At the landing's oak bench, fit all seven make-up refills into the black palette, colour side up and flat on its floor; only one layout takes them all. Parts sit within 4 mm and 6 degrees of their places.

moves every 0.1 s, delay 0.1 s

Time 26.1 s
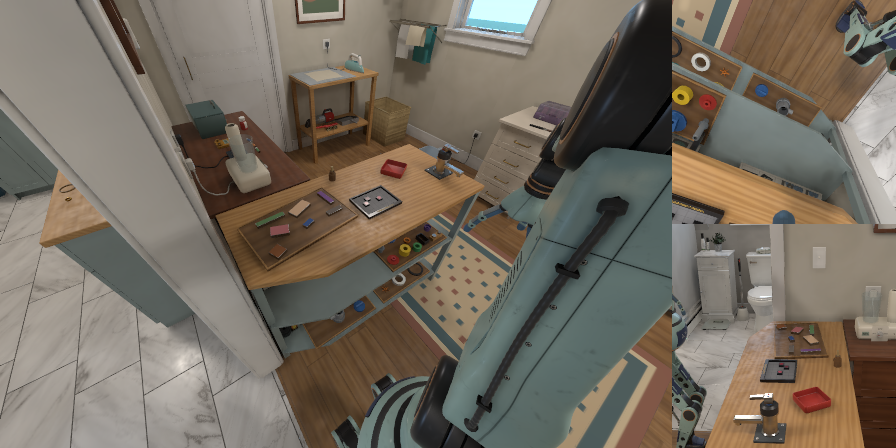C545 R603610352500600501416500446142t500418647i571541647m429541647e553510291

hold
B503498500
B511492500
B522484500
B532477500
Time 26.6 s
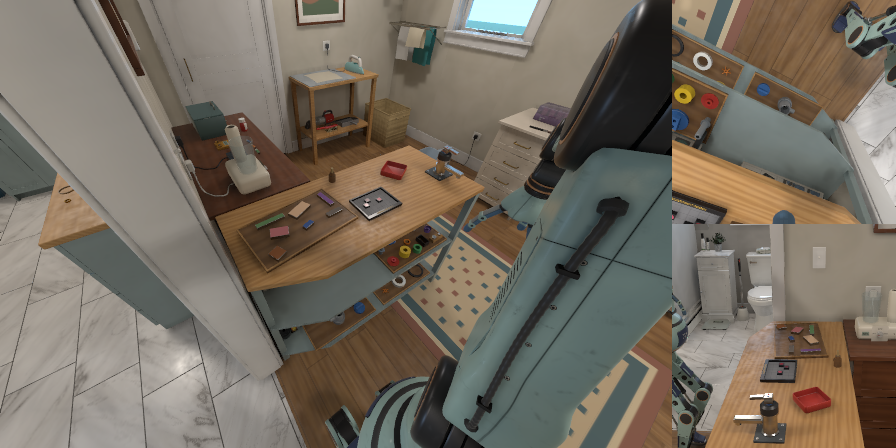C545 R603610352500600501416501446142t500418647i571541647m429541647e553510292

B539472500
B544469500
B544468500
B542470500
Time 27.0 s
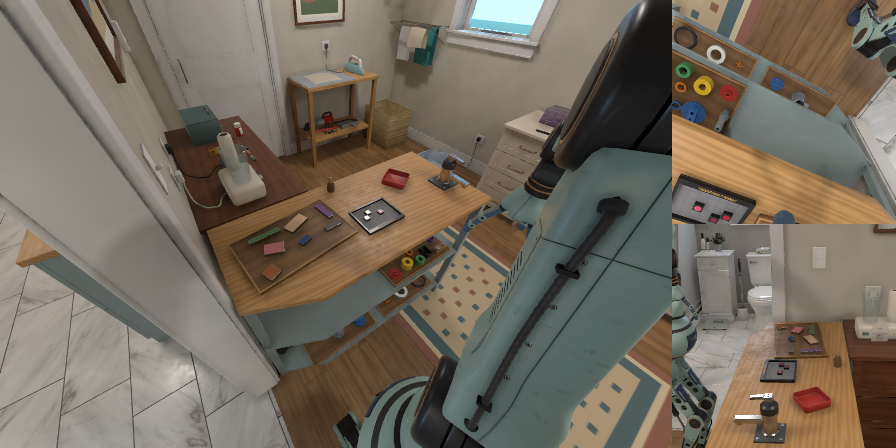C545 R603610351500600501416500446142t500418647i571541647m429541647e553510291

B536474500
B529479500
B520486500
B509494500
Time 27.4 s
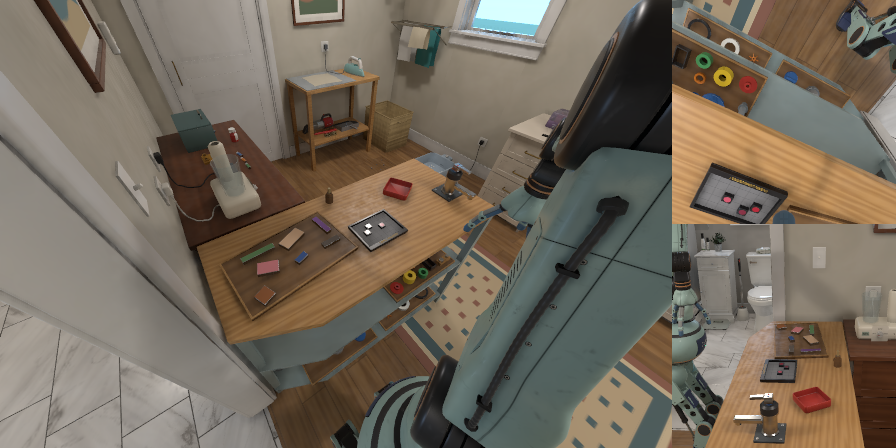C545 R603611351500600500416500446142t500418647i571541647m429541647e553510290

hold
hold
hold
hold
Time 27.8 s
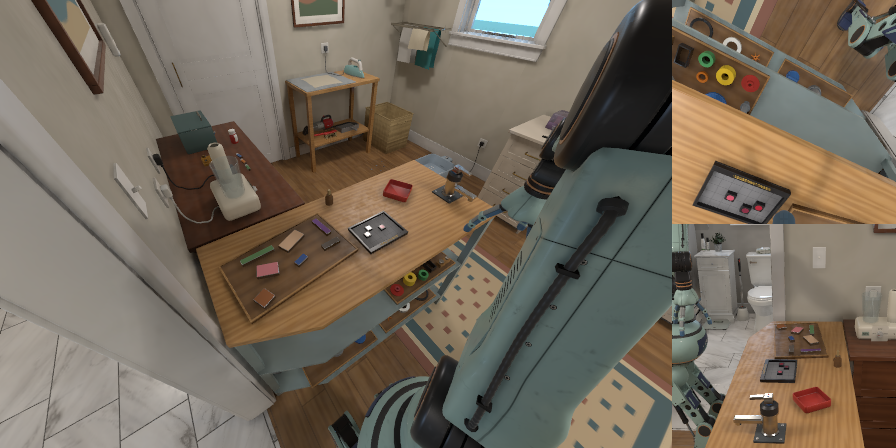C545 R603610352500600501416500446142t500418647i571541647m429541647e553510291

hold
hold
hold
R492502501t500509500i492495500m508495500
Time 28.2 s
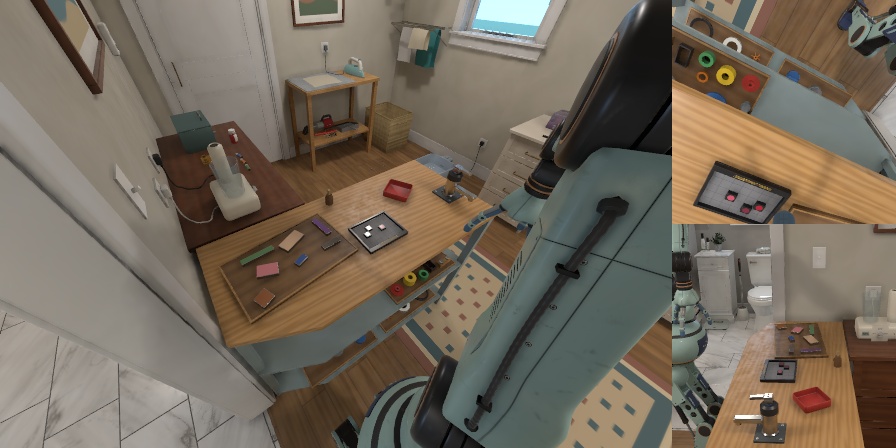C545 R603611352500600501416500446142t500418647i571541647m429541647e553510291

R482505502500501500500t500512500i490494500m510494500
R468509502500502500500t500511500i490495500m510495500
R458512503500503500500t500508499i491495499m509495499
R451513504500503500500t500506500i491495500m509495500
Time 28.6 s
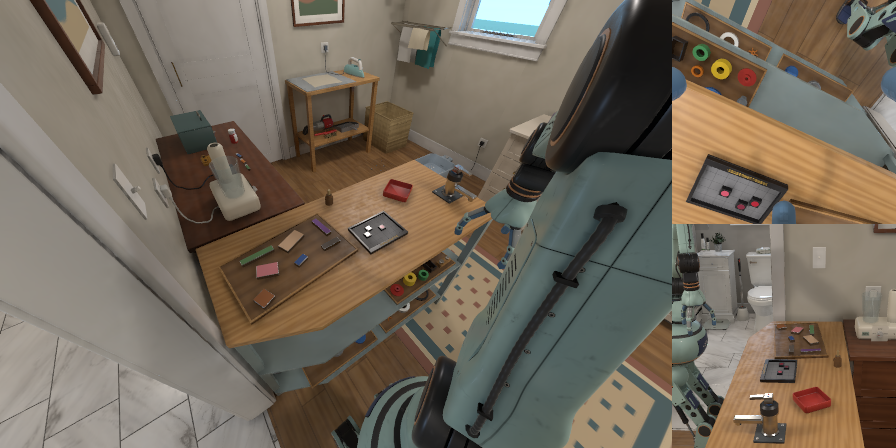C545 R590614352500600500414500449120t500431647i559534647m441534647e549509289

R448514505500503500500t500505500i491494500m509494500
R447514505500503501500t500506500i490494500m510494500
R447514504501503501500t500507500i490494500m510494500
R447514504501504501500t500508500i490495500m510495500
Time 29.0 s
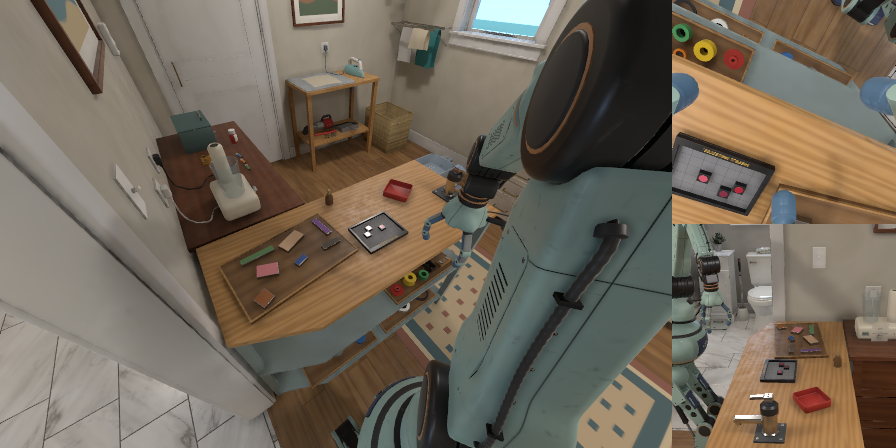C545 R567620354501600500412501452097t500439647i547527647m453527647e543509287

R446515504500504501500t500508500i490495500m510495500
R447514505500503501500t500508500i496498500m504498500
R447514505500503501500t500508500i496497500m504497500
R446514505500503501500t500509500
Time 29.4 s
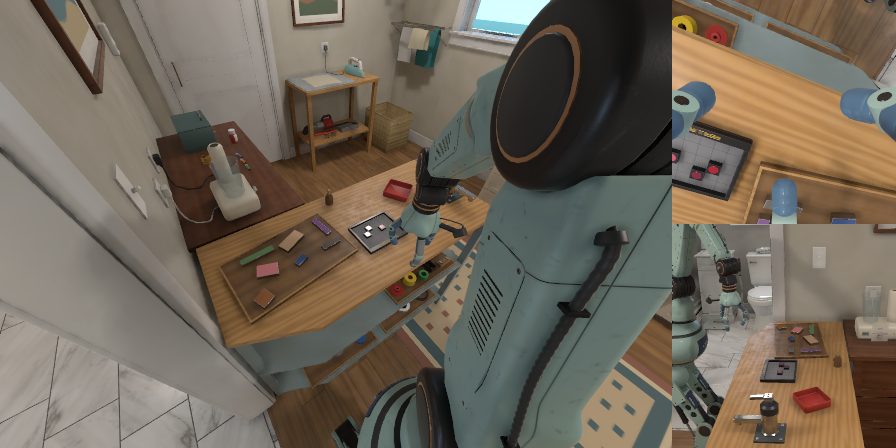C545 R544627356501600500410501457079t500449647i539523647m461523647e538509289

R446514505500503501500t500501500i495497499m505497499
R446514505501503501500t500511499i483490496m517490496
R446513504501504501500t500504499i495497499m505497499
R446513505500504501500t500514497i488493497m512493497
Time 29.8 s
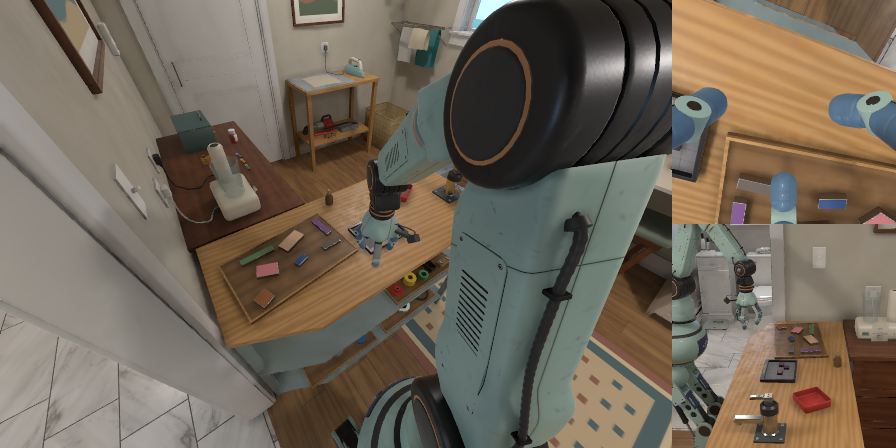C545 R520633357501600501408502462055t500458646i528516645m472516645e532512294

R446513505500503502500t500498501i509506502m491506502
R446513505500503502500t500497501
R446513505500503501500i510506502m490506502
R446513505500503501500
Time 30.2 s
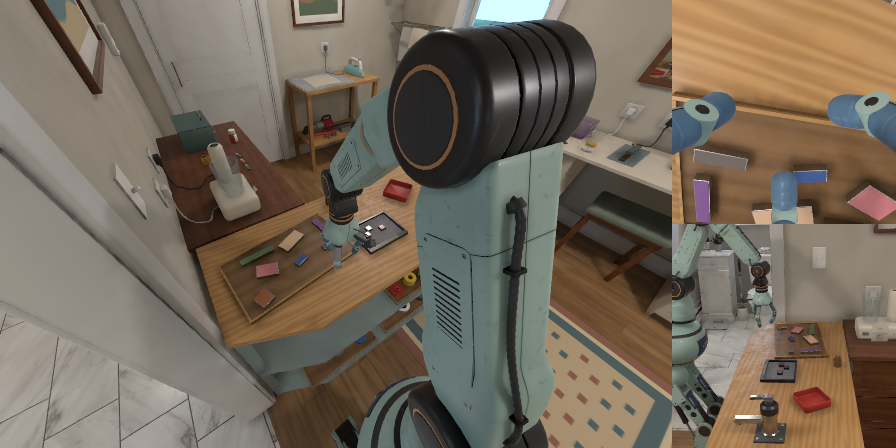C545 R497638359501600500406501466067t500458647i536521647m464521647e523517301

R446512505500503501500
R447512505500503501500
R446513506500504501500
R446514506501504501500
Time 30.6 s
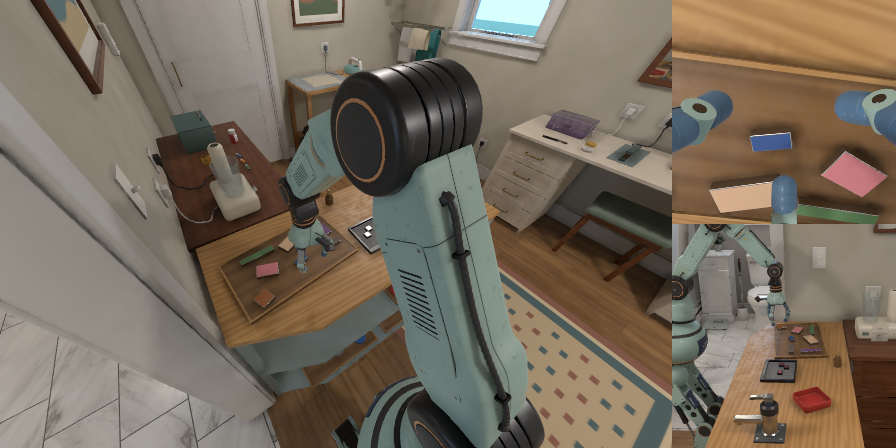C545 R473643361501600500404501471069t500457647i537521647m463521647e511524308

R449515505501503501500
R456518504500503501500
R466521503500503501500
R479518503
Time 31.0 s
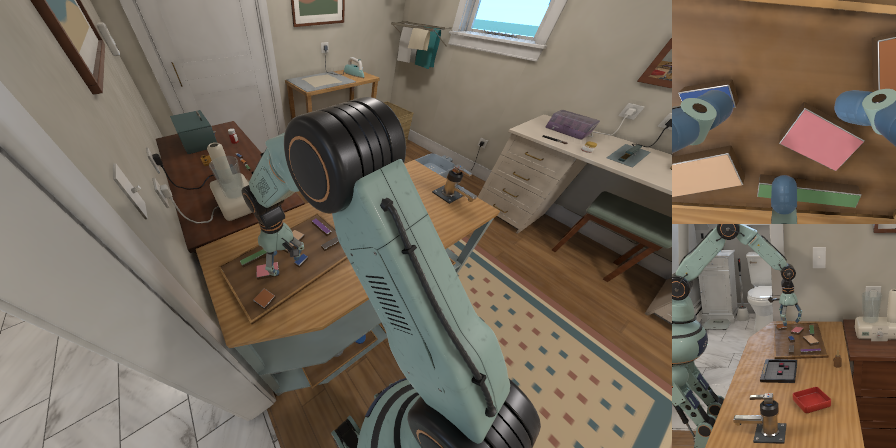C545 R454651362501600500403501476069t500457647i537521647m463521647e500534313

R489514502500501501500
hold
hold
R500500500
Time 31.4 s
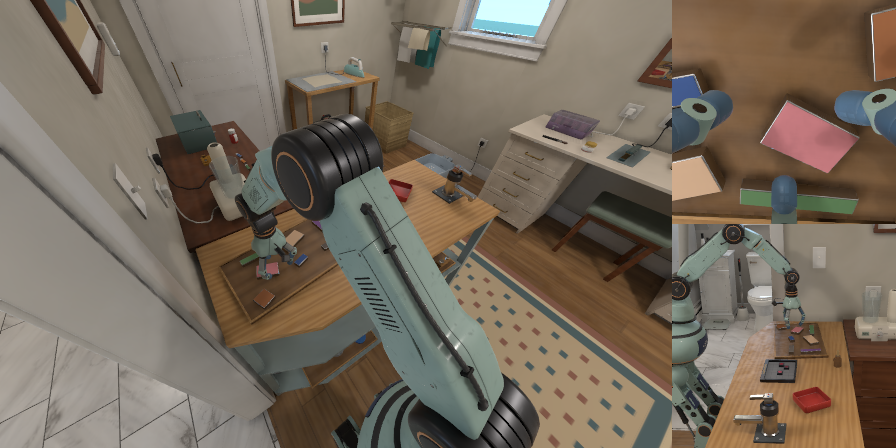C545 R451655362500600500403500477069t500457647i537521647m463521647e497537314

hold
R499500501
R492499502
R485500503500499500500
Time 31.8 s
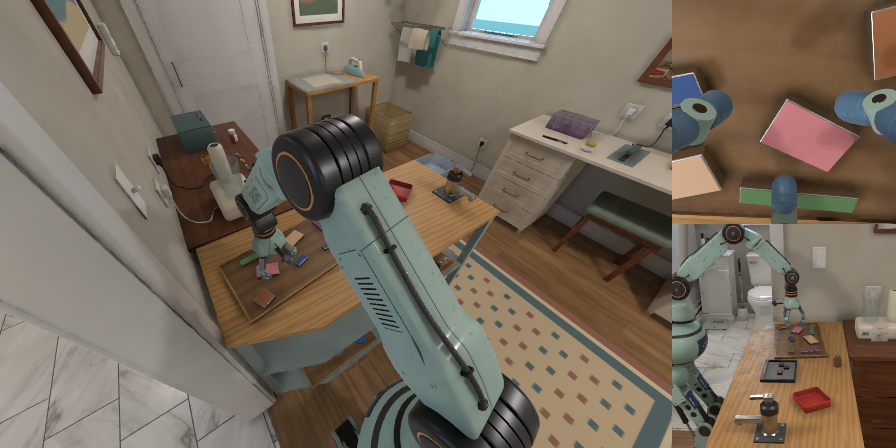C545 R449655363500600500403500477069t500457647i537521647m463521647e496538314

R486505503
R491509502500499500500
R496507501
hold
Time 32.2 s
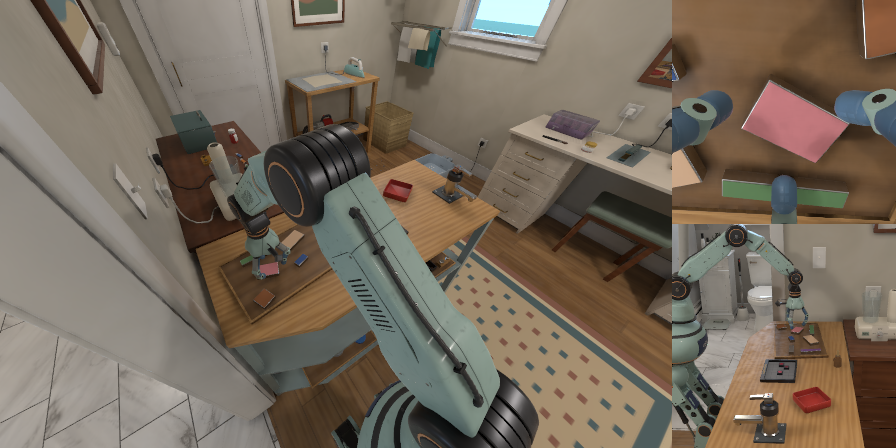C545 R445657364500600500403500475069t500457647i537521647m463521647e494541316

hold
hold
R499503501
R498506502
R498507503
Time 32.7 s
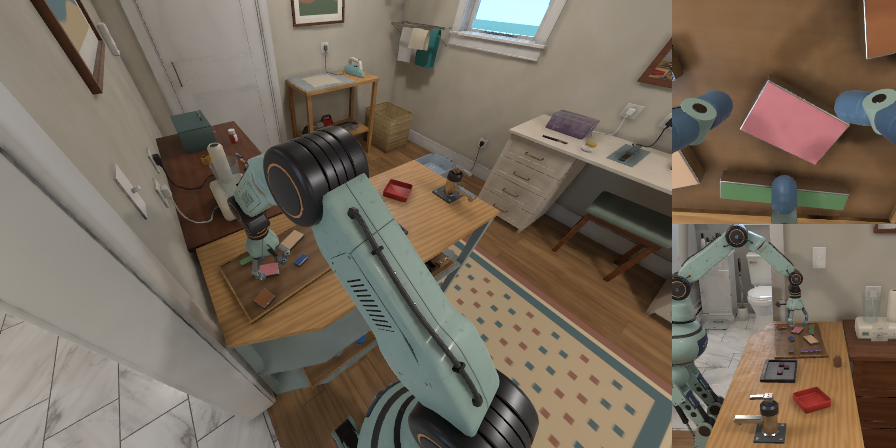C545 R445658364500600500403500475069t500457647i537521647m463521647e493542316

R498508502
R499510501
R499511500
R500509500
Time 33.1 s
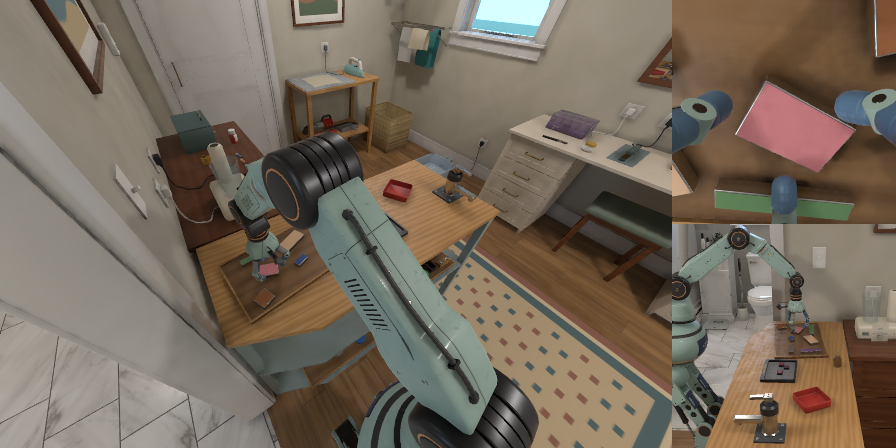C545 R444663365500600500403500475069t500457647i537521647m463521647e492545318

R500506500
R500503500
hold
hold
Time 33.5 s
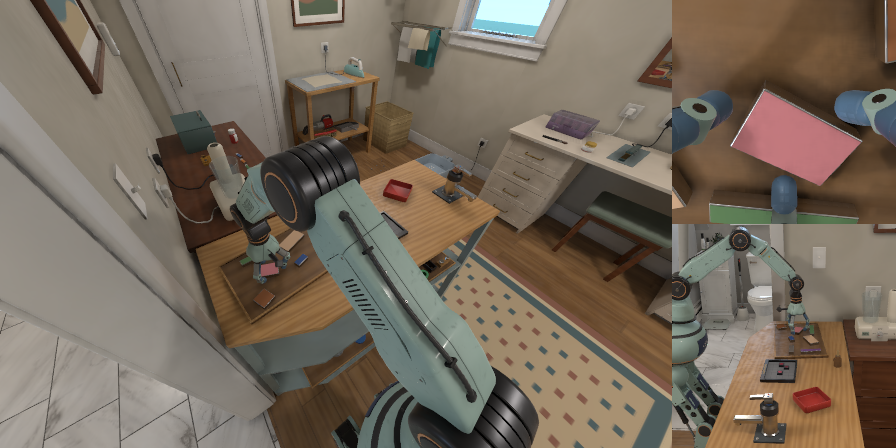C545 R444664365500600500403500475069t500457647i537521647m463521647e491546318

Rt500506500i495497500m505497500
Rt500512500i490494500m510494500
Rt500512500i490494500m510494500
Rt500502499i497498499m503498499
Rt500502499i496497498m505497498
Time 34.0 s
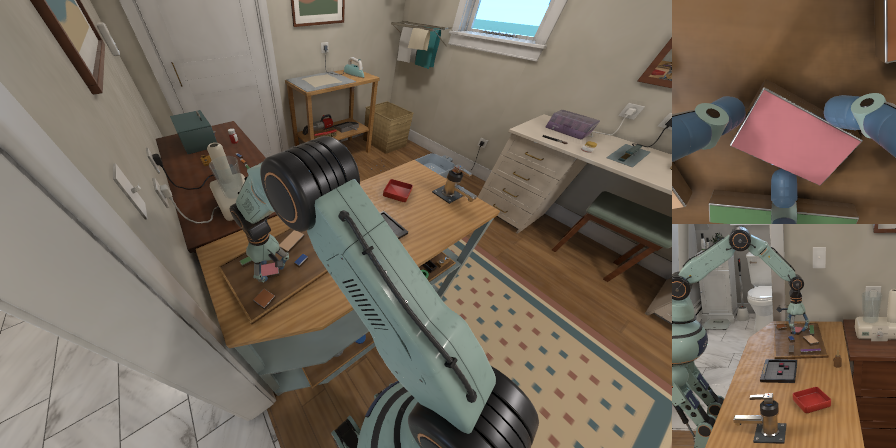C545 R444664365500600500403500475052t500467647i530517647m470517647e491546318

hold
Rt500505499i493497499m507497499
Rt500505499m506497499
hold
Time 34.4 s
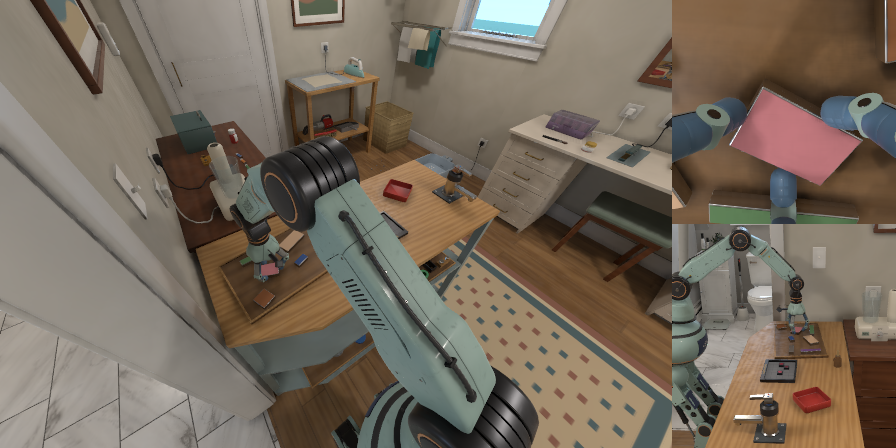C545 R444664364500600500403500475052t500467646i530516646m470517646e491546318

hold
R500492500
R502483501
R513477506500502500500
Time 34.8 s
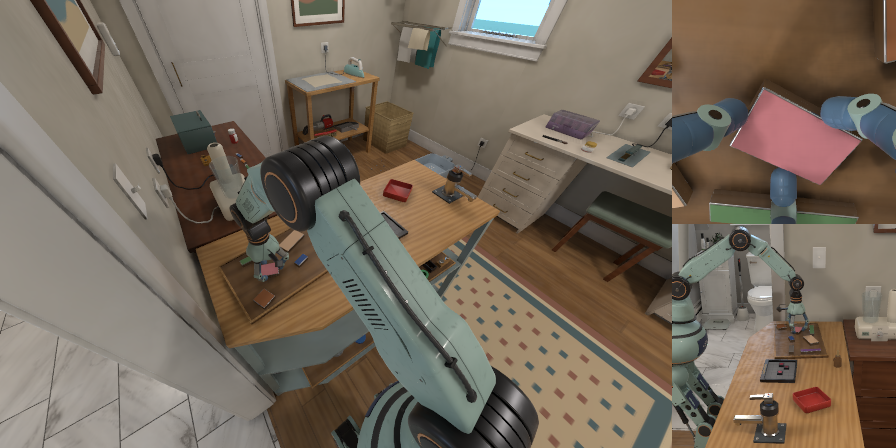C545 R444662364500600500403500475051t500467646i529517647m470517647e493544317

R526476511500504500500
R538482515500508500500
R547490519500512500500
R550495521500514500500
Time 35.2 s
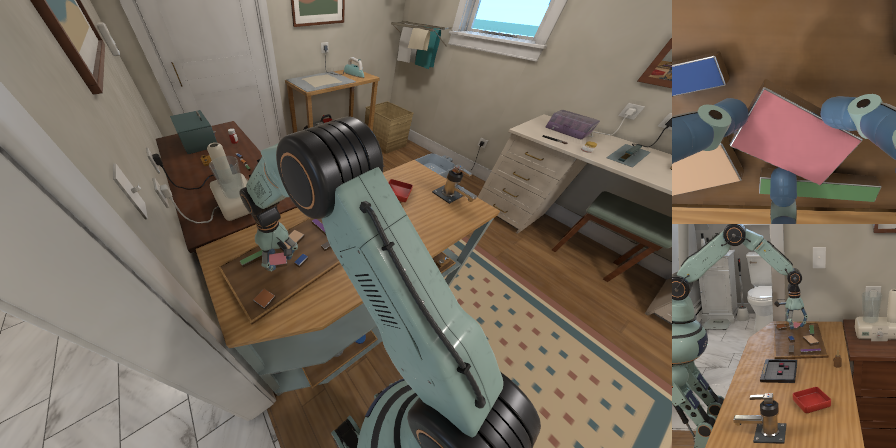C545 R457653370500600501401500484051t500467646i529517647m470517647e502537318

R550497521500515499500
R550499520500516499500
R550499520500516500500
R550499521500516500500
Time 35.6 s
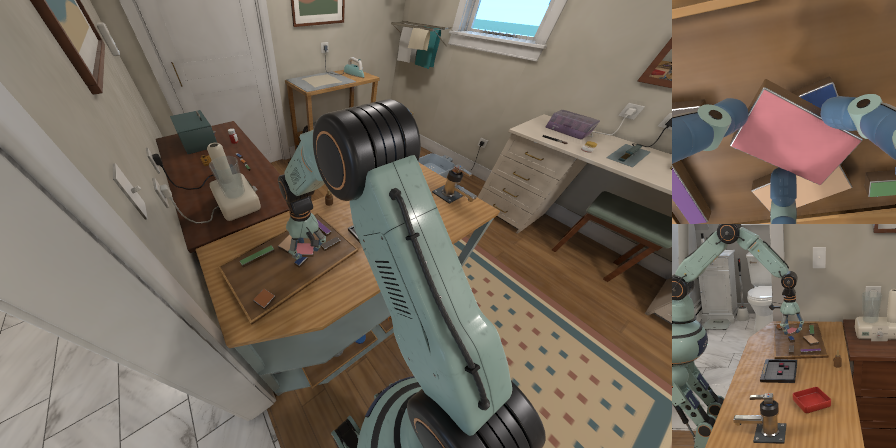C545 R479652379500600500400500508051t500467646i529517647m470517647e512534321

R550500521500515499500
R549500520500515499500
R549500520500516500500
R550500521500516500500
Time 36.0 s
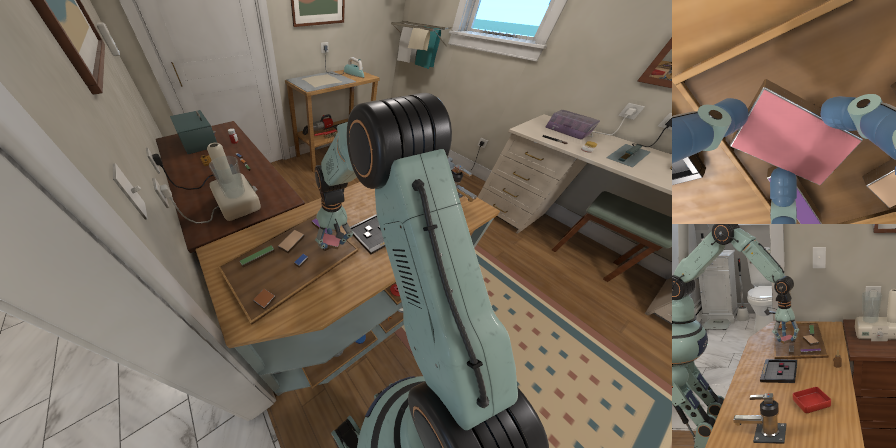C545 R501652389499600500405499531051t500467646i529517647m470517647e522534326

R550500521501515499500
R550500521501515499500
R550500520500516499500
R550500520500516500500
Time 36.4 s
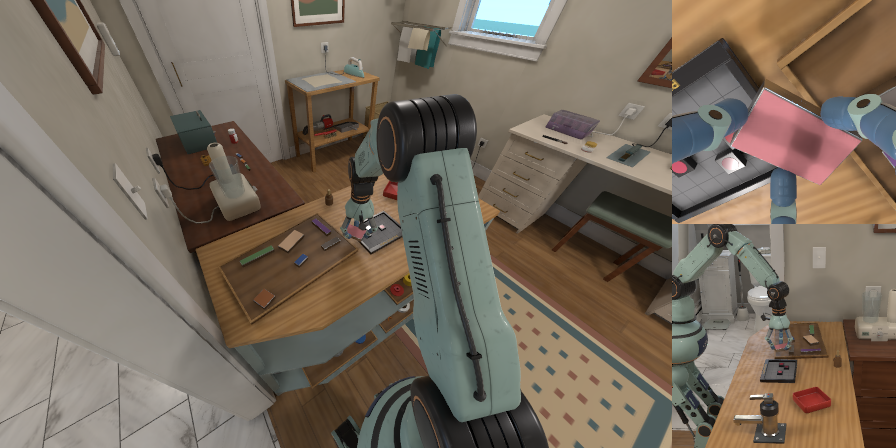C545 R523652398500600500415499552051t500467646i529517647m470517647e532537331

R550500521500516500500
R550502520500515499500
R548504520501515499500
R542506518501515500500
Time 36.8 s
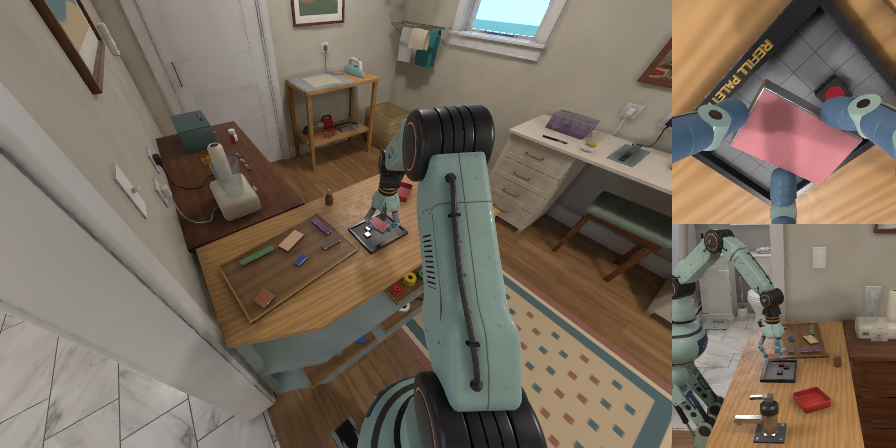C545 R547653408500600500432500573051t500467646i529517647m470517647e542543336

R533507514500514500500
R522509509500511499500
R512509505501506499500
R505505502501503500500m507498498
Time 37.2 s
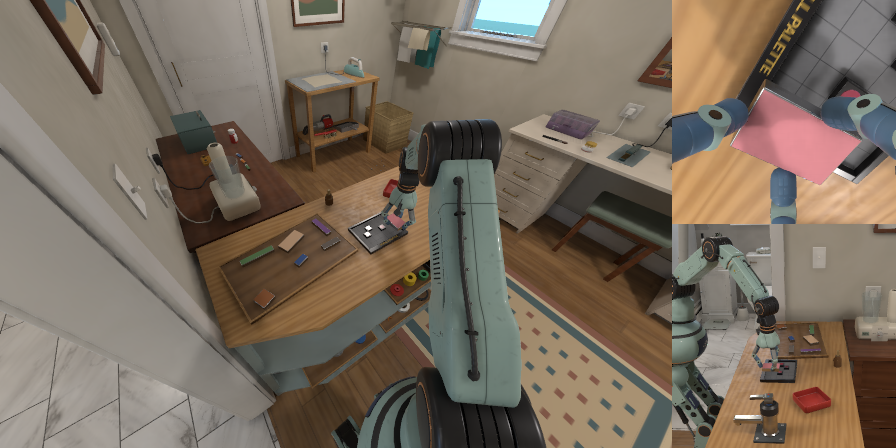C545 R557657413500600500444500583051t500467646i529517647m470517647e548548340

hold
hold
hold
R497500502
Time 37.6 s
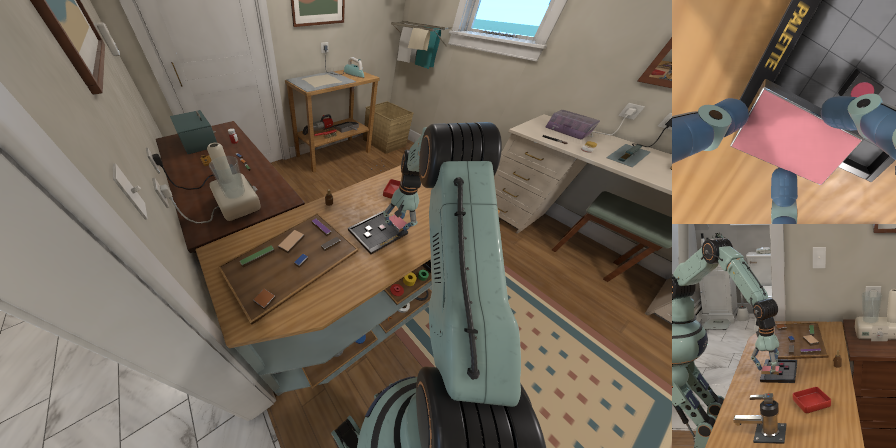C545 R558657413500600501445499584051t500467646i530517647m471517646e548548340

R494500504501499500500
R494502504
R496503502501499500500
R498502501
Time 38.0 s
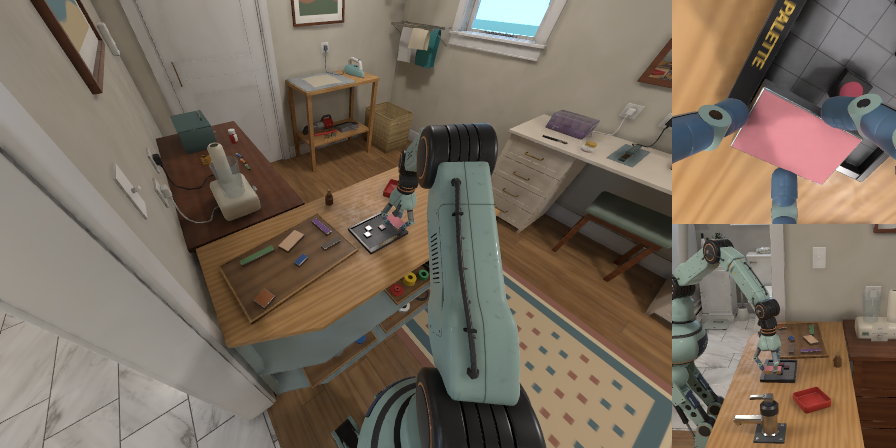C545 R556658414500600502444498583051t500467646i530517647m471517646e547549341

hold
hold
R501503500499500501500
R501506500
R500506501
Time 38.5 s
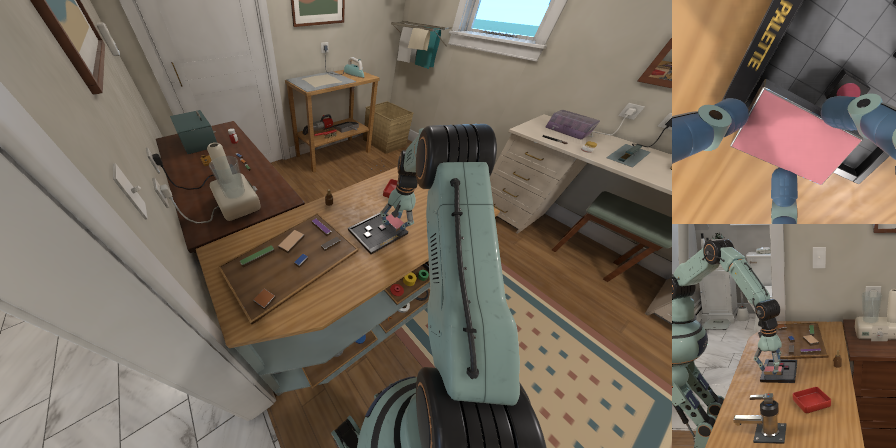C545 R556659415499600501444498583051t500467646i530517647m471517646e547550341

R500505501i493497498m506497499
R500506500
R500506500
R500505500
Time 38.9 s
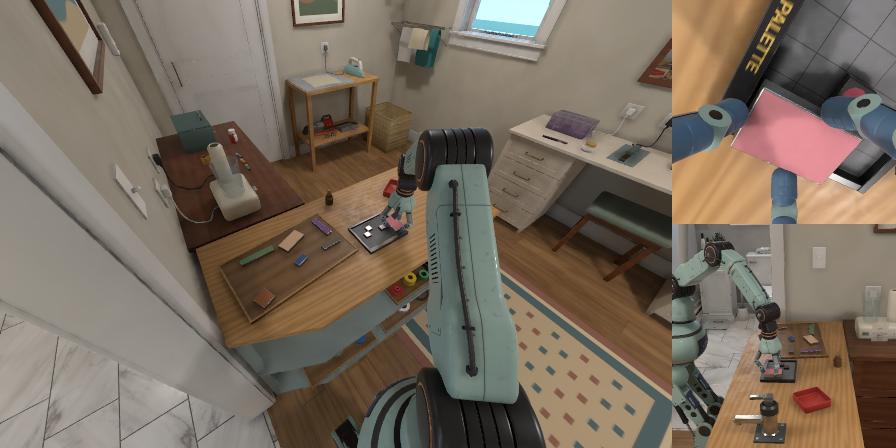C545 R556662415499600501444498583051t500467646i530517647m470517647e547552342

R500505500
R500505499
R500505499
hold
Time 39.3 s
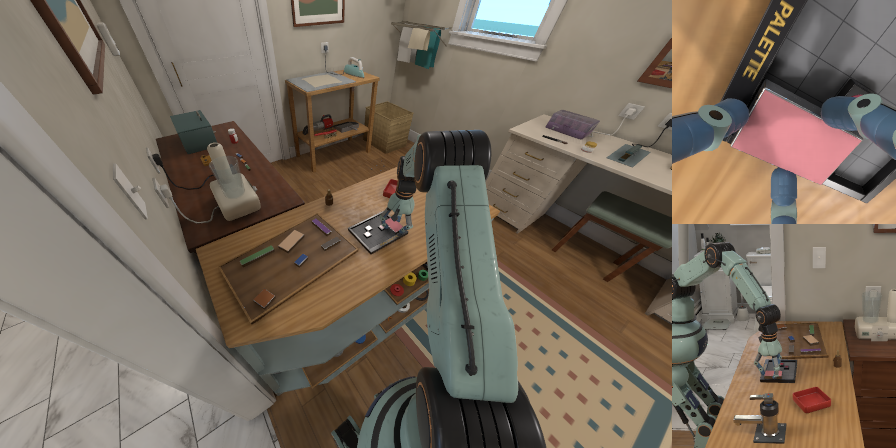C545 R556664415499600501444498583051t500467646i530517647m470517647e547553343

hold
Rt500502500i494498499m505498499
Rt500501500i498499500m502499500
Rt500499500i501501500m499501500
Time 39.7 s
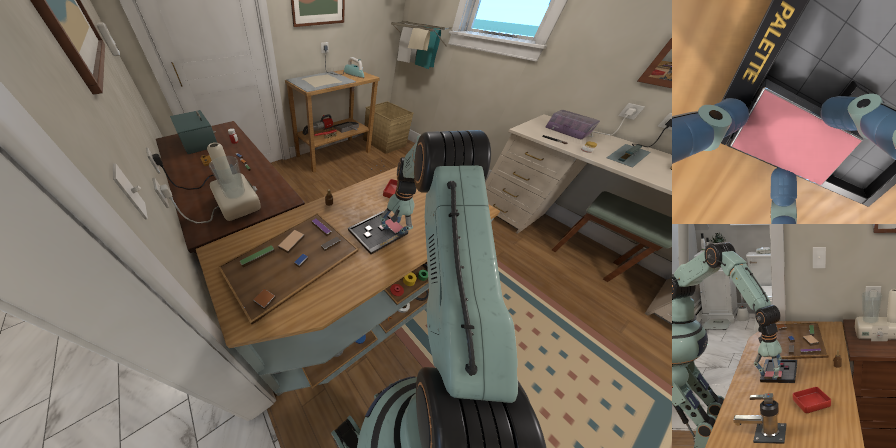C545 R556664415499600501444498583051t500467646i530517647m470517647e547553343

Rt500497500i503502500m497502500
Rt500496500
Rm497502500
Ri502501500
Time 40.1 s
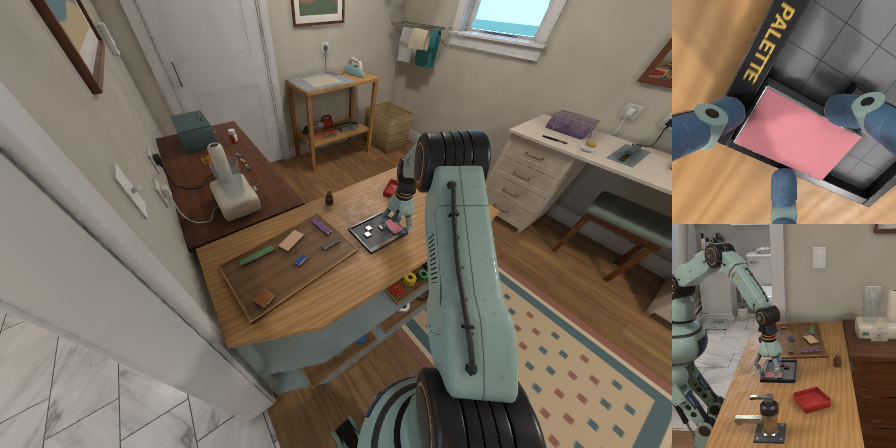C545 R556664415499600501444498583058t500463646i533518647m468519646e547553343

Rm498501500
Rt500499500i502502500
Rm498501501
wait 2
R500493500i498500500m501499500
R498485499t500504499i493496498m506497498
R488478495
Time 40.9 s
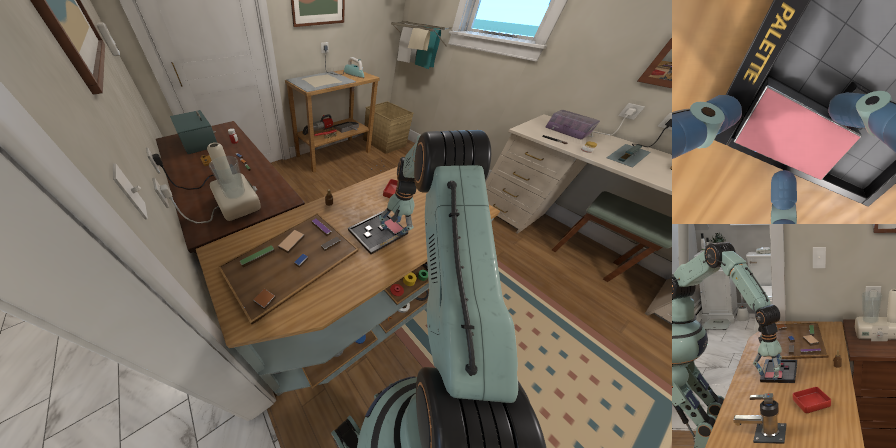C545 R556662414499600501444498583059t500463646i533519647m467519647e547551342

R475476489500499500500t500504500i494497499m505497499
R462481484499497500500t500499501i500500501m500500501
R455489481499495500500t500503500i497498500m503498500
R452494480500495500500t500500501i500500501m500500501
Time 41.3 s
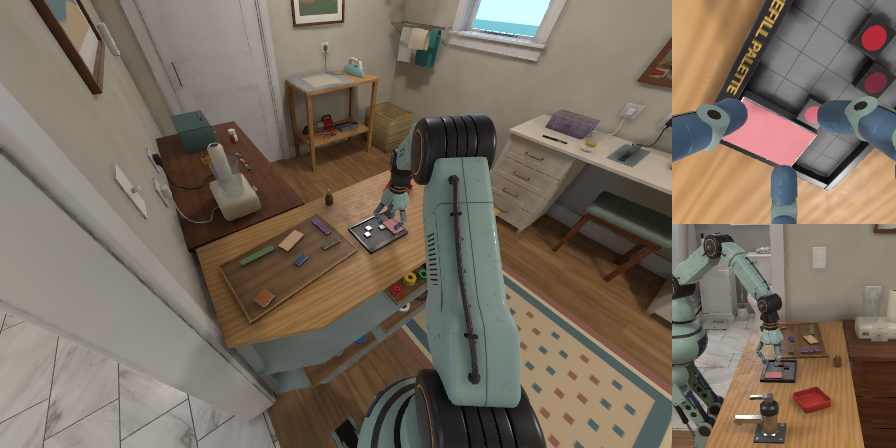C545 R541653408499600501440499580049t500466646i527516646m472516646e539542336

R451496480500495500500t500504499i496497499m504497499
R451498479499495500500t500500501i502501501m498501501
R452500479499495500500
R452500480500495500500i503502501
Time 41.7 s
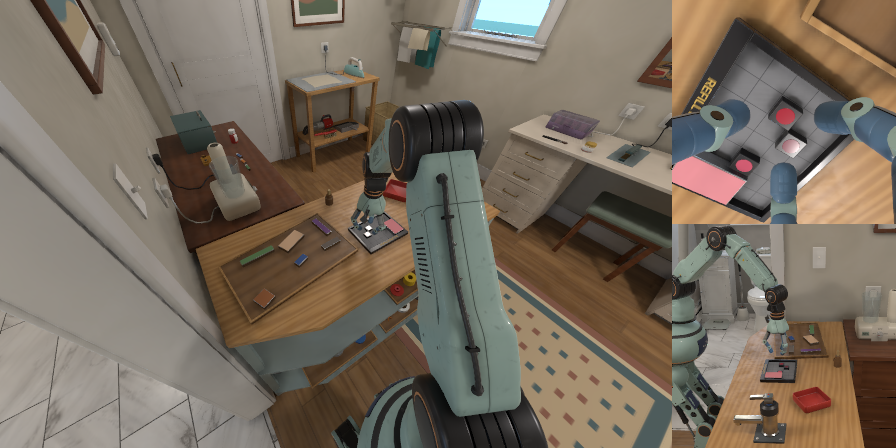C545 R522652400500600501435499576045t500468646i526515646m474515646e529537330

R451500480500495501500t500499500
R451500479499494501500
R452500479499494500500
R451500480500495500500
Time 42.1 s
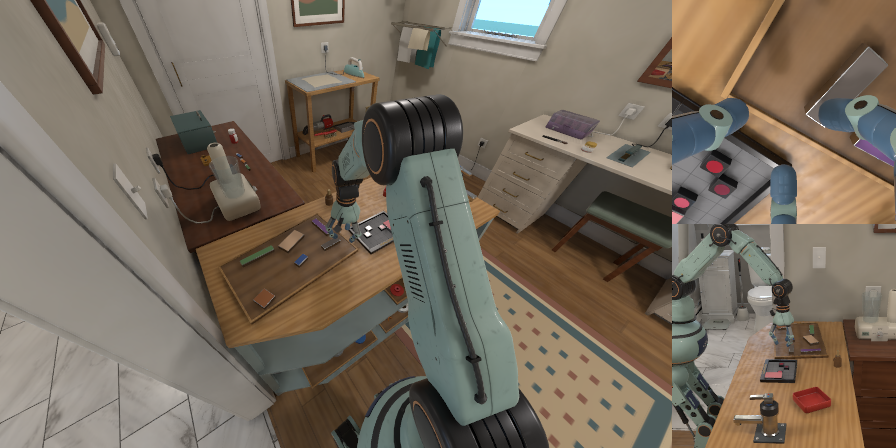C545 R501652390500600501429499571049t500467647i528516647m472516647e519535325

R452501480500495500500
R453503480500495500500
R454504481500495500500
R460505483500495501500
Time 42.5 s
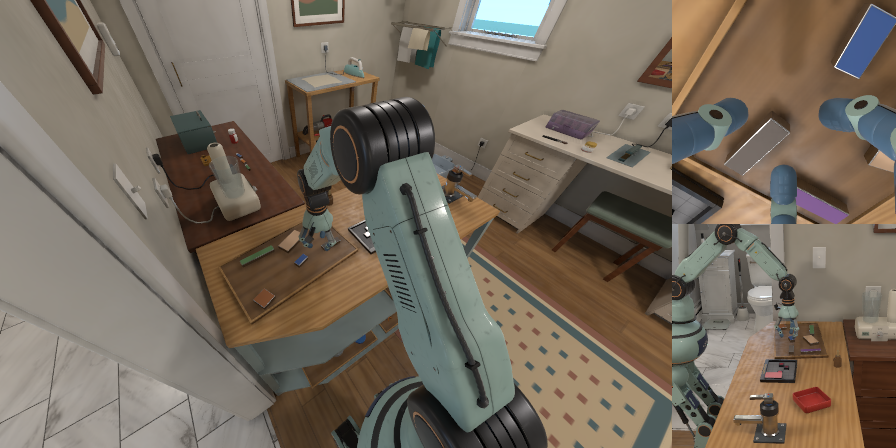C545 R480653381500600501424500565049t500467647i528516647m472516647e510536321

R467507486500495501500
R479509491499496500500
R488509495
R495505498
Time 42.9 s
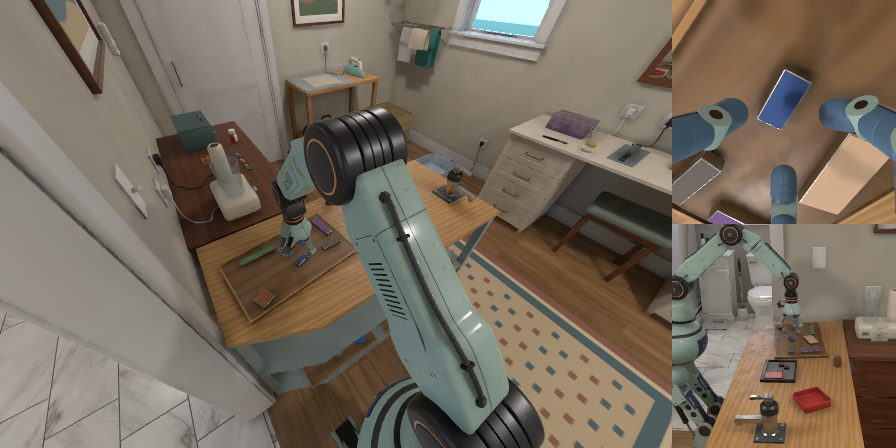C545 R468656376501600500420500560049t500467647i528516647m472516647e504538321

hold
hold
hold
R500503501500499500500
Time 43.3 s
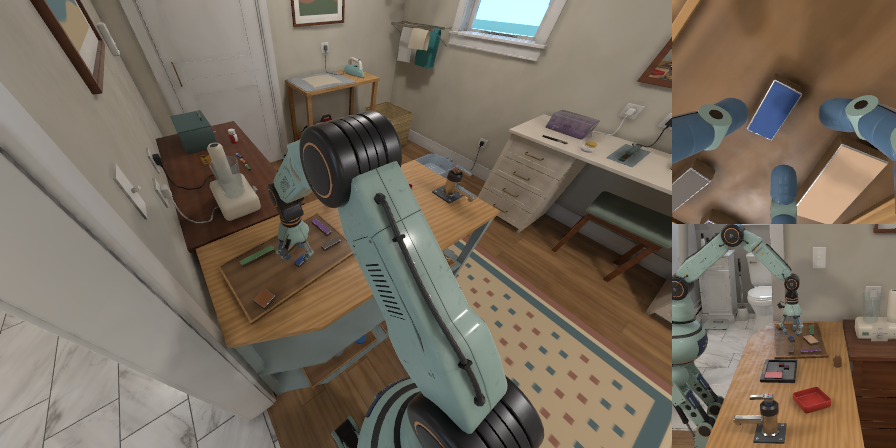C545 R467657375500600500420500560049t500467647i528516647m472516647e504538321

R501506501500498500500
R501508501
R501509500500499500500
R500510500
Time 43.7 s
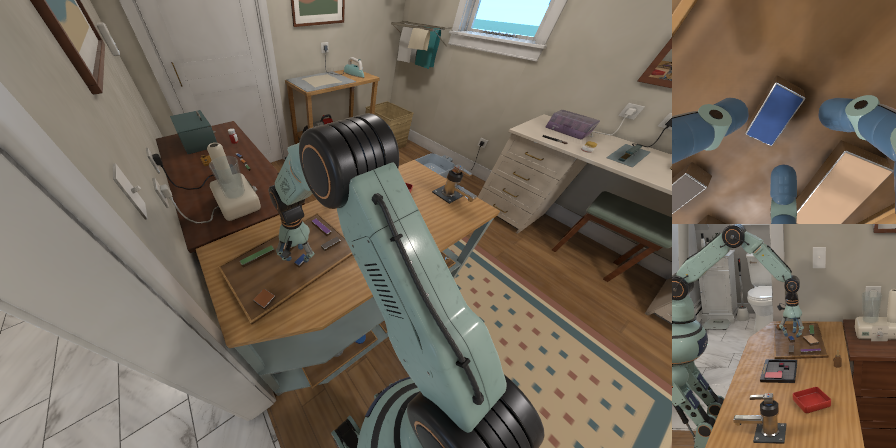C545 R467660376500600500419500558049t500467647i528516647m472516647e503540322

R500510500
R500509500
R500506500
R500503500
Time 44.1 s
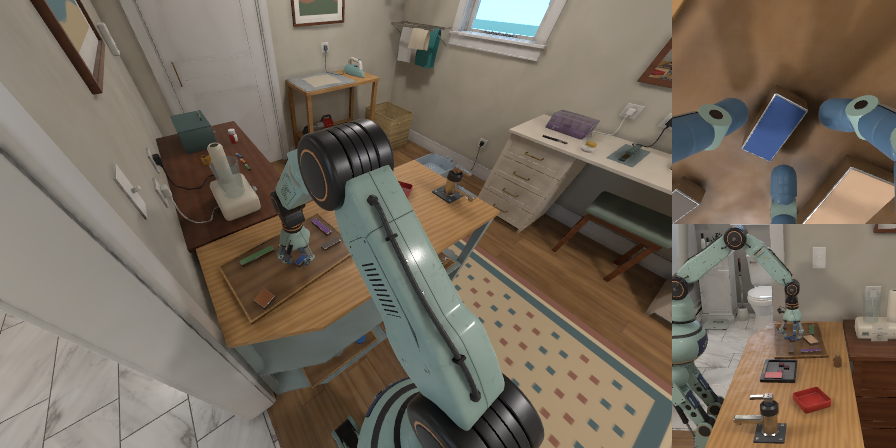C545 R467664376500600500419500558049t500467647i528516647m472516647e502542323

hold
hold
hold
Rt500512500i490494500m510494500
hold
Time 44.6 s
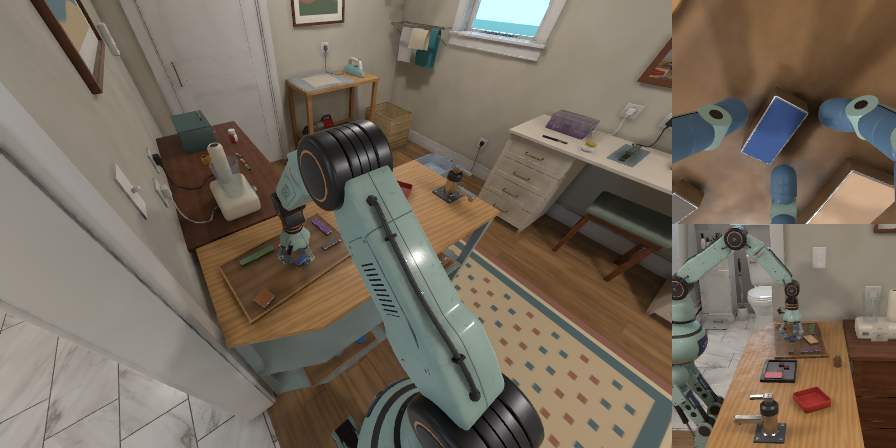C545 R467664376500600500419500558040t500473647i524514647m476514647e502542324

Rt500502499i498499499m502499499
Rt500503498i495497498m505497498
hold
Rt500505499m505497499
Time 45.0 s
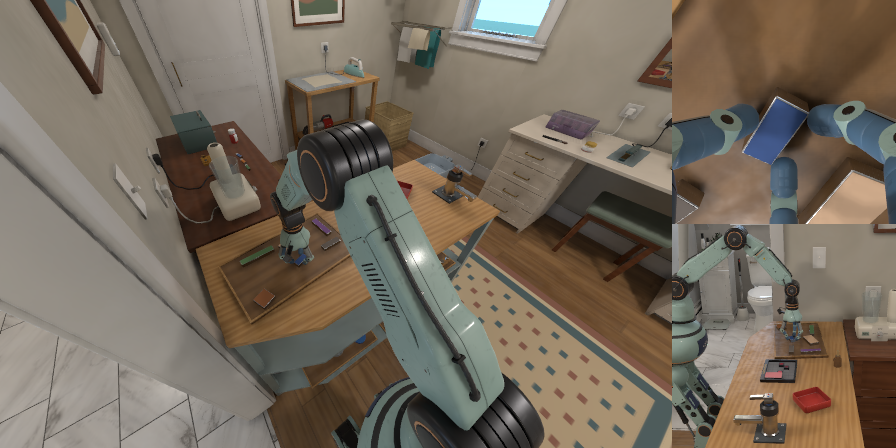C545 R467664376500600500419500558031t500475646i520512646m480512646e502542324

hold
Rm502498500
hold
Rm501498499
hold
R500496500
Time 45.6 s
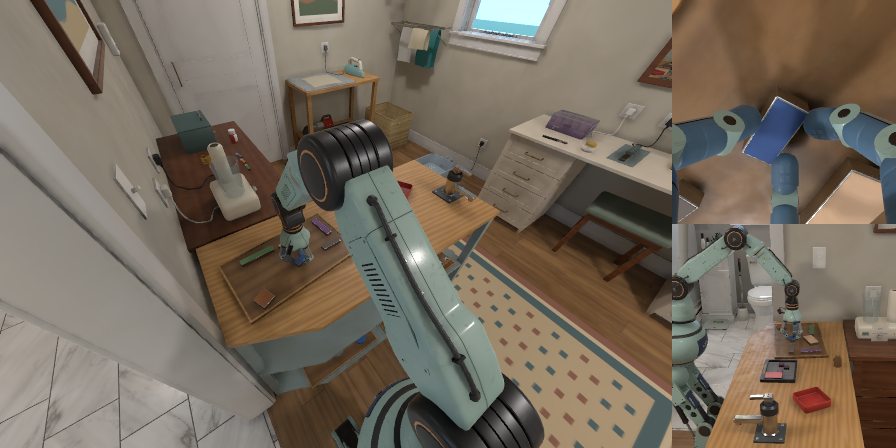C545 R467664376500600500419500558029t500476646i519512646m482511646e502542324

R500488500
R507480504
R519475510500501500500i500497500m500497500
R532478517500503500500
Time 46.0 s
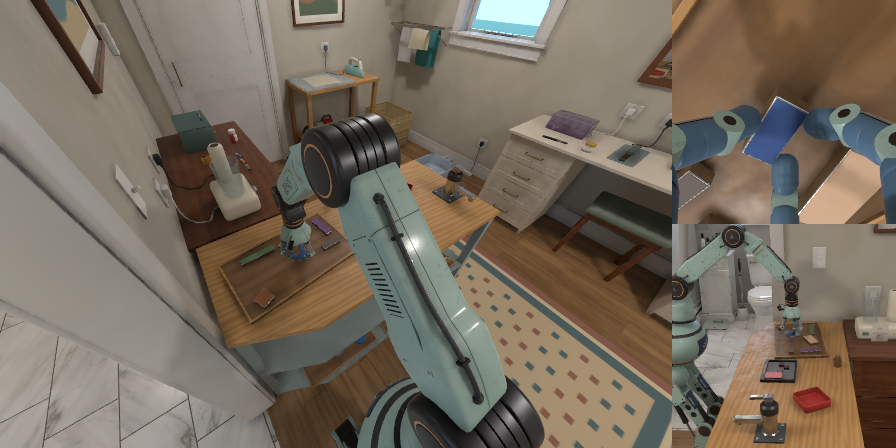C545 R471657378500600501419500559029t500476646i519512646m481511646e506538322

R542486522500505500500
R547493525500507500500
R549497526500508500500
R550498526500508500500
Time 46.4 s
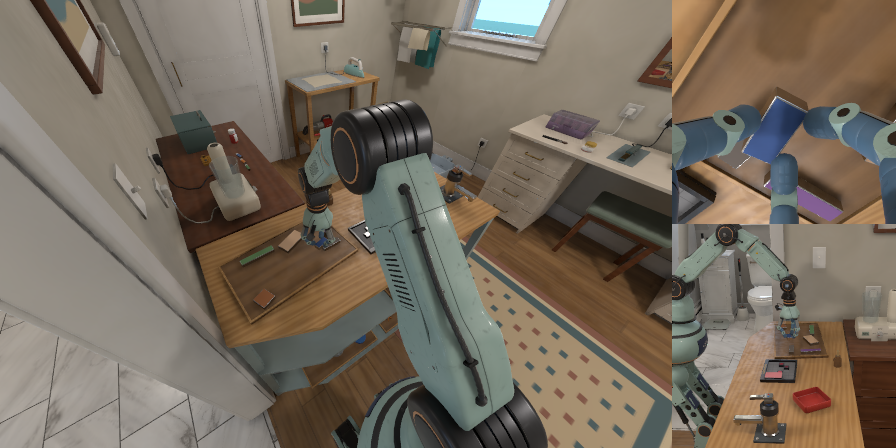C545 R493652390499600500426499567030t500475646i519511646m481511646e516536325

R548499526500507500500
R548500525500507499500
R549501526500508499500
R549502526500508499500
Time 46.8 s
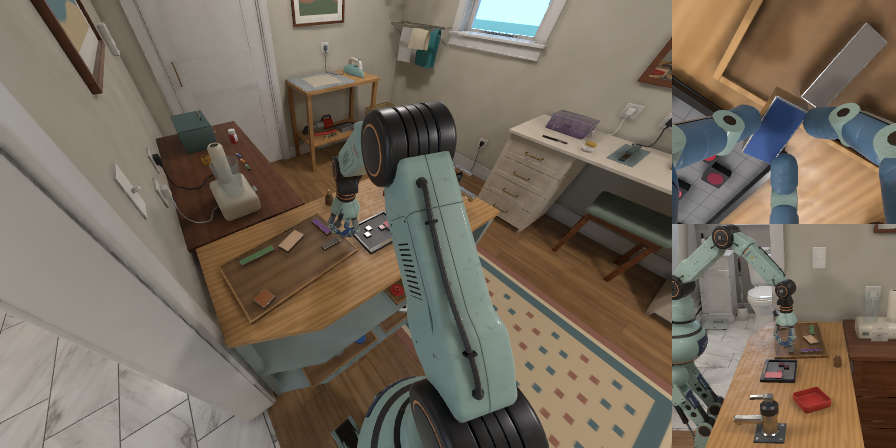C545 R511652400500600500433500574030t500475646i519511646m481511646e526539331

R548504526501508500500
R543506522501508500500
R538508520500507499500
R528510514500506499500
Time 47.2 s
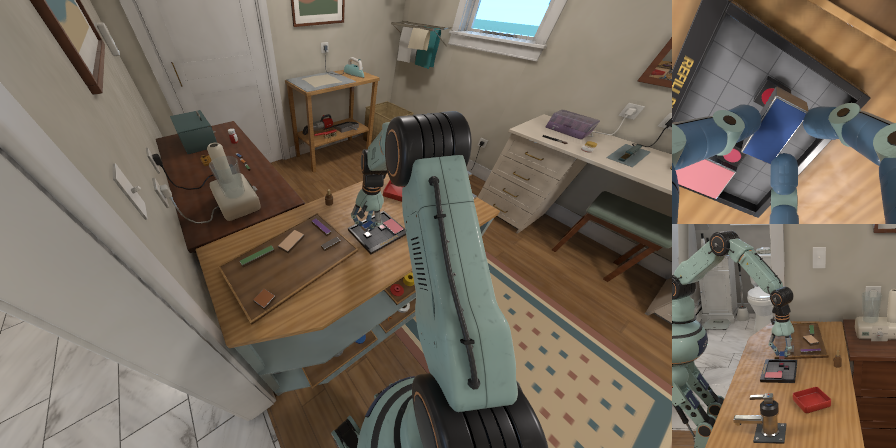C545 R532655411500600500443500582030t500475646i519511646m481511646e534545338

R516512508501504500500
R507509504501502500500
hold
hold
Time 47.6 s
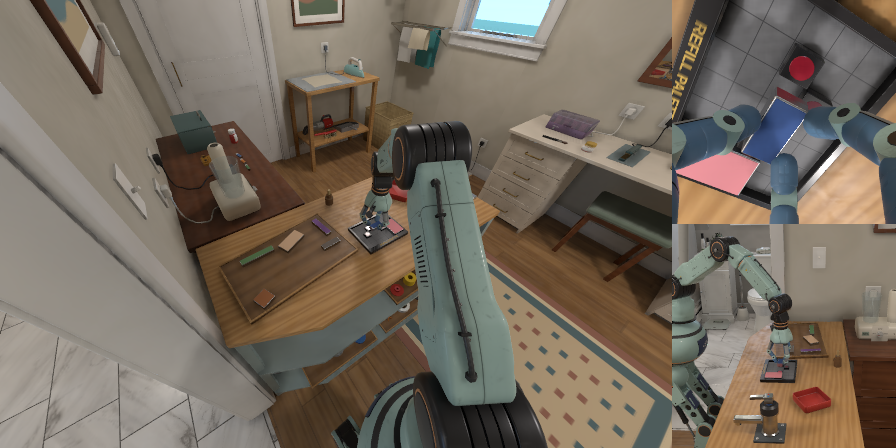C545 R535658413500600501445499584030t500475646i519511646m481511646e537548340

hold
R499502500
R499504500501499500500
R499505500
R500505500
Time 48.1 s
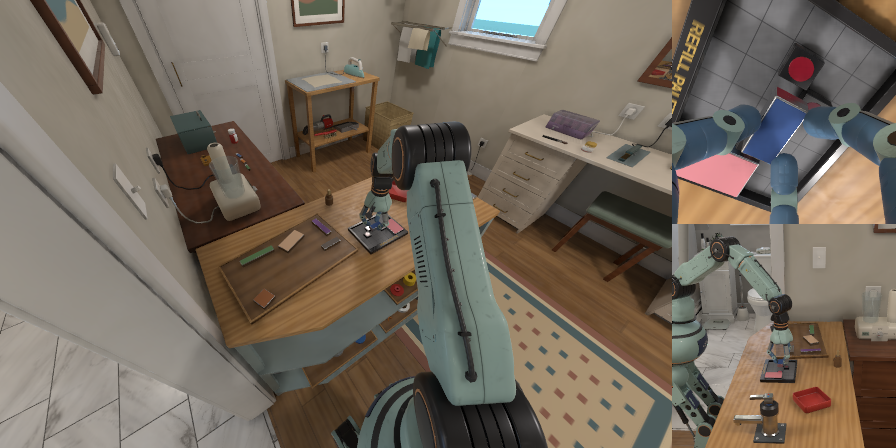C545 R535660413500600502445499583030t500475646i519511646m481511646e536549340

R500506500
R500506500
R500506500
R500506500
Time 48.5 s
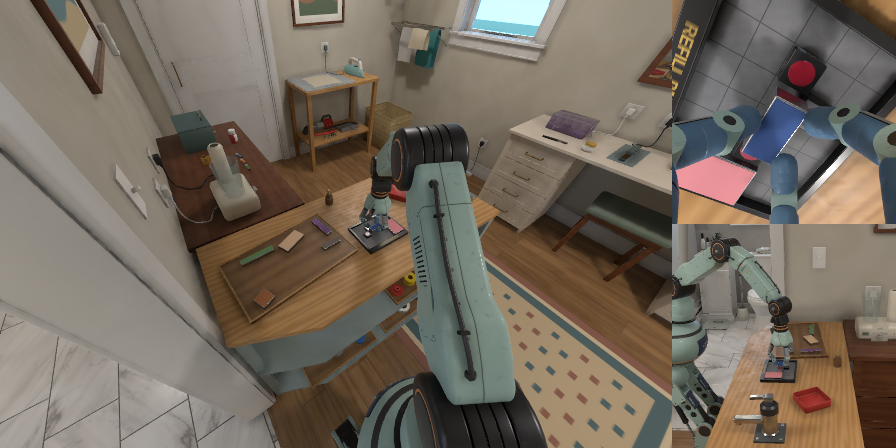C545 R535662413500600501445499583030t500475646i519511646m481511646e536550341

R500505500
R499504501
hold
R500501500
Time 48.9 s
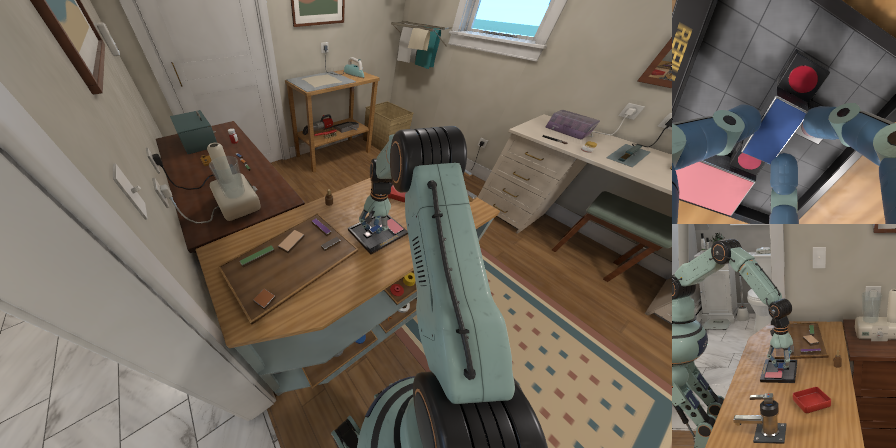C545 R535664413500600501445499583030t500475646i519511646m481511646e536551342

Ri498499499m502499499
hold
Rt500503499
Rt500501500i500499500m500499500
Rt500499500i502500500m498500500
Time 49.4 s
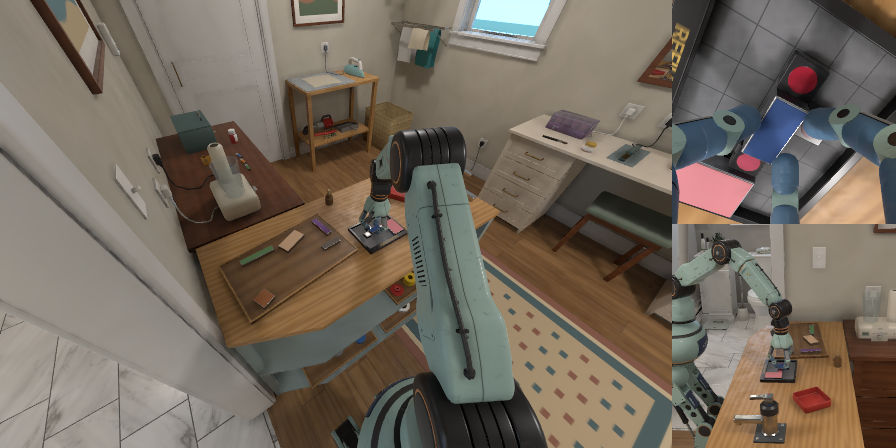C545 R535664413500600502445499583029t500475646i518512646m482511646e536551342

Rt500497500i504501500m496501500
hold
Ri503501500m497502500
Ri502501501m497502501
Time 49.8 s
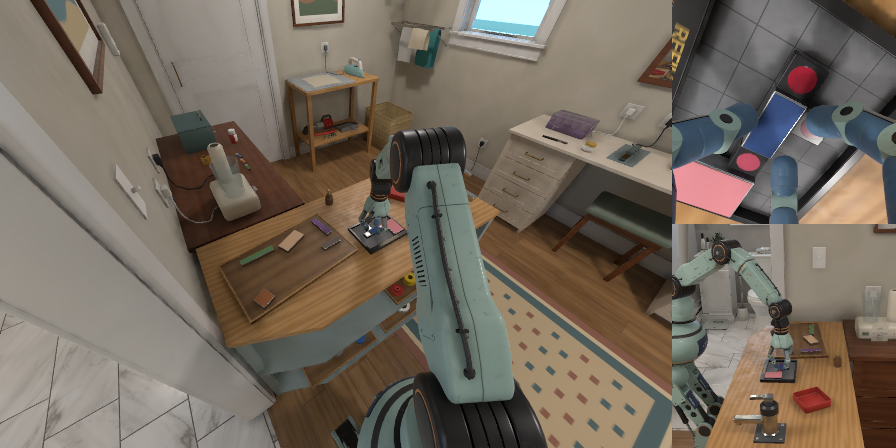C545 R535664413500600502445499583037t500472646i523513646m477513646e536551342

Ri502501501
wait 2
R500491500t500488500i511506500m489506500
R498482498t500484500i514508500m486508500
R487477490500499500500t500487500
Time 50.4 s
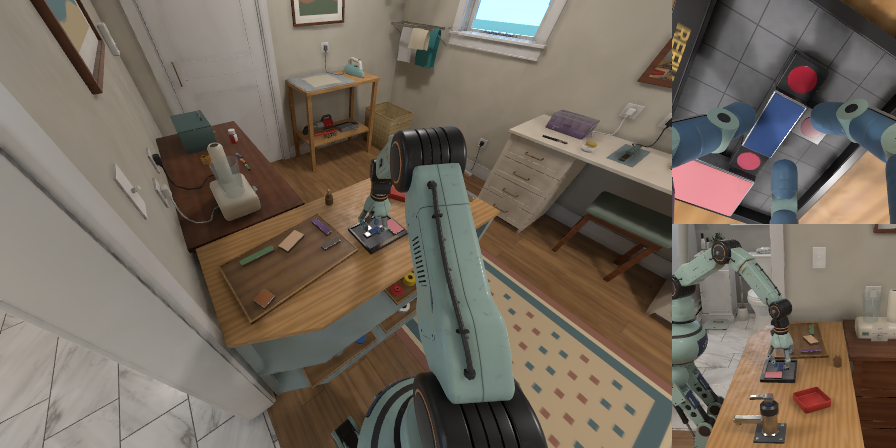C545 R535662413500600502445498583049t500466647i528516647m472516647e536549340

R474478479499498500500
R464482472500497499500i503502500
R459490468500495500500
R457495466499495500500
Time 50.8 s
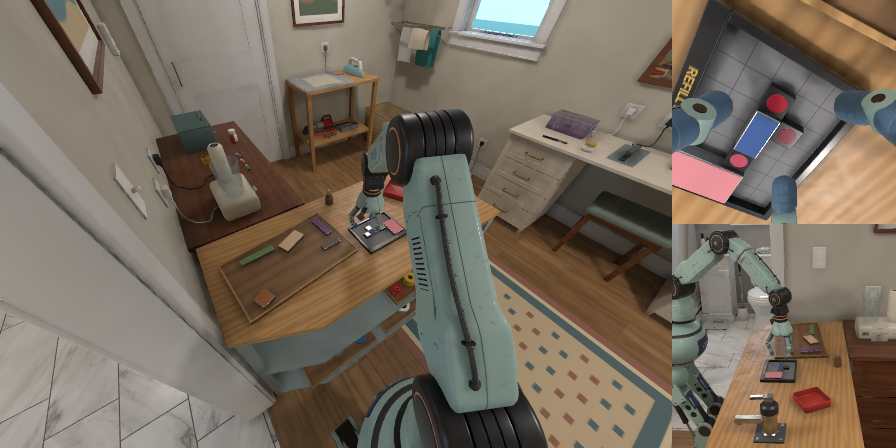C545 R520653401500600502440498580070t500457647i537521647m463522647e529538332

R456497465499495500500
R455499465499494500500
R456500465499494500500
R456500465499495501500
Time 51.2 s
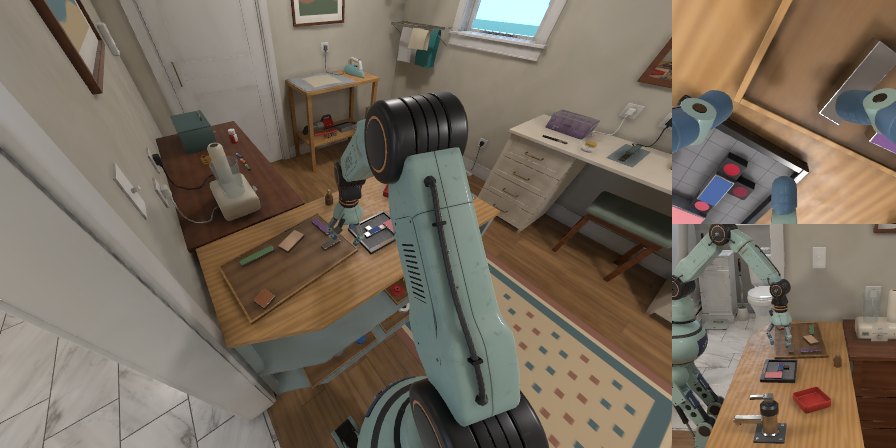C545 R503652388501600501435499576070t500457647i537521647m463522647e520532323

R457500466500495501500
R457501465500494500500
R456500465499494500500
R456500466499495501500
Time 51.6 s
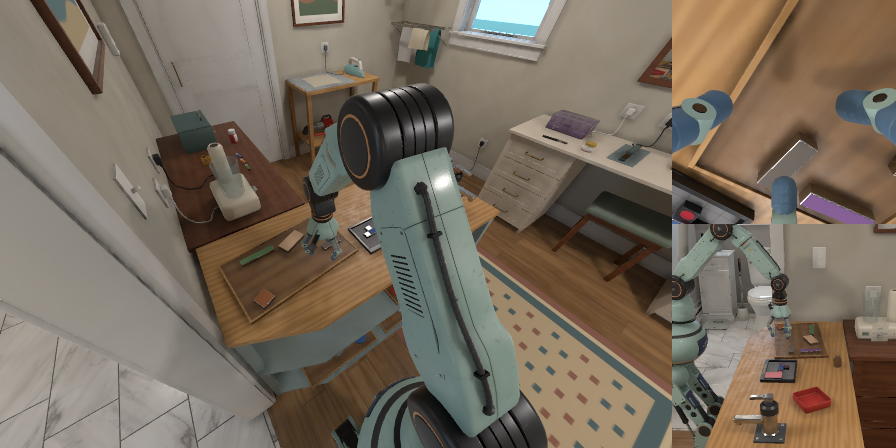C545 R484653372501600502429499570070t500457647i537521647m463522647e512529316

R456500465499495501500
R456500465499495500500
R456501466500494500500
R456502466500494501500
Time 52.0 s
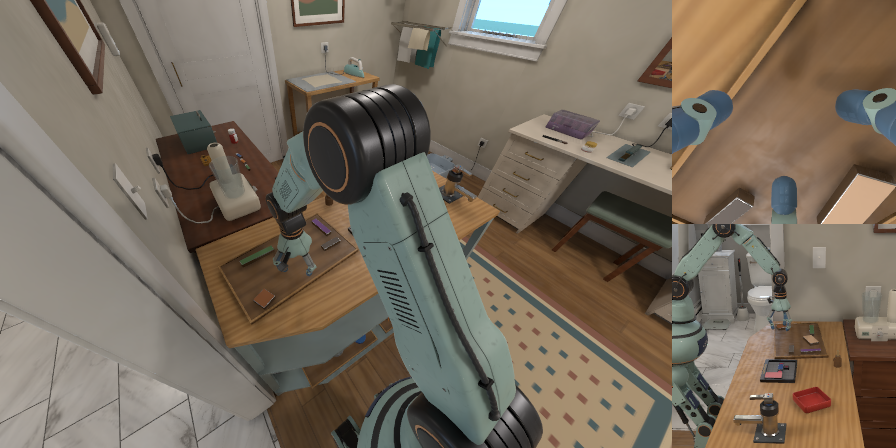C545 R465653356501600501424500565070t500457647i537521647m463522647e504529309

R458503467499495501500
R462505470499495501500
R469508476499495500500
R480509484500496500500
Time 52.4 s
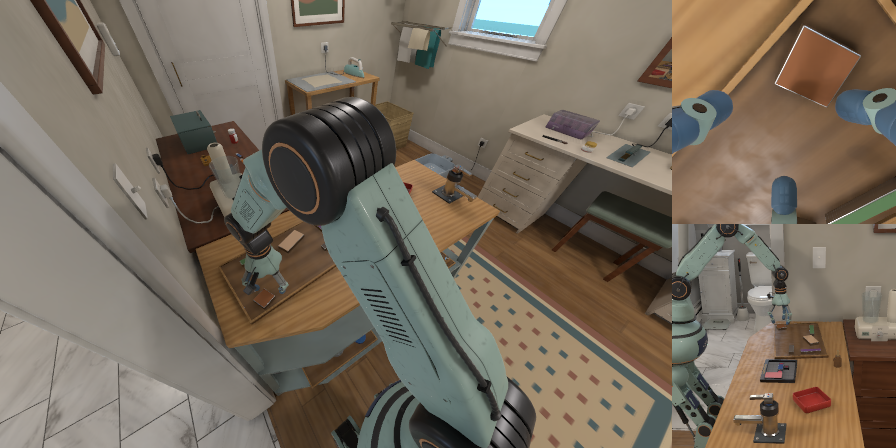C545 R448654343500600501419500558070t500457647i537521647m463522647e495531304

R489509491500498501500
R495506496
hold
hold
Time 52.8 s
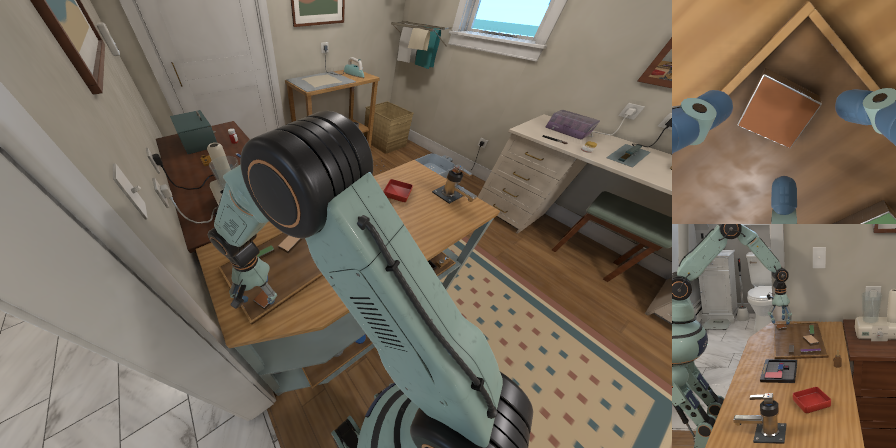C545 R443657339500600501417500556070t500457647i537521647m463522647e493533304

hold
R501502500500499500500
R502505500500498500500
R502508500500498500500
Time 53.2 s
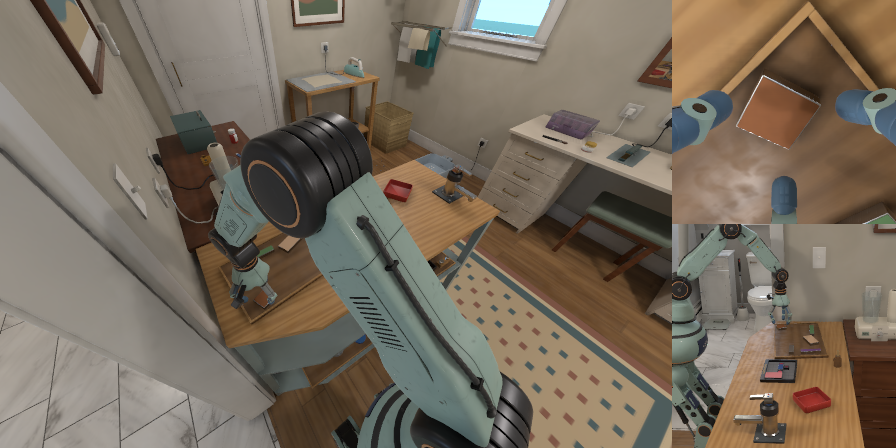C545 R444659339500600501416500554070t500457647i537521647m463522647e493533304

R502509500500498500500
R501510500
R500511500
R500509501
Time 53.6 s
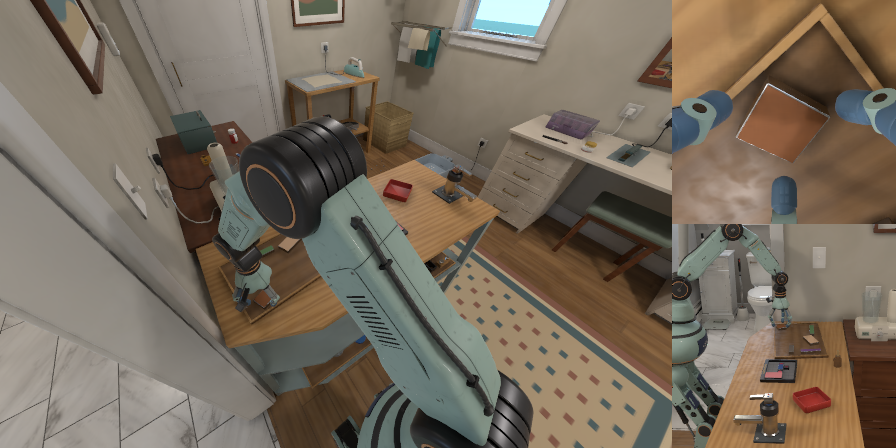C545 R444663339500600501415500553070t500457647i537521647m463522647e491535306

R500506501
R500503500
hold
hold
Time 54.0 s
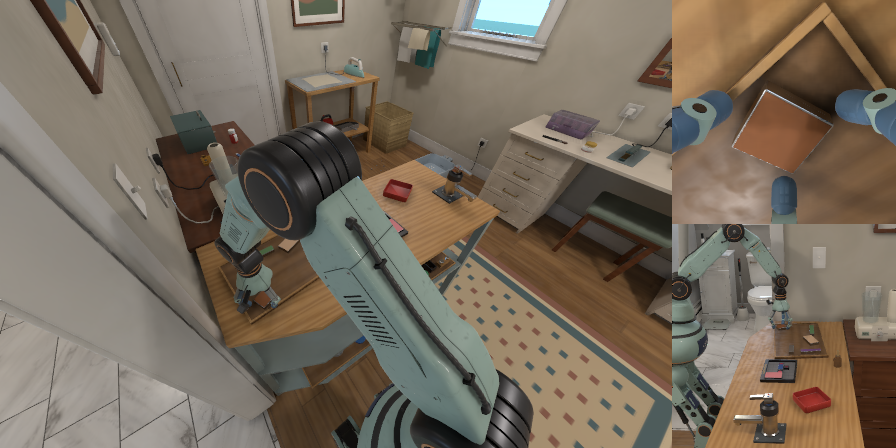C545 R444664339500600501415500553070t500457647i537521647m463522647e491536306

Rt500512500i490494500m510494500
hold
Rt500511500i489494500m511494500
Rt500503499i496498499m504497499
Rt500503499i494497498m506497498
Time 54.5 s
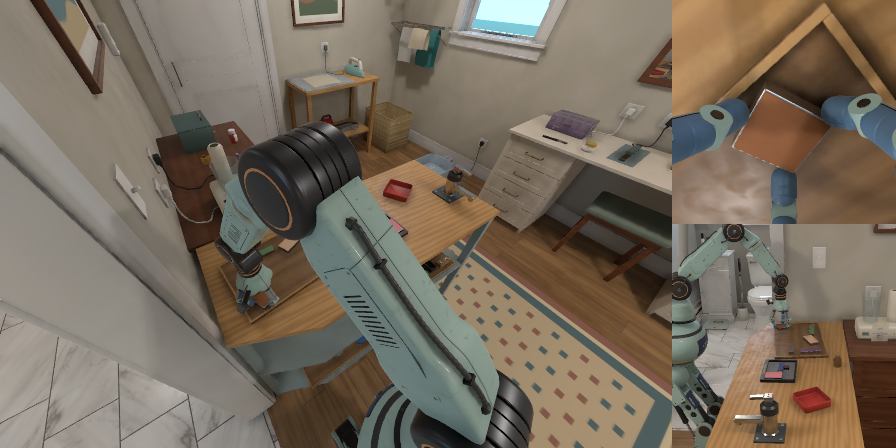C545 R444664339500600501415499553051t500468647i530517647m470517647e491536306

hold
hold
hold
R500492500
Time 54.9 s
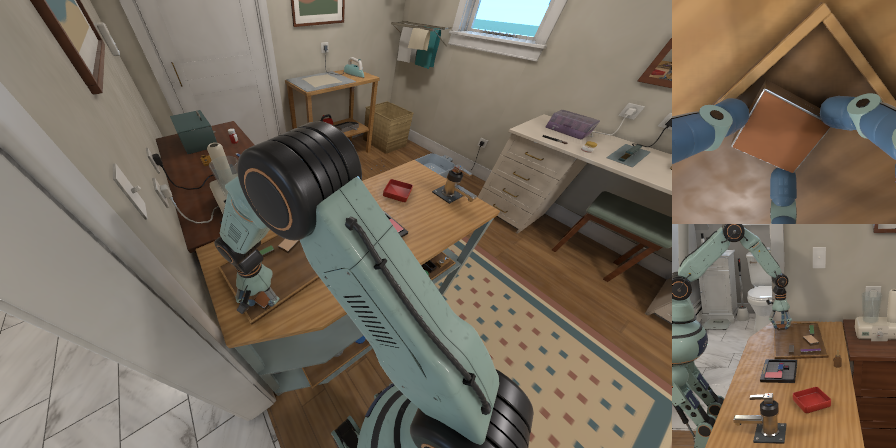C545 R444665339500600501415500553051t500468647i530516647m470517647e491536306

R501484501
R509478508
R519477518500502500500
R528482527500503500500
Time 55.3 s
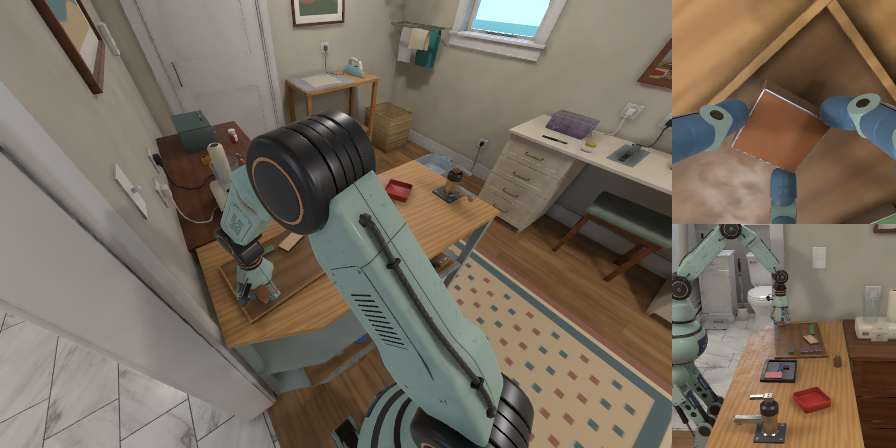C545 R448656343500600501416499554051t500468647i530516647m470517647e496531306

R535490532500504500500
R537495535500506499500
R537497536500506499500
R537499535500506500500
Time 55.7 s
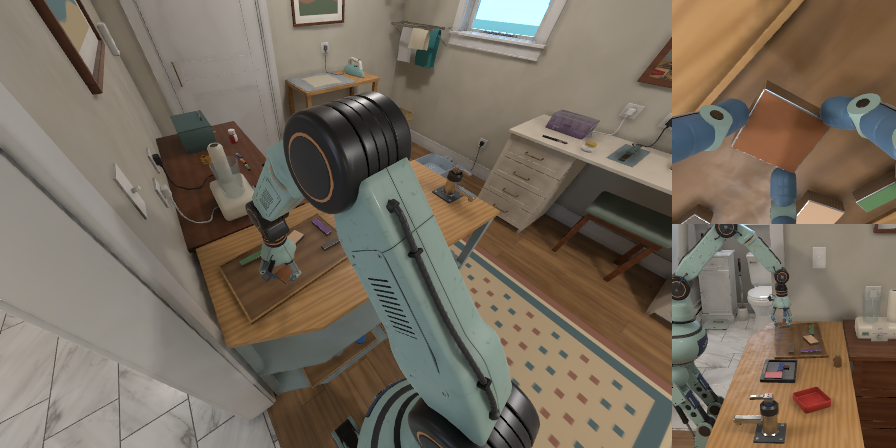C545 R464653358500600501420499560051t500468647i530516647m470517647e504530311

R538500535500506500500
R539500536500506499500
R538499536500506499500
R537499536501506500500
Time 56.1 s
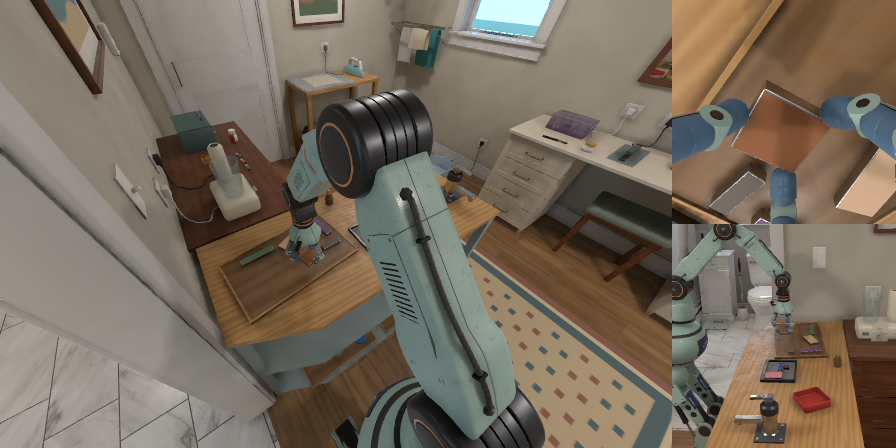C545 R482653376500600500427500568051t500468647i529516647m470517647e512532318

R538500535501506500500
R538500536500506499500
R537500536500506499500
R538501535501506500500
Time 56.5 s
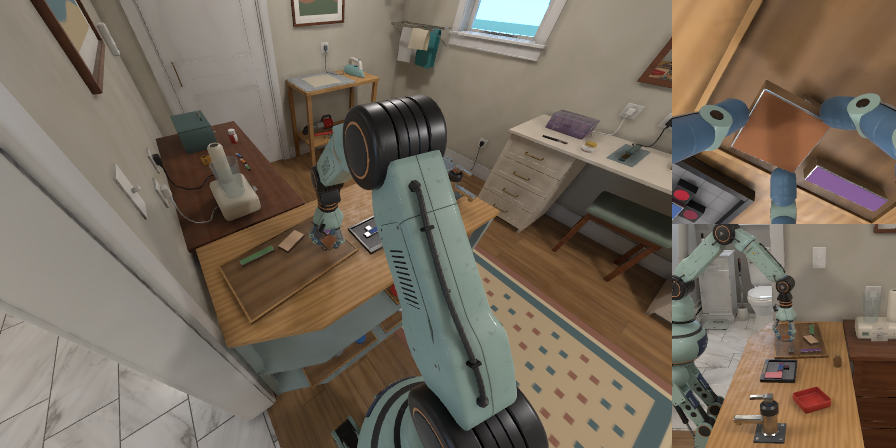C545 R497653390500600500432500574051t500468647i530516647m470517647e519536326

R538501535501506500500
R537502535501506500500
R536505534500506499500
R531507529500506499500
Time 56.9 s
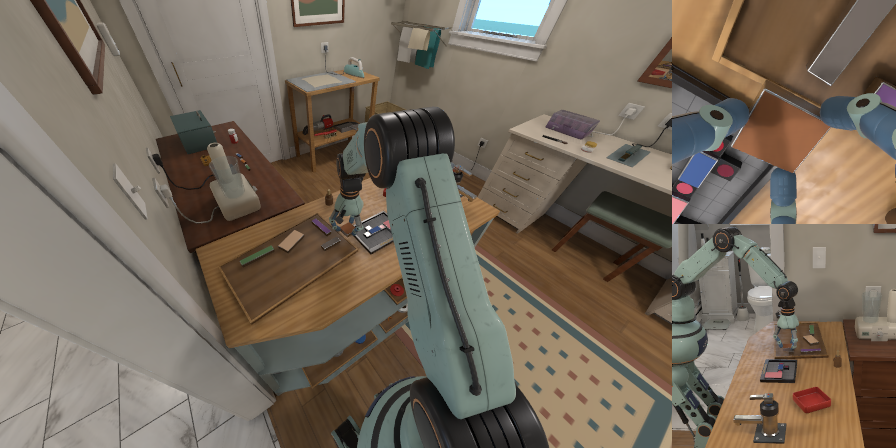C545 R515654407500600500440500580051t500468647i529516647m470517647e526543334

R525509524501506500500
R515510515501504500500
R508510508
R503506503501501500500
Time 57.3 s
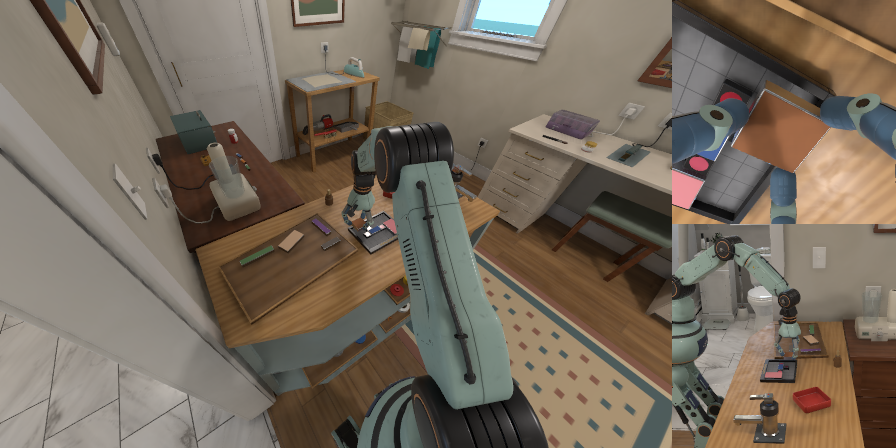C545 R520658413500600500444500583051t500468647i529516647m470517647e530549340

hold
hold
hold
R499502500500500499500
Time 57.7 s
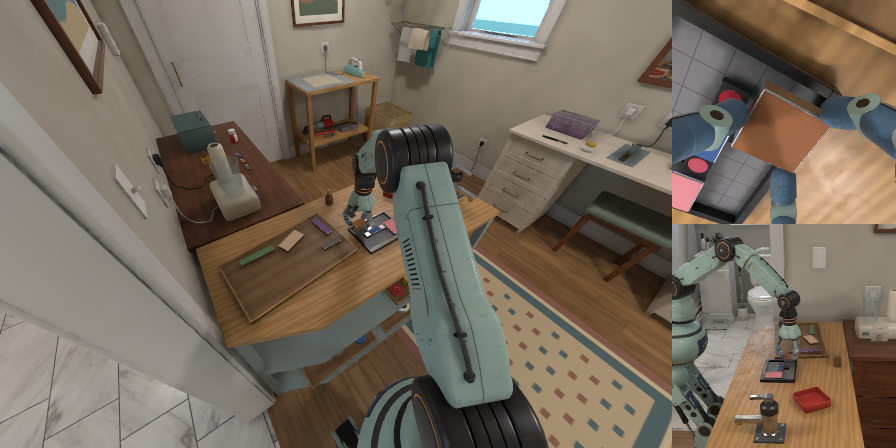C545 R521658413500600501445499583051t500468647i529516647m470517647e530549340

R498504499
R499505499
R500505500
R500506500
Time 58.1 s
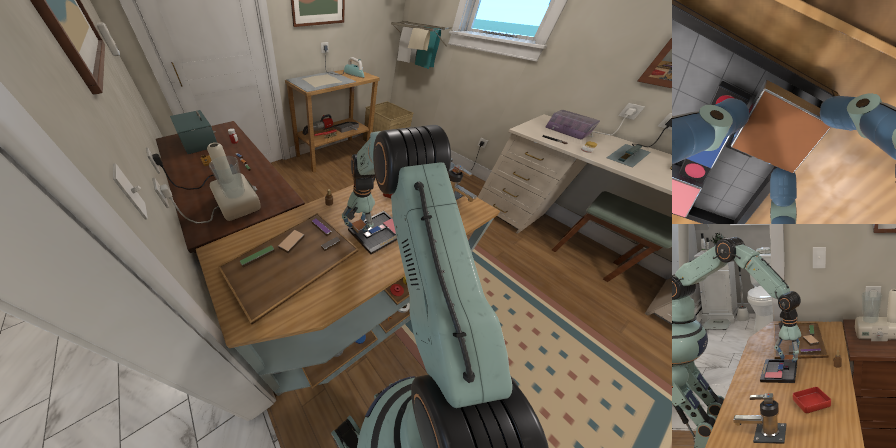C545 R520660413500600501445500583051t500468647i529516647m470517647e529550340

R499505500
R499505500
R500506500
R500506500
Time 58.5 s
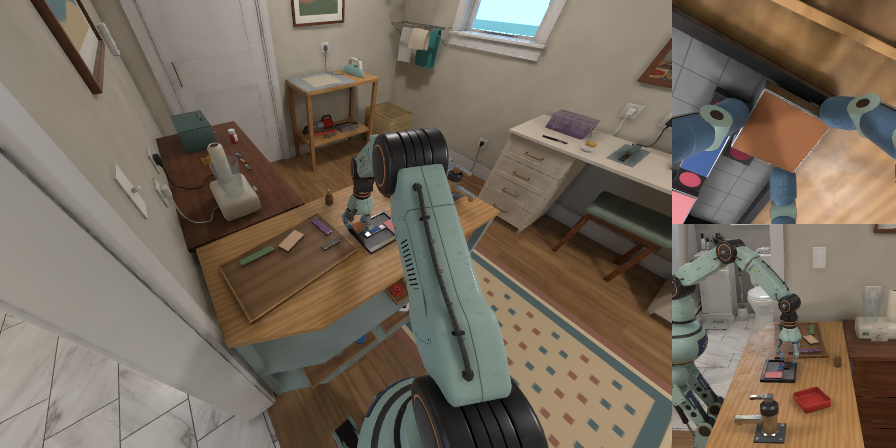C545 R520663413500600501445500583051t500468646i529516647m470517647e529552341

R500504500
hold
R500501500
hold
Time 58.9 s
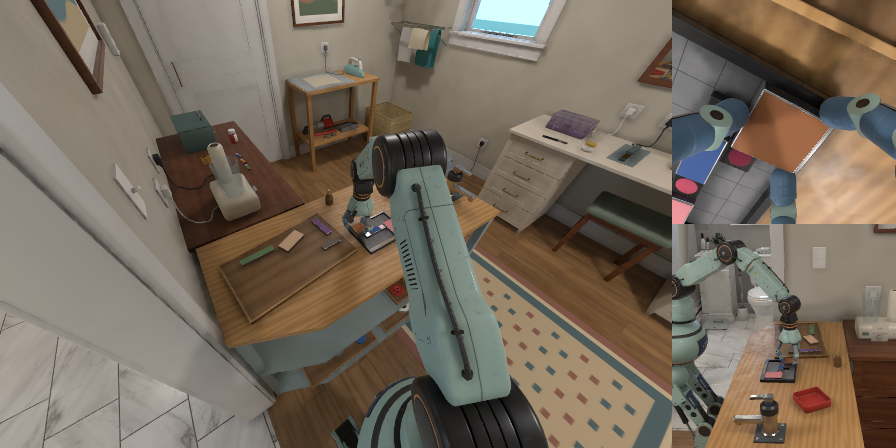C545 R520664413500600501445500583051t500468647i530516646m470517647e529552341

hold
Ri496499499m504498499
Rt500501500i499500500m501499500
Rt500499500i501501500m499501500
Rt500497500i503502500m497502500
Rt500496500i504502500m497502500
hold
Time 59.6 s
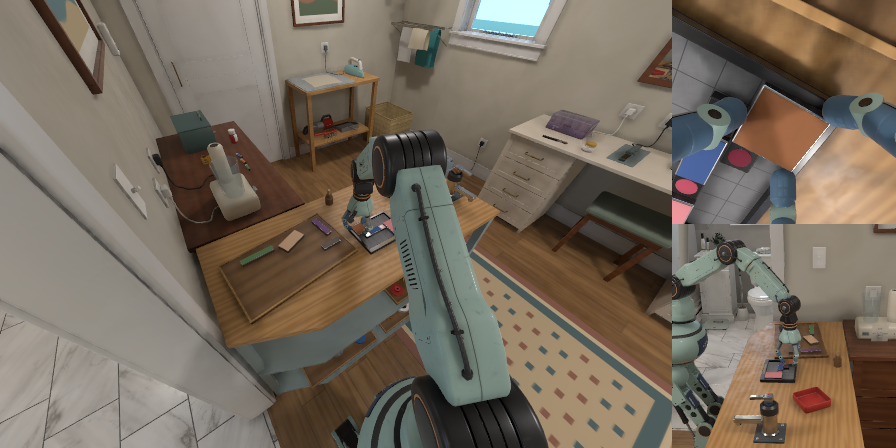C545 R520664413500600501445500583057t500465647i532518647m467518647e529552341

Rt500497500i501501500m499501500
hold
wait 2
R500492500t500505500i495498500m505498500
R498483499t500504499i496498499m505498499
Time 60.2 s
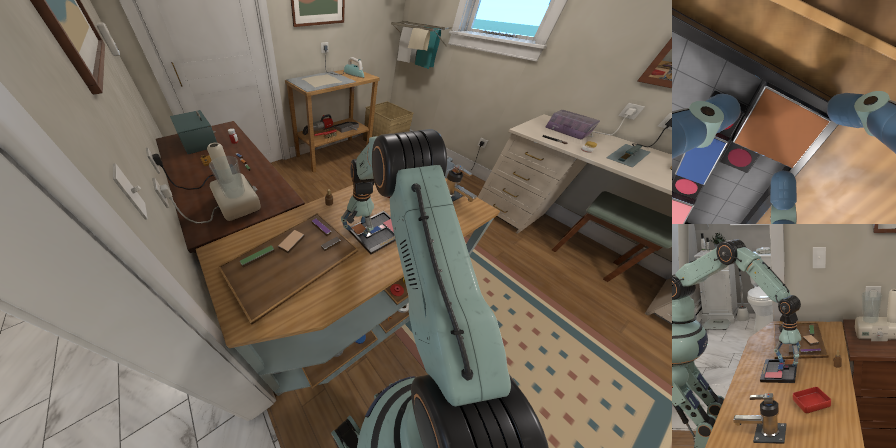C545 R520664413500600501445500583060t500462647i533519647m467519647e529552341

R486478494t500505499i494497499m507496499
R471477489t500502500i498499500m502499500
R459483485499499500500t500503500i497498500m503498500
R452490483t500499501i501501501m499500501
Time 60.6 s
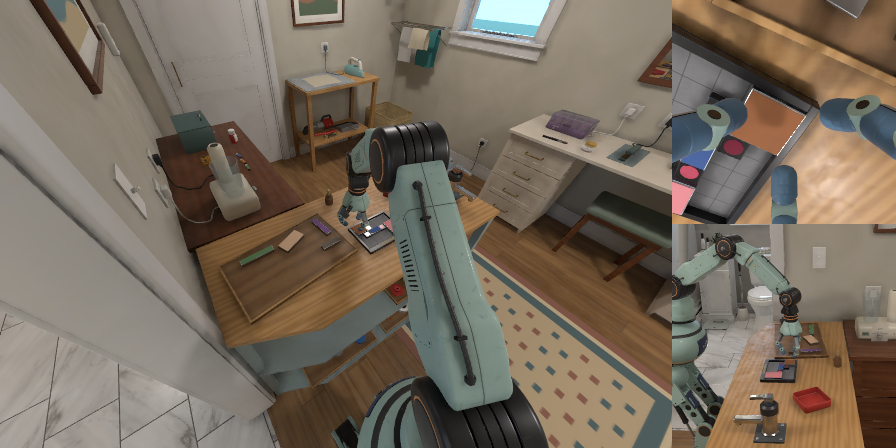C545 R512654409500600501445499583049t500467646i528516646m472516646e524546336

R450495483500499500500t500500501i501500500m499500500
R450498482t500499500
R449499481
R449500482500499501500
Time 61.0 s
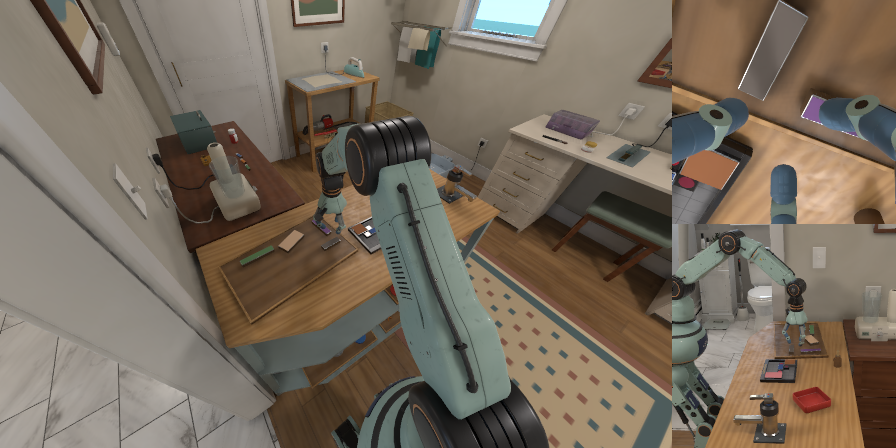C545 R490653401501600501444500583049t500467647i528516646m472516647e514544331

R449500482
R449500481
R449500481500499500500
R449501482
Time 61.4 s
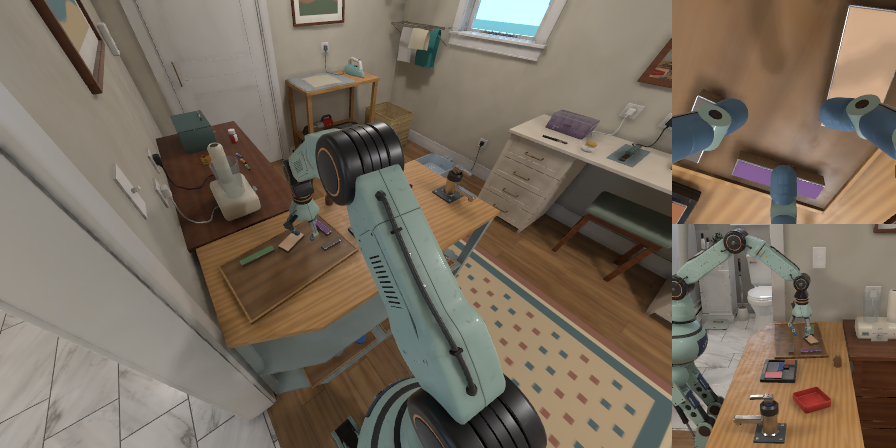C545 R468652393500600501443499582050t500467646i529516646m472516646e503546327

R449501482
R449501482500499501500
R449503482
R451504482500499501500
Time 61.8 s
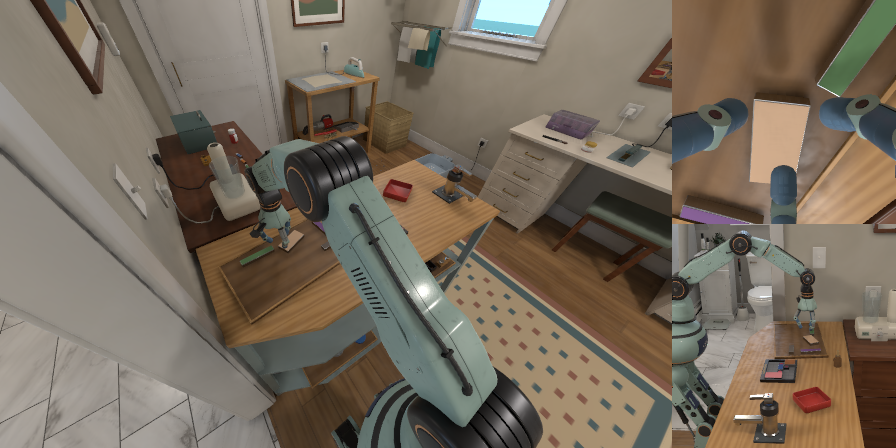C545 R445653385500600501442499581050t500467646i529516646m472516646e493552324

R457506484
R466507487500499500500
R477509492
R487509496
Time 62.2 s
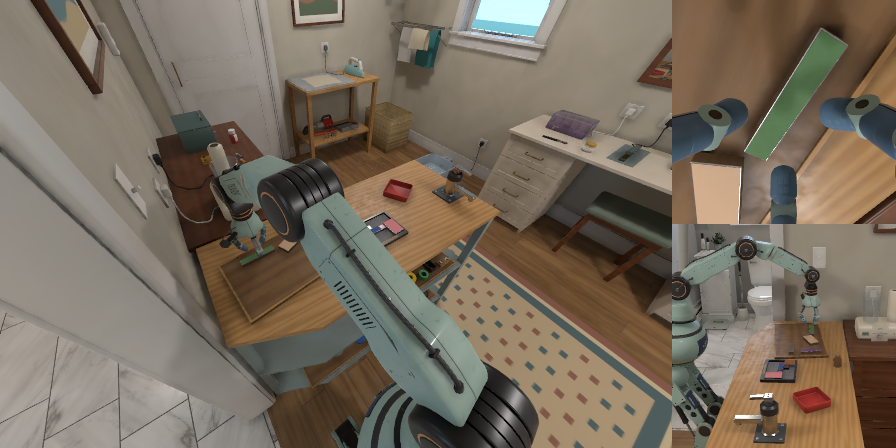C545 R428655378501600501441500580050t500467646i529516646m472516646e484559322

R495505498
R499501500
R500500500
hold
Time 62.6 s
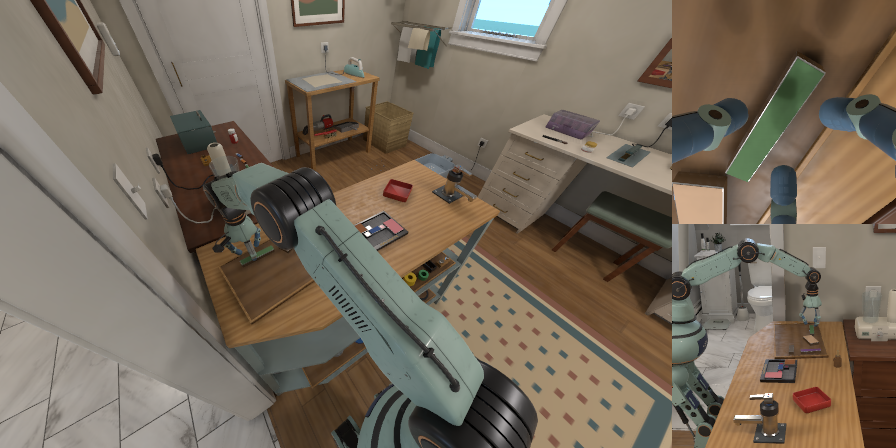C545 R426657377500600501441499580050t500467646i529516646m472516646e484560322

R500501501
R501503503
R502506504
R502508504
R502508504
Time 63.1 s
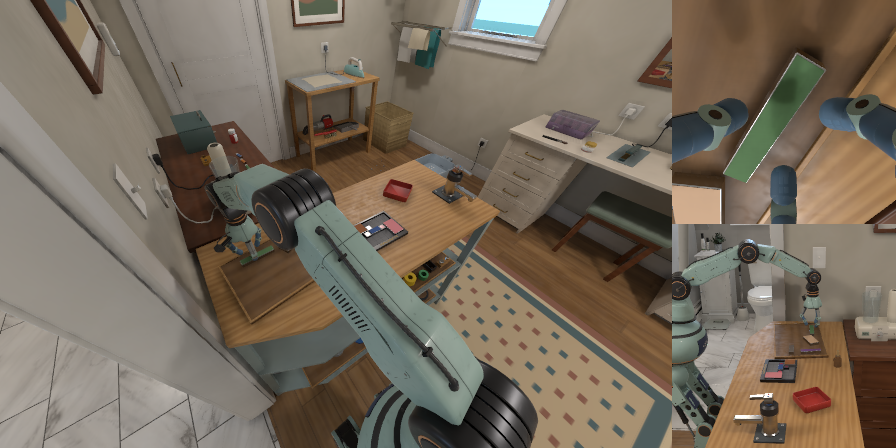C545 R426659378500600501441499580050t500467646i529516646m472516646e483562323

R501509502
R501510501
R500509500
R500507500
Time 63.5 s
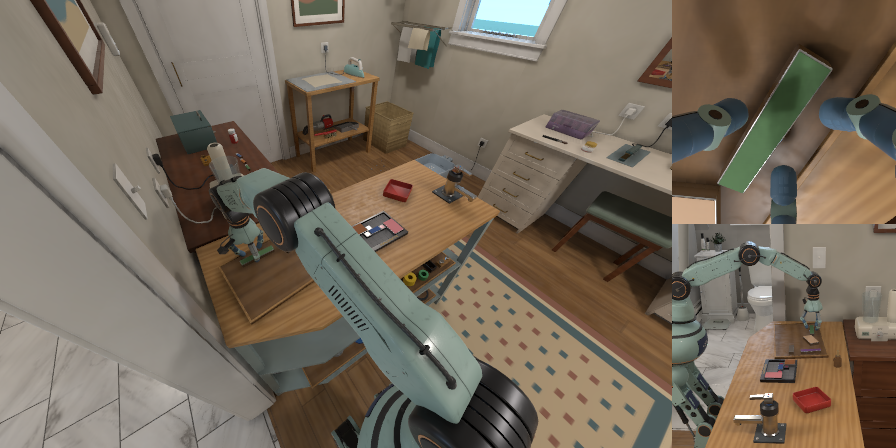C545 R427663379500600501441500580050t500467646i529516646m472516646e483565324

hold
R500501500
hold
hold
Rt500511500i490495500m510494500
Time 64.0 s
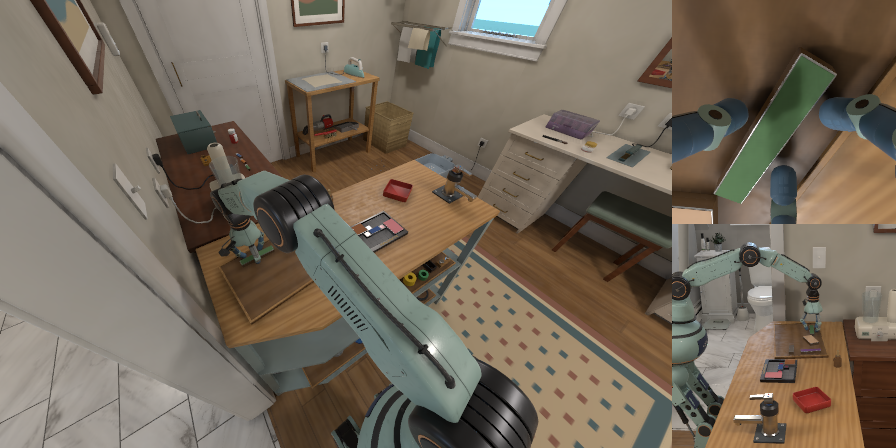C545 R427665379500600501441499580050t500467646i529516646m472516646e483565324

hold
Rt500511500i490495500m509495500
Rt500503499i496498499m504498498
hold
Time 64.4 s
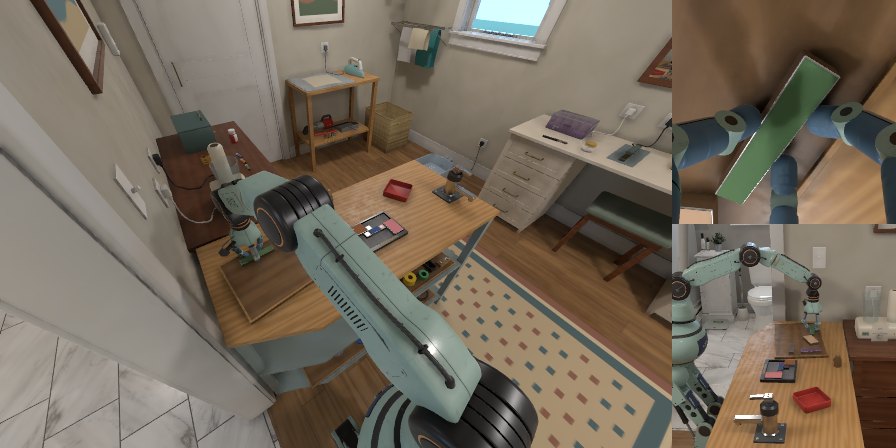C545 R427665379500600501441499580031t500476647i520512647m480512647e483565324

hold
Rt500505499i498497499m503497500
Rm502497500
hold
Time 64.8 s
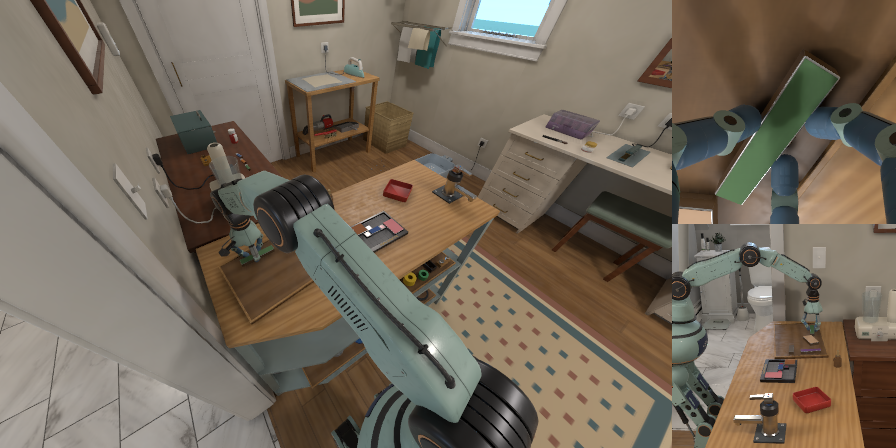C545 R427665379500600501441499580030t500476647i519512646m481511646e483565324

hold
R500491500
R502482501
R514476506
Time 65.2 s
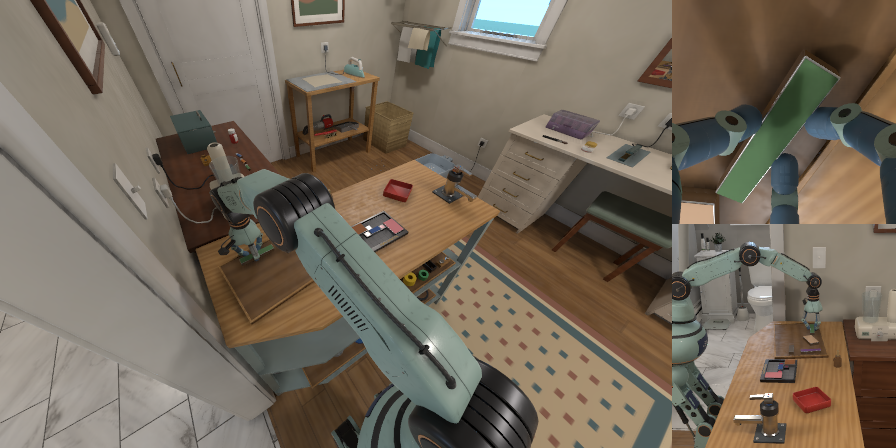C545 R427661380500600501441499580030t500476647i519512646m481511646e484563323

R529476512499500500500
R541481517
R548489520i499496499m501497499
R551495522
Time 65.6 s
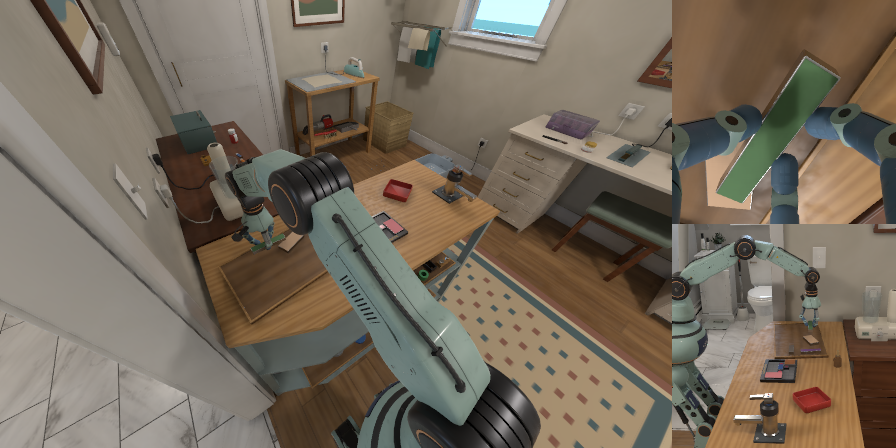C545 R446653388500600501441499580030t500476647i519512646m481511646e493553326

R552498523
R552499522500501500500
R552499522
R551499522
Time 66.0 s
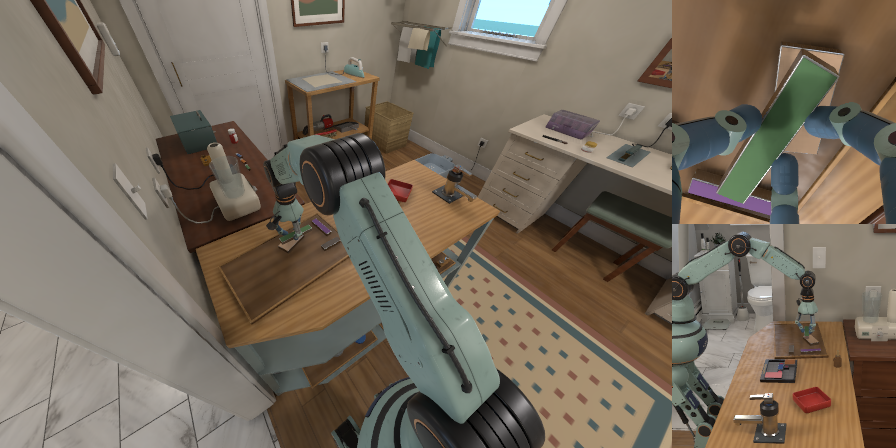C545 R466652396499600500441499581030t500476647i520511646m481511646e504549330

R551500522
R552500522500501499500
R552500522
R552500522
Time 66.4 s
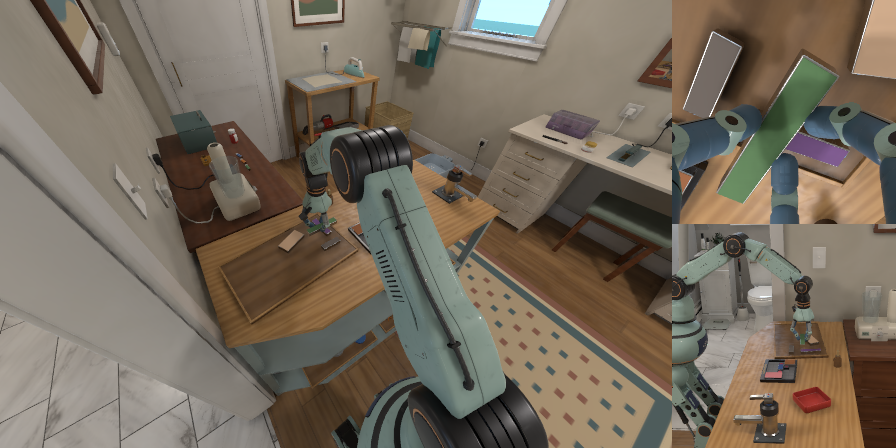C545 R489652406500600500442499581030t500476647i520511646m481511646e515548335

R551500522
R551500522
R551501522
R551502522500501499500
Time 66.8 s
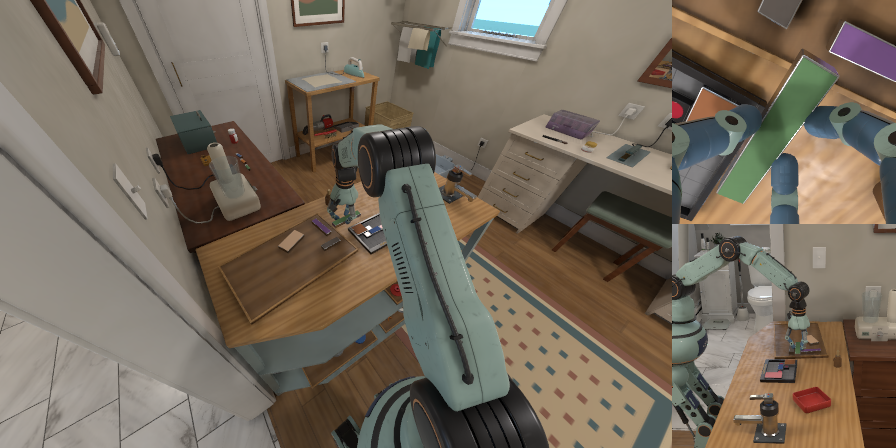C545 R511653416500600500442500581030t500476647i520511646m481511646e526551340

R550504521
R543507519
R536509516
R524511510501501500500
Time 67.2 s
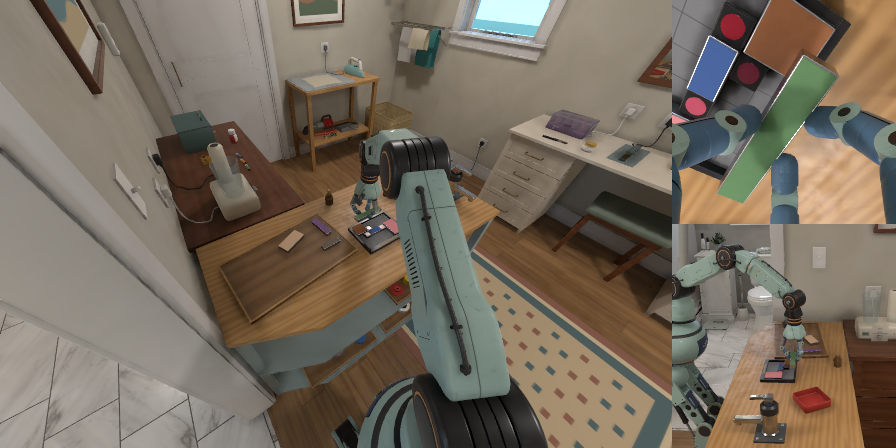C545 R530655425500600500443500582030t500476647i520511646m481511646e535559345

R512511505
R504507502
R501502501
hold
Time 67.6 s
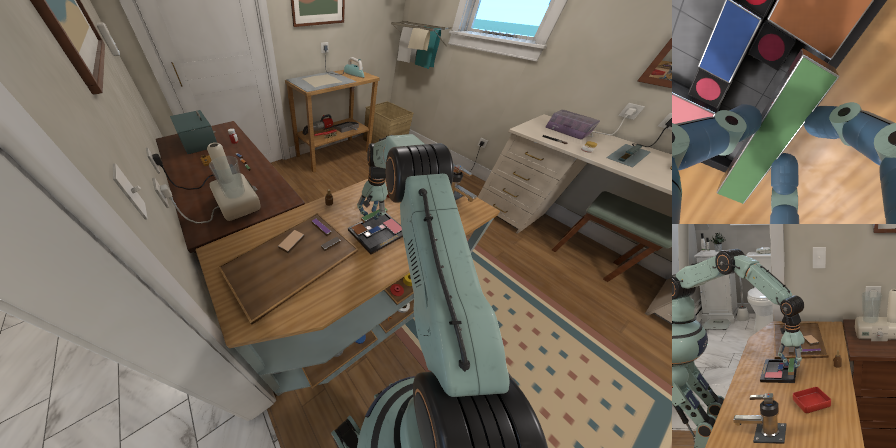C545 R534659426500600501443499582030t500476647i520511646m481511646e537561347

hold
R500502500500501499500
R500504500499501498500
R500505500
R500506500
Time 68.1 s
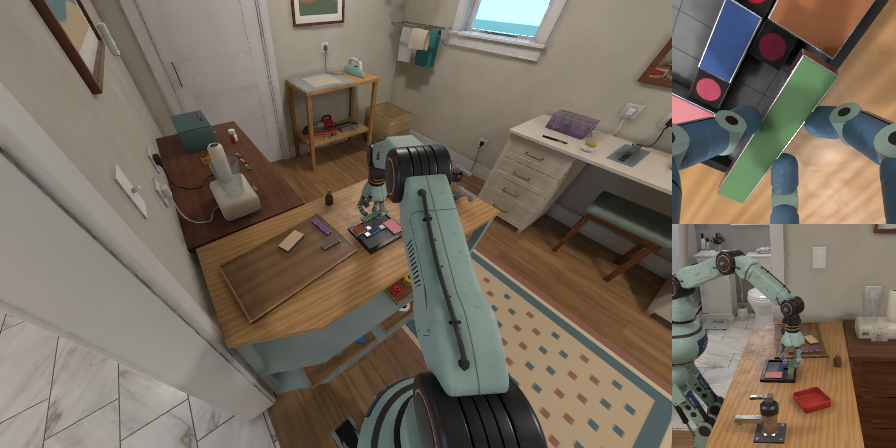C545 R534660426502600500444501583030t500476647i520511646m481511646e536562347

R501506500
R500505500
R500503500
R499502499
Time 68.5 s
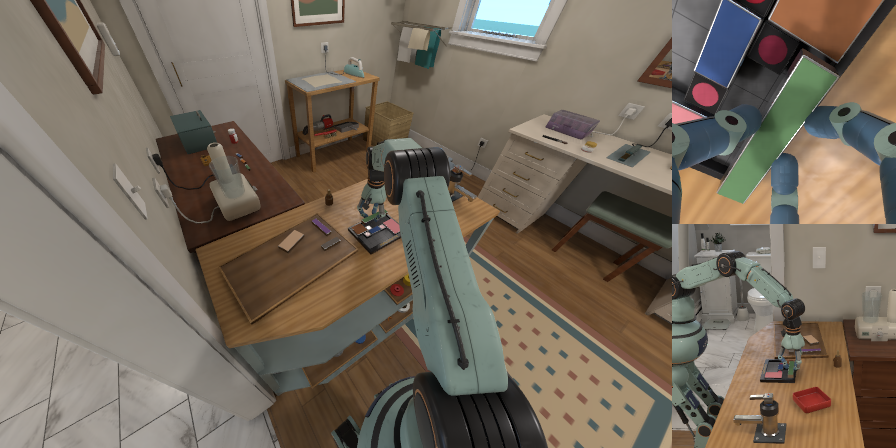C545 R534662427502600500444501583030t500476647i520511646m481511646e536564348

R499503499
R500504500
R500504500
R500503500
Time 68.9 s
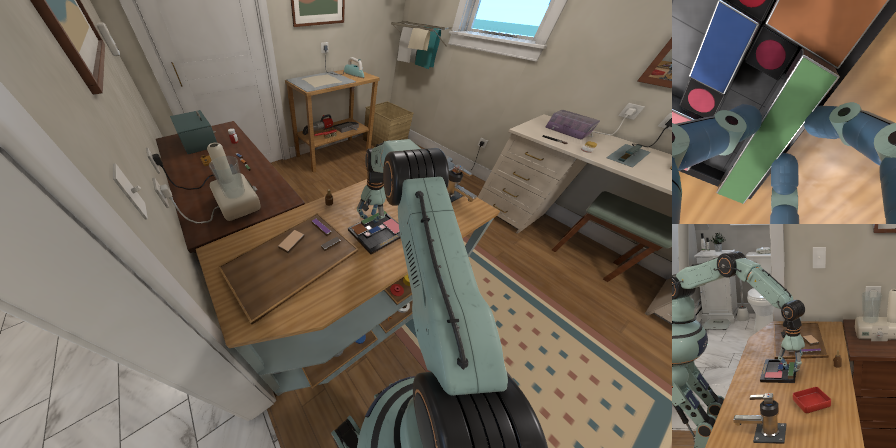C545 R534663426502600500444501583030t500476647i520511646m481511646e536564348

hold
hold
hold
Rt500503499i499499500m500498500
Rt500501500i499500500m501500500
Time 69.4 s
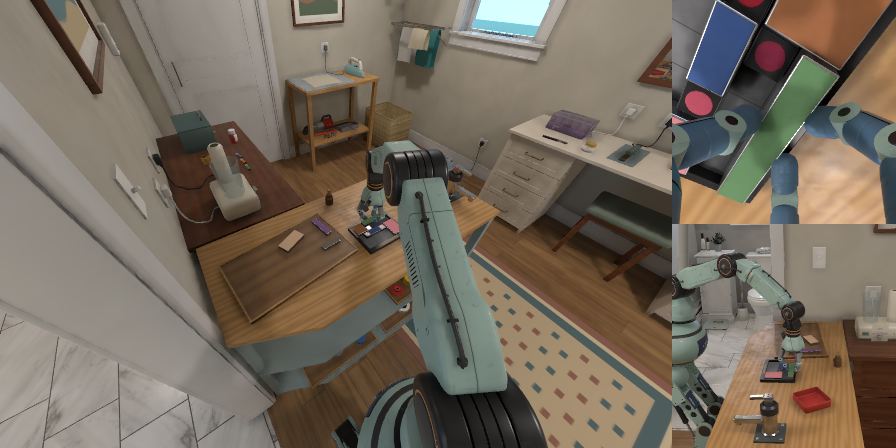C545 R534664426502600500444501583030t500476647i520512646m481511646e536564348

Rt500498500i502501500m498501500
Rt500496500i504502500m496502500
hold
Ri502501500
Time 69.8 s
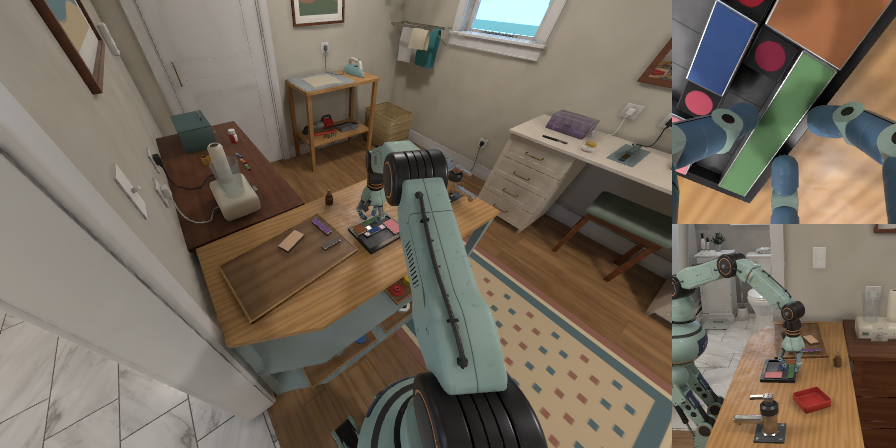C545 R534664426502600500444501583037t500472647i522514646m478513646e536564348

Ri501500500m498501500
Ri501500500
Rt500500499
Rm499500500
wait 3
R500492500t500495500i505503500m495502500
R498483499
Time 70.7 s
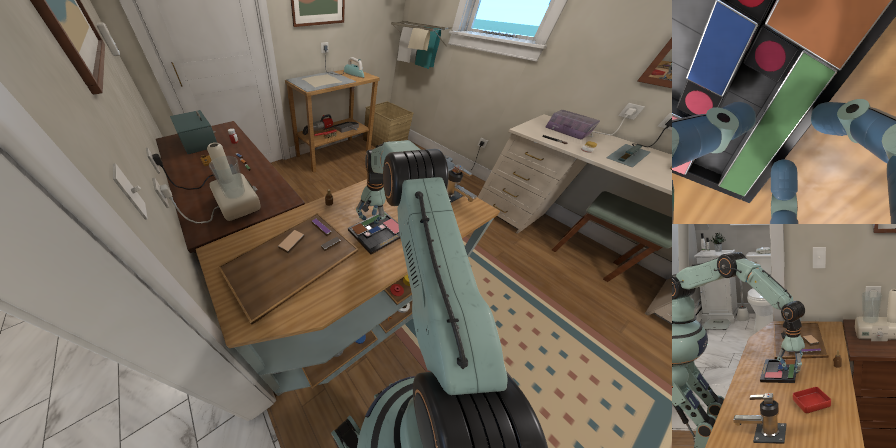C545 R534663426502600500444501583041t500471646i524514646m475514646e536564348

R489477490i504502500m496502500
R477476481
R467481473
R460490468500499501500
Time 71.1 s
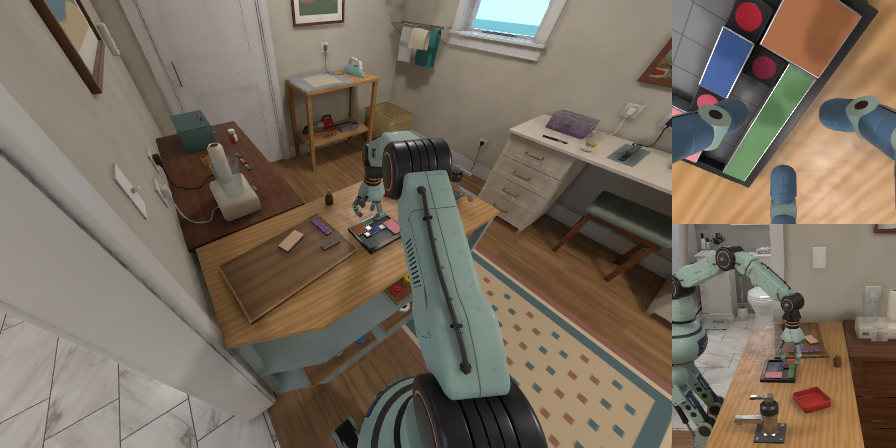C545 R527654421502600500444501583050t500467646i528516646m471516647e531552342

R458496466
R458499466500499501500
R459501466
R460502467499498500500
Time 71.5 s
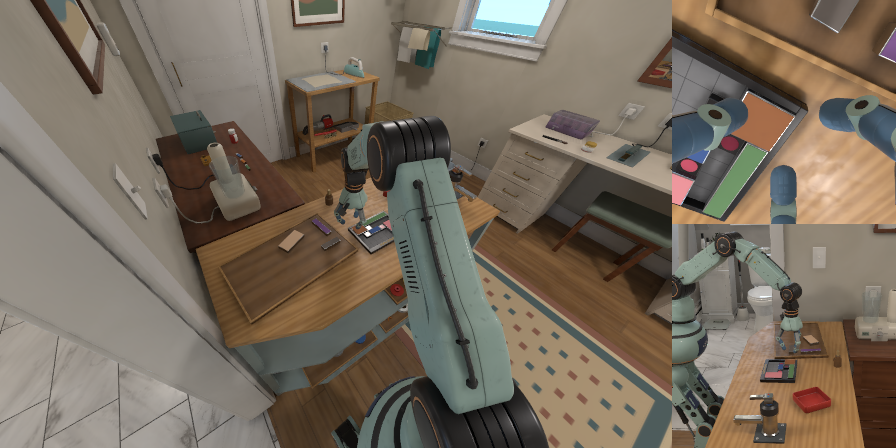C545 R507653404501600501443499582050t500467646i528516646m471516647e523542333

R464505471
R471508476500499501500
R481509484500499501500
R490509492
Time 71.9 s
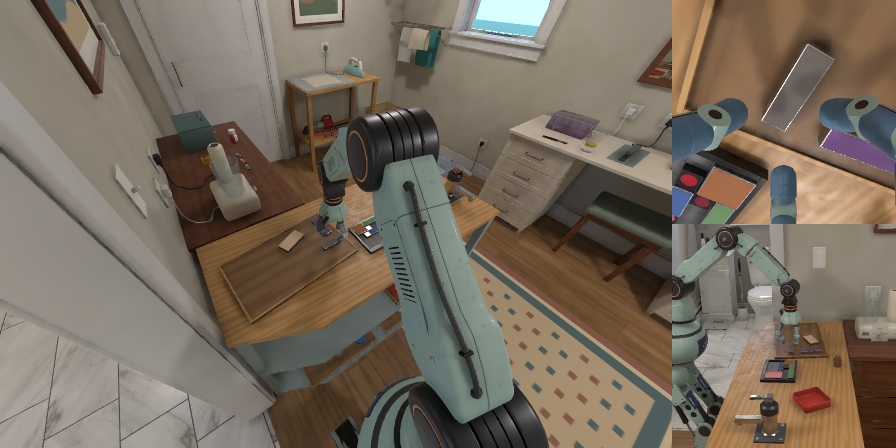C545 R494656393500600501441499581050t500467646i528516646m471516647e517539329

R496506497
hold
hold
hold
R500503503
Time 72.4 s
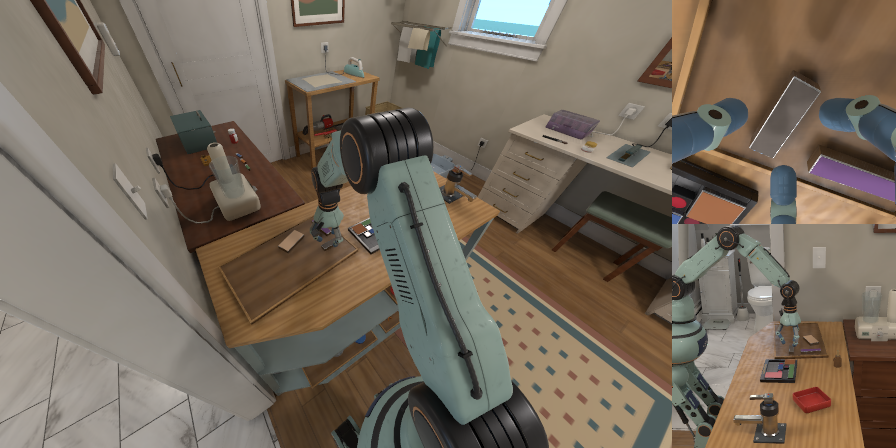C545 R493657392500600501441499581050t500467646i528516646m471516647e516540329

R499506506500499500500
R499509507
R499509506
R500510503
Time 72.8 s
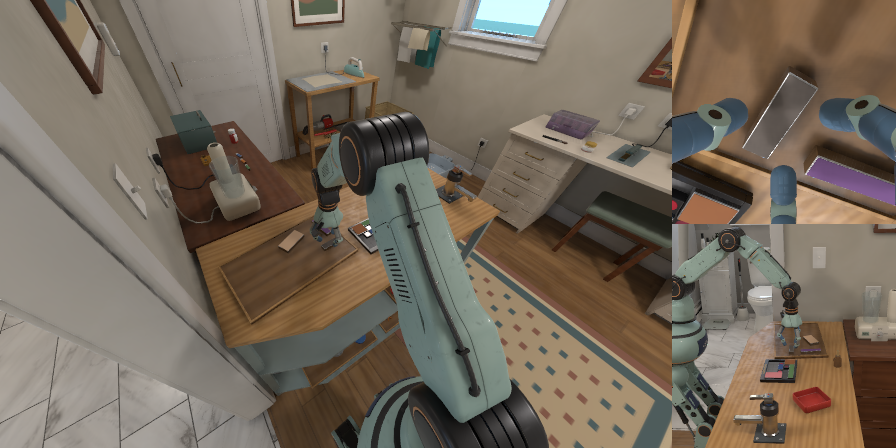C545 R492660395500600501440500580050t500467646i528516646m471516647e516543331

R500510501
R500508500
R500507500
hold
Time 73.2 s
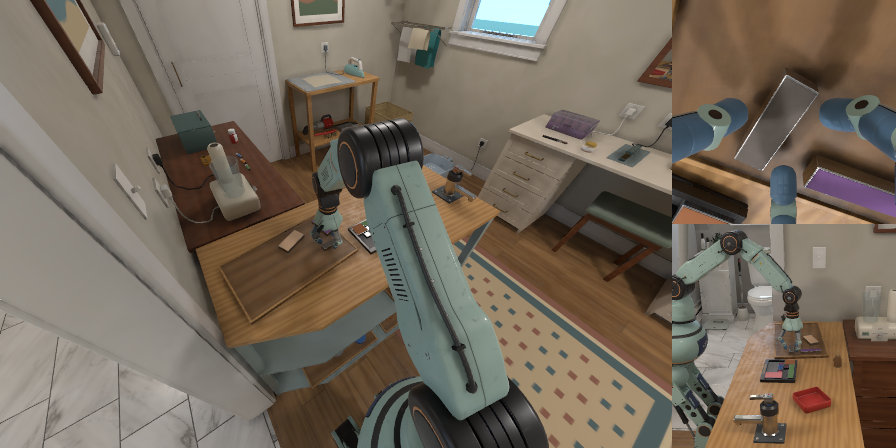C545 R492664395500600501440500580050t500467646i528516646m471516647e515546333

hold
hold
hold
Rt500511500i490494500m510494500
hold
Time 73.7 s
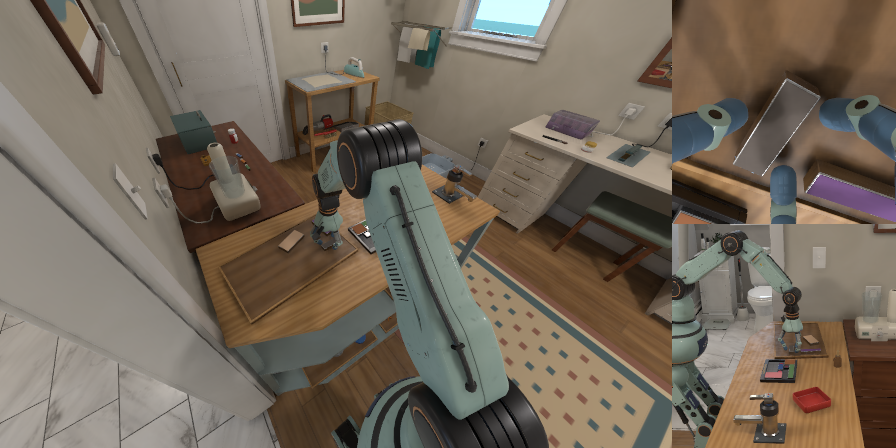C545 R492665395500600501440499580049t500467646i528516646m472516647e515546333

Ri493496500m507496500
Rt500503499i495497498m505498498
Ri497498498m503498498
Rt500505498i496497498m504497498
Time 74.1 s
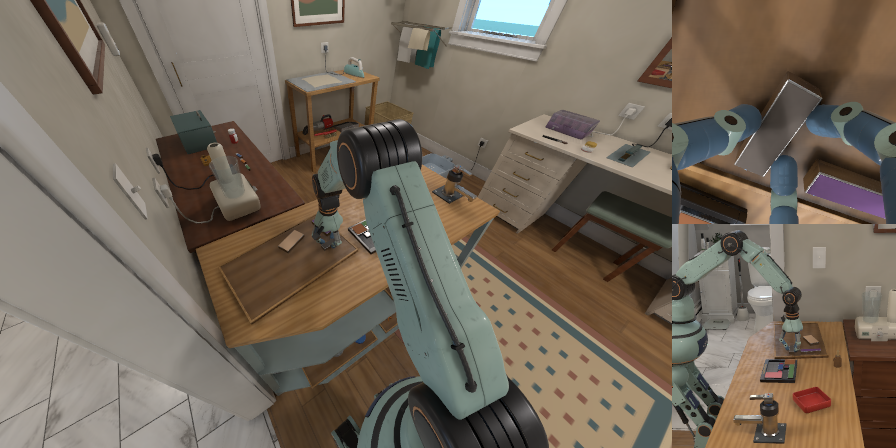C545 R492665395500600501440499580031t500476647i520512646m480512646e515546333

Rt500505499m503497499
hold
hold
hold
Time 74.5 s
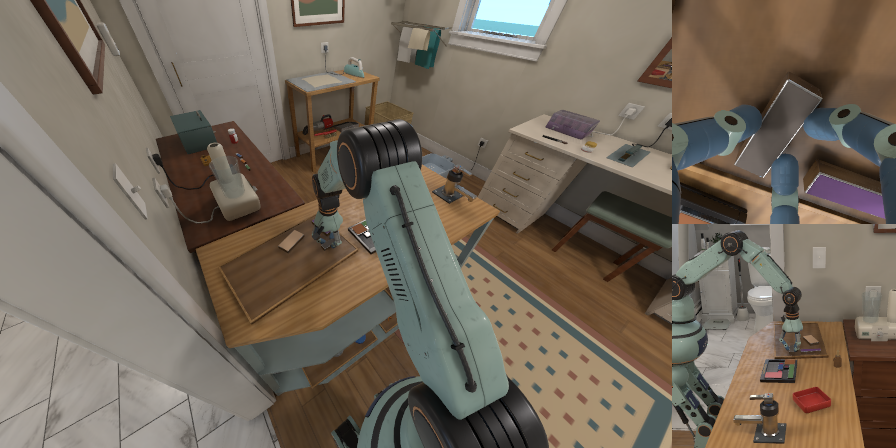C545 R492665395500600501440499580029t500476647i518512646m482512646e515546333

R500499500
R500497500
R500494500
R500493500
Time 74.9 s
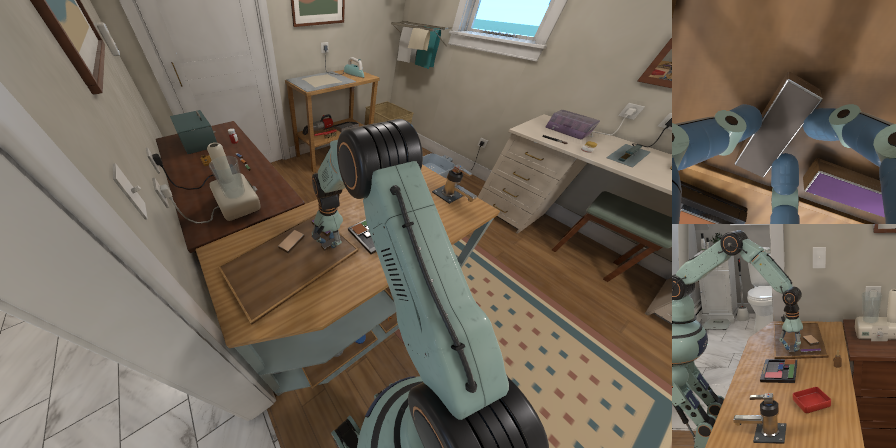C545 R492664395500600501440499580029t500476647i518512646m482512646e515545332

R500491500
R500489500
R502487500500502500500
R504487500500505500500
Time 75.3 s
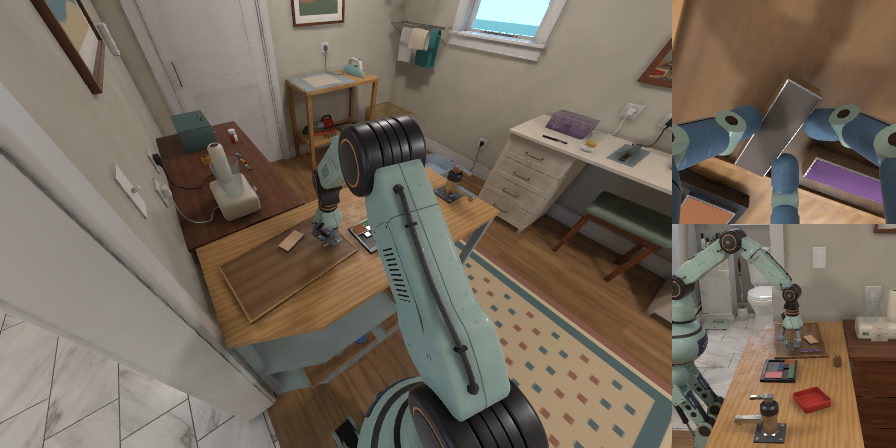C545 R492659395500600501440499580029t500476647i518512646m482512646e516542331

R509488501500509500500
R513489502500514500500
R516492502499517500500
R518494501499518500500
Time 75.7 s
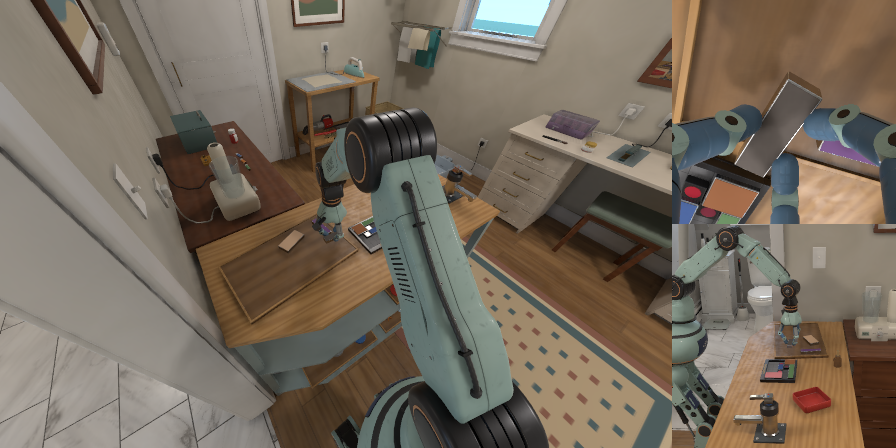C545 R497654396500600501454499589029t500476647i518512646m482512646e519540330

R519496502500519500500
R519497502501519500500
R520498502500518500500i499496499
R520499502500518500500
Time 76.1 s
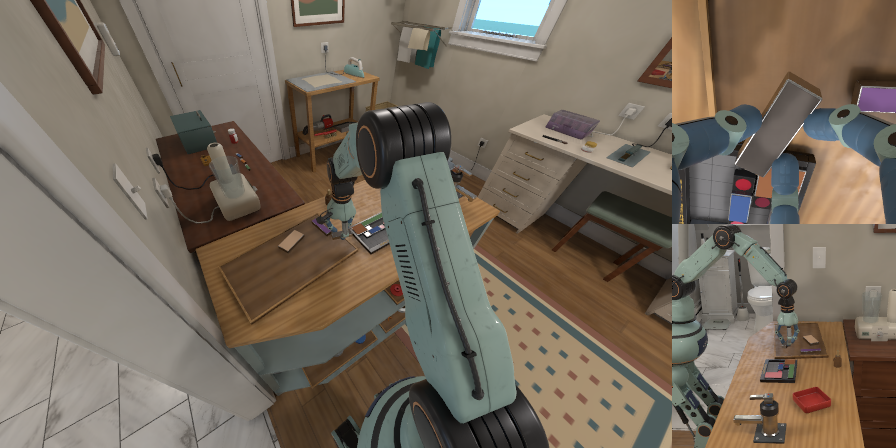C545 R505653397500600501482499598029t500476647i518512646m482512646e523538329

R519500502500519500500
R519500502500519500500i497498499
R519500502500518500500
R519501502500518500500
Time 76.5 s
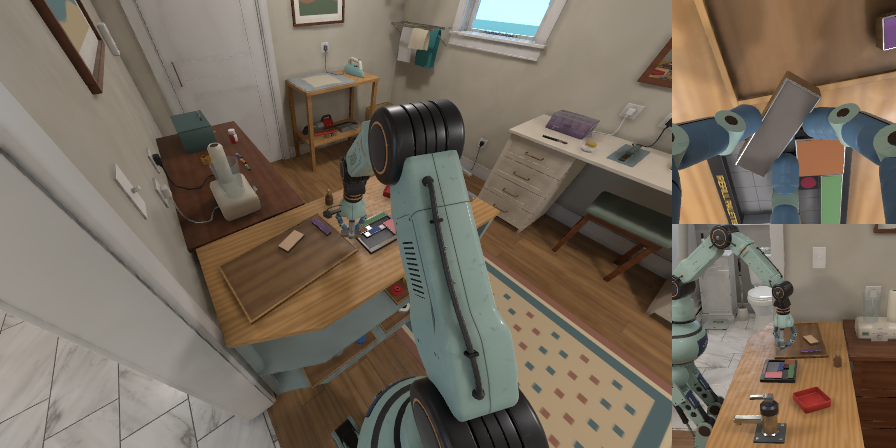C545 R514653397500600500510500600029t500476647i518511646m482512646e527537330

R518502502500519500500
R517503502500519499500
R516503501500518499500
R514503501500518500500
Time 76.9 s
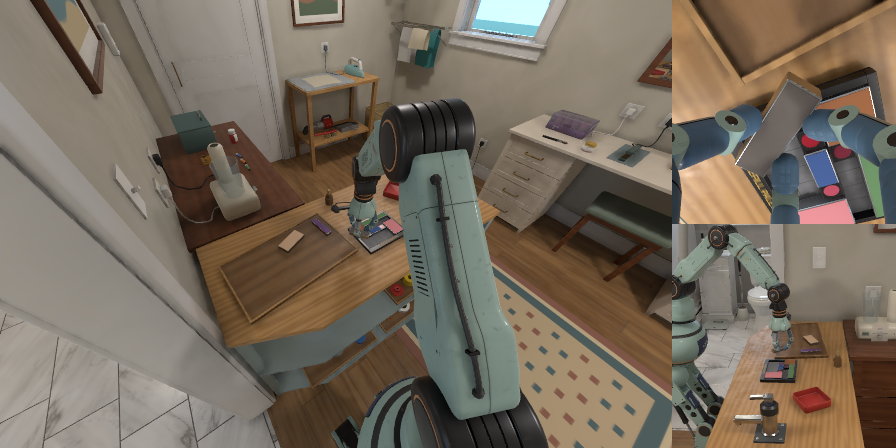C545 R522654398500600500538500593028t500476647i517512645m482512646e530537331

R512504501500519500500
R510506501500519500500
R508506501500518500500
R506506500501518500500
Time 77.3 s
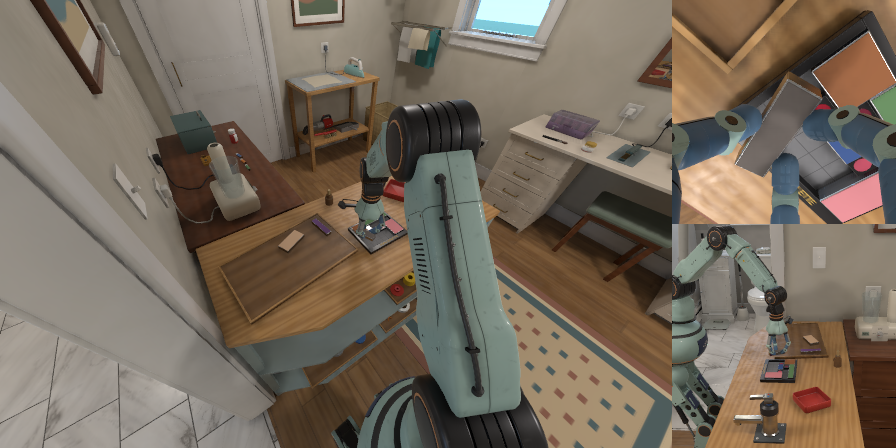C545 R527656399500600500562500578028t500476647i517512645m482512646e532539332

R504505500501518500500
R502505500500516500500
R501504501500512500500
R501503500500508500500
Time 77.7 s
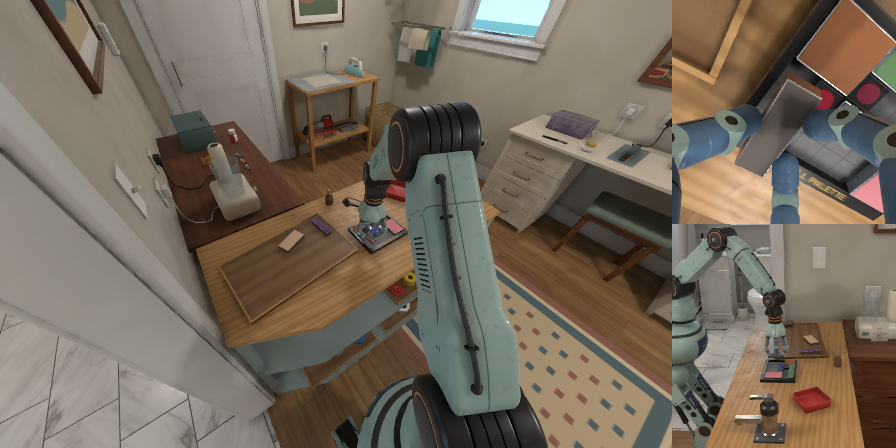C545 R528658399500600501580500560028t500476647i517512645m482512646e533539333

R500501500500504500500
hold
R500500500
hold
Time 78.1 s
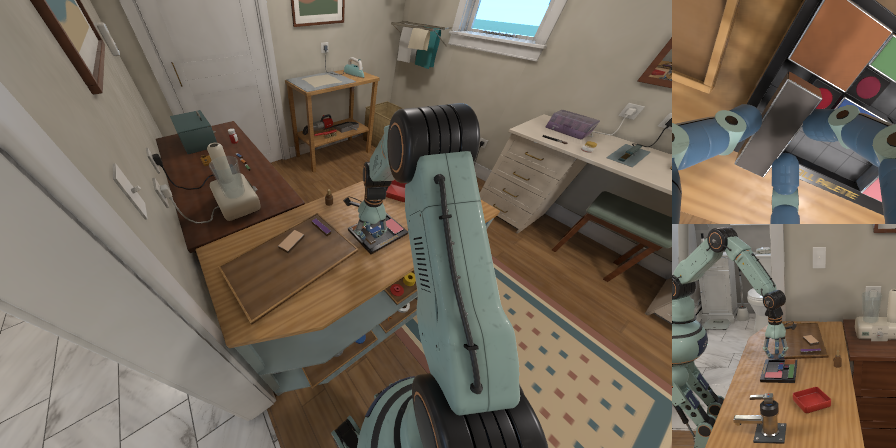C545 R528659399500600501583500556028t500476647i517512645m482512646e533540333

R500501500
R500503500499500501500
R500505501498501501500
R500506501
R500505501i499497499
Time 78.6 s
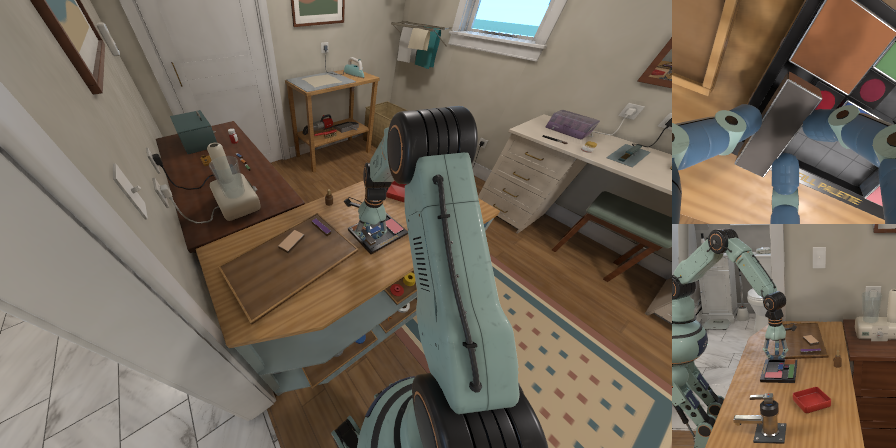C545 R528661399499600499583502555028t500476647i517512645m482512646e533541334

R500505500
R500505500
R500506500
R499506500
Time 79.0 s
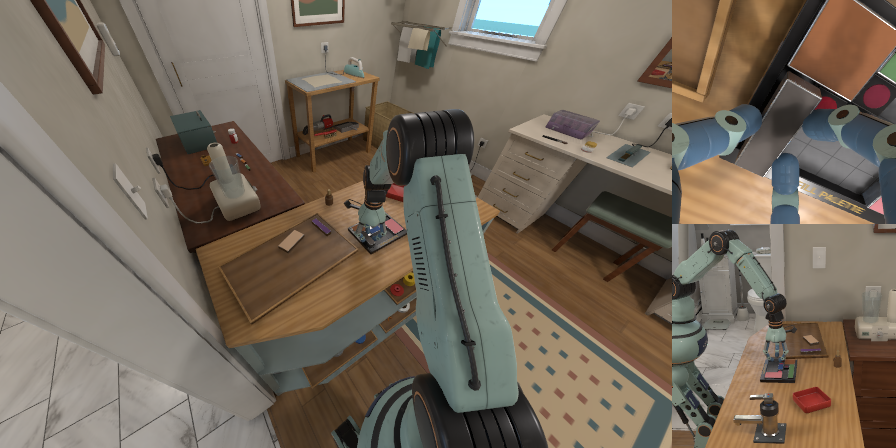C545 R528663399499600499583501555028t500476647i518511645m482512646e533543336

R499505500
R500503500
hold
hold
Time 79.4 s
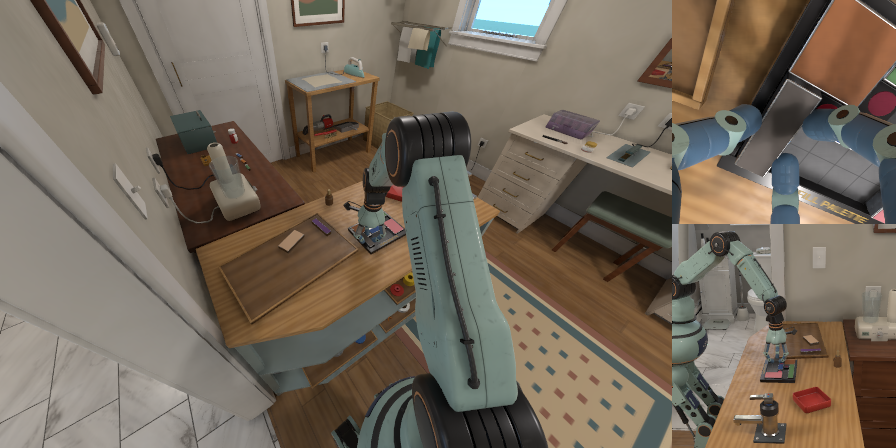C545 R528664399499600499583502555028t500476647i518511645m482512646e533543336

Rt500503499i499498500
Rt500501499i502500500m498500500
Rt500497500i505502501m495502501
Rt500497500i506502501m494502501
Rt500497500i506502501m494502501
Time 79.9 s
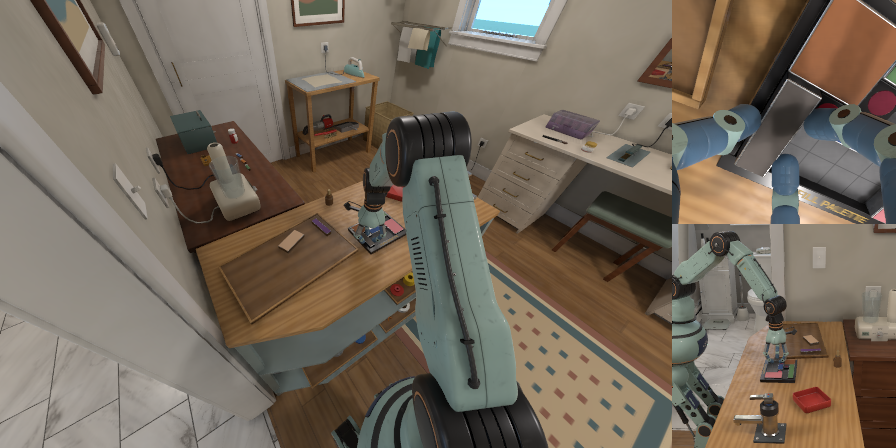C545 R528664399499600499583501555034t500474647i521513646m478513646e533543336

Ri505502501m497501500
Ri504502501
Ri504501501
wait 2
R500493500t500495500i508504501m496503500
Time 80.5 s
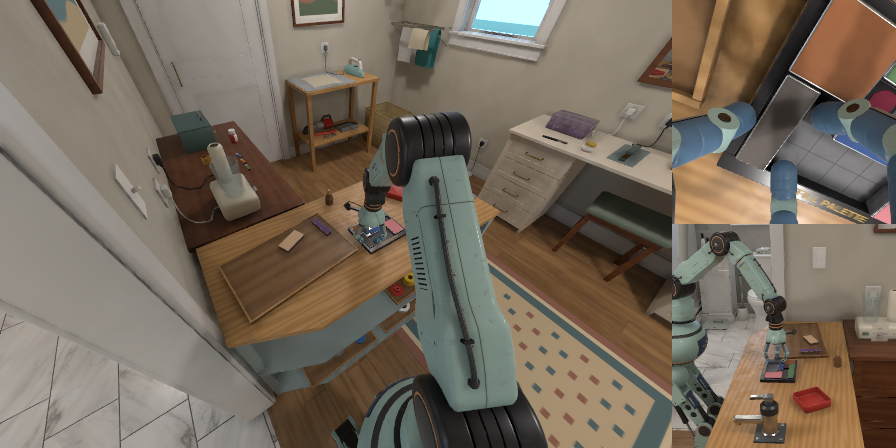C545 R528664399499600499583501555040t500472647i524514646m476514646e533543336

R498485501
R489478505500499500500i503503500
R477476509i499500499
R465481514500497500500m499500500
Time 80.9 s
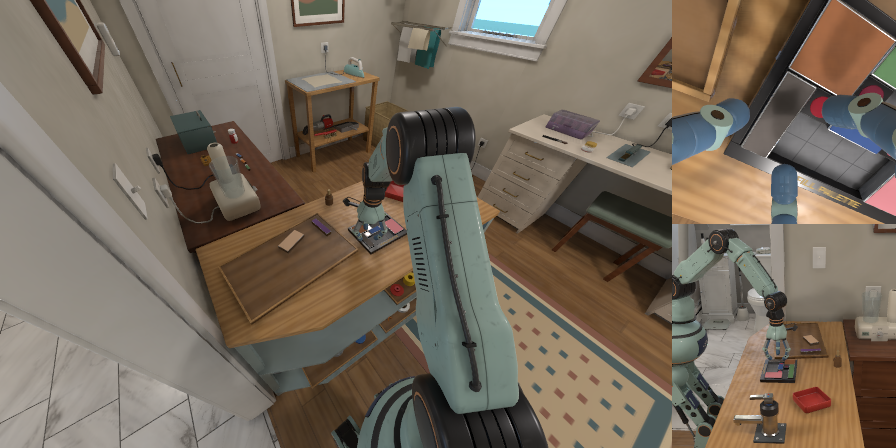C545 R525657401499600499583501556051t500467647i530517647m472517646e531540334

R457489517500496500500
R453496519500496500500
R452499519500496500500
R452501519501496500500
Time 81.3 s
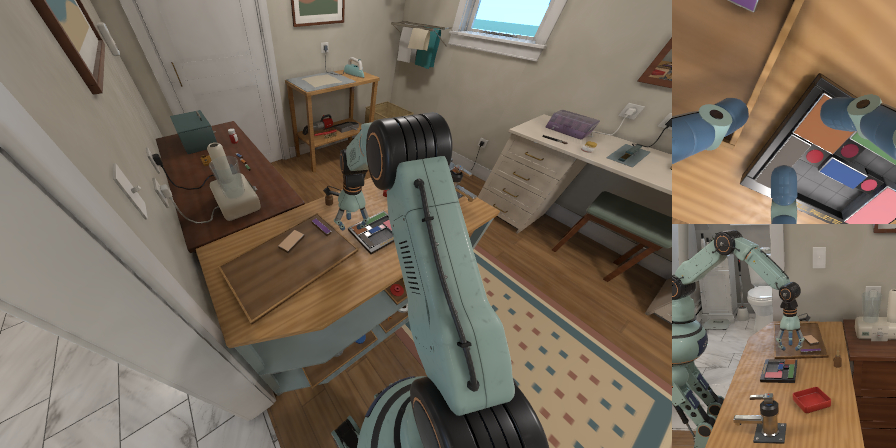C545 R506652408499600499580501560050t500467647i529517646m471516646e522547336

R455503518501496500500
R461506516501495500500
R469508513501496500500
R480509508501497500500
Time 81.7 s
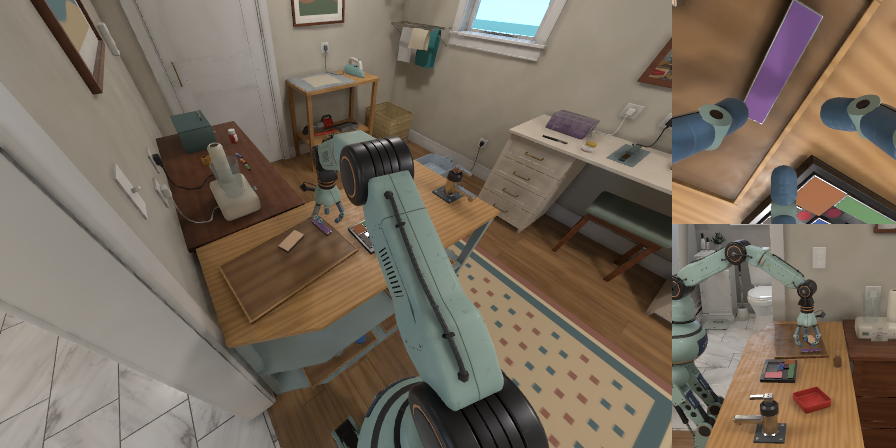C545 R488654415500600500576500566050t500467647i529517646m471516647e514559340

R489510504
R496506502
hold
hold
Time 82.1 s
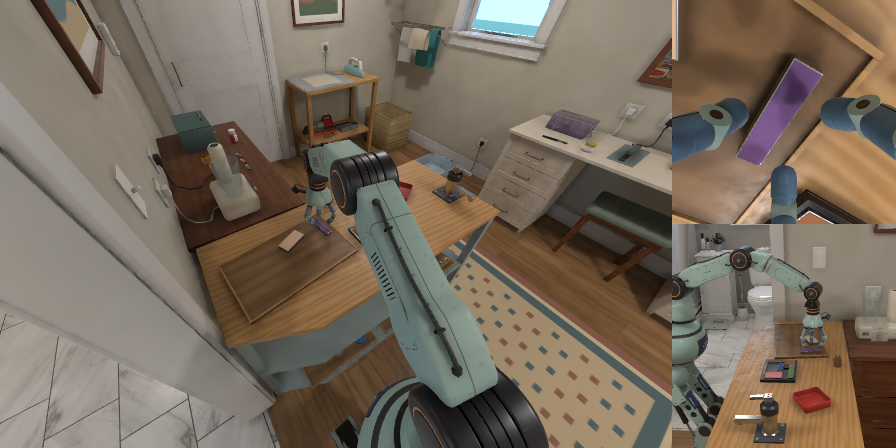C545 R483657417500600500574500567050t500467647i529517646m471516647e512562341

R500500500
R500501500
R502503499
R505505498
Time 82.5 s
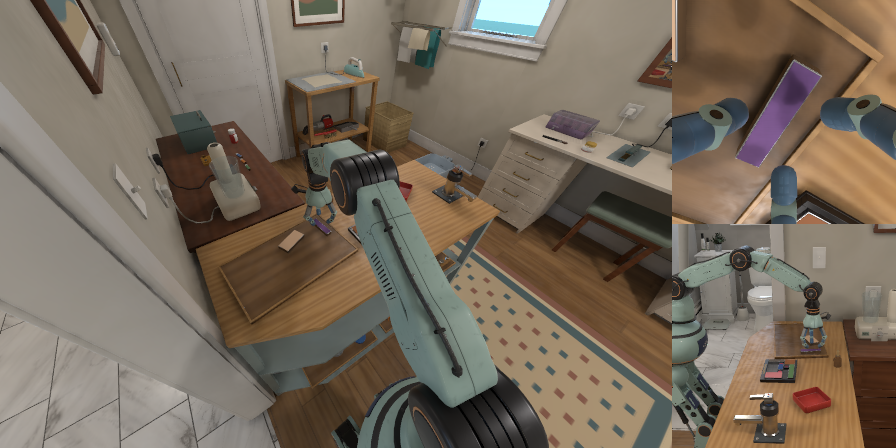C545 R484658417500600500574500567050t500467647i529517646m471516647e512562342

R505507498
R504509499
R503511500
R501511500
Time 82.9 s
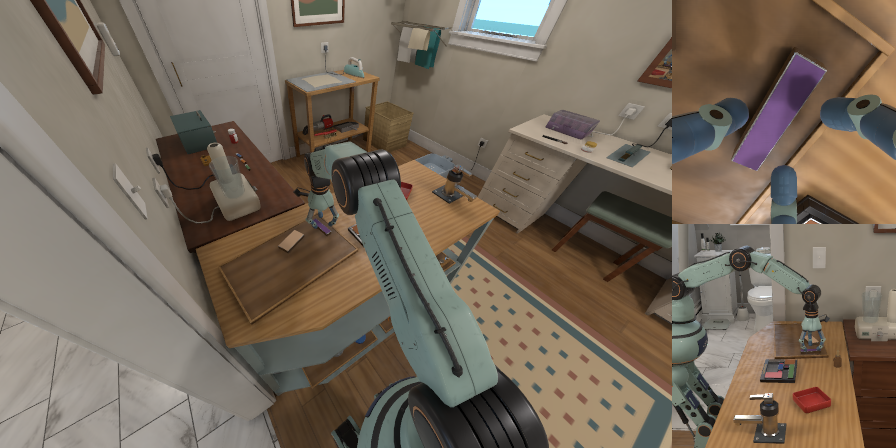C545 R485662416500600500574500567050t500467647i529517646m471516646e513563342

R500509499
R500507500
hold
hold
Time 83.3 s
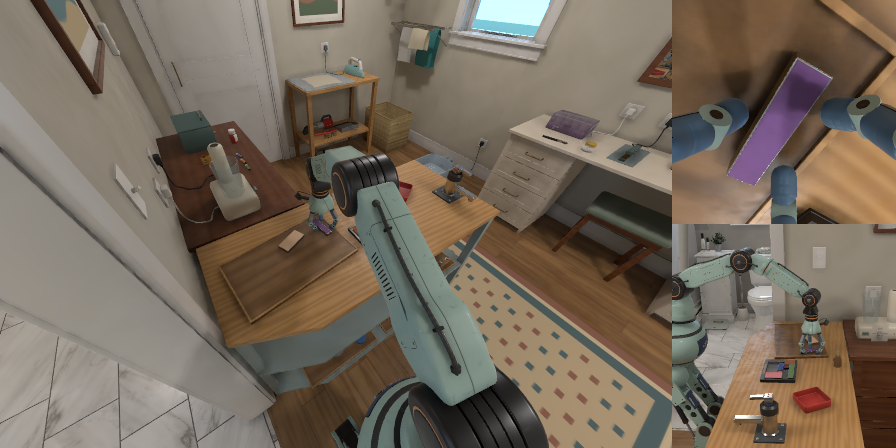C545 R485665416500600500574500567050t500467647i529517646m471516647e512565343

hold
Rt500512500i490494500m510494500
hold
Rt500508500i490494500m510495500
Rt500504498i496498498m504498498
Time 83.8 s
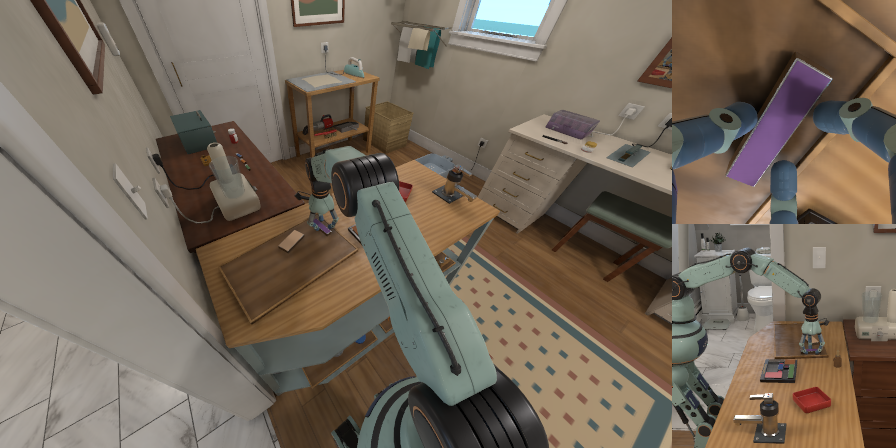C545 R485664416500600500574500567032t500476647i521512647m479512647e512565343

Ri498498498m502498498
Rt500507498i497497499m503496499
hold
Rt500506499
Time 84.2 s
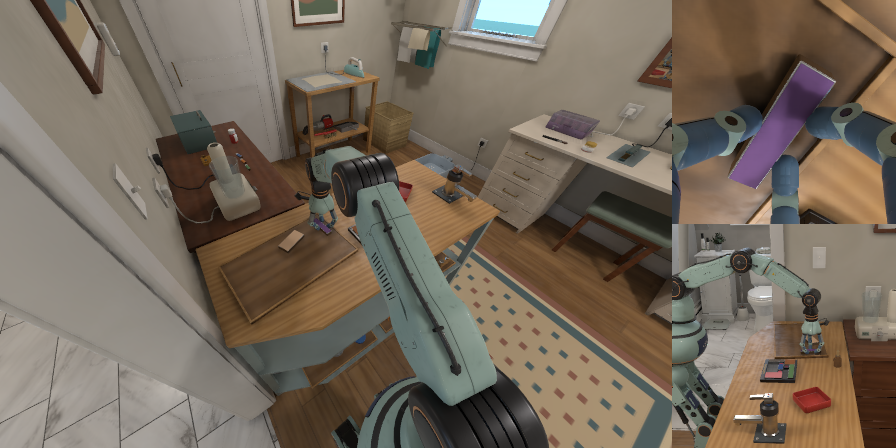C545 R485664416500600500574500567030t500477647i519512646m481512647e512565343

hold
hold
R500497500i498496498m502496498
R500494499
R500490499
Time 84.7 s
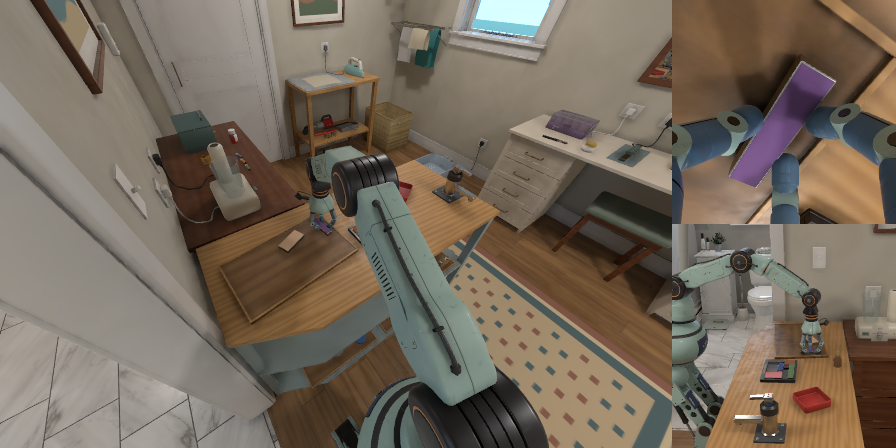C545 R485664416500600500574500567029t500477647i519512646m481512647e512564342

R501486500500499500500
R505483501500498500500
R510483502500496500500i499496499m501496499
R517486502500491500500
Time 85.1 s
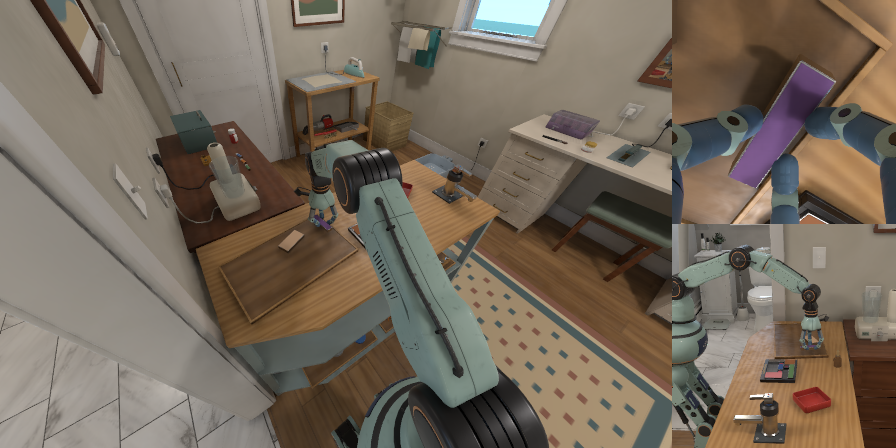C545 R487657416500600501573499569029t500477647i519512646m481512646e514560341

R523490503500486500500
R527492504500483500500
R528495504499482500500
R529497504499482500500
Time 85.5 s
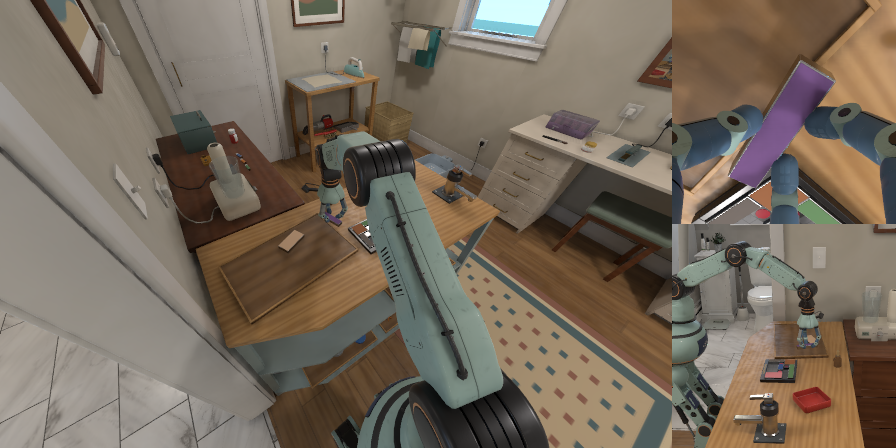C545 R497653418500600501556499583030t500477647i519512646m481512646e520556341

R529498504500482500500
R529498504500483499500
R529499503500482499500
R528500503500482500500
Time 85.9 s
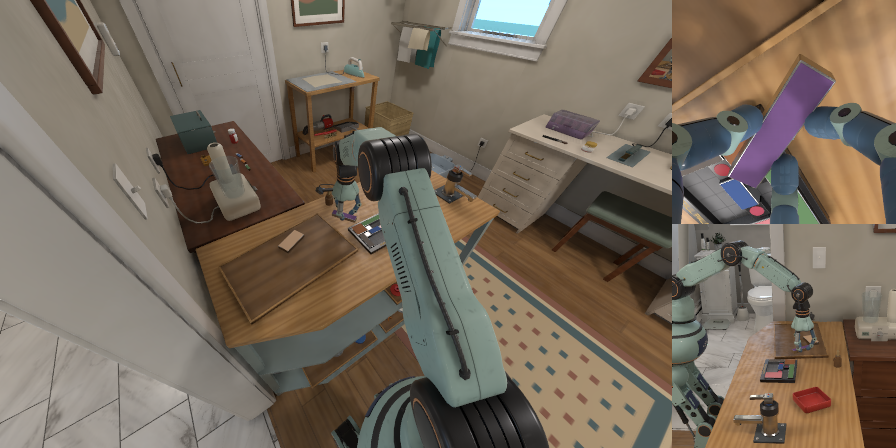C545 R510652420500600501532499595030t500477647i519512646m481512646e526554342

R528500504500482500500
R528500504500482500500
R529501504500482500500
R528502504500483499500
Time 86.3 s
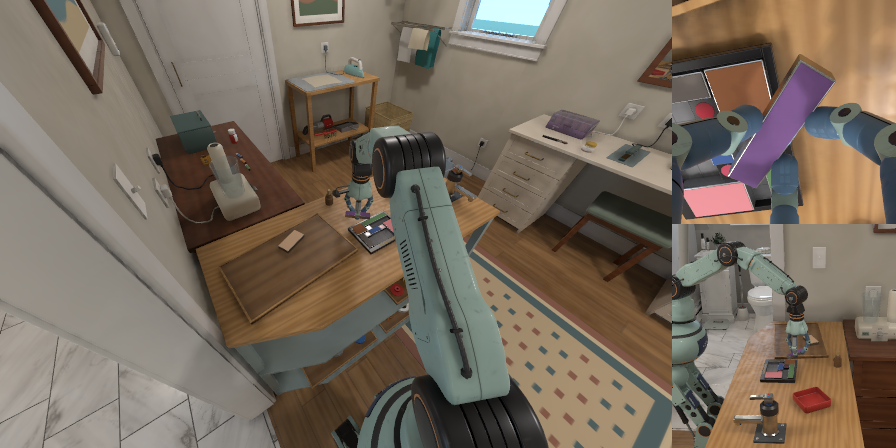C545 R522652421500600501505499600030t500477647i519512646m481512646e532554343

R527502504500482499500
R525503503500482500500
R524504503500482500500
R521505503500482500500
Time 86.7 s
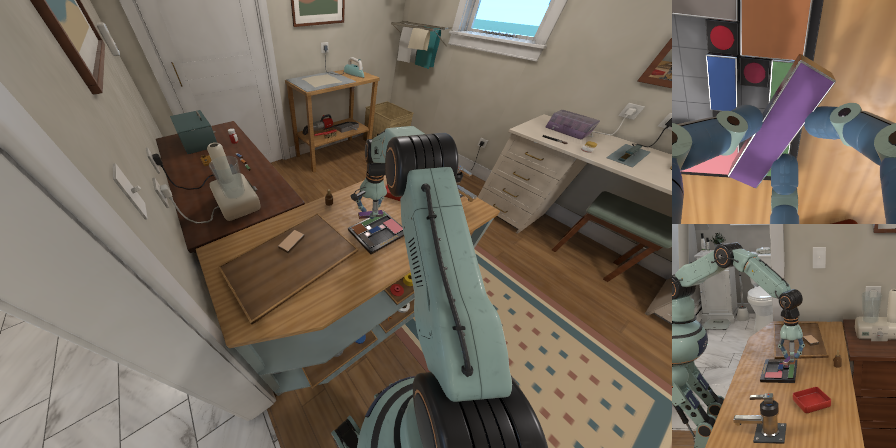C545 R534654423500600501478499597030t500477647i519512646m481512646e537555344

R517506502500482500500
R512507501500483499500
R509507501500484499500
R505506501500488500500
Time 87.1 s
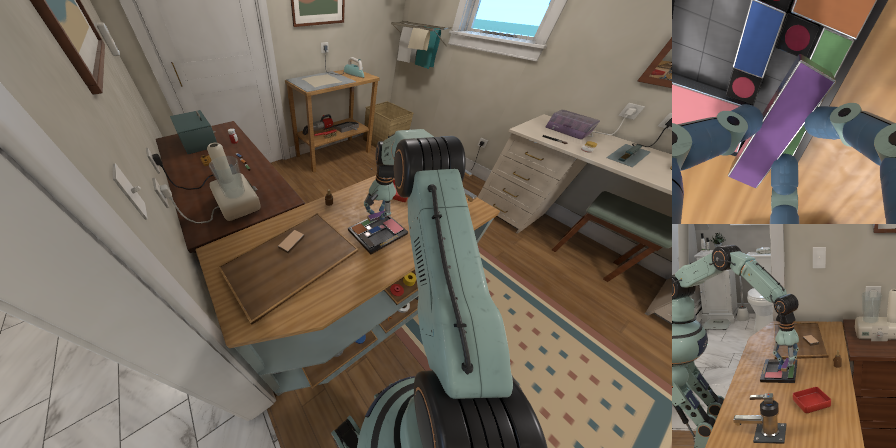C545 R541657424500600501450499587030t500477647i519512646m481512646e540557345

R502505501500493500500
R501502500500497500500
R500500500500499500500
hold
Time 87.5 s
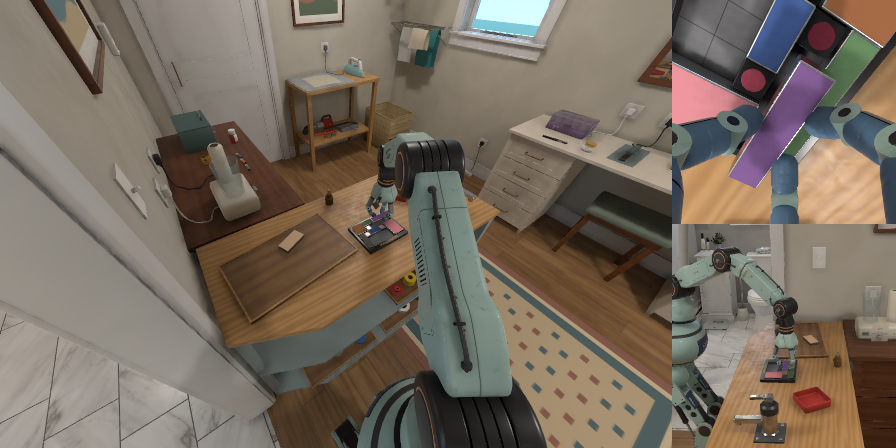C545 R541658424500600501444499583030t500477647i519512646m481512646e540558346

hold
R500503500499500500500
R500506499
R500506499
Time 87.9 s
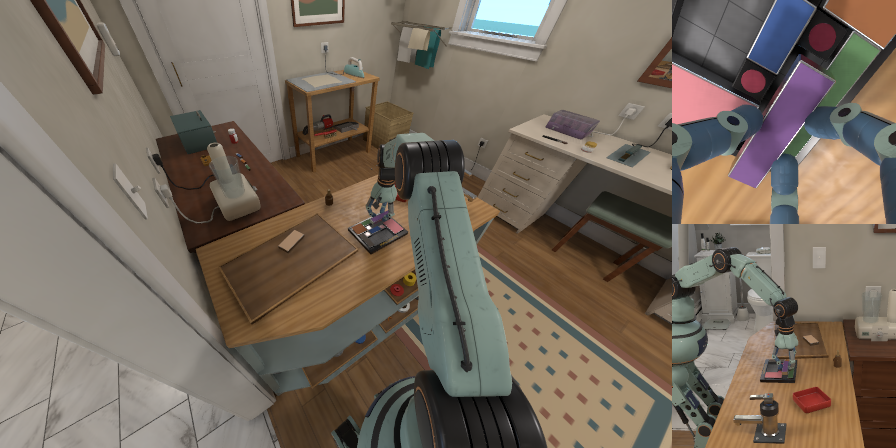C545 R541659424500600500444500583030t500477647i519512646m481512646e540559346

R500505500
R500506500
R500506500
R500505500
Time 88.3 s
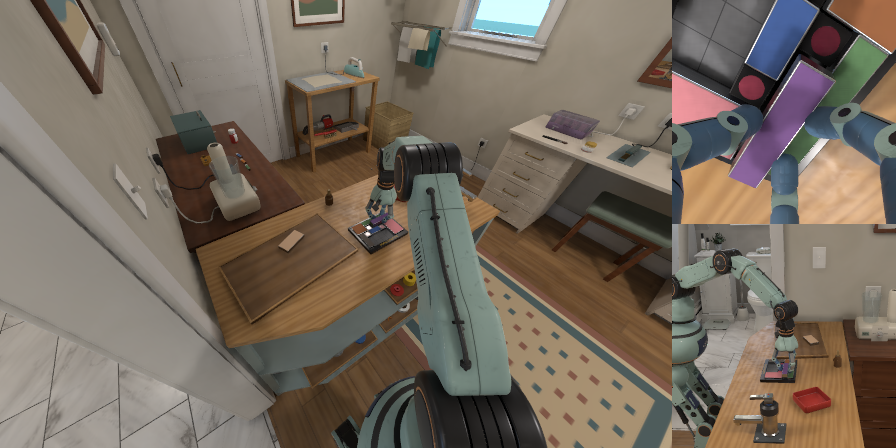C545 R541662424500600500444500583030t500477647i519512646m481512646e540560347

R500504500
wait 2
Rt500505498i499497499m501497499
Rt500502500i500499500m500499500
Rt500499500i501501500m499501500
Rt500496500i503501500m497501500
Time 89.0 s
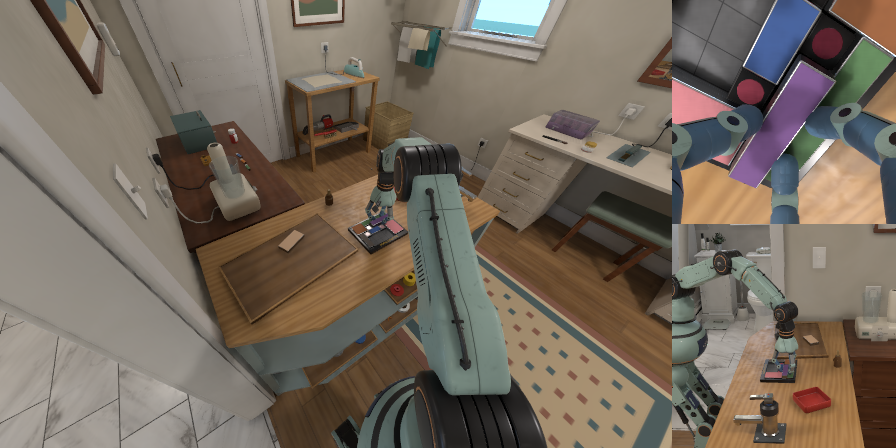C545 R541663424500600500444500583031t500476648i520513646m481512647e540561347

R500501500t500495500i504502500m496502500
hold
Ri501500500m498501500
Rt500497500
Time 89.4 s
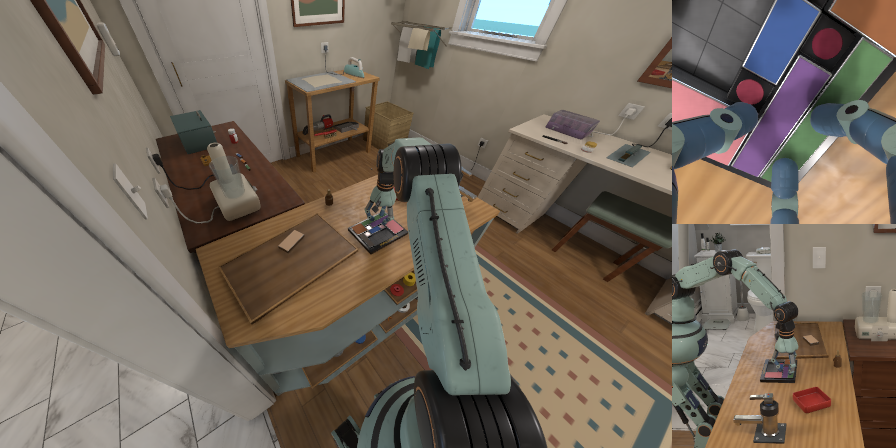C545 R541663424500600500444500583039t500472647i523514646m477514646e540561347

hold
Rt500497500
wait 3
R500492500t500486500i511506500m488507500
R497483499t500474498i519511500m476513499
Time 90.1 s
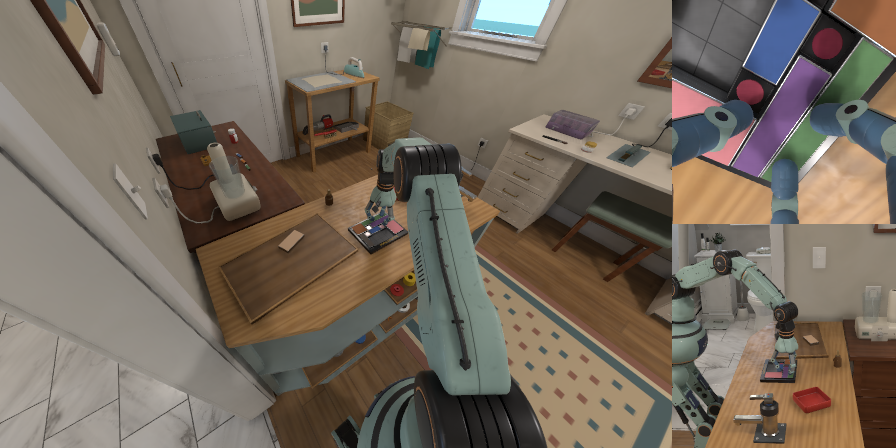C545 R541661424500600500444500583052t500463647i527516646m472517647e540560347

R484478495500499499500t500482499m481510500
R468480490499497499500t500493500m490505500
R456485487500495500500
R450492485500494501500t500502500i502501500
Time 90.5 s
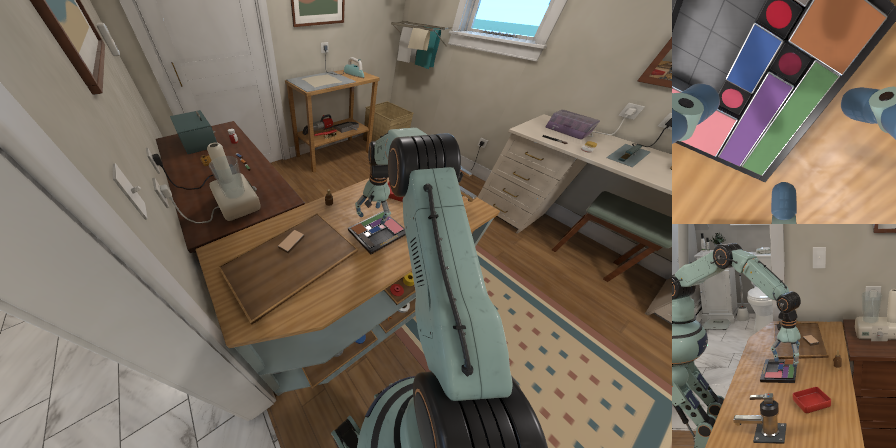C545 R527653419501600500440500580082t500450647i541524646m457525647e534553343

R448496484500493500500t500501500
R448498484500493500500
R447499484500493501500
R448500483499492501500
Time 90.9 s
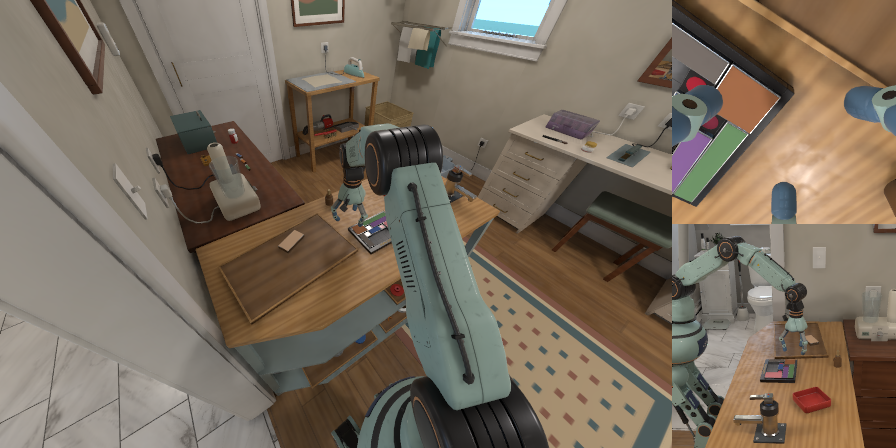C545 R506652413500600501432500574082t500451647i542524646m457525647e523549338

R448500483499492500500
R448500484500492500500
R447500484500492501500
R448501484500493501500
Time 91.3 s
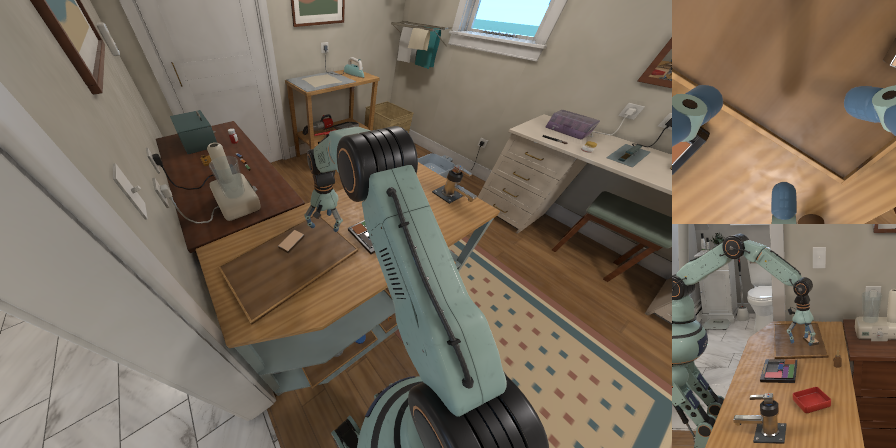C545 R481652404500600500423500564082t500451647i542524646m457525647e512549334

R449502484500493500500
R449504485500492500500
R455506486500493501500
R464507489500494501500
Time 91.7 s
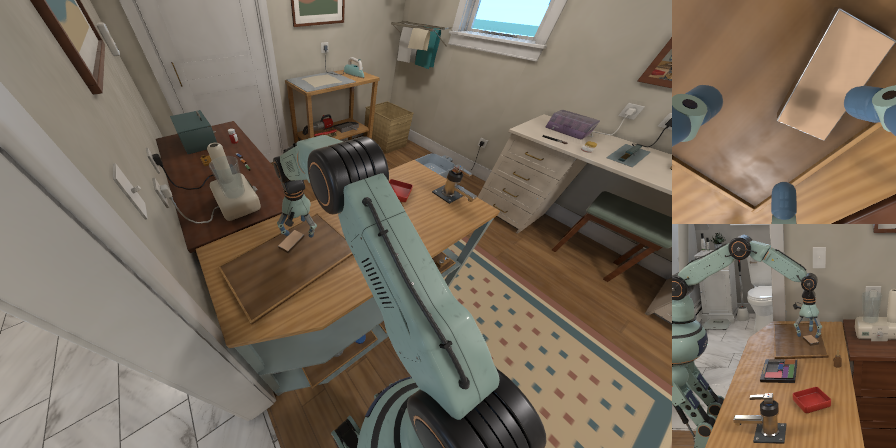C545 R462654398501600500417500556082t500451647i542524646m457525647e502553332

R476509493500495501500
R487509496500496501500
R494506498
hold
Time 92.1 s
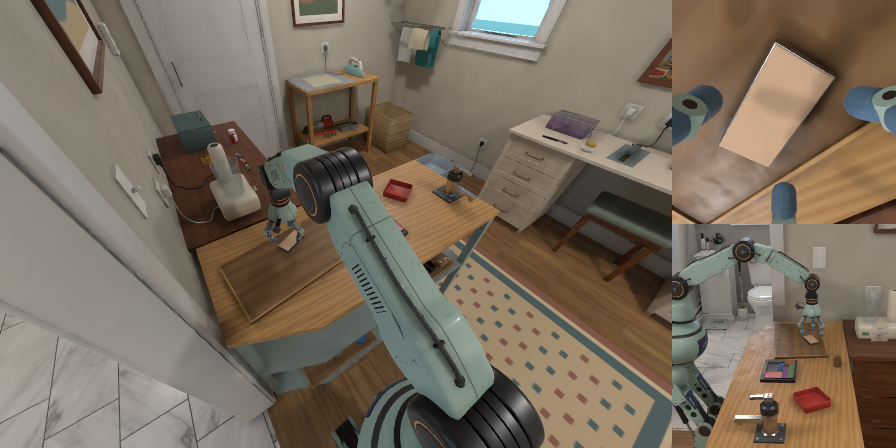C545 R454657396500600500414500551082t500451647i542524646m457525647e498557331

hold
hold
R501503502
R501506504
R501508505
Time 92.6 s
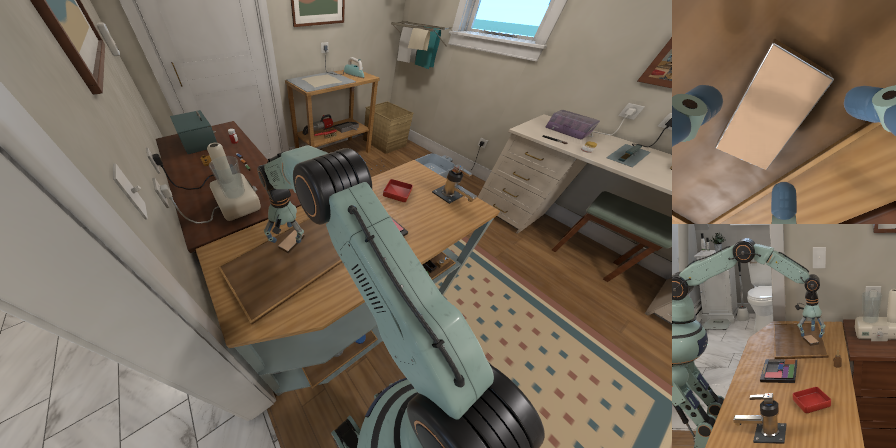C545 R455659397500600500414500551082t500451647i542524646m457525647e498558332

R501509504
R500510502
R500510501
R500509500
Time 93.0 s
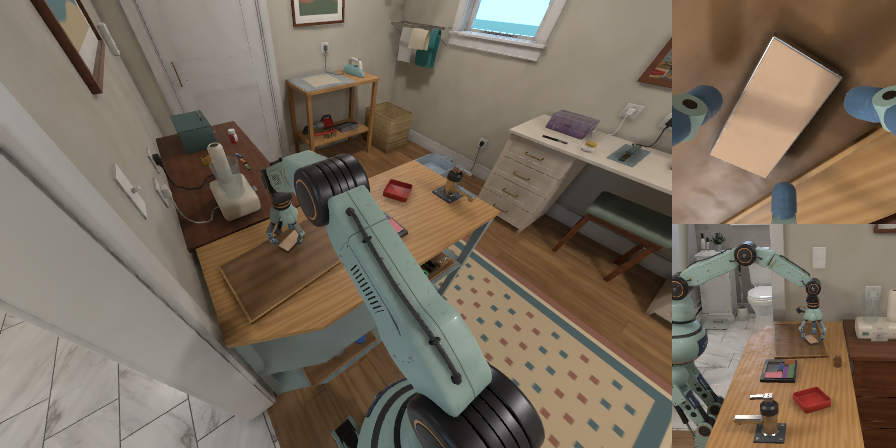C545 R455663398500600500414500551082t500451647i542524646m457525647e497561333

R500507500
hold
hold
hold
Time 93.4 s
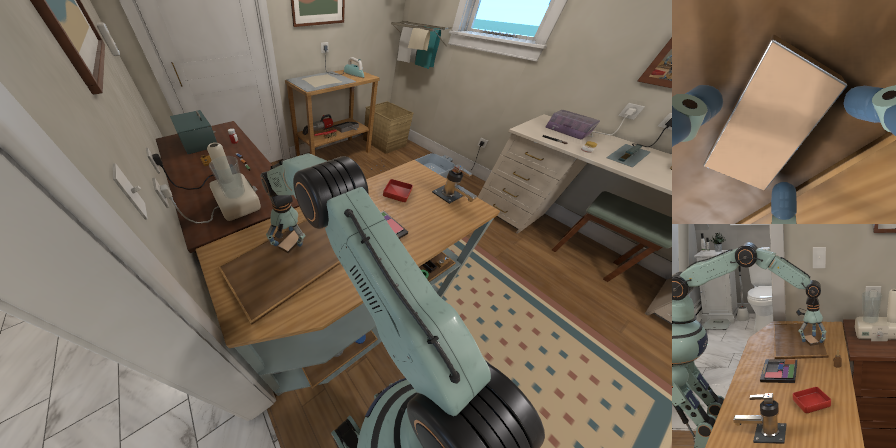C545 R455664398500600500414499551082t500451647i542524646m457525647e497562334

Rt500512500i490494500m510494500
hold
Rt500507500i494497500m506496500
Rt500502499i497498499m503498499
Rt500502499i497497499m503498499
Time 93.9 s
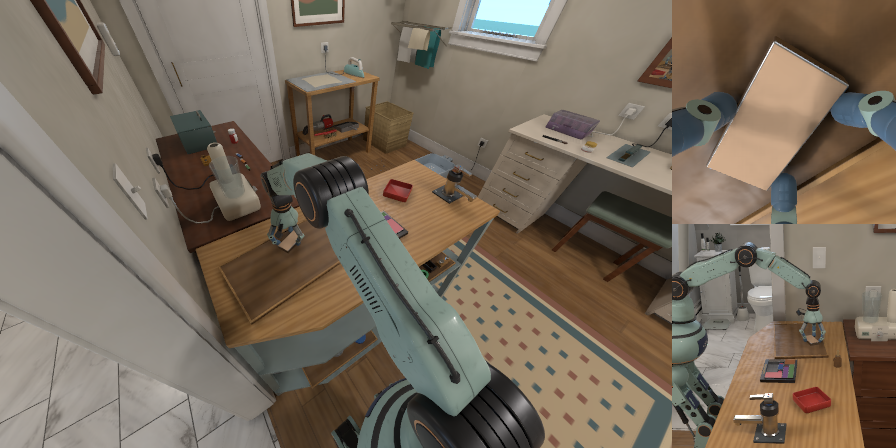C545 R455665398500600500414499551061t500460647i532519646m467519646e497562334

Rt500506499i494495499m506496499
Ri495496499m505497499
hold
Ri498496500m502497500
hold
Rm501496500
R500496500
R500488500
R507480500500501500500
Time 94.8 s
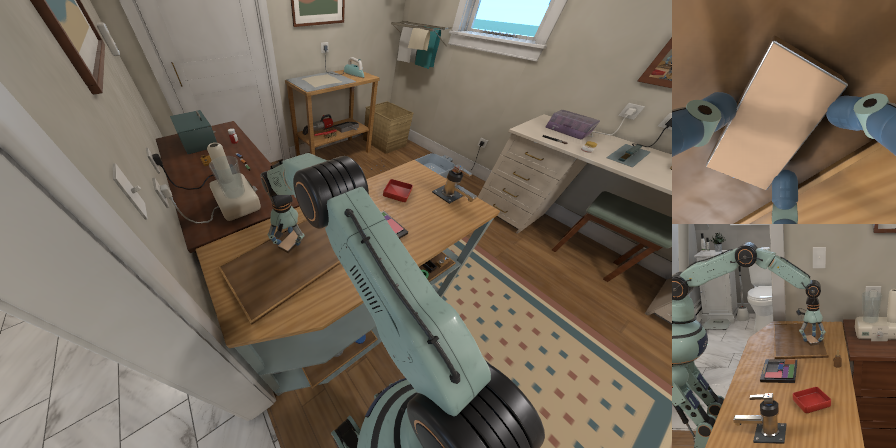C545 R455663398500600500414499551060t500460647i531519646m468519647e498560333

R519475501
R533477503500503500500i499495499m501496499
R544485504500505499500
R551492505500507499500
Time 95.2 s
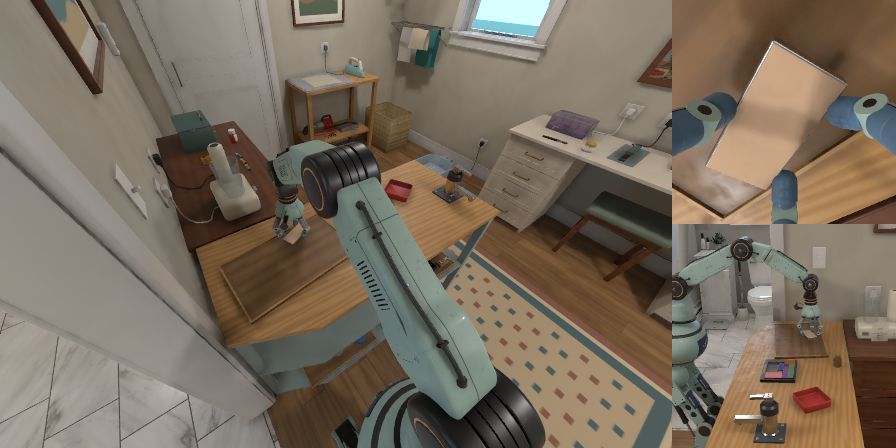C545 R465654399499600501416499554060t500460647i532519646m468519646e505550332

R553496505500507500500
R553498504500507500500
R552499504500508499500
R552499504499508499500m500496500
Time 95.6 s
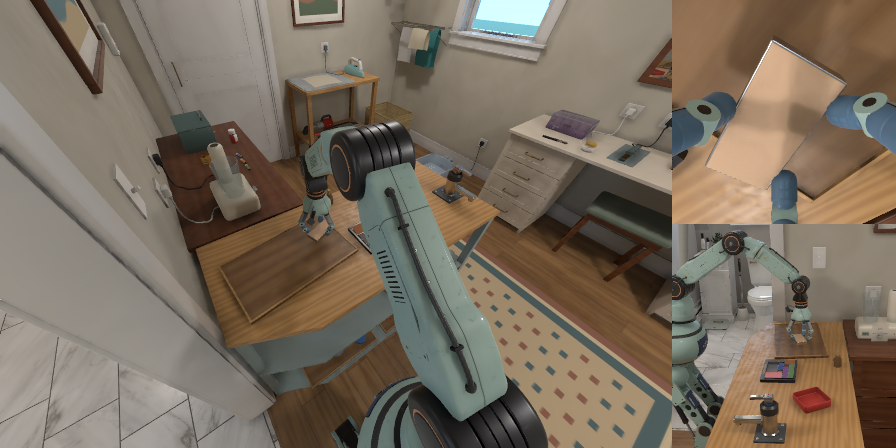C545 R488652401499600501423499563060t500460647i532519646m468519646e516544332

R553499505500508500500
R553500504500508500500
R554501504500508499500
R553502505500508499500
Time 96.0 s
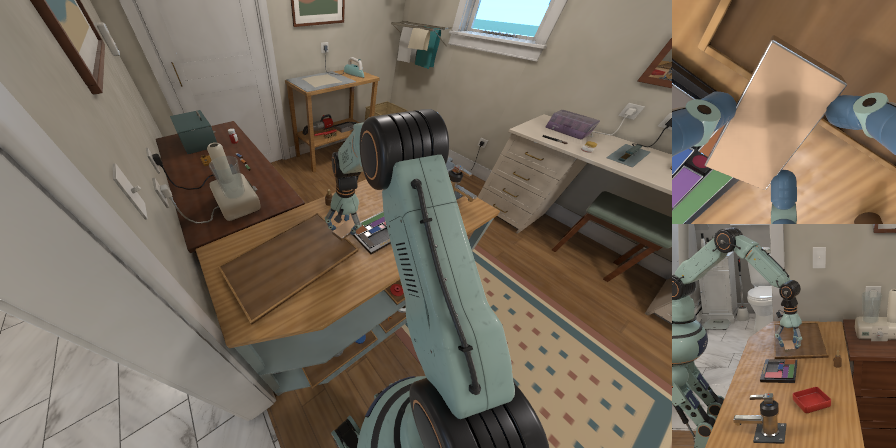C545 R512652403499600501431499572060t500459647i532519646m468518647e527541333

R551503504500508500500
R547505504500508500500
R541508503500507499500
R528510503500506499500
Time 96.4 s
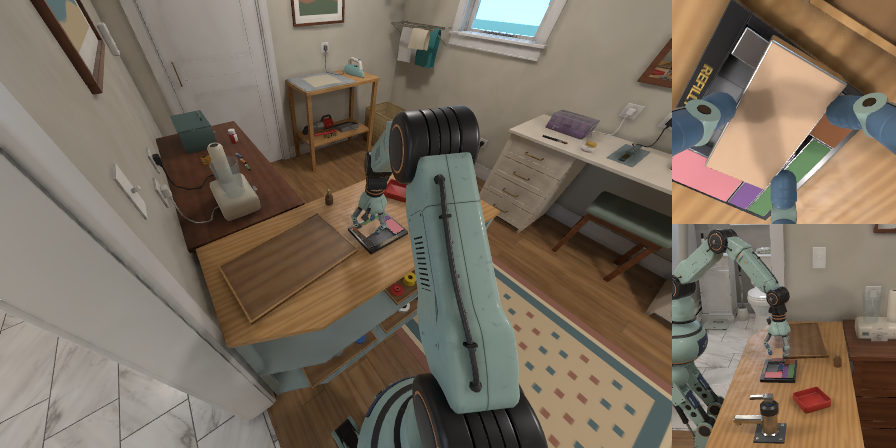C545 R533654406499600501440499580060t500459647i532519646m468518647e536542335

R516511502500504500500
R507509500500502500500
R502504500500501499500
hold
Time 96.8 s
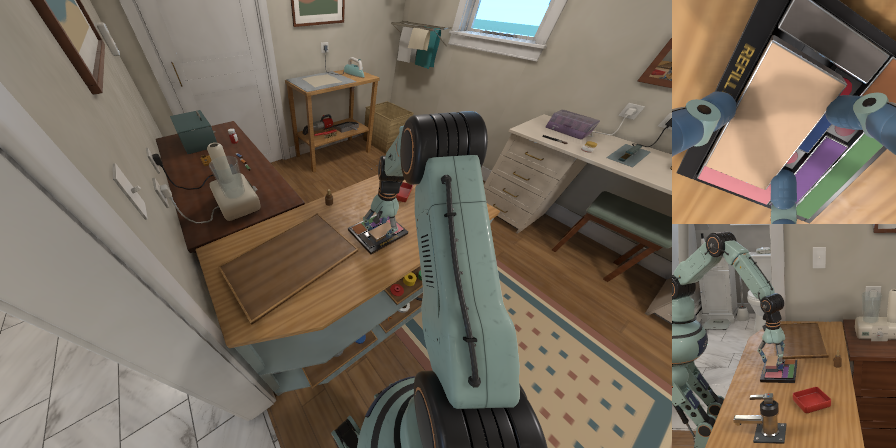C545 R540659406500600501444499583060t500459647i532519646m468518647e539544337

hold
hold
R500502499
R500504499
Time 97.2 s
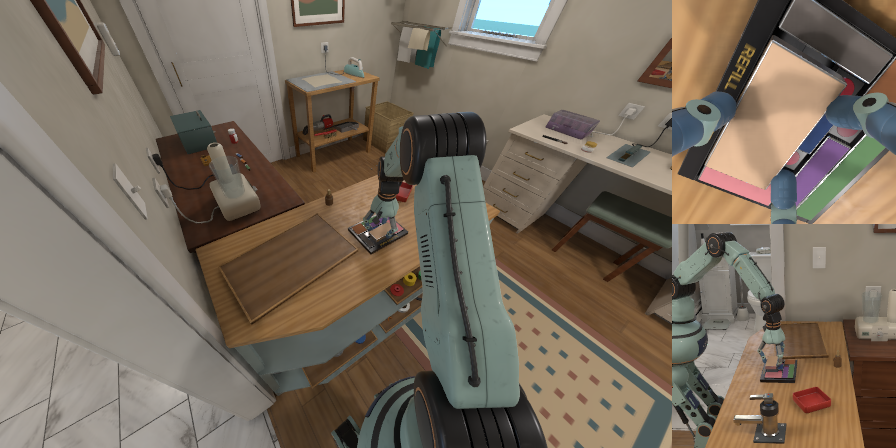C545 R540659406500600501444500583060t500459647i532519646m468518647e538544337

R500505499
R500505500500500501500
R500505500
R500505500
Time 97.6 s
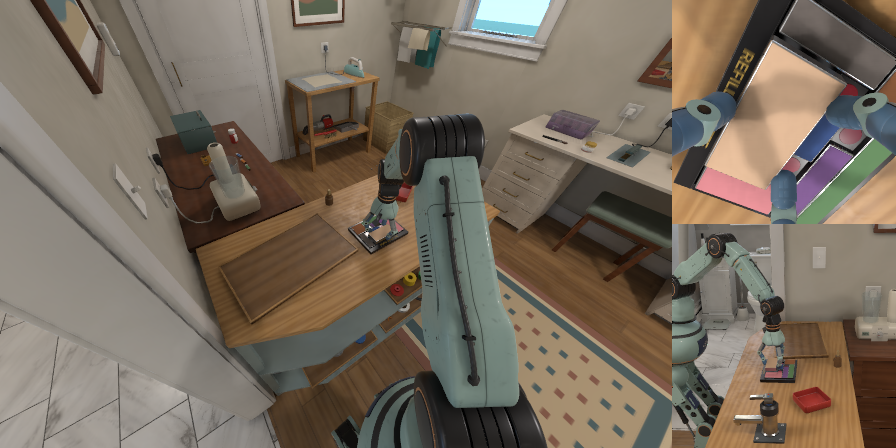C545 R540662406499600501444499583060t500459647i532519646m468518647e539545338

R499504500
R499502501
R499501501
R500502500
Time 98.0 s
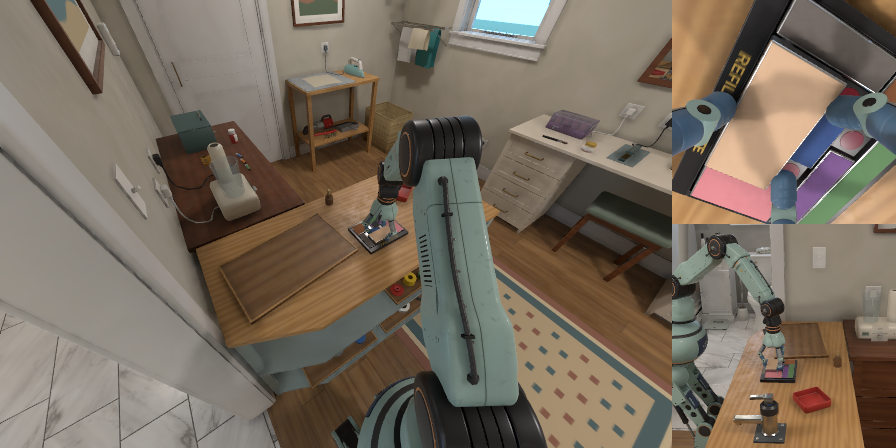C545 R539663406499600501444499583060t500459647i532519646m468518647e539546338

R500503500
R500503500
hold
hold
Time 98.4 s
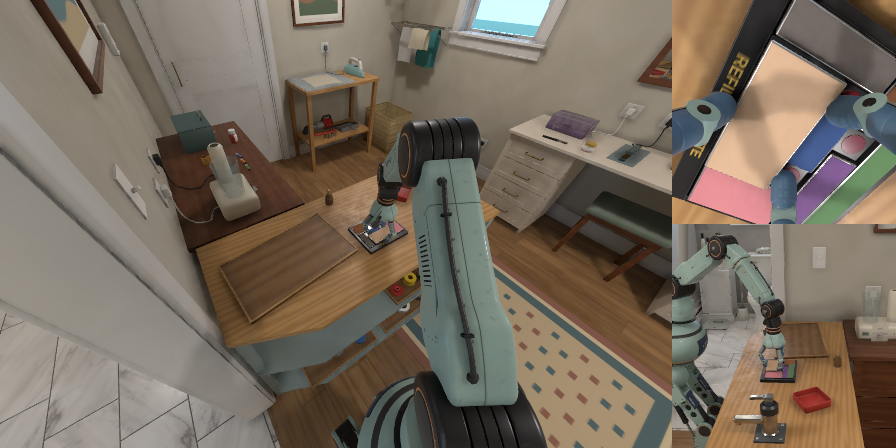C545 R539664406499600501444499583061t500459647i532519646m468518647e539546339

hold
Rt500503500i500498500m500498500
Rt500501500i499500500m501500500
Rt500498500i502501500m498501500
Rt500496500i504502500m496502500
Rt500496500
Rt500499500i504502500m496502500
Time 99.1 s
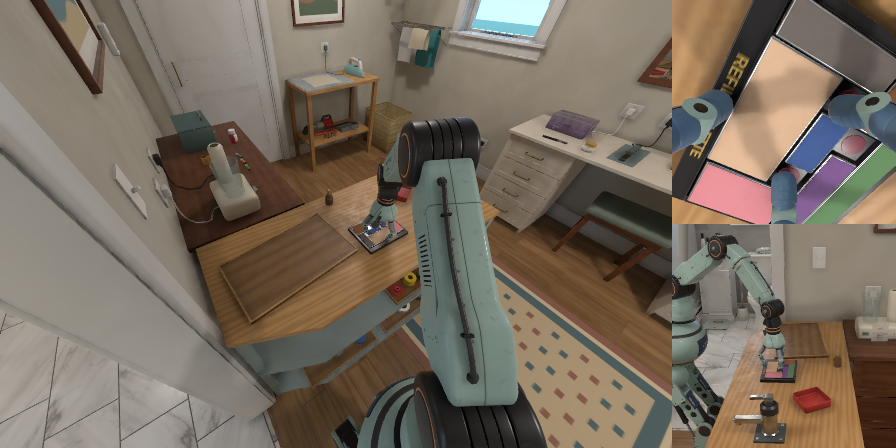C545 R539664406499600501444499583067t500455647i534520646m465520647e539546339

Rm497502500
Rt500501499i503501500
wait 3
R500492500
R500481500
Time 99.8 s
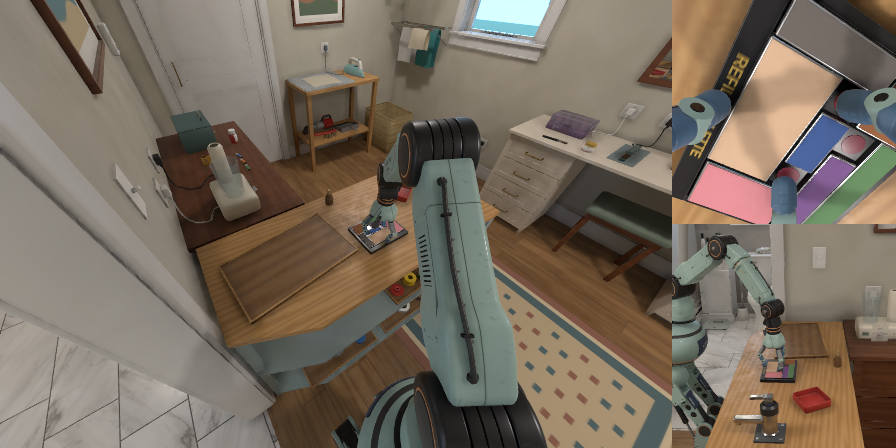C545 R539663406499600501444499583071t500456646i538522646m462522647e539546338

R499468497
R497458494
R494452488
R491453481
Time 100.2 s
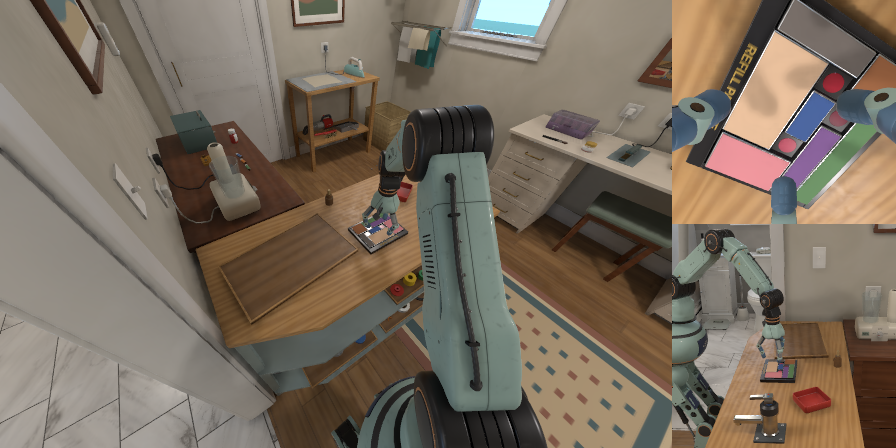C545 R539648404499600501445499583071t500456646i538522646m462522647e538535330

R488462477
R487471476
R490482481499500499500
R493490487
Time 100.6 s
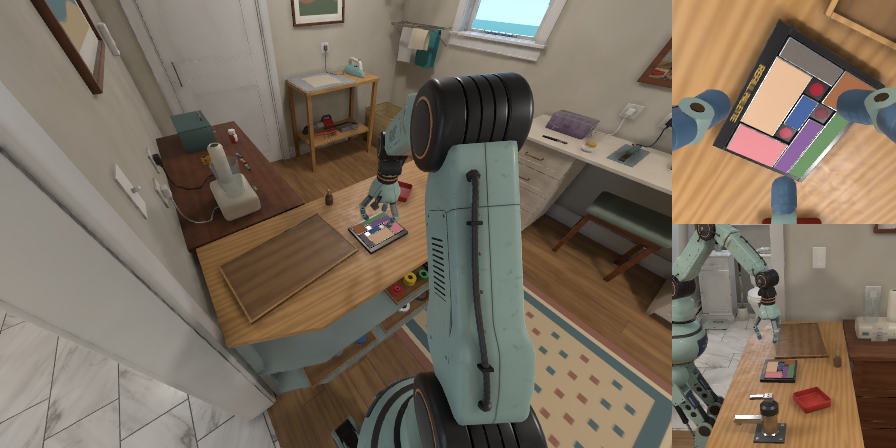C545 R534633395500600501444499583071t500456646i538522646m462522647e536525319

R496496494
R499499498
hold
hold
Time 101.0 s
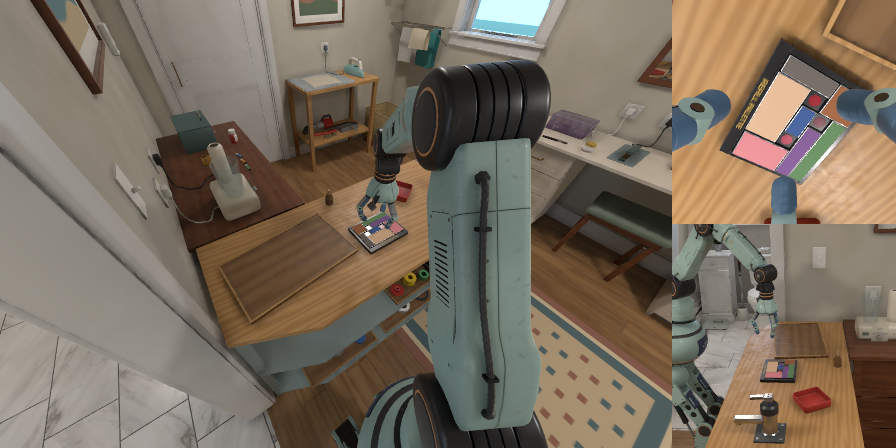C545 R532631392500600501444500583071t500456646i538522646m462522647e535524317

R500500500
hold
hold
hold
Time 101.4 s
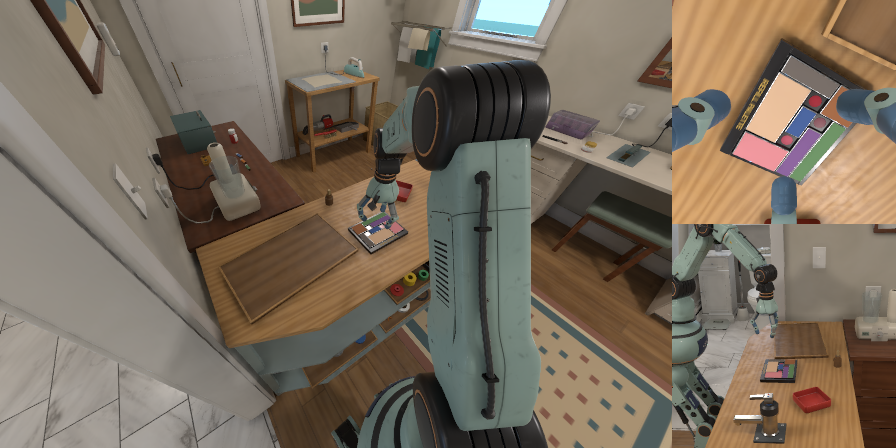C545 R532631392500600501444500583071t500456646i538522646m462522647e535524317

hold
hold
hold
hold
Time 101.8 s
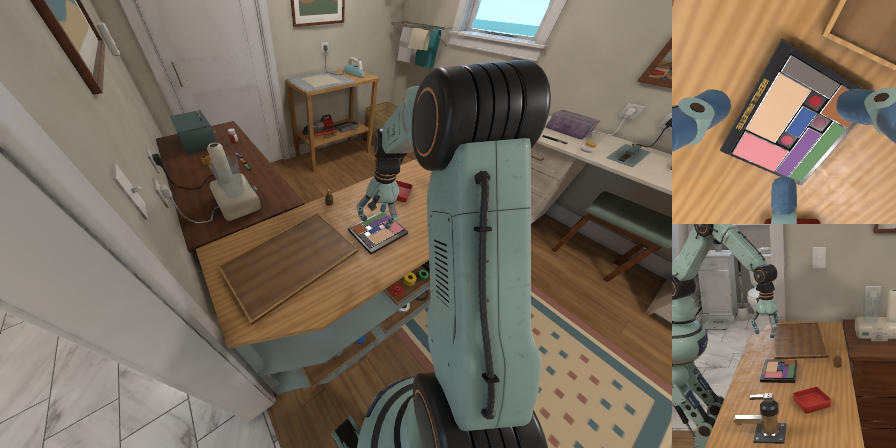C545 R532631392500600501444500583071t500456646i538522646m462522647e535524317

done
